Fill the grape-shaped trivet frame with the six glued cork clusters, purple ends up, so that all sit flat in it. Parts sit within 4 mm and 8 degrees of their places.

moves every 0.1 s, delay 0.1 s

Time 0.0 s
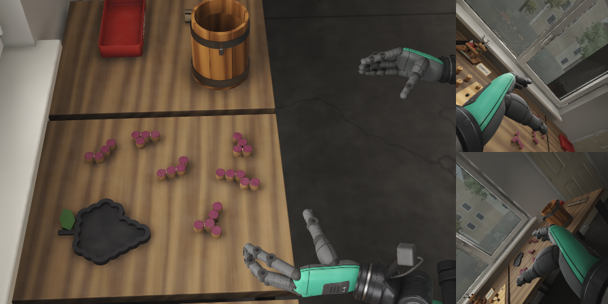C552 R581729482421505439439495579096t515488623i521606624m504606625r487607622l472604602e692758437 L518705370444504582582499557096t515512623i521394624m504394625r487393622l472396602e600770303

hold
R501496500e496502498 L501496500e507503516
R501488500e490501495 L502487500e519502541
R501480500500500501500e487496494 L502478500500500501500e528494556
R501477500e489490496 L502476501e529484556
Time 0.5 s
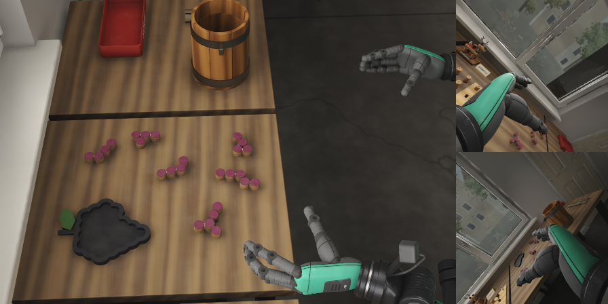C552 R581725481421505439439495579096t515488623i521606624m504606625r487607622l472604602e690759436 L518701370444503583583499556096t515512623i521394624m504394625r487393622l472396602e603771310

R501479500e491488497 L500480501e527479550
R500485500e493489497 L498487500500500499500e525479544
R498494500500500499500e494495497 Le520486538
Re496500499 L498502500
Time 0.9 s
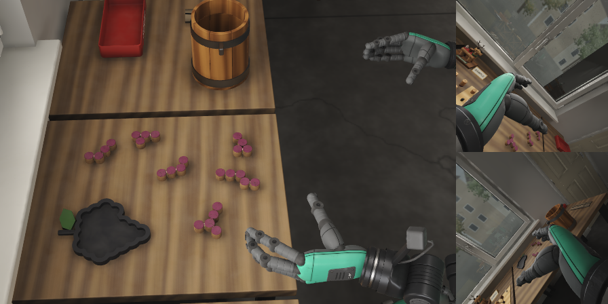C552 R581717481421504439439495579096t515488623i521606624m504606625r487607622l472604602e686754435 L518694370444503583583500556096t515512623i521394624m504394625r487393622l472396602e614763332

L499502500
hold
hold
R501499500
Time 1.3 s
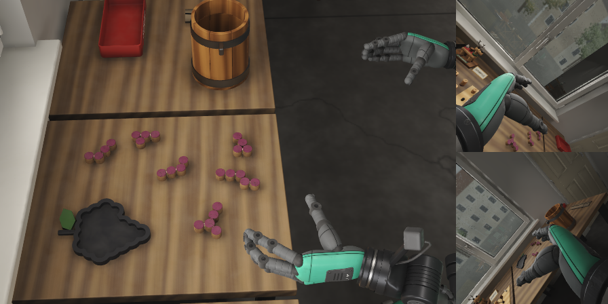C552 R581718481421505439439495579096t515488623i521606624m504606625r487607622l472604602e685754435 L518695370444504583583500556096t515512623i521394624m504394625r487393622l472396602e617762337

B504497502
B512491507
B521484513
B529478517
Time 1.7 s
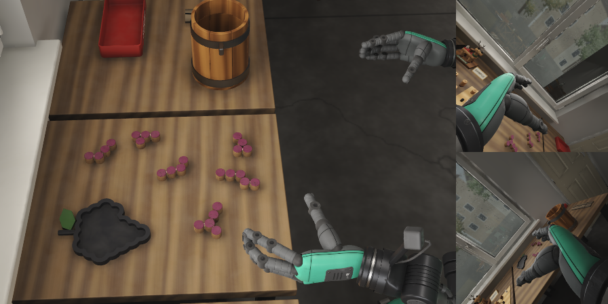C552 R578717482422505438438495578096t515488623i521606624m504606625r487607622l472604602e683754436 L516694370443503582582500557096t515512623i521394624m504394625r487393622l472396602e615762338

B536473521
B541470524
B544468525
B544468525
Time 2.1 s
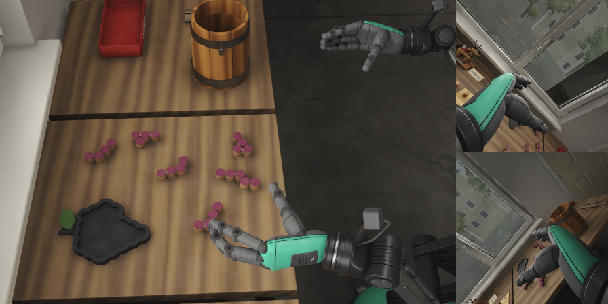C552 R556718492426505433433495574096t515488623i521606624m504606625r487607622l472604602e666754450 L502694376438503578578500562096t515512623i521394624m504394625r487393622l472396602e604762348

B543469525
B539472523
B533476519
B525481515
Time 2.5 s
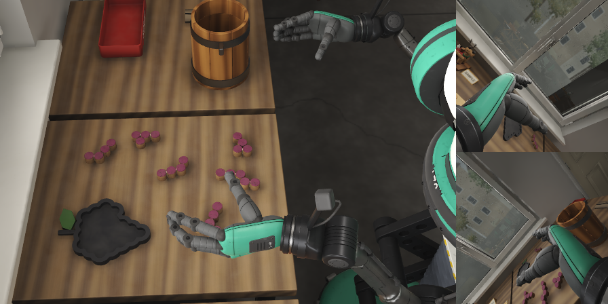C552 R532718499431505428428495569096t515488623i521606624m504606625r487607622l472604602e644754466 L485695380432504574574500568096t515512623i521394624m504394625r487393622l472396602e590762360

B516488510
B507495505
hold
hold
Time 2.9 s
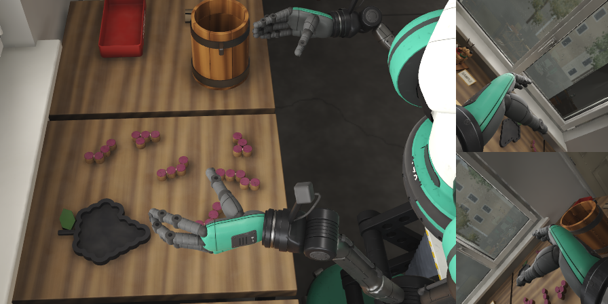C552 R523718501432505426426495567096t515488623i521606624m504606625r487607622l472604602e634754472 L480695381431504572572500569096t515512623i521394624m504394625r487393622l472396602e583762364

hold
hold
hold
hold
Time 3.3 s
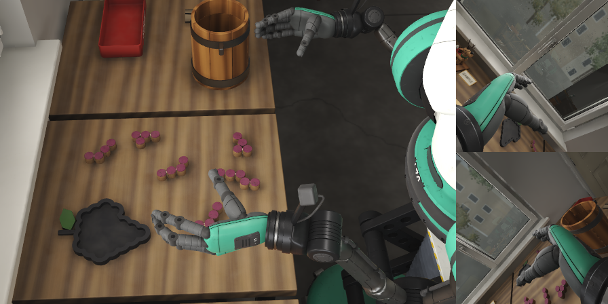C552 R524718501432505427426495567096t515488623i521606624m504606625r487607622l472604602e635754472 L481694381431503572572500569096t515512623i521394624m504394625r487393622l472396602e584762364

hold
hold
Ri499500500m500495500r500499500
Ri497500500m500471496r500482501l500495503
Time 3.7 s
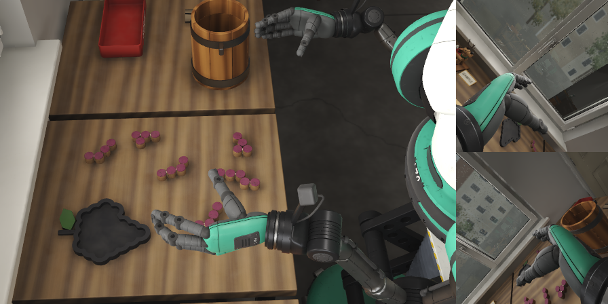C552 R524718501432505427426495567096t515488623i521606624m504606625r487607622l472604602e635754472 L481694381431503572572500569096t515512623i521394624m504394625r487393622l472396602e584762364

Ri495500500m501447477r501452490l503467506
Ri495500500m502448460r502438461l507440489
Rm502469456r502457449l507443460
Rm501489472r501483462l502471455
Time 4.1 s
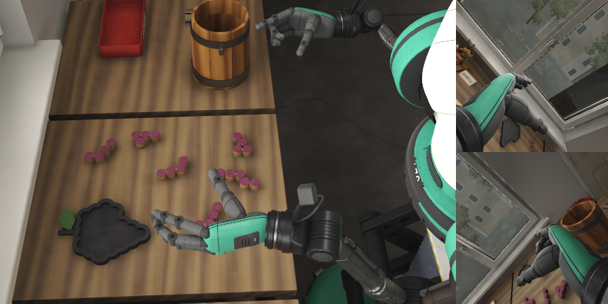C552 R524718501432505427426495567074t515488623i516605624m505549594r489547597l477555601e635754472 L481694381431503572572500569096t515512623i521394624m504394625r487393622l472396602e584762364

Rr501498481l500495470
Rm500499496l500501489
Rr500500495l501500496
Rm500500499l501500498
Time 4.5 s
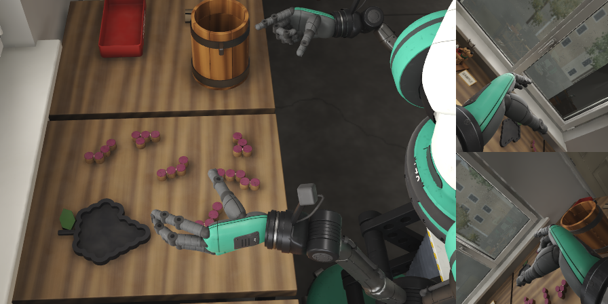C552 R524718501432505427426495567072t515488623i515605624m506543575r490540568l478539561e635754472 L481694381431503572572500569096t515512623i521394624m504394625r487393622l472396602e584762364

R499499499r500500499
R496497497500498501500
R490493492500496503500
R484489487500494504500e490502515
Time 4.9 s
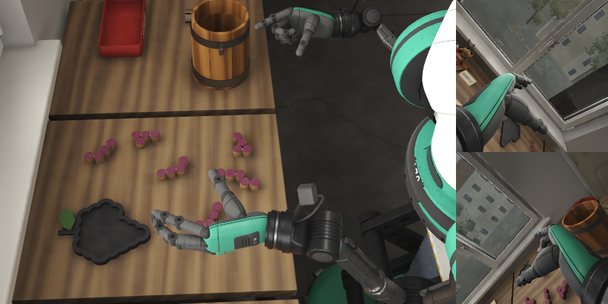C552 R523717500434504425425494566072t515488623i515605624m506543574r490540566l479539560e634755473 L481694381431503572572500569096t515512623i521394624m504394625r487393622l472396602e584762364

R480486482499492505500e488501521
R476482477499490505500e483501526
R473480471500488506500e478501530
R472477465501486506500e474498534
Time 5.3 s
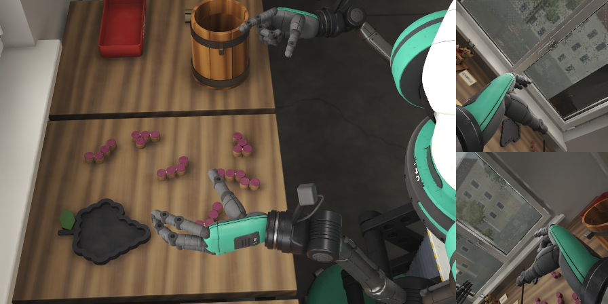C552 R514710491444499417418489556072t515488623i515605624m506543574r490540566l479539560e628755481 L481694381431503572572500570096t515512623i521394624m504394625r487393622l472396602e584762364

R472477459501485505500e471495537
R473478455502484504500e468490539
R475481451503483503500e466486540
R477484448504484502500e465480541
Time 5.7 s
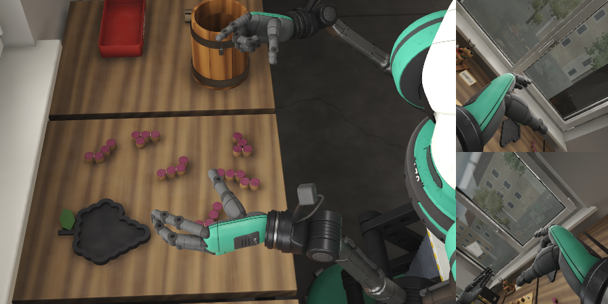C552 R504701473464498407408482536072t515488623i515605624m506543574r490540566l479539560e616754496 L481694381431503572572500570096t515512623i521394624m504394625r487393622l472396602e584762364

R480490448505485500500e465475541
R483497450507486498500e465469539
R485504454509488496500e467463537
R487511460511490495500e470458534
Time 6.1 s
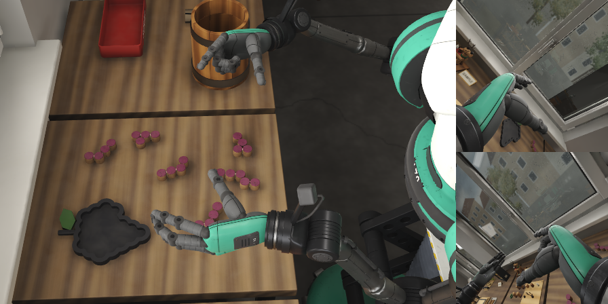C552 R496698451486506401403480513072t515488623i515605624m506543574r490540566l479539560e601744513 L481694381430503572572500570096t515512623i521394624m504394625r487393622l472396602e583762364

R489518468512493494500e474454530
R489523478512496493500e479451527
R489526489513499493500e484449523
R488528500514501493500e488448519
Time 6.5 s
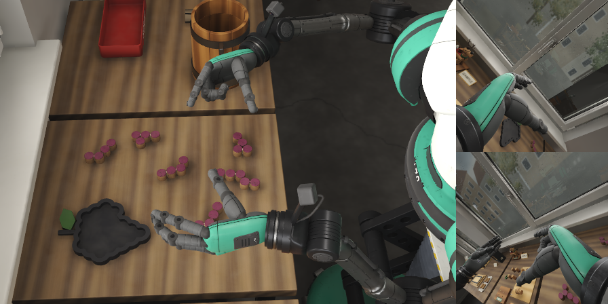C552 R492707439496524403401488501072t515488623i515605624m506543574r490540566l479539560e590726525 L481694381431503572572500570096t515512623i521394624m504394625r487393622l472396602e584762364

R488528510514503493500e492449515
R489527518513505494500e496451511
R490524524512507495500e501455508
R490519528511508496500e503460505
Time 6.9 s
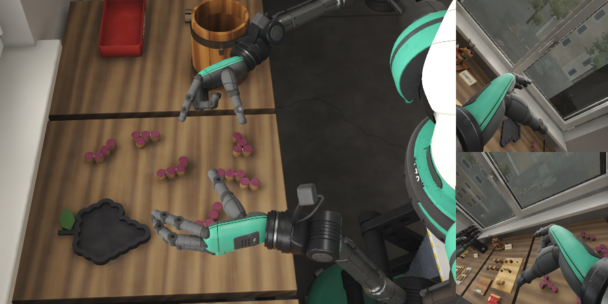C552 R487720445495542410400497504072t515488623i515605624m506543574r490540566l479539560e586705532 L481694381431503572572500570096t515512623i521394624m504394625r487393622l472396602e584762364

R492515530509508497500e504464503
R494512529508507497500e506469501
R496508526507506498500e507475500
R497506520505505499500
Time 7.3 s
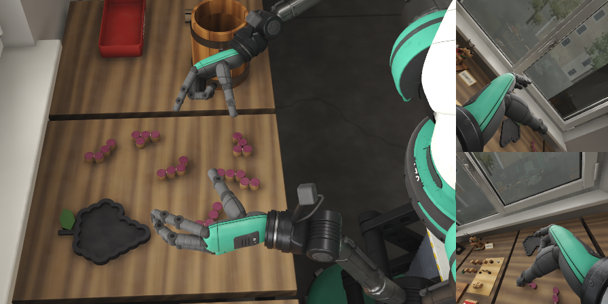C552 R484726457488554417401500515072t515488623i515605624m506543574r490540566l479539560e588690533 L481694381431503572572500569096t515512623i521394624m504394625r487393622l472396602e583762364

R498503514503503499500
R499501507
R500500502501501500500
hold
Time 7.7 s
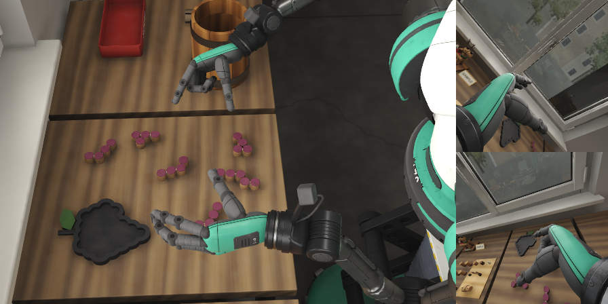C552 R483728462485557419402500519072t515488623i515605624m506543574r490540566l479539560e589686533 L481694381431503572572500569096t515512623i521394624m504394625r487393622l472396602e583762364

hold
hold
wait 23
R498514501501500500500t500501500i500496501
R496529503502500500500t500506502i500488502
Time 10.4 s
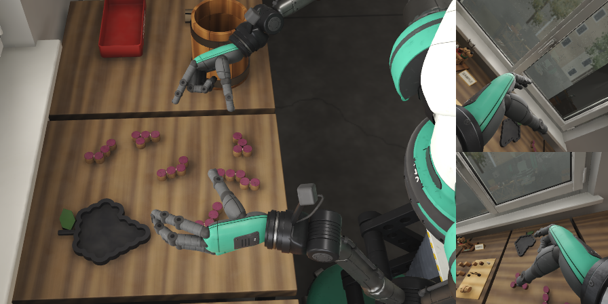C552 R483728462484557420402500519072t515488623i515605624m506543574r490540566l479539560e589685533 L481694381431503572572500569096t515512623i521394624m504394625r487393622l472396602e583762364

R492541505504500499500t500512501i500483501
R488547507505500499500t500515501i500486501
R486552508506501499500i500489500
R486554508507501499500t500510500i500488500
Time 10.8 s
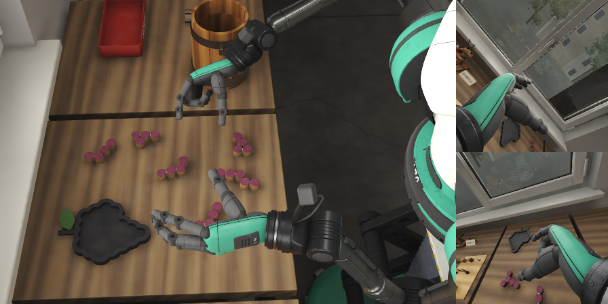C552 R480743464485561422402500519051t515499625i515589625m506543574r490540566l479539560e586700533 L481694381431503572572500569096t515512623i521394624m504394625r487393622l472396602e583762364

R486553508507500499500t500512500i500490500
R486551508507500499500t500511500i500496500
R486544507507501499500t500499500i500499500
R486536507507501500500t500506499i501489498m500500499r500500499l500500499
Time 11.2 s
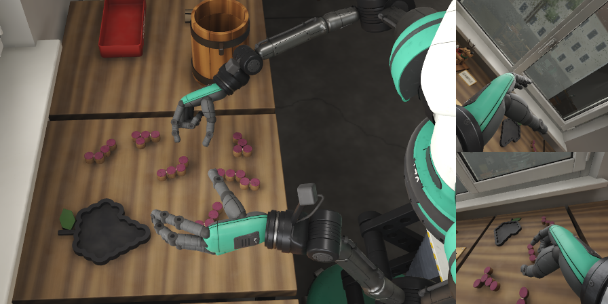C552 R474766467487569428402500518032t515513625i515577626m506543574r490540566l479539560e583719527 L481694381431504572572500570096t515512623i521394624m504394625r487393622l472396602e583762364

R489526506505501500500t500500499i500498500m500501500l501500500
R492517505504501500500t500504500
R496507503t500506500i500497500
R499502501501500500500t500503500i500501500
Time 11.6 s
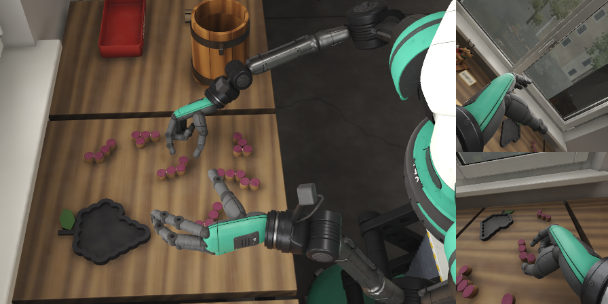C552 R469778470486574434402499519029t515515624i515574625m506544574r490540566l479539560e579727523 L481694381431503572572500570096t515512623i521394624m504394625r487393622l472396602e583762364

hold
hold
R501508499t500502500i500497500m500499500
R501515498t500504500i500495500e498503496
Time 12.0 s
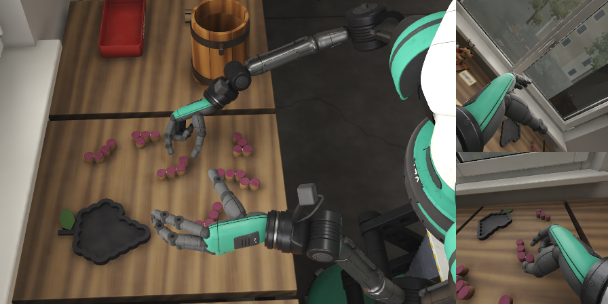C552 R469779470486574435402499519026t515518624i516575625m506544574r490540566l479539560e579727522 L481694381431503572572500569096t515512623i521394624m504394625r487393622l472396602e583762364

R501516498
R500510499t500504500i500495500
R501507499t499503500i499495500
Rt499503500i499495500
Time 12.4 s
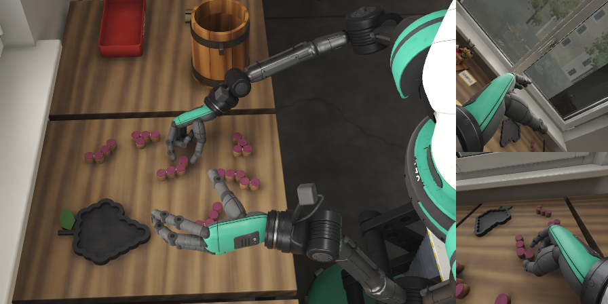C552 R469784469486574435402499519019t515522624i516570625m506543574r490540566l479539560e578729521 L481694381431503572572500569096t515512623i521394624m504394625r487393622l472396602e584762364

Rt500504500i500495500
Rt500504500i500494500
Rt500504500i500494500
Rt500504500i500494500
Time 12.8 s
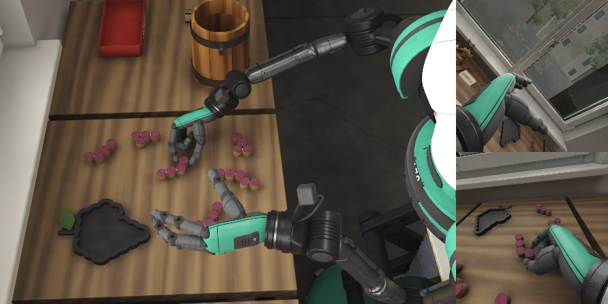C552 R469785469486574435402499519012t515526624i515564626m506543574r490540566l479539560e578729521 L481694381431503572572500569096t515512623i521394624m504394625r487393622l472396602e584762364

Rt501502500i501496499
Rt501508498i502492497m500500498r500500498l500500498
Rt501514496i502487495m500500497r500500497l500500497
Rt501515496i502487495m500500497r500500497
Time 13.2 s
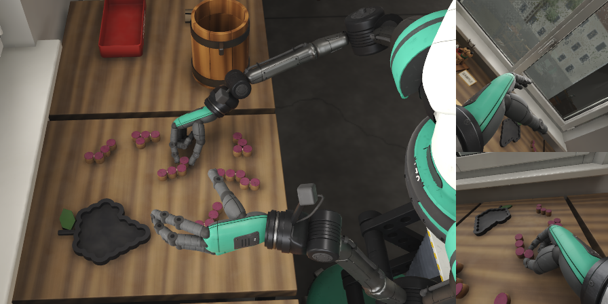C552 R469785469486574435402499519010t515527625i516561626m506543574r490540565l479539559e578729521 L481694381431503572572500569096t515512623i521394624m504394625r487393622l472396602e584762364

Rt501515496i502486495m500500497r500500497l501500497
Rm500500497r500500497
R500498500m500500497r500500497l501501498
R500492500m500500497r500500497l500500498
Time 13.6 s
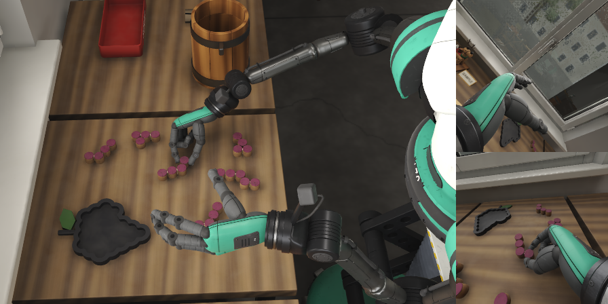C552 R469785469486574435402499519009t515528624i516560625m506543569r490540561l479539555e578729521 L481694381431503572572500569096t515512623i521394624m504394625r487393622l472396602e584762364

R500485499
R498480493500503500500m500500497r500501497l500500498
R494480485500507500500
R490483473500512499500m500500497l500501499
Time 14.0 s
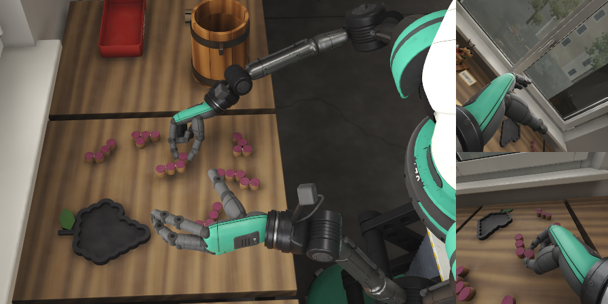C552 R468779467484574435402499522009t515528624i516560625m506544566r490540558l479539553e578727522 L481694381431503572572500569096t515512623i521394624m504394625r487393622l472396602e584762364

R486488463500516499500
R481492453500522500500m500501498r499501499l500501499
R478494446501526500500
R476496441501528501500
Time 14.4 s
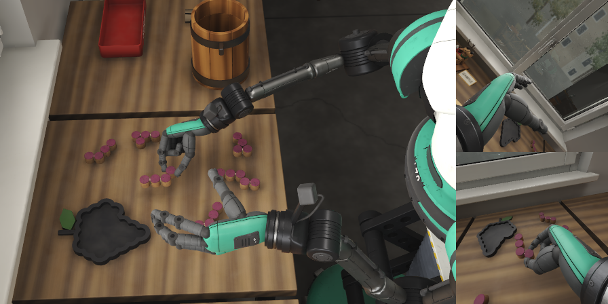C552 R462774451470574441411500545009t515528624i516560625m506544563r490541557l478541552e575738512 L481694381431504572572500570096t515512623i521394624m504394625r487393622l472396602e584762364

R476499439500528501500t502515496r500502499l500501499
R479503444500526500500
R482506451500522500500
R487512463501516500500e478499454
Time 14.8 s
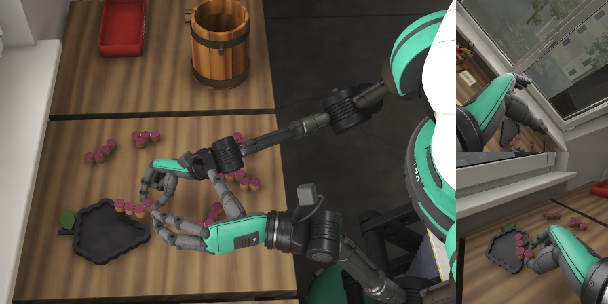C552 R451774428449574456434499575010t515528624i516560625m506545563r490543556l478542551e564754481 L481694380430503572572500570096t515512623i521394624m504394625r487393622l472396602e584762364

R492516474501511500500e482494474
R496512487500506500500e489495489
R498505495
R500501500
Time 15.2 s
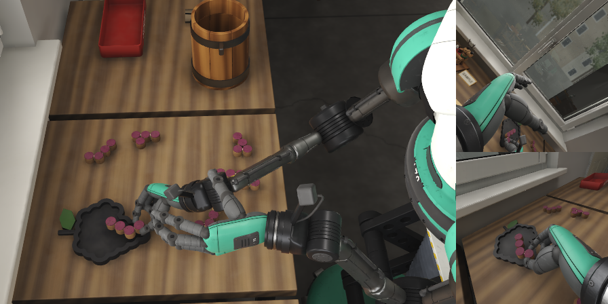C552 R448779419444574463445499583010t515528624i516560625m506545563r490543556l478542551e557753467 L481694381431503572572500570096t515512623i521394624m504394625r487393622l472396602e584762364

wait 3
R500500500
R500501499498500501500e499499503
R499503499e497497506
R499504500e496497506
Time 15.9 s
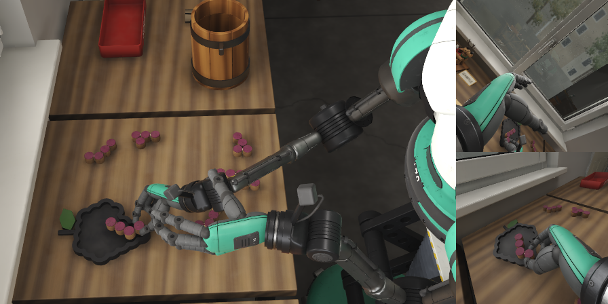C552 R448779419443573462445500583010t515528624i516560625m506545563r490543556l478542551e557753468 L481694381431503572572500569096t515512623i521394624m504394625r487393622l472396602e584762364

R500503501e497498505
R501504500e499499503
R500503500
R500504500
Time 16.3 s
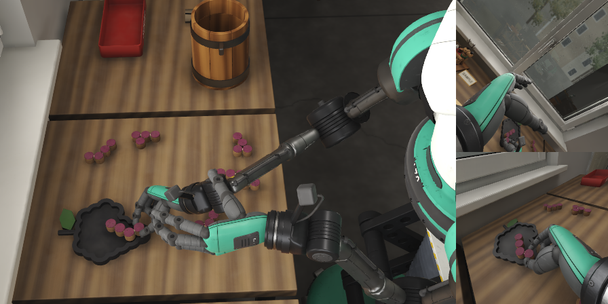C552 R448781419443573462444500583010t515528624i516560625m506545563r490543556l478542551e556752470 L481694381431503572572500569096t515512623i521394624m504394625r487393622l472396602e583762364

R501503500
R501502500
hold
hold
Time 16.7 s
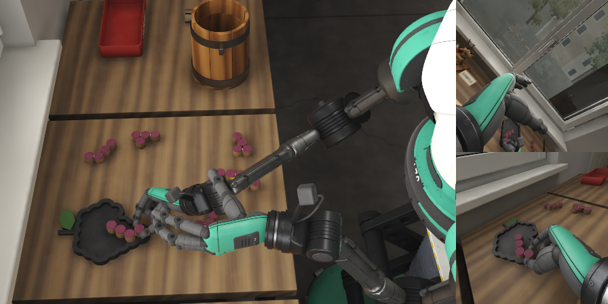C552 R448782419443573462444500583010t515528624i516560625m506545563r490543556l478542551e556752470 L481694381431503572572500569096t515512623i521394624m504394625r487393622l472396602e584762364

hold
R500500500t501509498i501493498
R500501500t500501500i500499500
Rt500499500i500501500
Rt500498500i500501500
Rt500498500i500502500
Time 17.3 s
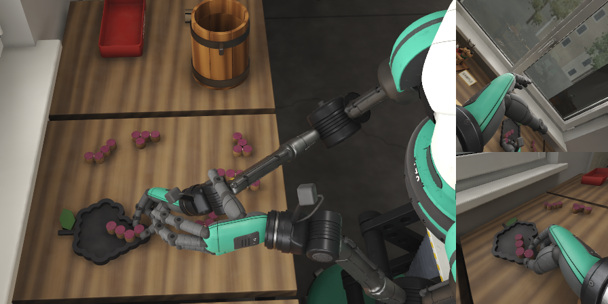C552 R448782419443573462444500583012t515527625i516562626m506545563r490543556l478542551e556752470 L481694381431503572572500569096t515512623i521394624m504394625r487393622l472396602e584762364

Rt500498500i500502500
Rt500495500i499507500m500499503r500499502l500499501
Rt500497500m500497504r500498506l501498505
Rt500499500m500499507r500499505l500499504
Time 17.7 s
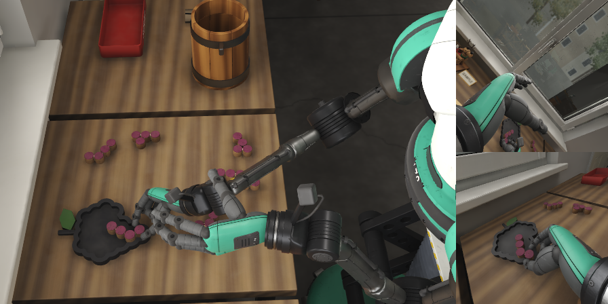C552 R448782419443573462444500583016t515524624i516565626m506544564r490543556l478541551e556752470 L481694381431503572572500569096t515512623i521394624m504394625r487393622l472396602e584762364

R500499500i500502500r500499503l500500504
R500496500t500495500i500507500m500500503r500498504l501499504
R501491500t500489500i500511500m500500502l501499504
R505485505t500484500i500516500m500500502r500499503l501499503
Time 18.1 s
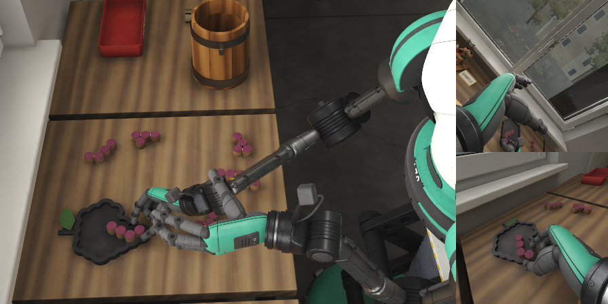C552 R448782419443573462444500583021t515522624i515572626m506543570r490540562l478540556e556752470 L481694381431503572572500569096t515512623i521394624m504394625r487393622l472396602e584762364

R510481511500502500500t500483500i500517500m500501504r500500502
R518482520500505500500t500484500i500515500m500501503
R525485526500507500500r500501501
R531489534500509500500e521506524
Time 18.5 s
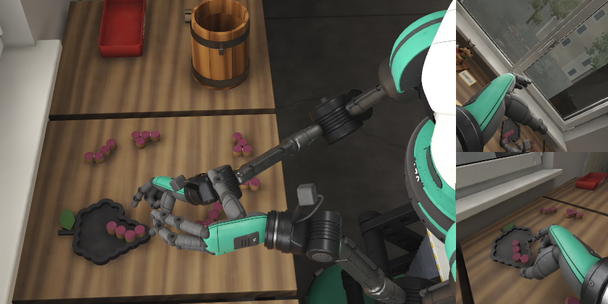C552 R452775423442573464447500585051t515502625i515592626m506543574r490539565l479539559e558753474 L481694381431503572572500569096t515512623i521394624m504394625r487393622l472396602e584762364

R535491539500511500500e525505527
R538494542500511499500e528504528
R539496542501511499500e530503527
R538498542501512500500e531501526
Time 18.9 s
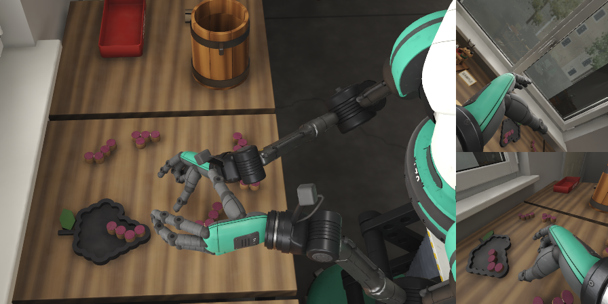C552 R466771439438573472460501591058t515497625i515596626m506544574r490540566l479539559e569755485 L481694381431503572572500569096t515512623i521394624m504394625r487393622l472396602e584762364

R538500541501512500500e531498526
R538502542501512500500
R538503542501511499500
R538505542500511499500
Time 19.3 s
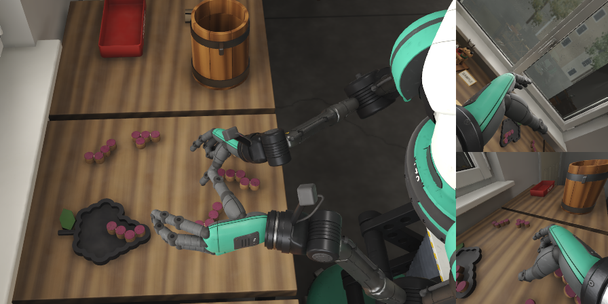C552 R481771457434573483475500597058t515497625i515596626m506544574r490540566l479539559e582754496 L481694381431503572572500569096t515512623i521394624m504394625r487393622l472396602e584762364

R537507541500512500500e534488524
R533510537501511500500
R528512531501509499500
R521513523500507499500
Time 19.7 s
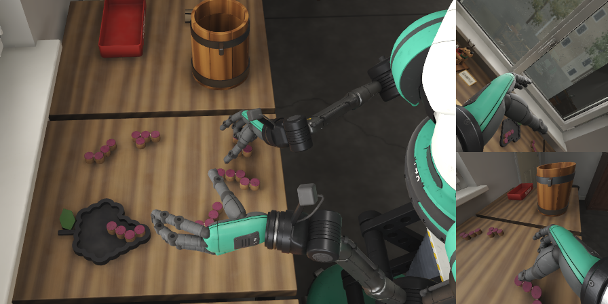C552 R496774474432573493490500600058t515497625i515596626m506544574r490540566l479539559e596750506 L481694381431503572572500569096t515512623i521394624m504394625r487393622l472396602e584762364

R514512516500504500500
R507507509501502500500
hold
R500500500
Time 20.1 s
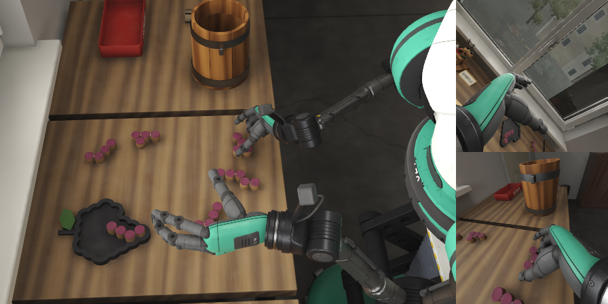C552 R503778482432574498496500600058t515497625i515596626m506544574r490540566l479539559e603747509 L481694381431503572572500569096t515512623i521394624m504394625r487393622l472396602e584762364

hold
R500501500t500502500i500499500
R500508499t500504500i500497500
R500515499e500501498
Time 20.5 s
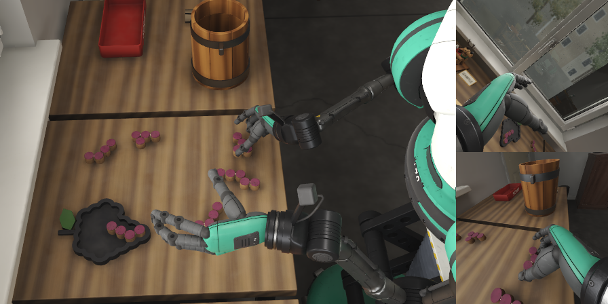C552 R502779482433574498497499600057t515498625i515595626m506544574r490540566l479539559e603747509 L481694381431503572572500569096t515512623i521394624m504394625r487393622l472396602e584762364

R500515499t500504500i500497500e500501499
R500511500t500504500i500497500e500501499
Rt500504500
Rt500504500i500498500
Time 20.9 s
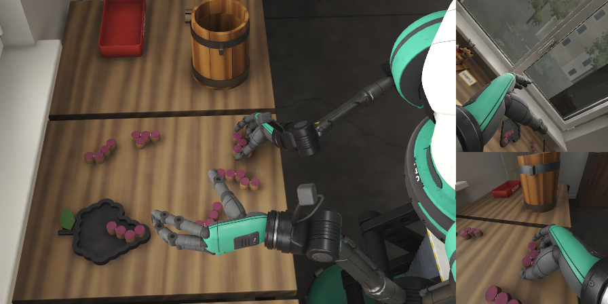C552 R502784481433574498497499600050t515503625i515591626m506544574r490540566l479539559e603748508 L481694381431503572572500569096t515512623i521394624m504394625r487393622l472396602e584762364

Rt500504500i500498500
Ri500498500
Rt500503500i500498500
Rt500503500i500497500
Rt500503500
Rt500503500i500498500
Rt500503500i500497500
Rt500501500i500499500
Rt501507500i501493500m500500498r500500498l500500499
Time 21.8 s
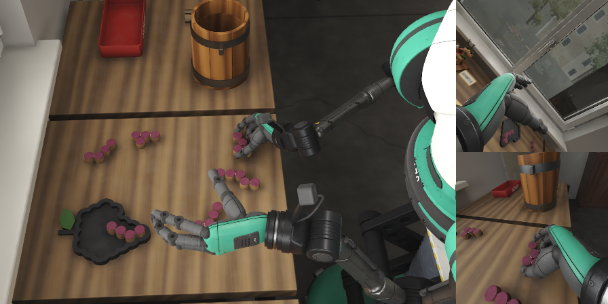C552 R502784481433574498497500600041t515510625i515587626m506544574r490540566l479539559e603748508 L481694381431503572572500569096t515512623i521394624m504394625r487393622l472396602e584762364

Rt501513499i501488499m500500497r500500497l501500497
Rt501513499i501487500m500500497
Rt501515498i501486499m500500497r500500497l501501497
Ri501485499m500500497r500500497
Rm500500497l500500498
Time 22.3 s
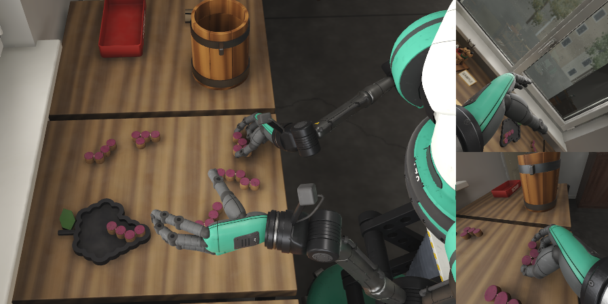C552 R502784481433574498497500600038t515511624i515586626m506544571r490540563l479539556e603748508 L481694381431503572572500569096t515512623i521394624m504394625r487393622l472396602e584762364

Rm500500497r500500497l500500498
hold
Rm500500497r500501497l500501498
R500499500
R500493500m500500497l500501498
R500486499m500501498r499501499
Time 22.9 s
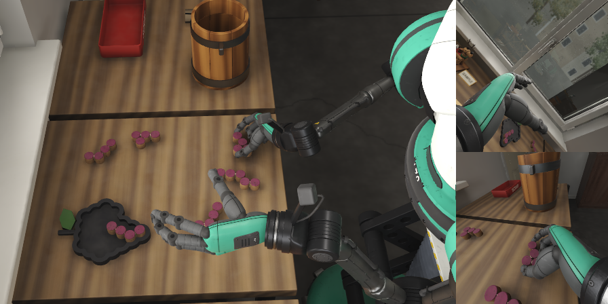C552 R502784481433574498497500600039t515511624i515585626m506544565r490541558l479540553e603748508 L481694381431503572572500569096t515512623i521394624m504394625r487393622l472396602e584762364

R495481495500499500500
R489479490500498500500
R480484482500496500500m500501499r500501499l500501499
R472491475500494500500e472510486
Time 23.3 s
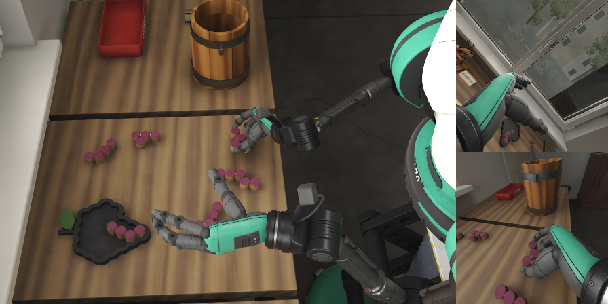C552 R500777479433574497495500600039t515511624i515585626m506545563r490541557l478541551e601749507 L481694381431503572572500570096t515512623i521394624m504394625r487393622l472396602e584762364

R464496468500492500500e466512481
R459497463500491500500e463512476
R457497460500490500500e462510473
R456496460500490500500e462506472
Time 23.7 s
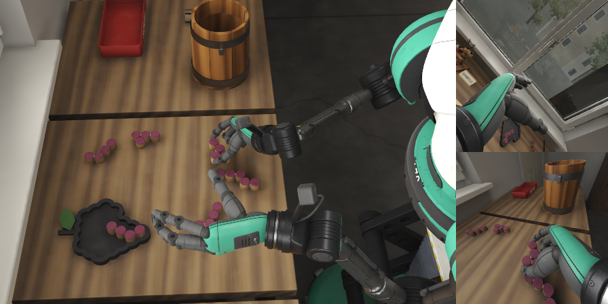C552 R486775466434574491485499599039t515511624i515585626m506546563r490542556l478542551e587754499 L481694381431504572572500570096t515512623i521394624m504394625r487393622l472396602e584762364

R456497460500490500500e463503472
R456497460499490501500e464500472
R457498460499490501500e465497472
R457499460499490500500e466494471
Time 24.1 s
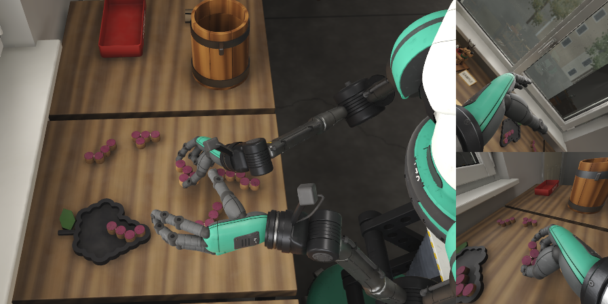C552 R468773449435574482472499596039t515511624i515585626m506546562r490542556l478542551e571755487 L481694381430503572572500570096t515512623i521394624m504394625r487393622l472396602e584762364

R457499460500490500500e466491470
R456499460500490500500e467488469
R456500460500490500500e468485468
R457501461499491500500e469482467
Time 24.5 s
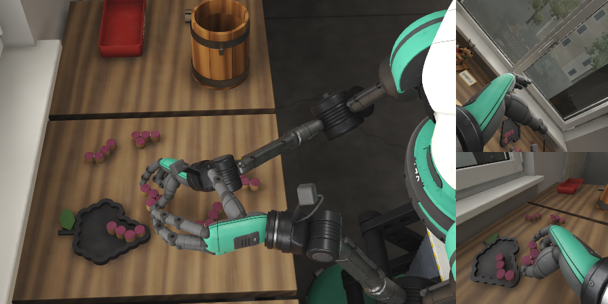C552 R450773432439574473459498591039t515511624i515585626m506546562r490542556l478542551e557752474 L481694381430503572572500570096t515512623i521394624m504394625r487393622l472396602e584762364

R462502465499492501500e473481469
R468503471500493501500
R477505478500494500500
R485506486499496500500
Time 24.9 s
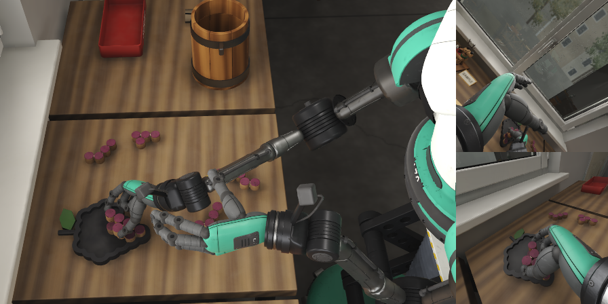C552 R434773417442574466448498585039t515511624i515585626m506546562r490542556l478542551e545744461 L481694381430503572572500570096t515512623i521394624m504394625r487393622l472396602e583762364

R493505493
R498502498
hold
hold
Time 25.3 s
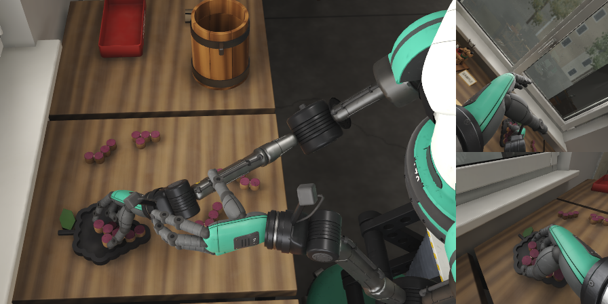C552 R430775413443574464445499583039t515511624i515585626m506546562r490542556l478542551e543741456 L481694381431503572572500570096t515512623i521394624m504394625r487393622l472396602e584762364

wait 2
R500502501
R500504501
R500505500
R501505500
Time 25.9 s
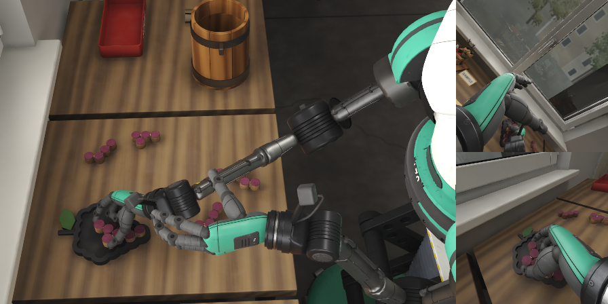C552 R430776413443574464445499584039t515511624i515585626m506546562r490542556l478542551e543741456 L481694381431503572572500569096t515512623i521394624m504394625r487393622l472396602e584762364

R501505500
R500505500
R500505500
R500505500
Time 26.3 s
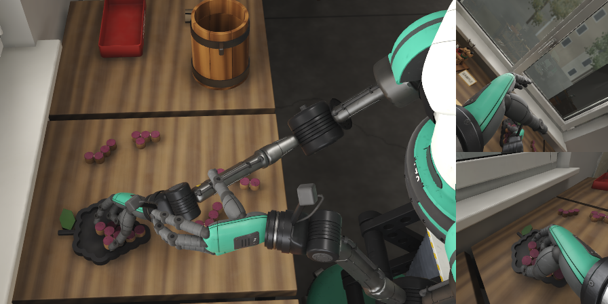C552 R430778413443574464445499583039t515511624i515585626m506546562r490542556l478542551e543741456 L481694381431503572572500569096t515512623i521394624m504394625r487393622l472396602e584762364

R500505500
R500505500
R500505499
R501505499
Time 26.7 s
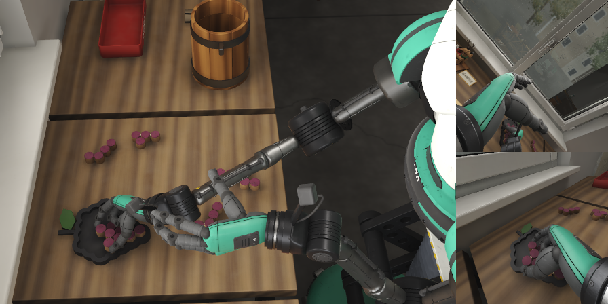C552 R430781413443574464445499584039t515511624i515585626m506546562r490542556l478542551e543741455 L481694381431503572572500569096t515512623i521394624m504394625r487393622l472396602e584762364

hold
hold
hold
R500500500t500507500i500493500
R500501500t499500500i500499500
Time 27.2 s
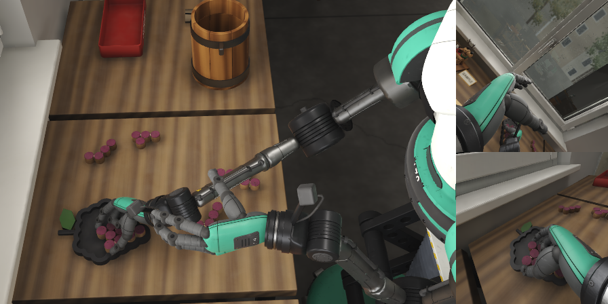C552 R430782413443574464445499583039t515511624i515585626m506546562r490542556l478542551e543741455 L481694381431503572572500569096t515512623i521394624m504394625r487393622l472396602e584762364

Rt500499500i500501500
Rt500499500i500502500
Rt500498500i500502500
Rt500497500i500502500
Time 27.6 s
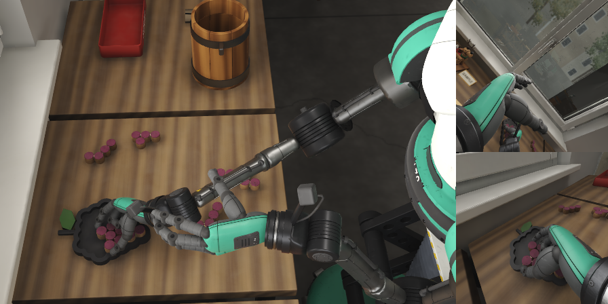C552 R430782413443574464445499583042t515509624i515588626m506546562r490542556l478542551e543741455 L481694381431503572572500569096t515512623i521394624m504394625r487393622l472396602e584762364

Rt500492500i500505500m500499504r500500503l500499503
Rt500494500i500503500m500499506r500499504
Rm500500506r500498508l501498506
R500499500t500504500i500498500m500499508r500498508l501498507
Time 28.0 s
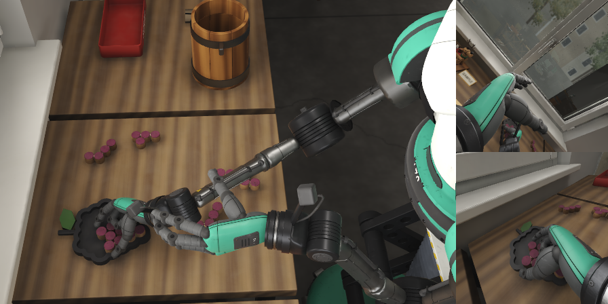C552 R430783413443574464445499583051t515502624i515591626m506544567r490541559l478541553e543741455 L481694381431503572572500569096t515512623i521394624m504394625r487393622l472396602e584762364

R500495500t500510500i500492500
R501491500500499500500t500512500i500489500
R503485502500495500500t500511500i500489500
R507481503500490499500t500501500i500499500
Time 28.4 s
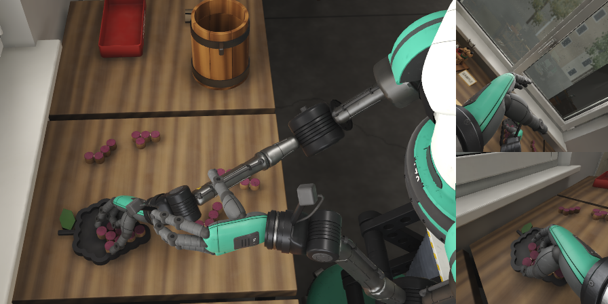C552 R430780413444574463444499583037t515512624i515584626m506543574r490540566l479539560e543741455 L481694381431503572572500569096t515512623i521394624m504394625r487393622l472396602e584762364

R512482505501483499500t500503500i500495500m500500499r500501498l500500499e507506534
R517485505501476499500t501507499i501491499m500500497r500500497l501500497e509505544
R521489507501468498500t501514498i501485498r500500497
R525491507502463498500t501515498i501486498m500500497r500500497l501501497
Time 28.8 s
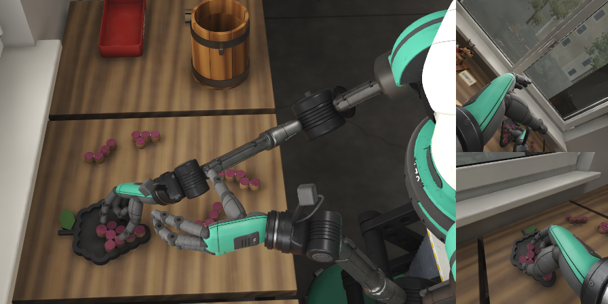C552 R436773414457575451424499565026t515518624i516576625m506544572r490540564l479539558e546744468 L481694381431503572572500569096t515512623i521394624m504394625r487393622l472396602e584762364

R526492507502461499500t499497501i499502501m500500503r500500502l500500502
R527494506502461499500r500500502l500500502
R527496506502461499500m500500502
R526496506502460499500m500500501r500500501l500500501
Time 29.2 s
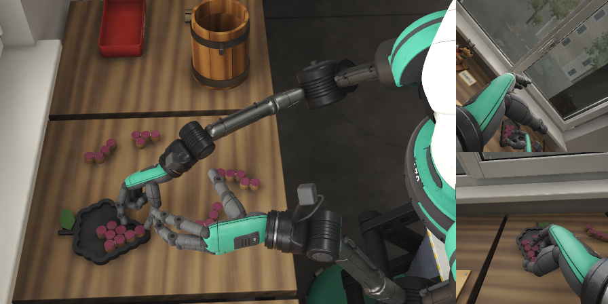C552 R449771417489579439401499516024t515520624i515574626m506543574r490540565l479539558e549740488 L481694381431503572572500569096t515512623i521394624m504394625r487393622l472396602e584762364

R525498506502461500500i500501500r500500501l500500501
R525499506502461501500
R526501505502461501500
R527501504501460501500
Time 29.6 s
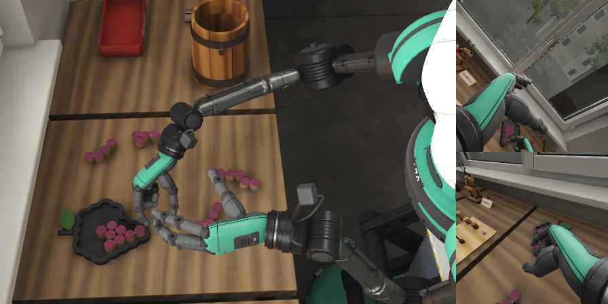C552 R461772420522581446407500462026t515518625i515576626m506543574r490540566l479539559e548733495 L481694381431503572572500569096t515512623i521394624m504394625r487393622l472396602e584762364

R527503503501461501500
R527505503501462502500
R524508503502466502500
R521511503501471502500
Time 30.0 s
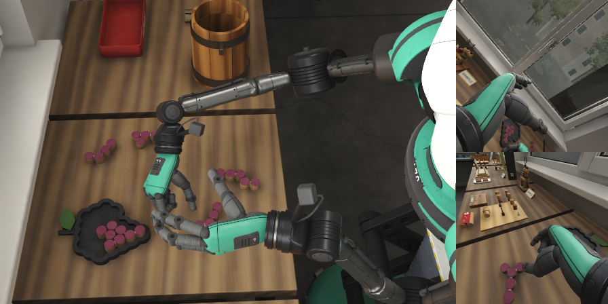C552 R473774422544583467440500420027t515518625i515576626m506543574r490540566l479539559e543731489 L481694381431503572572500570096t515512623i521394624m504394625r487393622l472396602e584762364

R516512502501478501500
R510511501501485500500
R505507500501493500500
hold
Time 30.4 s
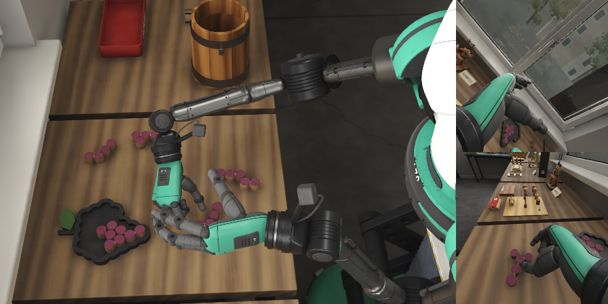C552 R478778423551584481465500406027t515518625i515576626m506543574r490540566l479539559e539730483 L481694381431503572572500570096t515512623i521394624m504394625r487393622l472396602e583762364

hold
R500500500500500500500
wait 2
R500507500t500504500i500496500e499498499
R501515499t500506500i500494500
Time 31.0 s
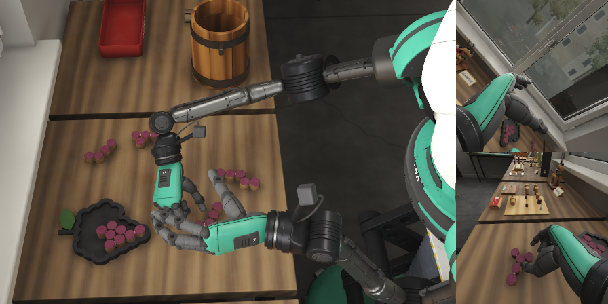C552 R479779423550584482466500406026t515518625i515576626m506543574r490540566l479539559e538730482 L481694381431503572572500569096t515512623i521394624m504394625r487393622l472396602e584762364

R501516499t500506500i500494500
R501512499t500505500i500494500
R500505500t500505500i500494500
Rt500505500i500494500
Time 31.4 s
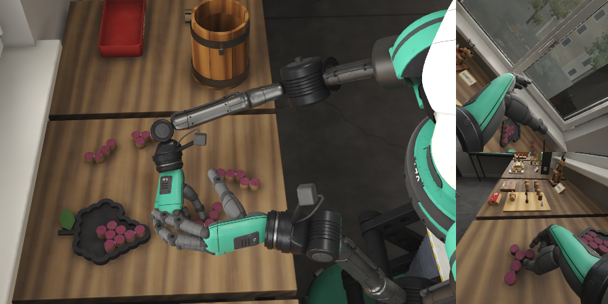C552 R479785423551584482466501406016t515525625i515568626m506543574r490540566l479539559e538730480 L481694381431503572572500570096t515512623i521394624m504394625r487393622l472396602e584762364

Rt500505500i500493500
Rt500505500i500493500
Rt500502499i500496499
Rt501508498i501492497m500500499r500500499l500500499
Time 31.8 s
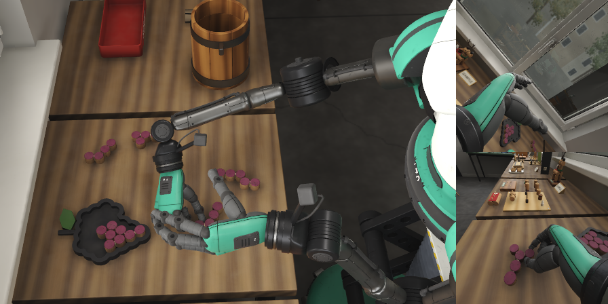C552 R479785423550584482466501406010t515528625i515563627m506543574r490540566l479539559e538731480 L481694381431503572572500569096t515512623i521394624m504394625r487393622l472396602e584762364

Rt501514496i502487495m500500497r500500497l500500497
Rt501516495i502486495l501500497
R500500500t501517495i502486495m500500497r500500497
Rm500500497r500500497l501501498
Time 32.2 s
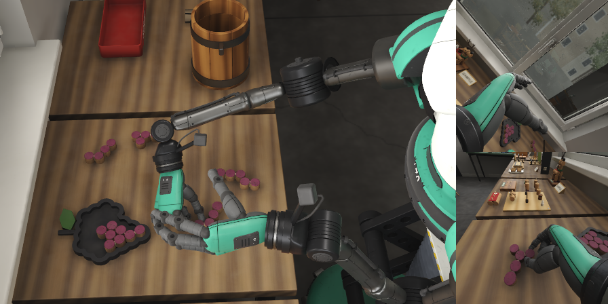C552 R479785423550584482466501406008t515529624i515562625m506543572r490540563l479539557e538731480 L481694381431503572572500569096t515512623i521394624m504394625r487393622l472396602e584762364

Rt502515496m500500497l500500498
Rm500500497r500500497l500500498
R500498500m500500497r500500497l500500498
R500492500
R499485501m500500497r500501498l500501498
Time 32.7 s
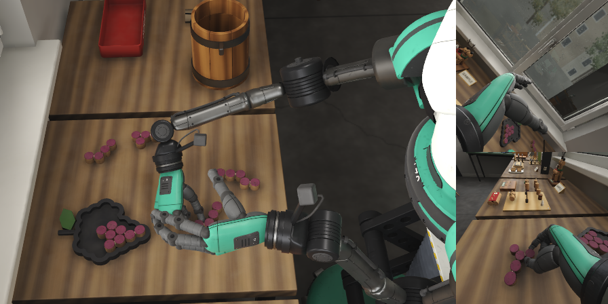C552 R479785423550584482466501406008t515529624i515562625m507544568r490540559l479540554e538731480 L481694381431503572572500569096t515512623i521394624m504394625r487393622l472396602e584762364

R496481502500504500500
R492480503500509500500m500500497r500501498
R486484504500515500500
R480489506500521499500m500501498r499501499l500501499
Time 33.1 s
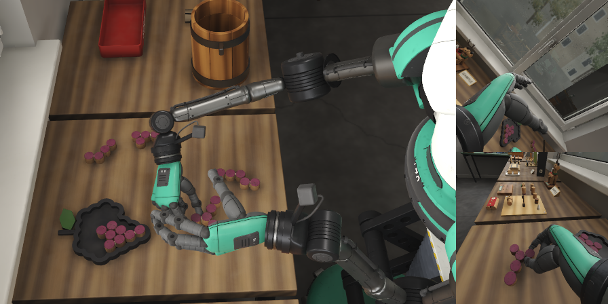C552 R477778423549585479460501408008t515529624i515562625m507544564r490541557l479541552e539729483 L481694381431503572572500569096t515512623i521394624m504394625r487393622l472396602e584762364

R475494508500527499500
R471496509500531500500
R470496510500533500500r500502499e512502519
R470496509500534500500e510500518
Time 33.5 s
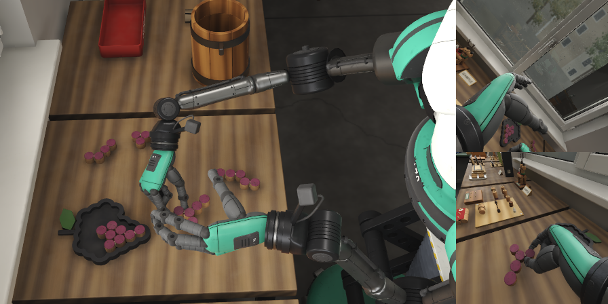C552 R467775426539584463430501429009t515529624i515562625m507545563r490541556l478541551e542730489 L481694381431503572572500569096t515512623i521394624m504394625r487393622l472396602e584762364

R470497508500534500500
R470498508500534501500
R470499508500534501500
R470500507500534501500
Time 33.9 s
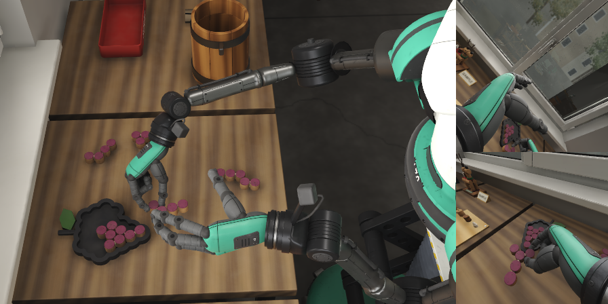C552 R453773429517584449405500469009t515529624i515562625m507545563r490543556l478542551e545730495 L481694381431503572572500569096t515512623i521394624m504394625r487393622l472396602e583762364

R469501507500534501500
R470502506501534500500
R473503506501531500500
R477503505501526501500
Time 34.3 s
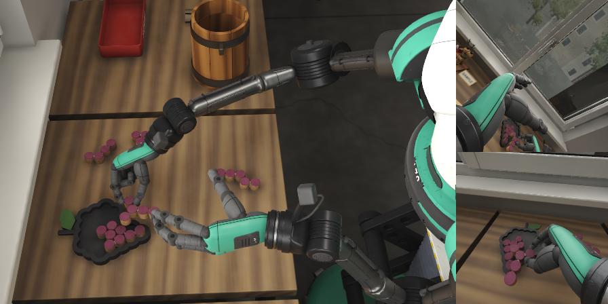C552 R440773432491584446401500517009t515529624i515562625m507545563r490543556l478542551e544731493 L481694381431503572572500570096t515512623i521394624m504394625r487393622l472396602e583762364

R483506504501519501500
R489507502501513500500
R495505501501507500500
R498501500
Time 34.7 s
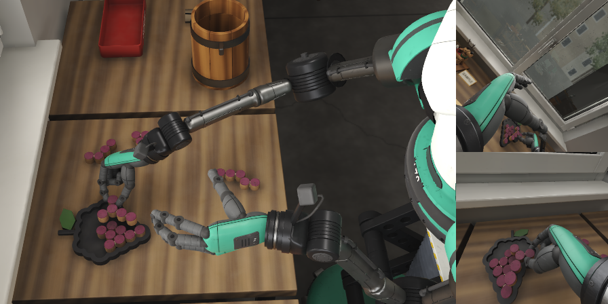C552 R431775433475584451410499544009t515529624i515562625m507545563r490543556l478542551e542733486 L481694381431503572572500570096t515512623i521394624m504394625r487393622l472396602e583762364

hold
hold
hold
R500502500
R500503500
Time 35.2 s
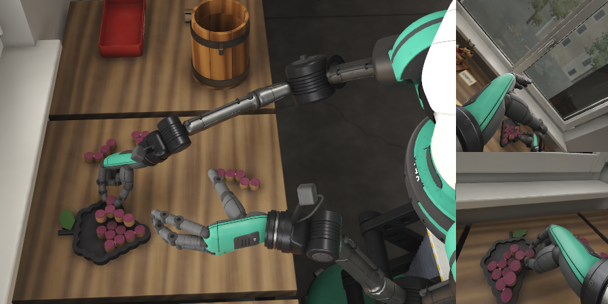C552 R431775434474584452411498546009t515529624i515562625m507545563r490543556l478542551e542733485 L481694381431503572572500569096t515512623i521394624m504394625r487393622l472396602e583762364

R501505500
R501505500
R500505500
R500505500
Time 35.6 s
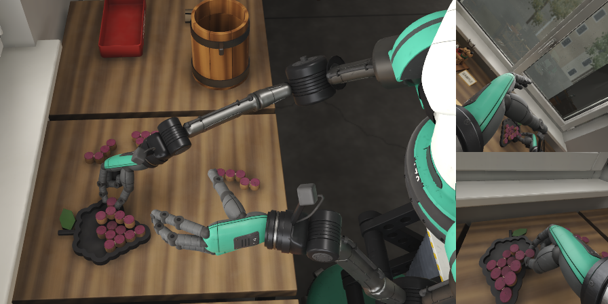C552 R431777434474584452411498546009t515529624i515562625m507545563r490543556l478542551e542734484 L481694381431503572572500569096t515512623i521394624m504394625r487393622l472396602e584762364

R500505500
R500505499
R500505499
R501505500
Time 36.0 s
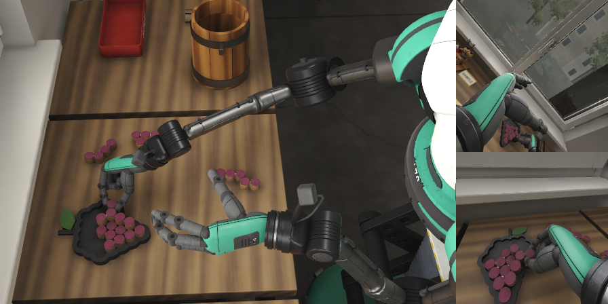C552 R431779433474584452411498546009t515529624i515562625m507545563r490543556l478542551e542734483 L481694381431503572572500569096t515512623i521394624m504394625r487393622l472396602e584762364

R501505501
R501505501500501500500
hold
hold
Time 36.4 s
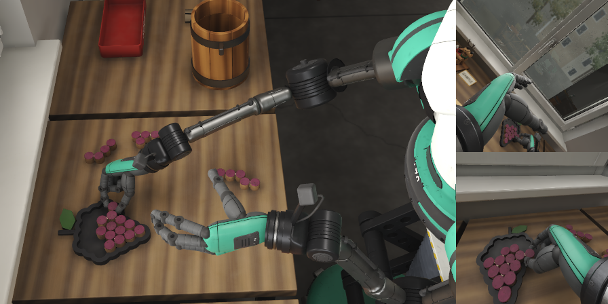C552 R431782433474584452411498546009t515529624i515562625m507545563r490543556l478542551e542735483 L481694381431503572572500569096t515512623i521394624m504394625r487393622l472396602e584762364

hold
hold
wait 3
Rt500508498i501493498
R500500501t499500500i500499500
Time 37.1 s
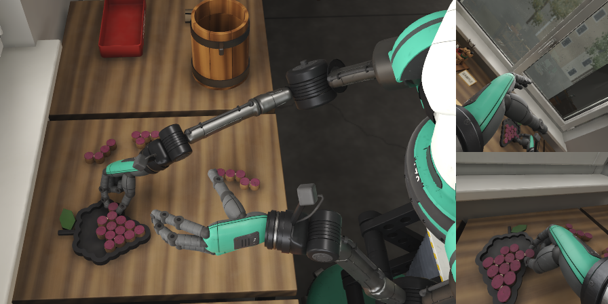C552 R431782433474584452411498546009t515529624i515562625m507545563r490543556l478542551e542735483 L481694381431503572572500569096t515512623i521394624m504394625r487393622l472396602e584762364

Rt500499500i500501500
Rt500499500i500502500
Rt500499500i500502500
Rt500498500i500503500
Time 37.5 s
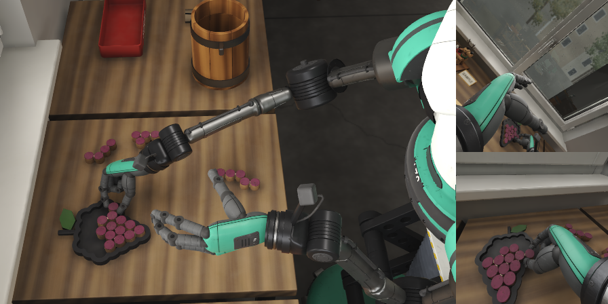C552 R431782434474584452411498546012t515527625i515563625m507545563r490543556l478542551e542735483 L481694381431503572572500569096t515512623i521394624m504394625r487393622l472396602e584762364

Rt500494500i500506500m500499504r500498504l500500502
Rt500496500m500499506l500499503
Rm500500506r500498507l501497504
Rm500500506l501498505
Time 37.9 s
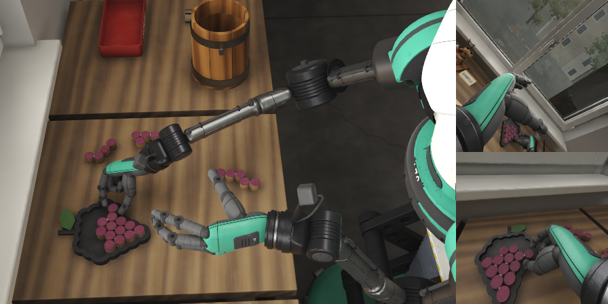C552 R431782434474584453411498546019t515523625i515569625m507544566r490541559l478541553e542735483 L481694381431503572572500569096t515512623i521394624m504394625r487393622l472396602e583762364

R500500499i500501500m499500506r500500504l500500503
Rm500499504r500500502l500500503
Rt500501500m500500502r500500502
Rm500500501r500500502
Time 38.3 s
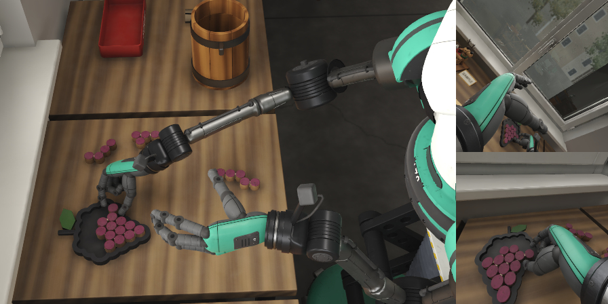C552 R431782434474584453411498546020t515522625i515571626m506543573r490541564l478539558e542735483 L481694381431503572572500569096t515512623i521394624m504394625r487393622l472396602e584762364

Rl501500501
hold
R501497499
R501494499
R500489500
R500483501
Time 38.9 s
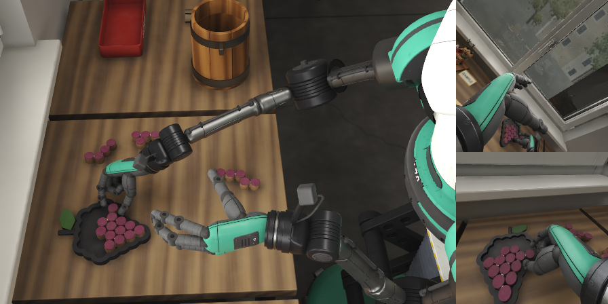C552 R431781433474584452411498546019t515523625i515571626m506543574r490541566l479539559e542735483 L481694381431503572572500569096t515512623i521394624m504394625r487393622l472396602e584762364

R500474500
R500465500
R500455500e494485510
R500449500e493482510
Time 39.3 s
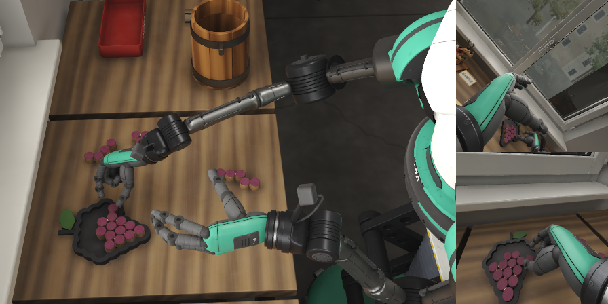C552 R431771433473584453411498546019t515523625i515571626m506543574r490541566l479539559e542733485 L481694381431503572572500569096t515512623i521394624m504394625r487393622l472396602e584762364

R501450500e493483507
R501456500e493485504
R500467499
R500477499500499500500
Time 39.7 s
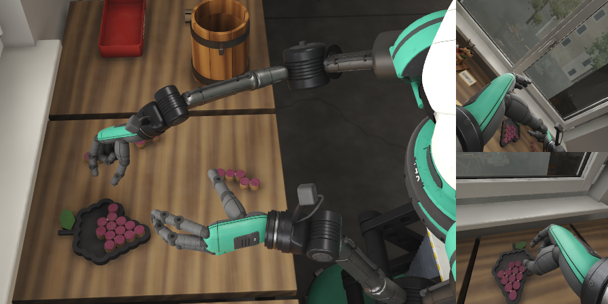C552 R431751434473584453412498547019t515523625i515571626m506543574r490541566l479539559e539726488 L481694381431503572572500569096t515512623i521394624m504394625r487393622l472396602e584762364

R500487500
hold
R500499500
hold
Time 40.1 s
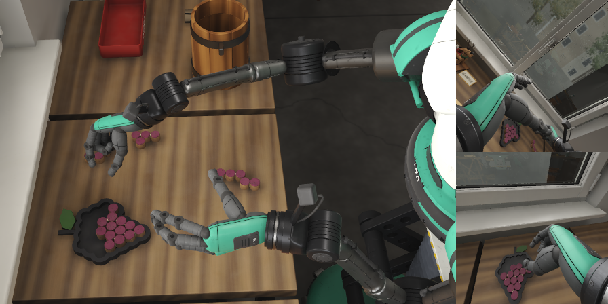C552 R431745433474584452411498546019t515523625i515571626m506543574r490541566l479539559e538724489 L481694381431503572572500569096t515512623i521394624m504394625r487393622l472396602e584762364

hold
B501497504
B504490517
B508480535
B512471552
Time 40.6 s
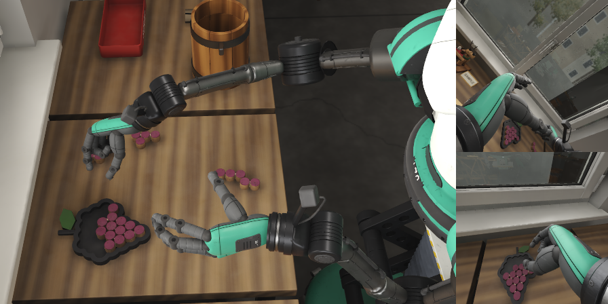C552 R430744429475584452410498543019t515523625i515571626m506543574r490541566l479539559e536724489 L481694378428503570570500572096t515512623i521394624m504394625r487393622l472396602e584762365

B515464562
B517462566
B516464563
B513470555
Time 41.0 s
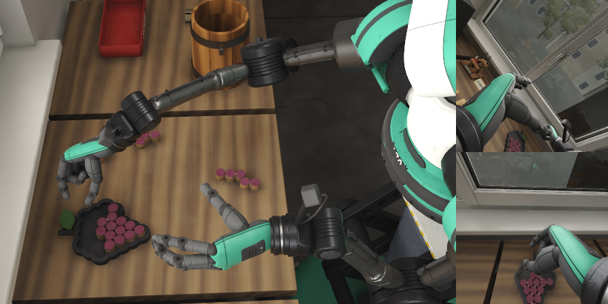C552 R420745412484584448404498527019t515523625i515571626m506543574r490541566l479539559e516724488 L480694371417504556556500583096t515512623i521394624m504394625r487393622l472396602e584762374

B509478540
B505488522
hold
R502498499
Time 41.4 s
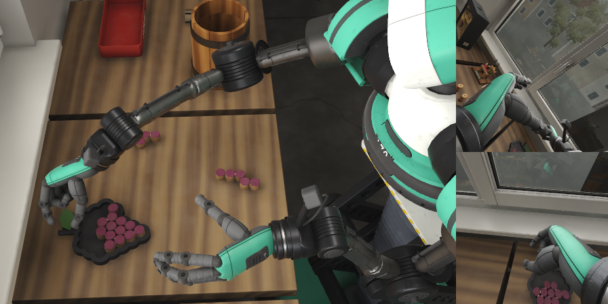C552 R417745400490584447401498517019t515523625i515571626m506543574r490541566l479539559e502724485 L480694365412504547547500588096t515512623i521394624m504394625r487393622l472396602e583762381

hold
hold
hold
R507504504500502500500t500497500i500502500
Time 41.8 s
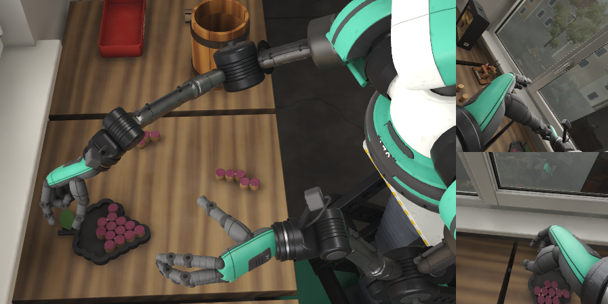C552 R417745400489584447401498517019t515523625i515571626m506543574r490541566l479539559e502724485 L480694365412503547547500588096t515512623i521394624m504394625r487393622l472396602e584762380

R516507508499504500500t500492500i500507500
R527510513499507500500
R535512518498510500500
R543515522498513501500
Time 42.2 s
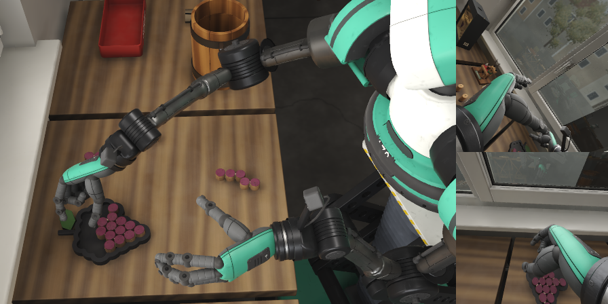C552 R425748404485583447403498524029t515516625i515577626m506543574r490541566l479539559e505727491 L480694365412503547547500588096t515512623i521394624m504394625r487393622l472396602e583762381

R548516525498514501500e522515533
R551517526498514500500e523512532
R552518526498514500500e524511529
R552518525498515501500e525511525
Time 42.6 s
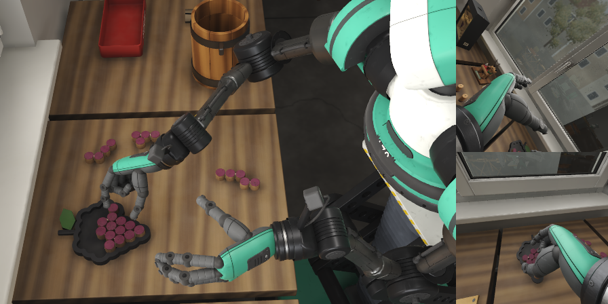C552 R444755415474581447410499543030t515515625i515578626m506543574r490541566l479539559e514734504 L480694365412503548548500588096t515512623i521394624m504394625r487393622l472396602e583762381

R551519525498515501500e524510522
R549519524499514500500e523509518
R547520523499514500500e523510514
R547519521498515501500e522510510
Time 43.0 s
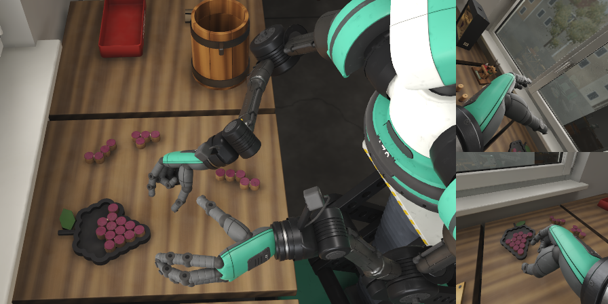C552 R465762425462579452420499560030t515515625i515578626m506543574r490541566l479539559e524738514 L480694365412503547548500588096t515512623i521394624m504394625r487393622l472396602e583762380

R547519520498515502500e522511508
R546518518499515501500e521513503
R545517516499515501500e523516499
R547516515499515502500e534521497
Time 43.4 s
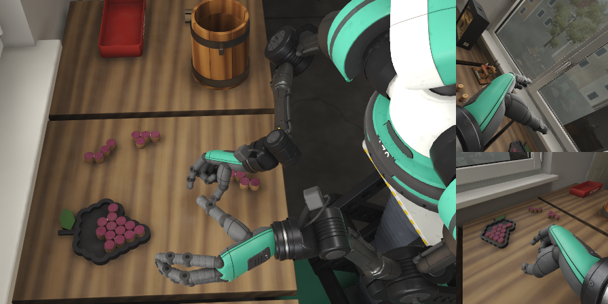C552 R483770434451577458435500576030t515515625i515578626m506543574r490541566l479539559e533742518 L480694365412503547547500588096t515512623i521394624m504394625r487393622l472396602e583762381

R550515517499514502500e547524498
R550513522499513501500e556519503
R546512525499511501500e558509509
R536510525500509501500e552499513
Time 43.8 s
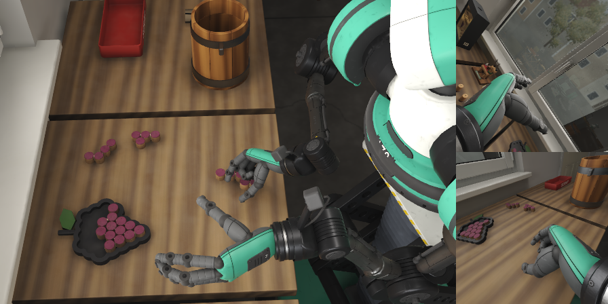C552 R503775442442575467450500587030t515515625i515578626m506543574r490541566l479539559e551750518 L480694365412503547547500588096t515512623i521394624m504394625r487393622l472396602e583762381

R525510522500506501500e541494513
R513506514e524495508
Re509498503
R500500500
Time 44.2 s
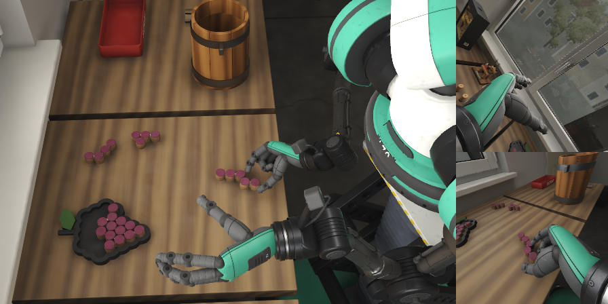C552 R512778450439574471457500590030t515515625i515578626m506543574r490541566l479539559e568749523 L480694365412503547547500588096t515512623i521394624m504394625r487393622l472396602e583762381

hold
hold
hold
R501504503t500507500i500495500
R501508505e508496504
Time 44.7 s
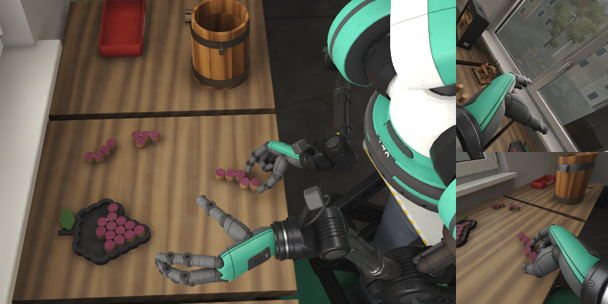C552 R512778450439574471457500590030t515515625i515578626m506543574r490541566l479539559e568749523 L480694365412503547547500588096t515512623i521394624m504394625r487393622l472396602e583762381

R501510505t500507500i500495500e511497502
R502509503500501500500t500505500i500494500e511499500
R501509502t500505500e510500499
R500509501t500505500i500494500e510500498
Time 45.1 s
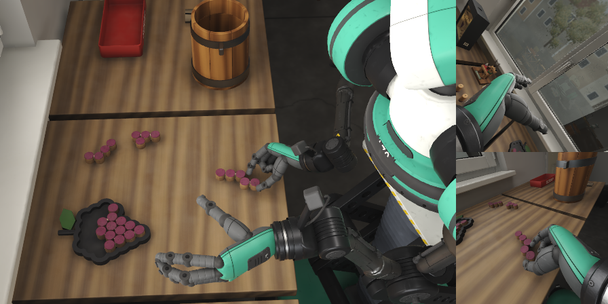C552 R513782452439574471457500590020t515523625i515572626m506543574r490541566l479539559e572748524 L480694365412503547547500588096t515512623i521394624m504394625r487393622l472396602e583762381

R500506500t500505500i500494500
Rt500505500i500494500
Rt500505500i500494500
Rt500501499i500498499
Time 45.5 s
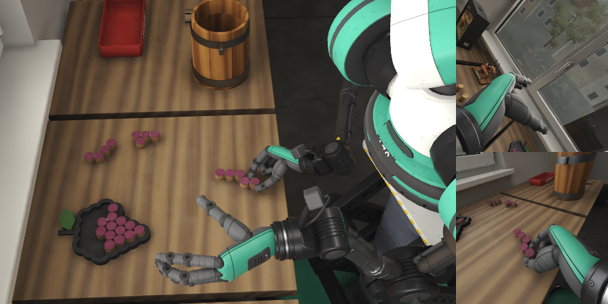C552 R513785452439574471457500590010t515529625i516565626m506543574r490541566l479539559e574748524 L480694365412503547547500588096t515512623i521394624m504394625r487393622l472396602e584762381

Rt500506498i500493498m500500499
Rt501512496i502488496m500500497r500500497l500500498
Rt501516495i502486495
Rm500500497r500500497l501500497
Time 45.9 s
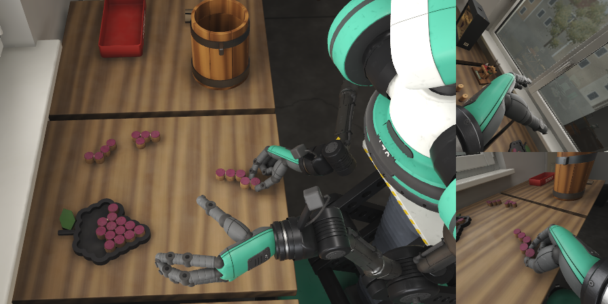C552 R513784452439574471457500590008t515530624i516563625m506544572r490541564l479539558e574748524 L480694365412503547547500588096t515512623i521394624m504394625r487393622l472396602e584762381

Rm500500497r500500497
Rt501514496m500500497r500500497l501501498
Ri502486496m500500497r500500497l500500498
hold
R500499499m500500497r500500497l500500498
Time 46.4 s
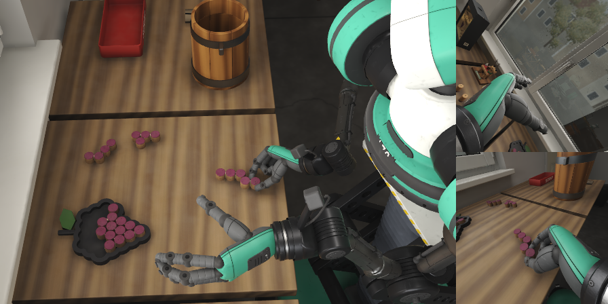C552 R513784452439574471457500590008t515531624i515563625m506544568r490541560l479539555e574748524 L480694365412503547547500588096t515512623i521394624m504394625r487393622l472396602e584762381

R497493490e511509487
R491486479500499500500m500500497r500501497l500501498e520518472
R480481470500496500500e512523463
R468480467500493500500
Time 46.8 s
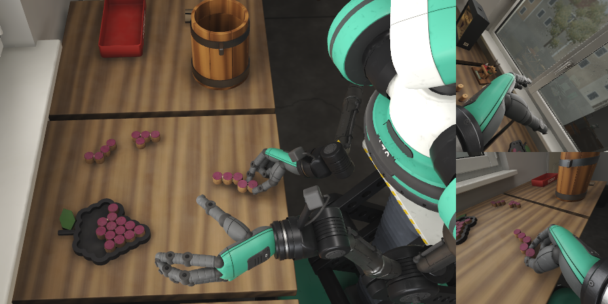C552 R510781446439574471456500590008t515531624i515563625m507544565r490541557l479540552e578752518 L480694365412503547547500588096t515512623i521394624m504394625r487393622l472396602e584762381

R454484476500487500500m500501498r499501499l500501499
R444490490500482500500e464499508
R441495507500476500500e462481535
R444495519500473500500e465465552
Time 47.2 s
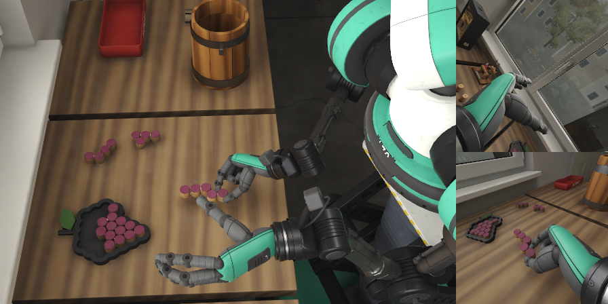C552 R490775437447574459439499579008t515531624i515563625m507545563r490542556l478541551e570757510 L480694365412503547547500588096t515512623i521394624m504394625r487393622l472396602e583762381

R453494521499471500500e469453557
R462495517499471500500e470447551
R465496509500471500500e468448539
R464497502500471500500e464452526
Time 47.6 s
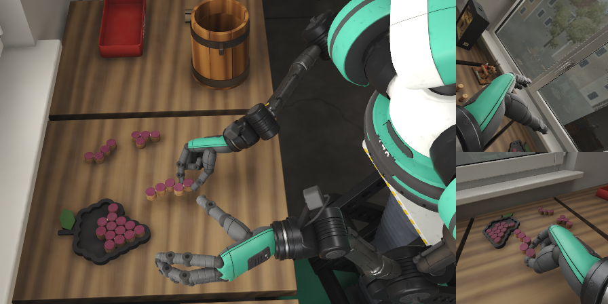C552 R472774444467574442413500549008t515531624i515563625m507545562r490542556l478541551e556741530 L480694365412503547547500588096t515512623i521394624m504394625r487393622l472396602e583762381

R461497497500471500500
R460499495500471499500
R460498496500475499500e462478495
R462498497500478500500e468489489
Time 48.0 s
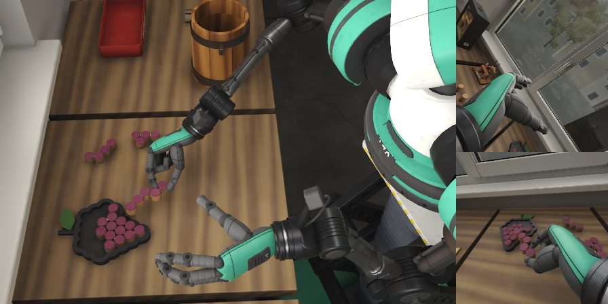C552 R457774441494575434400500509008t515531624i515563625m507545562r490542556l478541551e540724536 L480694365412503547547500588096t515512623i521394624m504394625r487393622l472396602e584762381

R464500496500480500500
R463500496500481500500
R463500495500481500500
R463500494499481501500
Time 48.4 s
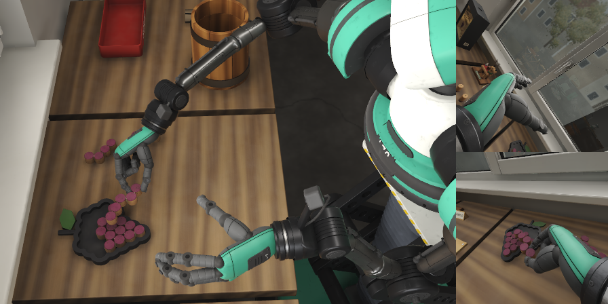C552 R442774440513575435402501482008t515531624i515563625m507545562r490542556l478541551e527723530 L480694365412503547547500588096t515512623i521394624m504394625r487393622l472396602e583762381

R463502494499480501500
R465504494500481501500
R472506495500485501500
R481507497500490501500
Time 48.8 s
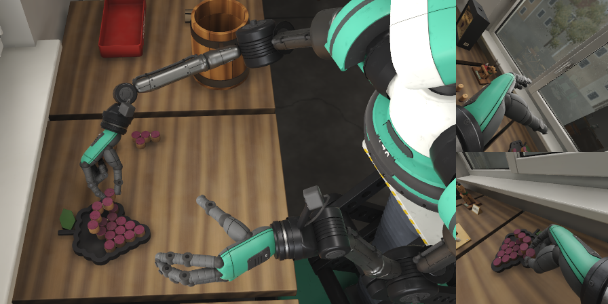C552 R428775437530575440410500456008t515531624i515563625m507545562r490542556l478541551e514730510 L480694365412504547547500588096t515512623i521394624m504394625r487393622l472396602e583762381

R491505499
R497502501501499501500
hold
hold
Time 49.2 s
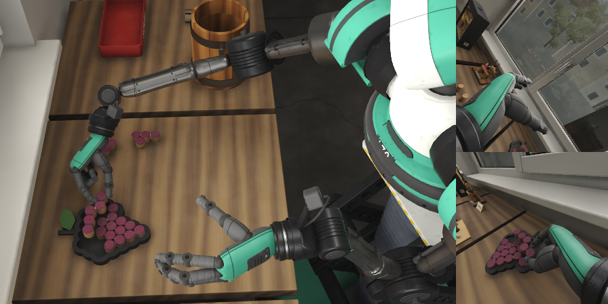C552 R425776436533575443414500450008t515531624i515563625m507545562r490542556l478541551e509729500 L480694365412503547547500588096t515512623i521394624m504394625r487393622l472396602e583762381

hold
hold
R501501500499500499500
R502503500498501499500
R501505500498501499500
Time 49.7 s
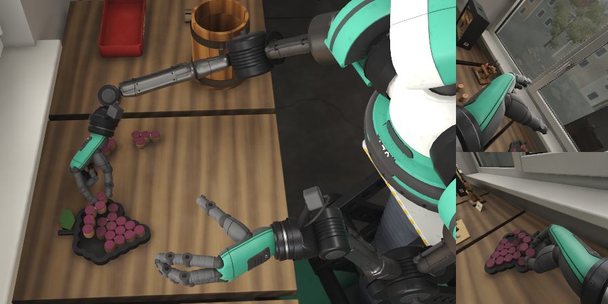C552 R425777436533575443414500450008t515531624i515563625m507545562r490542556l478541551e509729500 L480694365412503547547500588096t515512623i521394624m504394625r487393622l472396602e584762381

R500505500
R500504500
R500504500
R500505500
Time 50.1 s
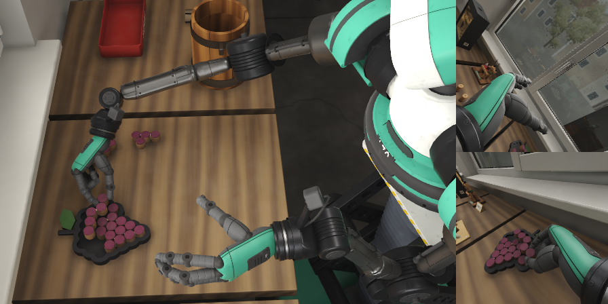C552 R425779436533574441413500451008t515531624i515563625m507545562r490542556l478541551e509730499 L480694365412503547547500588096t515512623i521394624m504394625r487393622l472396602e584762381

R500505499
R500505500
R500505500
R501505500
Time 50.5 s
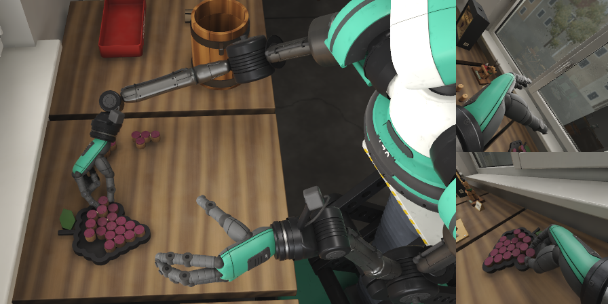C552 R425781436533574441413500450008t515531624i515563625m507545562r490542556l478541551e509730498 L480694365412503547547500588096t515512623i521394624m504394625r487393622l472396602e584762381

R501505500500499500500
hold
R500501500
hold
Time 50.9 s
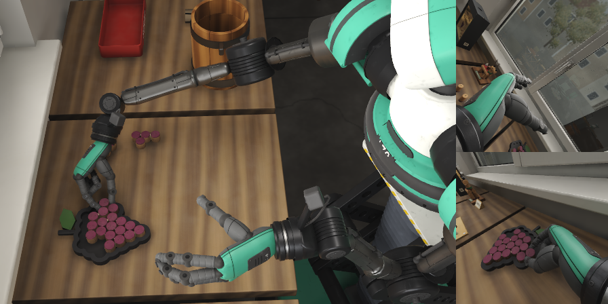C552 R425783436534574441414500450008t515531624i515563625m507545562r490542556l478541551e508731496 L480694365412503547547500588096t515512623i521394624m504394625r487393622l472396602e584762381

hold
Rt500513497r500501500l500501500
R500500500t500506498i501493498
R500501500t501500500i500501500r500499500l500499500
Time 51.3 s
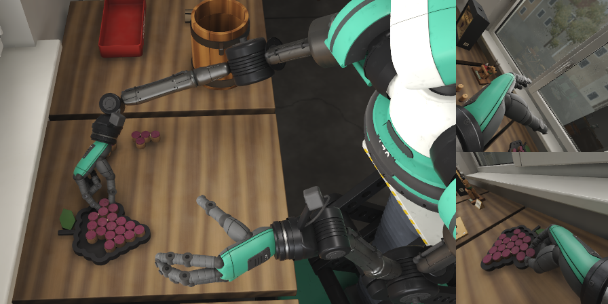C552 R425783436534574441414500450008t515531624i515563625m507545562r490542556l478541551e509731496 L480694365412503547547500588096t515512623i521394624m504394625r487393622l472396602e584762381

Rt500499500r500499500l500499500
Rt500499500i500502500
Rt499498500i500501500
Rt499496500i500503500
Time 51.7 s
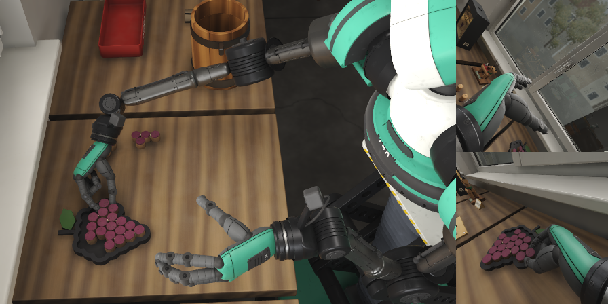C552 R425784436534574441414500450011t516529624i515566625m507545562r490541556l478541551e508731496 L480694365412503547547500588096t515512623i521394624m504394625r487393622l472396602e584762381

Rt499493500i500505500m500499505r500499502l501499502
Rt499493500m500498507r500499506l501499505
Rt500493500m500498508r500499505l501498505
R500499500m500500506l500500502
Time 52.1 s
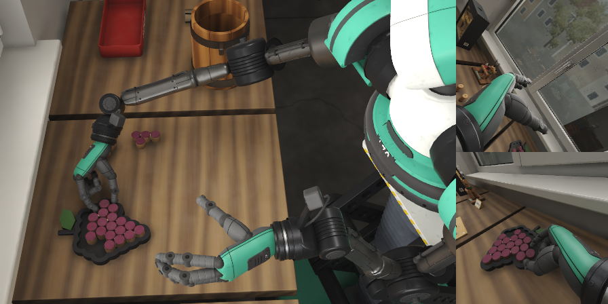C552 R425783436534574441414500450019t515523624i515570625m507543568r490540560l478540554e508731496 L480694365412503547547500588096t515512623i521394624m504394625r487393622l472396602e584762381

R500496500m500501505r500500502l500500502
R500491500t500502500m500500502r500500502l501499502
R500485500m500500502r500500502l501499503
R501479500r500500502l501500502
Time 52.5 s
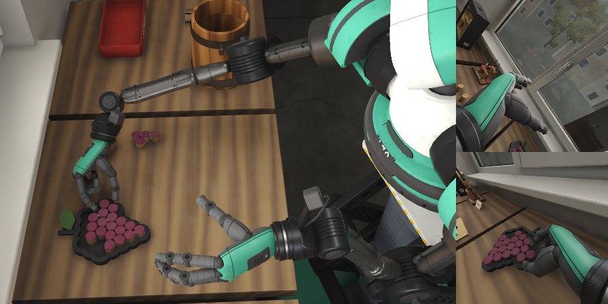C552 R425781436534574441414500450021t515521624i515571625m507543573r490540563l479539557e509731497 L480694365412503547547500588096t515512623i521394624m504394625r487393622l472396602e584762381

R501470501r500500502
R500461500r500500502e499487517
R500452500l500500501
R501448500
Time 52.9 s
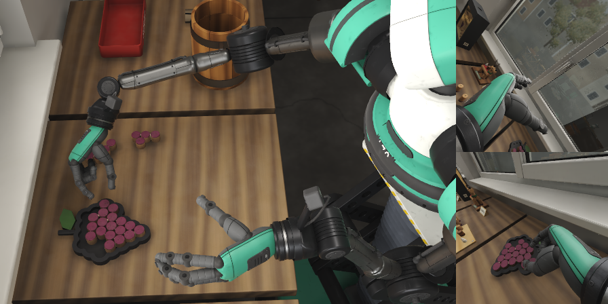C552 R425768436534574441413500450020t515522624i515571625m507543574r490540566l479539559e509727503 L480694365412503547547500588096t515512623i521394624m504394625r487393622l472396602e583762381

R501452500
R500461501
R500472500
R500481500
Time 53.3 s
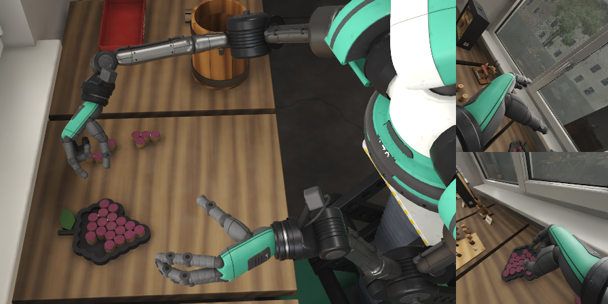C552 R425749437534574441413500450020t515522624i515571625m507543574r490540566l479539560e508721508 L480694365412503547547500588096t515512623i521394624m504394625r487393622l472396602e583762381

R500491500
hold
hold
B500500501
B500500511
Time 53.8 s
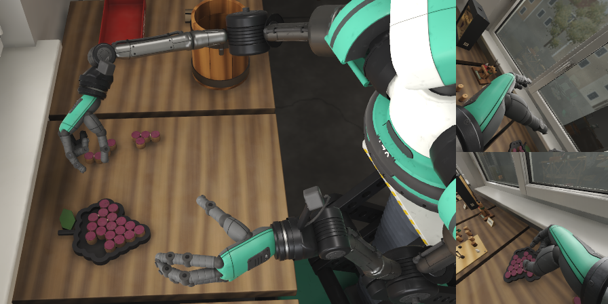C552 R425746436534573441413500450020t515522624i515571625m507543574r490540566l479539560e507720508 L480694365412503547547500588096t515512623i521394624m504394625r487393622l472396602e583762381

B500500527
B500500545
B500500558
B500500563
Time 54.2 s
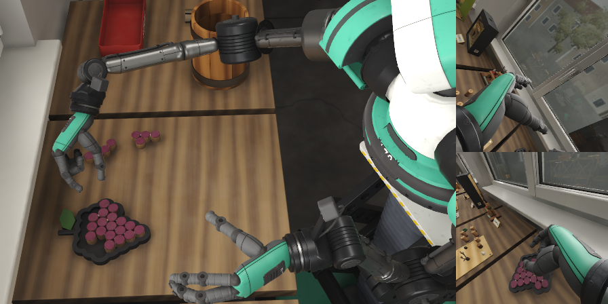C552 R425746421539573444418500442020t515522624i515571625m507543574r490540566l479539560e502720502 L487694355408503539539500592096t515512623i521394624m504394625r487393622l472396602e587762380

R501500500501500500500 B500500559
B500500548
R500499501 B500500531
hold
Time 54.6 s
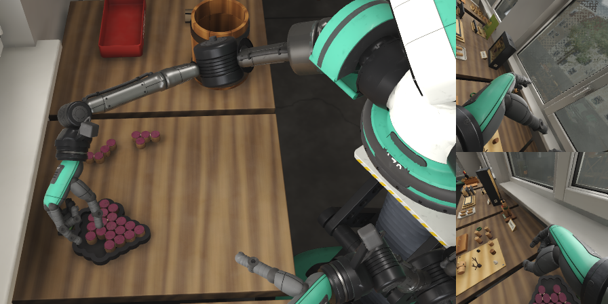C552 R429746393547574452429500430020t515522624i515571625m507543574r490540566l479539560e491720485 L500694338403503524524500597096t515512623i521394624m504394625r487393622l472396602e595762378

hold
hold
hold
hold
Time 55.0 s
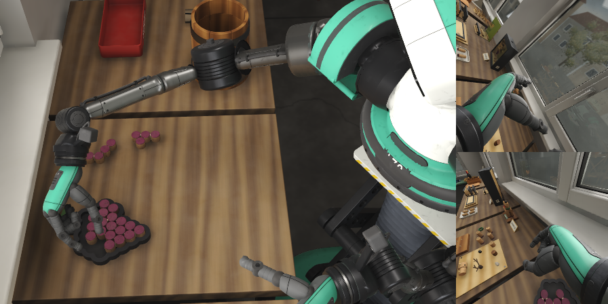C552 R429746392548574452429500429020t515522624i515571625m507543574r490540566l479539560e490720482 L501694337403503523523500597096t515512623i521394624m504394625r487393622l472396602e596762378

R500504508501499501500t500499500i500501500
R498509517502498502500t500493500i500507500
R497513529504498504500t500488500i500512500
R497516538505497505500t500484500i500516500
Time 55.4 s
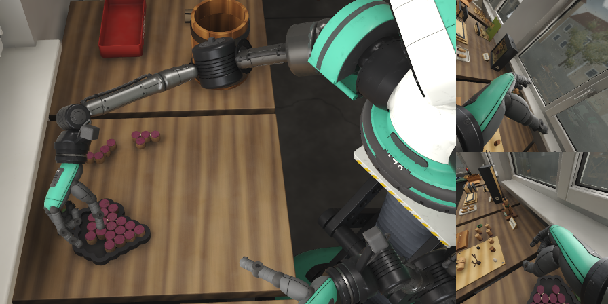C552 R428749397547576454430500428025t515519624i515575626m507543574r490540566l479539560e490720484 L501694337403503523523500597096t515512623i521394624m504394625r487393622l472396602e596762378

R496517547506496506500t500482500i500517500
R495518553506495507500t500482500i500517500
R495519556506494508500t500488500
R495520556507494508500
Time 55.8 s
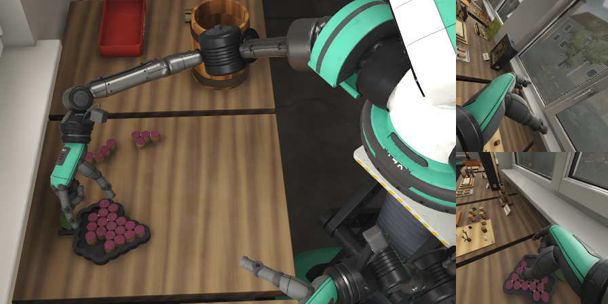C552 R426756417542583464435500424059t515497625i515598626m507543574r490540566l479539560e493719493 L501694337403503523523500597096t515512623i521394624m504394625r487393622l472396602e596762378

R495521555507495508500
R495521555507495508500e508492520
R495520556506495508500
R495519556506495508500
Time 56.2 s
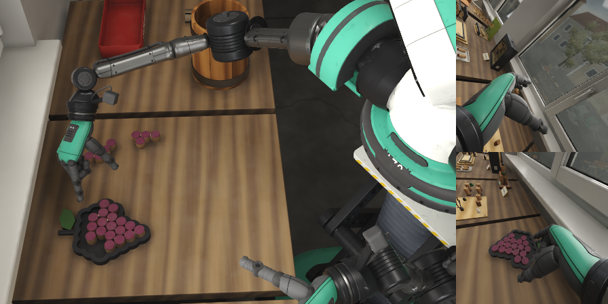C552 R423765441534591475440500420063t515494624i515600626m507543574r490540566l479539560e497717502 L501694337403503523523500597096t515512623i521394624m504394625r487393622l472396602e596762378

R495518555506495508500
R495516554506495508500
R496514549505495507500
R497513541504496506500
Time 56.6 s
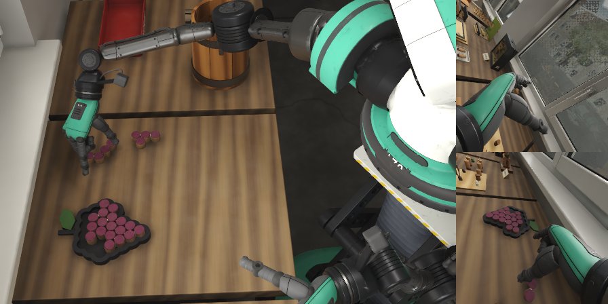C552 R421773465524596485446500416063t515494624i515600626m507543574r490540566l479539560e500715508 L501694337403503523523500597096t515512623i521394624m504394625r487393622l472396602e596762378

R497513530503497505500
R498512520502498503500
R500508509
R500502503501500501500
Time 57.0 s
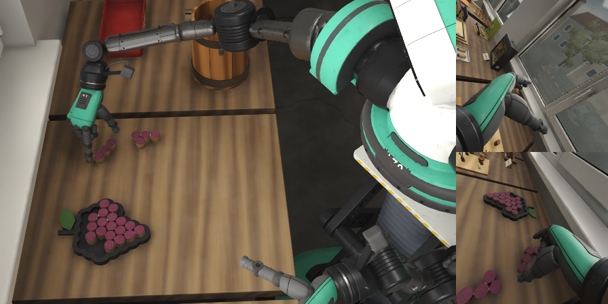C552 R420778476520597489450500413063t515494624i515600626m507543574r490540566l479539560e501716509 L501694337403503523523500597096t515512623i521394624m504394625r487393622l472396602e596762378

R500500500
hold
R500501500t500503500
R501507501t500505500i500497500
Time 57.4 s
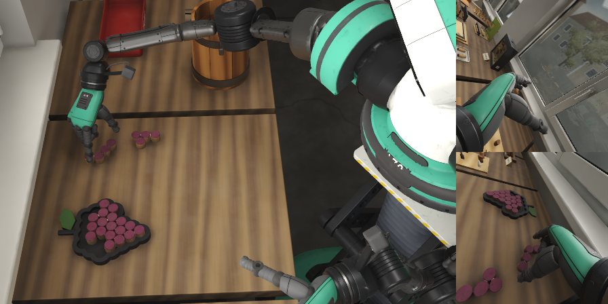C552 R420779477519598490450501414063t515494624i515600626m507543574r490540566l479539560e501716510 L501694337403503523523500597096t515512623i521394624m504394625r487393622l472396602e596762378

R501514502500501500500t500505500
R501515501t500504500i500497500
R501511500t500504500i500497500
R501506500t500504500i500497500
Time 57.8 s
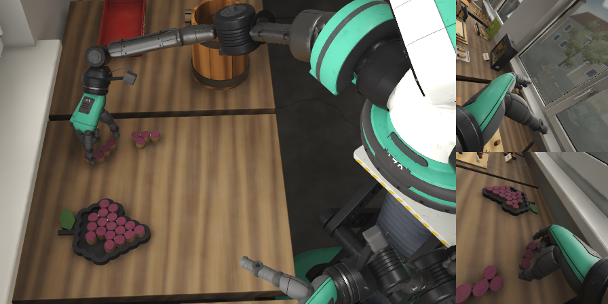C552 R420784477519598489449500414055t515500625i515596626m507543574r490540566l479539560e501718508 L501694337403503523523500597096t515512623i521394624m504394625r487393622l472396602e596762378

Rt500504500i500497500
Rt500504500i500497500
R500499500t500504500
Rt500504500i500497500
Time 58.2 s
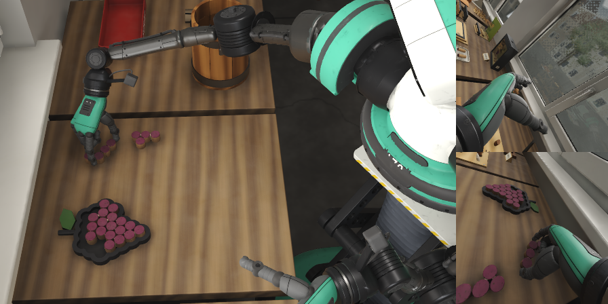C552 R420785477519598490449501414048t515505625i515592626m507543574r490540566l479539560e501718508 L501694337403503523523500597096t515512623i521394624m504394625r487393622l472396602e596762378

Rt500504500
Rt500504500i500497500
Rt500503500i500498500
Rt500508500i500492500m500500498r500500498l500501498
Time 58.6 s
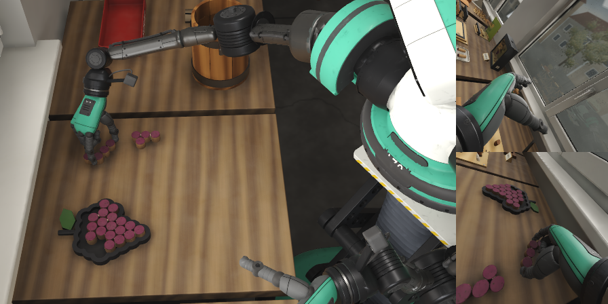C552 R420785477519598490449501414045t515507624i515590626m507543574r490540566l479539560e501718508 L501694337403503523523500597096t515512623i521394624m504394625r487393622l472396602e596762378

Rt501514499i501487500m500500497r500500497l501500497
Rm500500497l501500497
Rt501516499i501485500m500500497r500500497l501501497
R500498500t500515499m500500497r500500497l501500497
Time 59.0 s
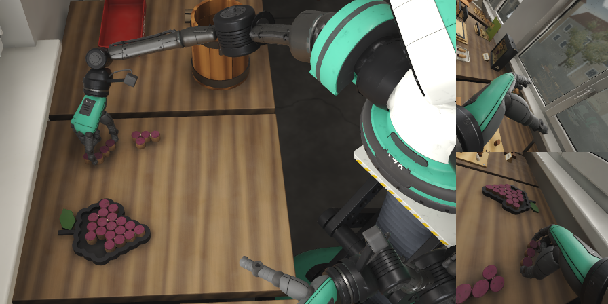C552 R420785477519598490449501414042t516509624i516589626m507543571r490540563l479539557e501718508 L501694337403503523523500597096t515512623i521394624m504394625r487393622l472396602e596762378

R500492500m500500497l500500498
R500485500500501500500m500500497r500500497l500500498
R500481497500504500500e504486513
R500480493500509500500t501515499m500500497r500501497l500501498
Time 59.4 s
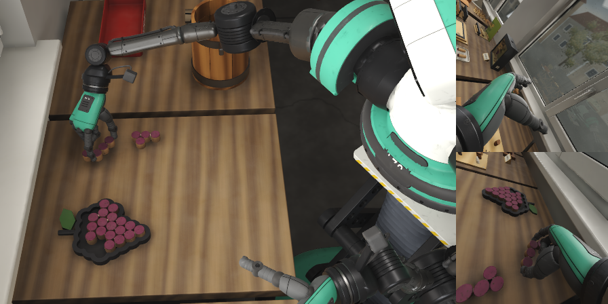C552 R420781477518598490448501415042t515509624i516589626m507543567r490540560l479540554e502717509 L500694337403503523523500597096t515512623i521394624m504394625r487393622l472396602e596762378

R499484489500516499500
R499490484500522499500
R499495479500529499500m500501498r500501499l500501499
R499497477500533500500
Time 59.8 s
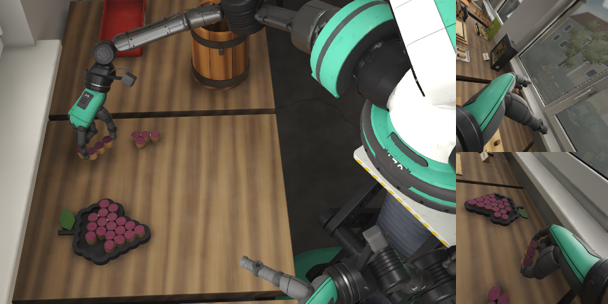C552 R419775472516598485428501430042t515509624i516589626m507543565r490541557l479541552e505709517 L501694337403503523523500597096t515512623i521394624m504394625r487393622l472396602e596762378

R500497477500532500500
R499496478500530500500m500501499r499501499l500501499
R499497479499530500500
R498497479499530500500
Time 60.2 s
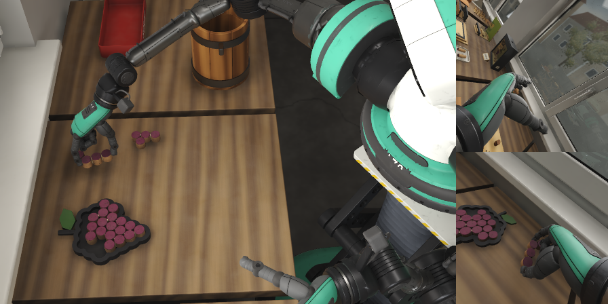C552 R419774462508598480405501468043t515509624i516589626m507545563r490542556l478542551e507701521 L501694337403503523523500597096t515512623i521394624m504394625r487393622l472396602e596762378

R498497479500531500500
R498497477500533500500
R498497476500535501500
R497497475500536501500
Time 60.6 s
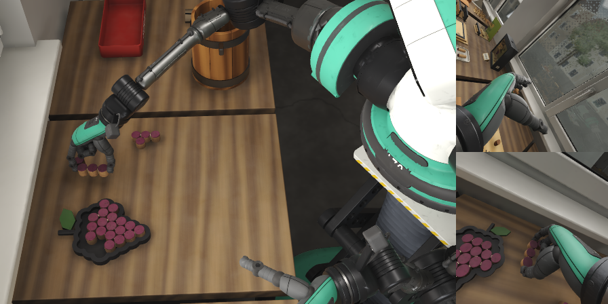C552 R418773452498597477401501512043t515509624i516589626m507545563r490542556l478542551e506706518 L501694337403503523523500597096t515512623i521394624m504394625r487393622l472396602e596762378

R497498475500536501500
R498500474500536500500
R499501473501536500500
R499501473501536500500
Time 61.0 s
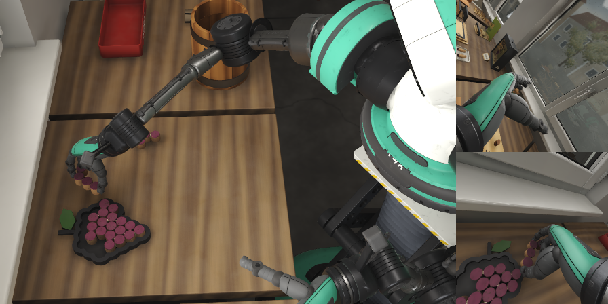C552 R417772442486597481419500559043t515509624i516589626m507545563r490542556l478542551e501722504 L501694337403503523523500597096t515512623i521394624m504394625r487393622l472396602e596762378

R499501473501536499500
R499502472501536499500e486508434
R500503472501535500500e488500433
R500504475501531500500
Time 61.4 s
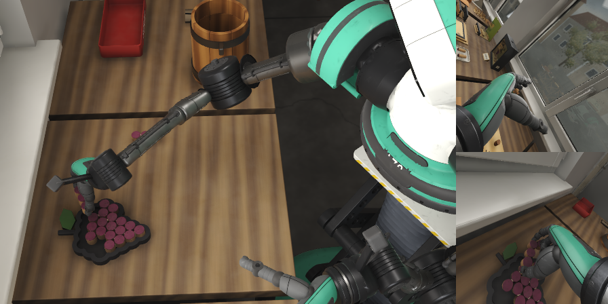C552 R416772430478597490459500591043t515509624i516589626m507545563r490542556l478542551e495730479 L501694337403503523523500597096t515512623i521394624m504394625r487393622l472396602e596762378

R500505480500526500500
R500506486500519500500t502515499i500485500r500501500
R500506491501512500500
R500503495501506500500
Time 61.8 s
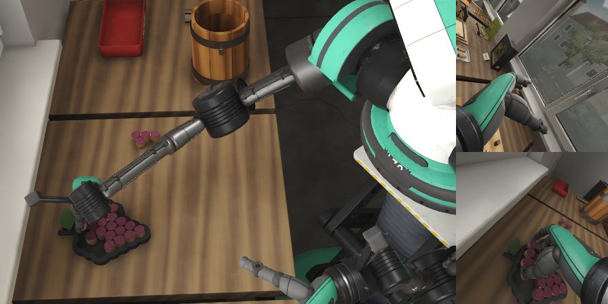C552 R415774423476597499492499600043t515509624i515589626m507545563r490543556l478542551e493727457 L501694337403503523523500597096t515512623i521394624m504394625r487393622l472396602e596762378

hold
R501500500
hold
hold
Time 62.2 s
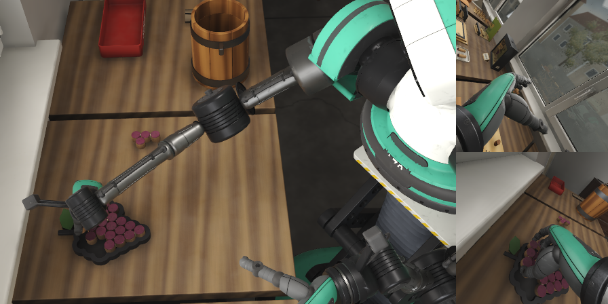C552 R415775423476597500495499600043t516509624i515589626m507545563r490543556l478542551e493726452 L501694337403503523523500597096t515512623i521394624m504394625r487393622l472396602e596762378

hold
R499502500500498500500
R499504501
R500505501
R500505500500499500500
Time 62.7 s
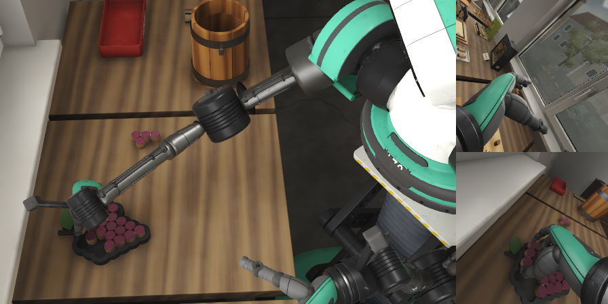C552 R415776423476597500493499600043t516509624i515589626m507545563r490543556l478542551e493726453 L501694337403503523523500597096t515512623i521394624m504394625r487393622l472396602e596762378

R500505500
R501505500
R501505500t499515499
R500506500
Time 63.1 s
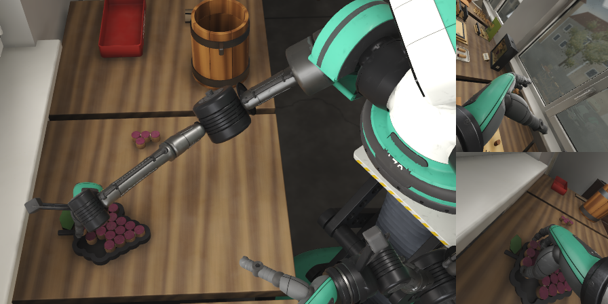C552 R415778423476597500492499600043t516509624i515589626m507545563r490543556l478542551e493727453 L501694337403503523523500597096t515512623i521394624m504394625r487393622l472396602e596762378

R500506500
R500505500
R500505500
R500505501
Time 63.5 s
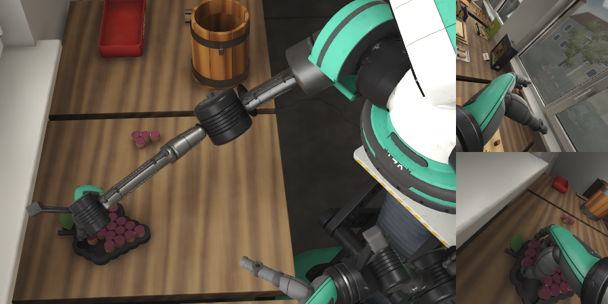C552 R415781423476597500492499600043t515509624i515589626m507545563r490543556l478542551e494727452 L501694337403503523523500597096t515512623i521394624m504394625r487393622l472396602e596762378

R500503501500501500500
hold
hold
Rt501514499
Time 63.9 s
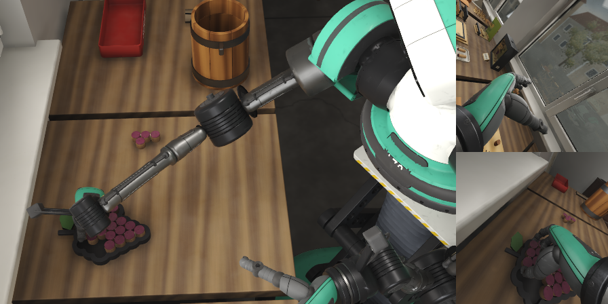C552 R415782423476597500493499600043t515509624i514589626m507545563r490543556l478542551e494727451 L501694337403503523523500597096t515512623i521394624m504394625r487393622l472396602e596762378

R500500500t501507500i501493500
Rt500499500i500501500
hold
R500500500t500499500i500502500
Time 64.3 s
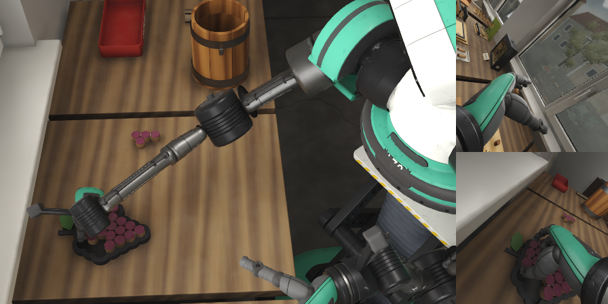C552 R415782423476597500493499600045t515508624i515590625m507545563r490543556l478542551e494727451 L501694337403503523523500597096t515512623i521394624m504394625r487393622l472396602e596762378

Rt500498500i500502500
Rt500497500i500503500
Rt500492500i500504500m500499505r500500503l500500502
Ri500502500m500498507r500499504l501498505
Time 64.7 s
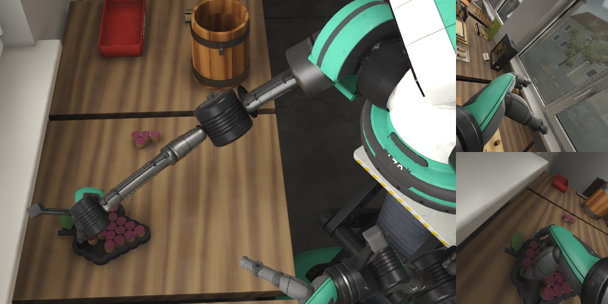C552 R415782423476597500493499600048t515505624i514593625m507545563r490543556l478542551e494727451 L501694337403503523523500597096t515512623i521394624m504394625r487393622l472396602e596762378

Rt500496500m500498508r500496505l501497506
R501499500t500497500i501502500m500500506r500498505l500499503
R501496500t500495500i501505500r500501504l500500502
R500491501500499500500m499501503r500501503l500500502
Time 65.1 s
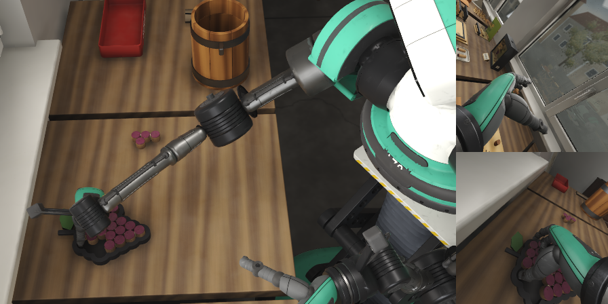C552 R415782423476597500493499600055t515499624i515595625m507543571r490540562l478540556e494727451 L501694337403503523523500597096t515512623i521394624m504394625r487393622l472396602e596762378

R500485503500495500500i500502500r500500502
R502482506500490500500m500500501
R504484510499483501500r500499501l501500501
R505488514499476501500e502508553
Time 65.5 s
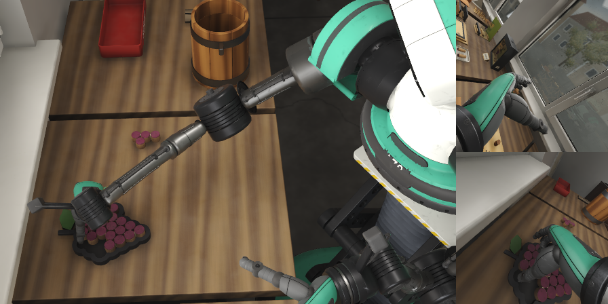C552 R415777424476597498486498599063t515494624i515600625m506544574r490541565l478540558e493729457 L501694337403503523523500597096t515512623i521394624m504394625r487393622l472396602e596762378

R506492518499469501500r500500501
R507493519499465501500l500499501
R508494520498463502500
R507494520498462502500
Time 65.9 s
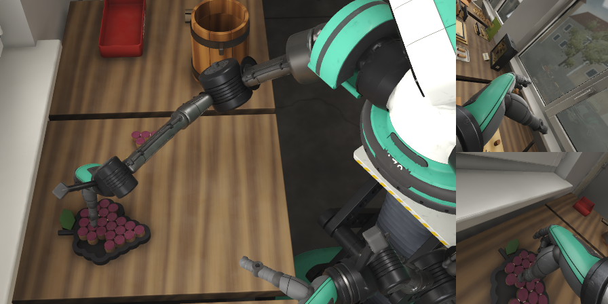C552 R418773430478597487447499585063t515494624i515600625m506544574r490540566l479539559e496731482 L500694337403503523523500597096t515512623i521394624m504394625r487393622l472396602e596762378

R507495519498461501500e515471562
R507495518498461500500e515462556
R507496519498462500500e515457548
R507496519498462500500
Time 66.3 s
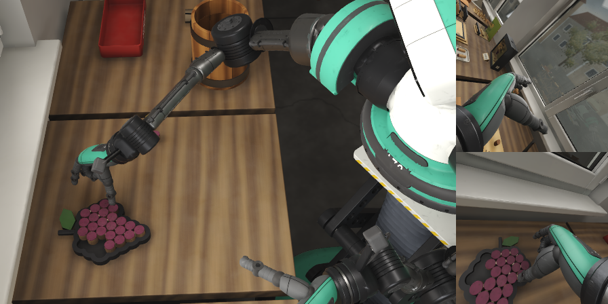C552 R421772438487596476410499544063t515494624i515600625m506544574r490540566l478539560e502720507 L501694337403503523523500597096t515512623i521394624m504394625r487393622l472396602e596762378

R507496518497462500500
R506497517497462499500
R504497517497466499500
R503497516497470500500
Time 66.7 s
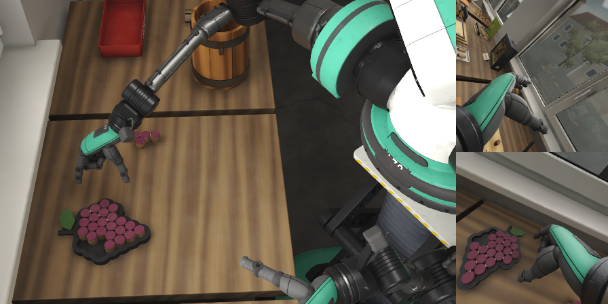C552 R426771445503596471400501491063t515494624i515600625m506544574r490540566l478539560e507703520 L501694337403503523523500597096t515512623i521394624m504394625r487393622l472396602e596762378

R503498515498471500500
R503498514498470500500
R504498513498469499500
R506498514498467499500
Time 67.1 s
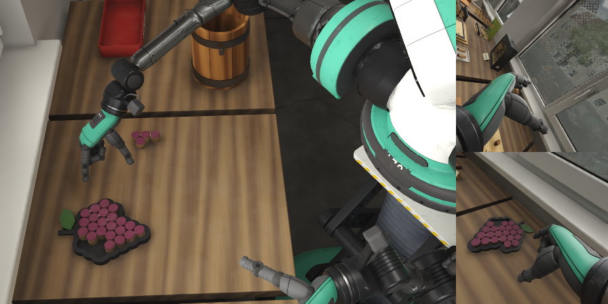C552 R427770452516595473413500450063t515494624i515600625m506544574r490540566l478539560e508700522 L501694337403503523523500597096t515512623i521394624m504394625r487393622l472396602e596762378

R509498515498463499500
R511499516498461499500
R513500515498461499500
R516501515499461499500
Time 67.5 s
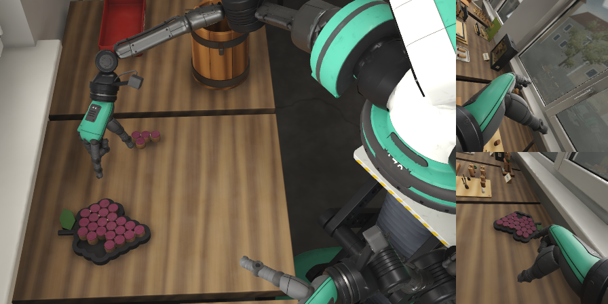C552 R431770459529594483448500415063t515494624i515600625m506544574r490540566l478539560e505710516 L501694337403503523523500597096t515512623i521394624m504394625r487393622l472396602e596762378

R518502515500461499500
R521502515501462499500
R523502515501462499500
R523503516502461499500
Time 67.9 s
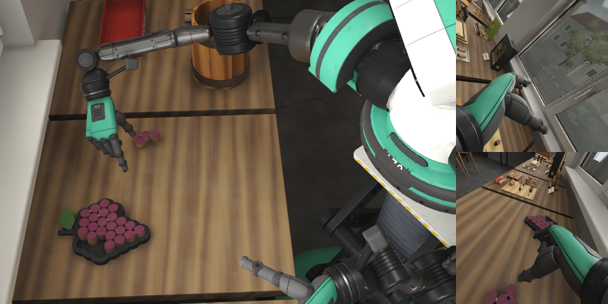C552 R439770465535594499500499400063t515494624i515600625m506544574r490540566l478539560e499716506 L501694337403503523523500597096t515512623i521394624m504394625r487393622l472396602e596762378

R522503516502461499500e491498487
R518503516502462499500
R513503517502463499500e493495490
R508504516502464499500e491488491
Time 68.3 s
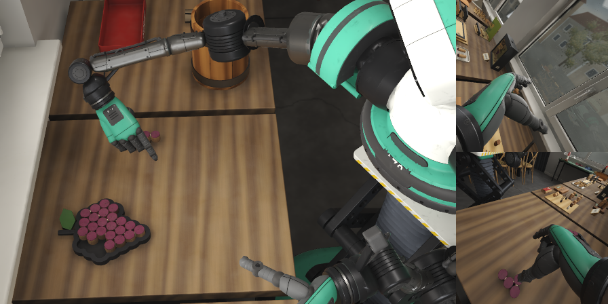C552 R447771473531593519552500415063t515494624i515600625m506544574r490540566l478539560e495716500 L501694337403503523523500597096t515512623i521394624m504394625r487393622l472396602e596762378

R503504517502466500500e490481493
R499503518502467500500e491480493
R497504518502466500500e493484493
R496506517502465499500e496491495
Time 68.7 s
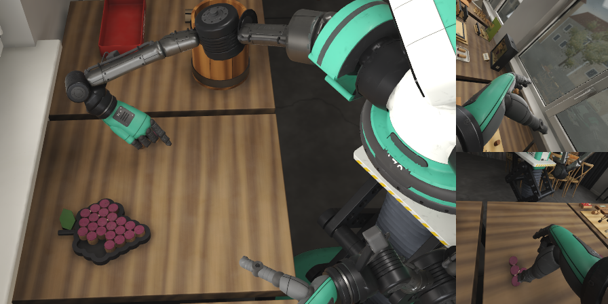C552 R448773480518592534587501451063t515494624i515600625m506544574r490540566l478539560e492709497 L501694337403503523523500597096t515512623i521394624m504394625r487393622l472396602e596762378

R495508515501468500500e498496499
R494509513501474500500
R493510510501481500500
R495510505501488500500
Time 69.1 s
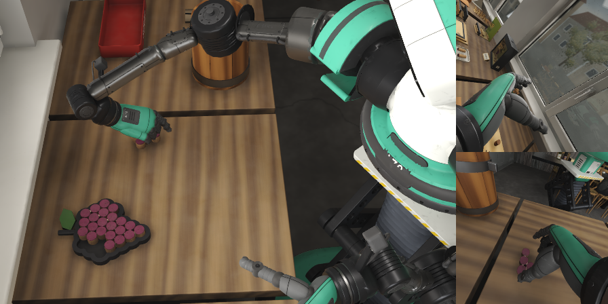C552 R446776487501591541600501494063t515494624i515600625m506544574r490540566l478539560e491707496 L501694337403503523523500597096t515512623i521394624m504394625r487393622l472396602e596762378

R498505502
R499501501
hold
hold
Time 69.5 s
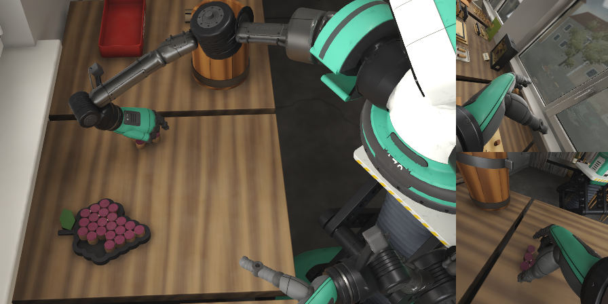C552 R444778489497591541600501505063t515494624i515600625m506544574r490540566l478539560e490708495 L501694337403503523523500597096t515512623i521394624m504394625r487393622l472396602e596762378

R501508500t500505500i500495500
R501516499
R500517499t500505500i500496500
R500511499t500504500i500496500
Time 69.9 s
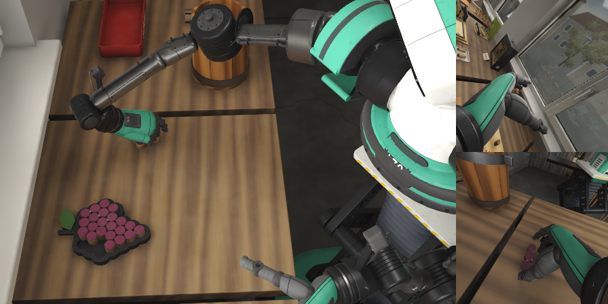C552 R444781489497591542600501504056t515498625i515595626m506544574r490540566l478539560e490709494 L501694337403503523523500597096t515512623i521394624m504394625r487393622l472396602e596762378

R500505500t500505500i500496500
Ri500496500
Rt500504500i500496500
Rt500504500i500496500
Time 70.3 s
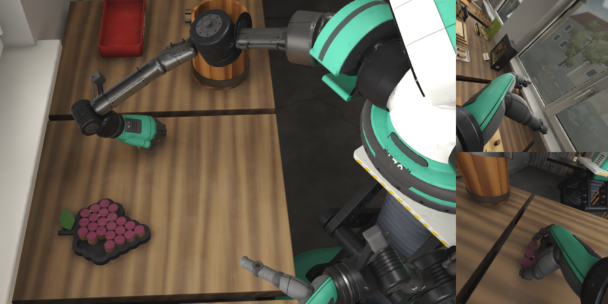C552 R444784489497591542600501504048t515504624i515589626m506544574r490540566l478539560e490711493 L501694337403503523523500597096t515512623i521394624m504394625r487393622l472396602e596762378

Rt500504500i500496500
Rt500502500i500498500
Rt500507500i500493500m500500498r500500498l501501498
Rt500513500i500487500m500500497r500500497
Rt501515500i501486500m500500497l501500497
Rt501516499i501485499m500500497r500500497l501500497
Rm500500497r500500497
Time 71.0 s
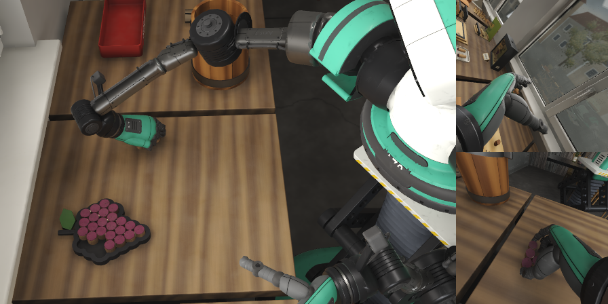C552 R444784489497591541600501504044t515506625i515587625m506544571r490540563l479539557e490711493 L501694337403503523523500597096t515512623i521394624m504394625r487393622l472396602e596762378

Rm500500497r500500497l500500498
R501499500m500500497r500500497l500500498
R500493500
R501485500i501485500m500500497r500501497l500501498
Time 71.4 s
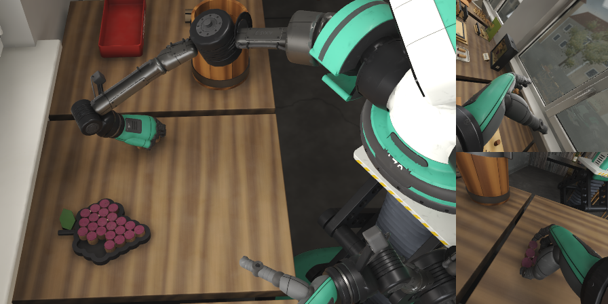C552 R444784488497591542600501504044t515506624i515587625m506544567r490540560l479540554e490711493 L501694337403503523523500597096t515512623i521394624m504394625r487393622l472396602e596762378

R503480497500504500500
R506479493500509500500m500500497l500501498
R507485487500516500500m500501498r500501498
R507491484500523500500
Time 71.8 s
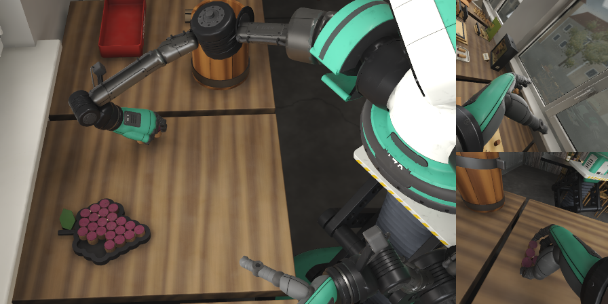C552 R446776486500591541600502496044t515507624i515587625m507544564r490541557l478541552e491708496 L501694337403503523523500597096t515512623i521394624m504394625r487393622l472396602e596762378

R507495478500529499500
R506496475500533499500m500500499r499502499l500501499
R505497473500535499500e501500499
R504497473500536500500
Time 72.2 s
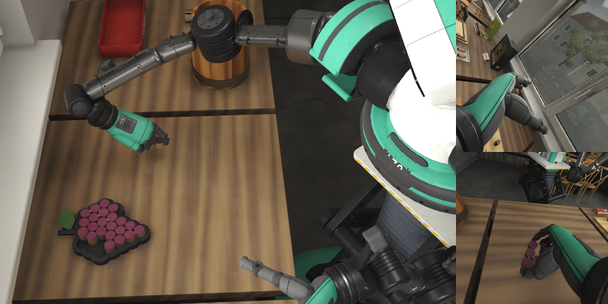C552 R449775477518591537589501454044t515507624i515587625m507545563r490543556l478541551e490709494 L501694337403503523523500597096t515512623i521394624m504394625r487393622l472396602e596762378

R499496473500536500500
R495497474500536500500
R489497474499536500500
R485498475499537500500
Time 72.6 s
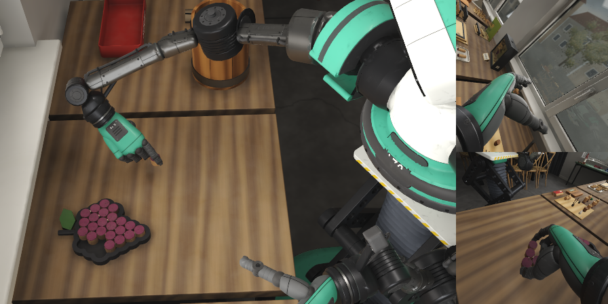C552 R449773465534591524554501416044t515507624i515587625m507545562r490543556l478542551e491709496 L501694337403503523523500597096t515512623i521394624m504394625r487393622l472396602e596762378

R480498475500537500500
R477498476500536500500
R475498476500536501500e505496511
R476499477500536501500e507494516
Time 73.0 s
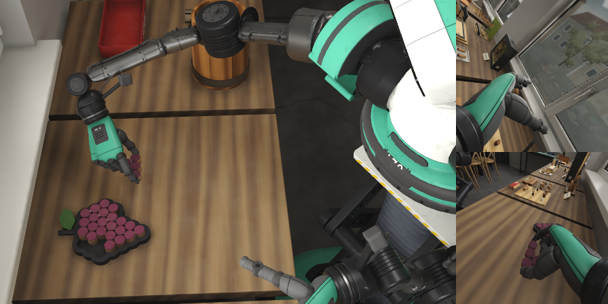C552 R441773454542591503505501400044t515507624i515587625m507545562r490543556l478542551e493710499 L501694337403503523523500597096t515512623i521394624m504394625r487393622l472396602e596762378

R480499477500536501500e510493520
R484500477500537501500e511493523
R485498476500537501500e512490522
R488500476500536501500e509489518
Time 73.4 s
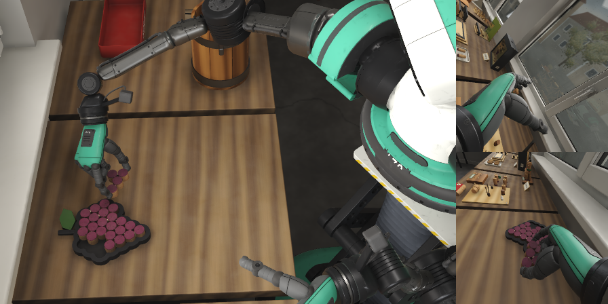C552 R432772443537591482454501411044t515507624i515587625m507545562r490543556l478542551e496707506 L501694337403503523523500597096t515512623i521394624m504394625r487393622l472396602e596761378

R490501475501536501500e509490515
R493502476501535501500e508491512
R495501478501532501500
R496500480501528501500
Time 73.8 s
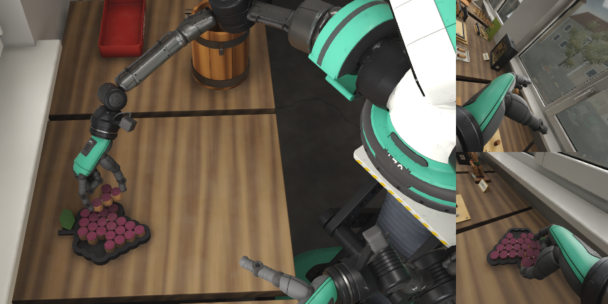C552 R428773432524591467417501444044t515507624i515587625m507545562r490543556l478542551e499703512 L501694337403503523523500597096t515512623i521394624m504394625r487393622l472396602e596762378

R496500481500526501500
R496501481500526501500
R496500480500527500500e495511491
R495500479500529500500t499515499e493519485
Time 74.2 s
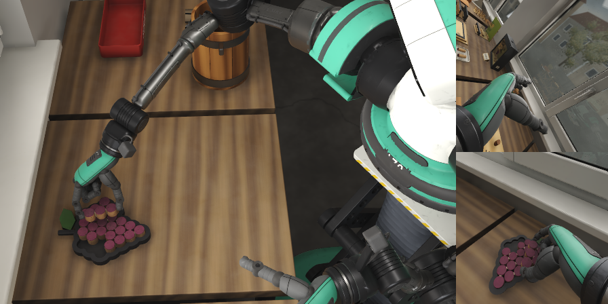C552 R426773424509591460403500478044t515507624i515587625m507545562r490543556l478542551e499703511 L501694337403503523523500597096t515512623i521394624m504394625r487393622l472396602e596762378

R494502477500533501500
R494501475500534501500
R495502477501532501500
R496503481501526501500t502514500
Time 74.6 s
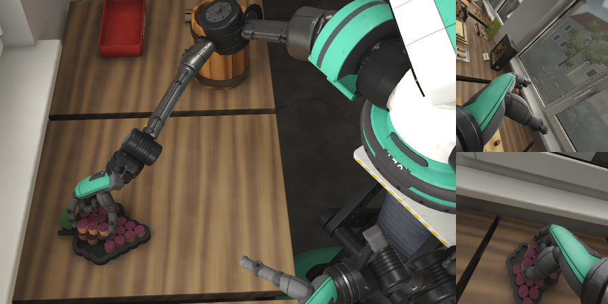C552 R424773414491591460402500522044t514507624i515587625m507545562r490543556l478542551e495711502 L501694337403503523523500597096t515512623i521394624m504394625r487393622l472396602e596762378

R497506487501519500500
R498507492500512500500
hold
hold
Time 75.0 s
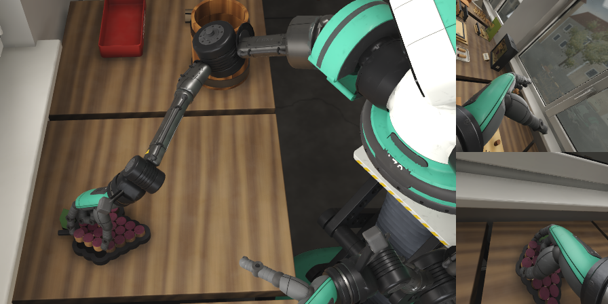C552 R422775409481591463411499545044t515506624i515587626m507545562r490543556l478542551e492717491 L501694337403503523523500597096t515512623i521394624m504394625r487393622l472396602e596762378

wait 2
R500501499
R500502499500501500500
R500504500
R500505501
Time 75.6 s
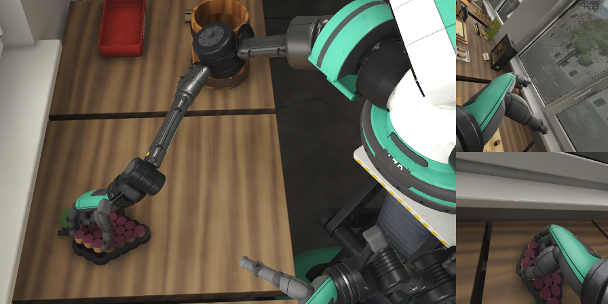C552 R422776408481591464411499545044t515506624i515587626m507545562r490543556l478542551e491717490 L501694337403503523523500597096t515512623i521394624m504394625r487393622l472396602e596762378

R500505500
R500505500
R500505500
R500505500
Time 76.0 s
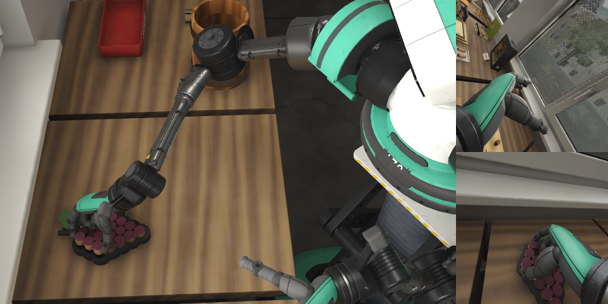C552 R422778408481591464411499546044t515506624i515587626m507545562r490543556l478542551e492718490 L501694337403503523523500597096t515512623i521394624m504394625r487393622l472396602e596762378

R500505500
R500505500
R501505500
R501505500
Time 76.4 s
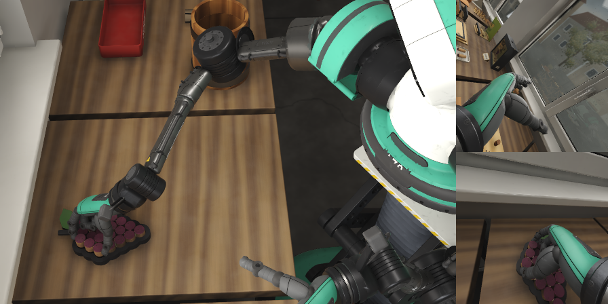C552 R422780409481591464411499546044t515506624i515587626m507545562r490543556l478542551e492719489 L501694337403503523523500597096t515512623i521394624m504394625r487393622l472396602e596762378

R500504500
R500502500
hold
R500500500500499500500
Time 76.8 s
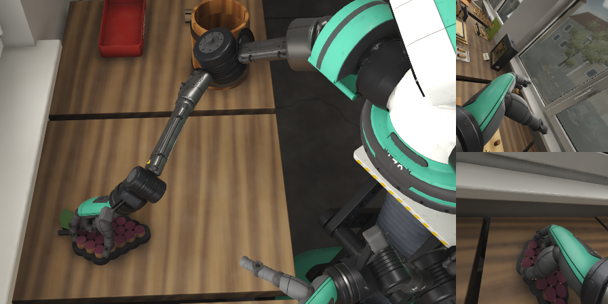C552 R422782409481591464411499546044t515506624i515587626m507545562r490543556l478542551e492720489 L501694337403503523523500597096t515512623i521394624m504394625r487393622l472396602e596762378

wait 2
Rt500509500i500491500
R501500500t500502500i500498500
Rt500499500i500501500
R500500500t500499500i500501500
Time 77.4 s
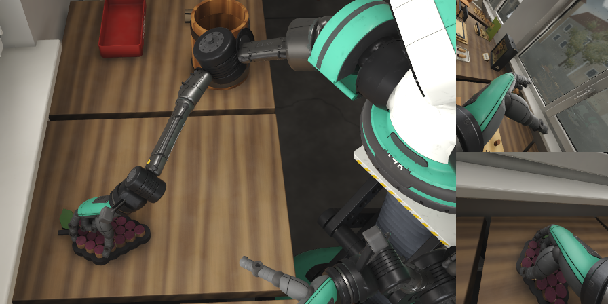C552 R422782408481591464411499545045t515506624i515587625m507545562r490543556l478542551e492720489 L501694337403503523523500597096t515512623i521394624m504394625r487393622l472396602e596762378

Rt500498500i500502500
Rt500498500i500502500
Rt500495500i500505500m500499503r500498502l500499502
Rm500499507r500499504l500499503
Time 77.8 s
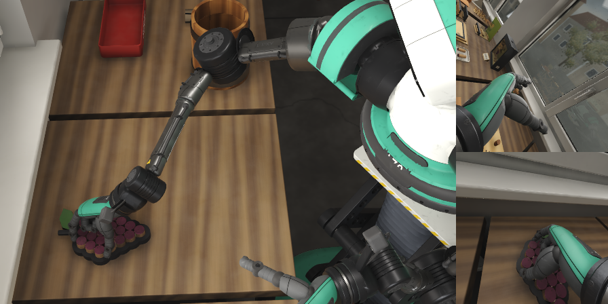C552 R422782409481591464411499545049t515504624i515590625m507545562r490543556l478542551e492720489 L501694337403503523523500597096t515512623i521394624m504394625r487393622l472396602e596762378

Rm500499509r500498507l501498506
Rt500497500i500502500l501499503
R500496500t500492500i500507500m500500505r500500504
R501491501t500490499i500510499r500500502l500500502
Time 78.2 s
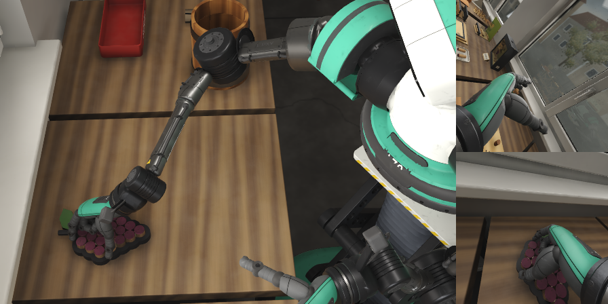C552 R422782408481591464411499545055t515499624i515594625m507543571r490541562l478540556e492720489 L501694337403503523523500597096t515512623i521394624m504394625r487393622l472396602e596762378

R506485503498501501500r500500502l500500503e500491509
R511480505496501502500r500500502l500500502
R519476509493502504500r500500502l501500502
R527474513490502505500
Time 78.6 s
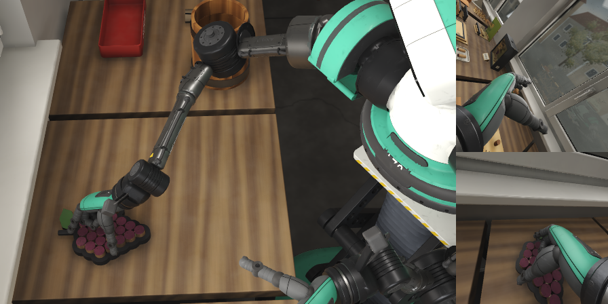C552 R424777409479590461411499546069t515489624i515603625m507543574r490541565l478540558e492717493 L500694337403503523523500597096t515512623i521394624m504394625r487393622l472396602e596761378

R534469517487502507500r500499501
R538464519485503508500l500499501
R541461519484503509500
R540461518484503509500
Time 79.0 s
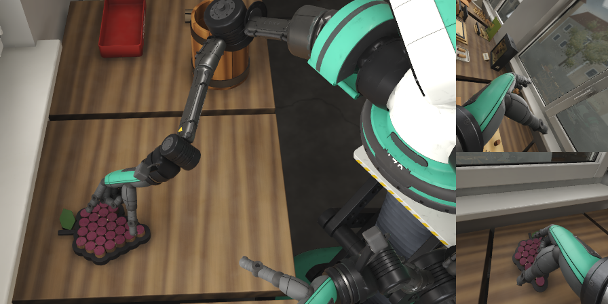C552 R437764415470579447413499549069t515489623i515603625m507543574r490540566l479539559e498710508 L500694337403503523523500597096t515512623i521394624m504394625r487393622l472396602e596762378

R535466515485503508500
R529474513488502507500
R524490510491501505500
R519503508494501504500
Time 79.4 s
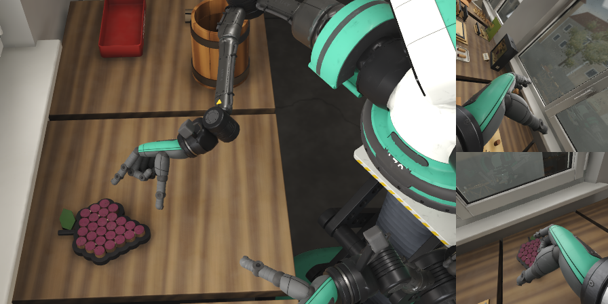C552 R451749422459563434415500552069t515489623i515603625m507543574r490540566l478539560e506699520 L501694337403503523523500597096t515512623i521394624m504394625r487393622l472396602e596762378

R511507505
R504503502
hold
hold
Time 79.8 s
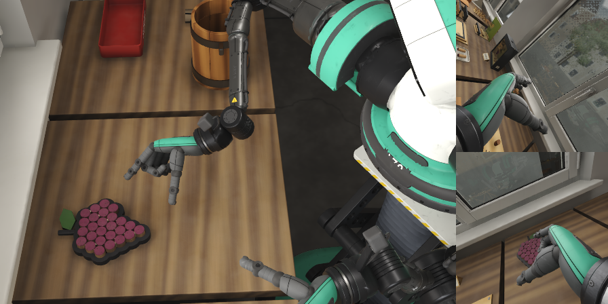C552 R456750424457558431415500553069t515489623i515603625m507543574r490540566l478539560e508697522 L501694337403503523523500597096t515512623i521394624m504394625r487393622l472396602e596762378

hold
R500500500499500500500
hold
R500500500500500500500
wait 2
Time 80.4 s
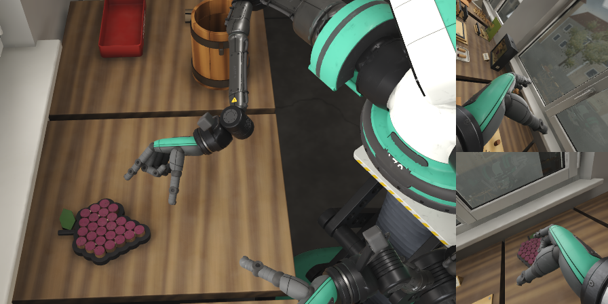C552 R456750424457557431415500553069t515489623i515603625m507543574r490540566l478539560e509697523 L501694337403503523523500597096t515512623i521394624m504394625r487393622l472396602e596762378

hold
hold
hold
hold
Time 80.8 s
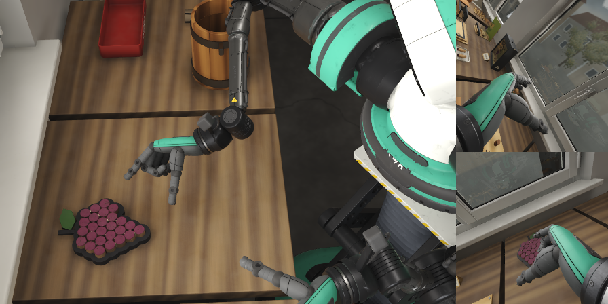C552 R456750424457558431415500553069t515489623i515603625m507543574r490540566l478539560e508697522 L501694337403503523523500597096t515512623i521394624m504394625r487393622l472396602e596762378

hold
hold
hold
hold
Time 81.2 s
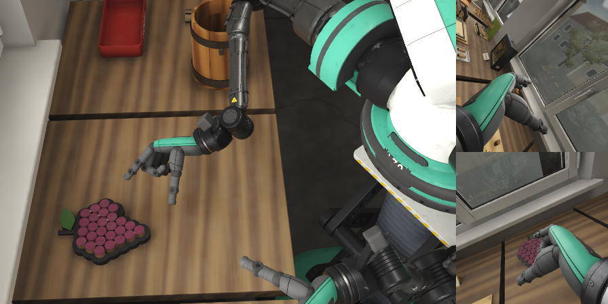C552 R456750424457557431415500553069t515489623i515603625m507543574r490540566l478539560e508697522 L501694337403503523523500597096t515512623i521394624m504394625r487393622l472396602e596762378

done
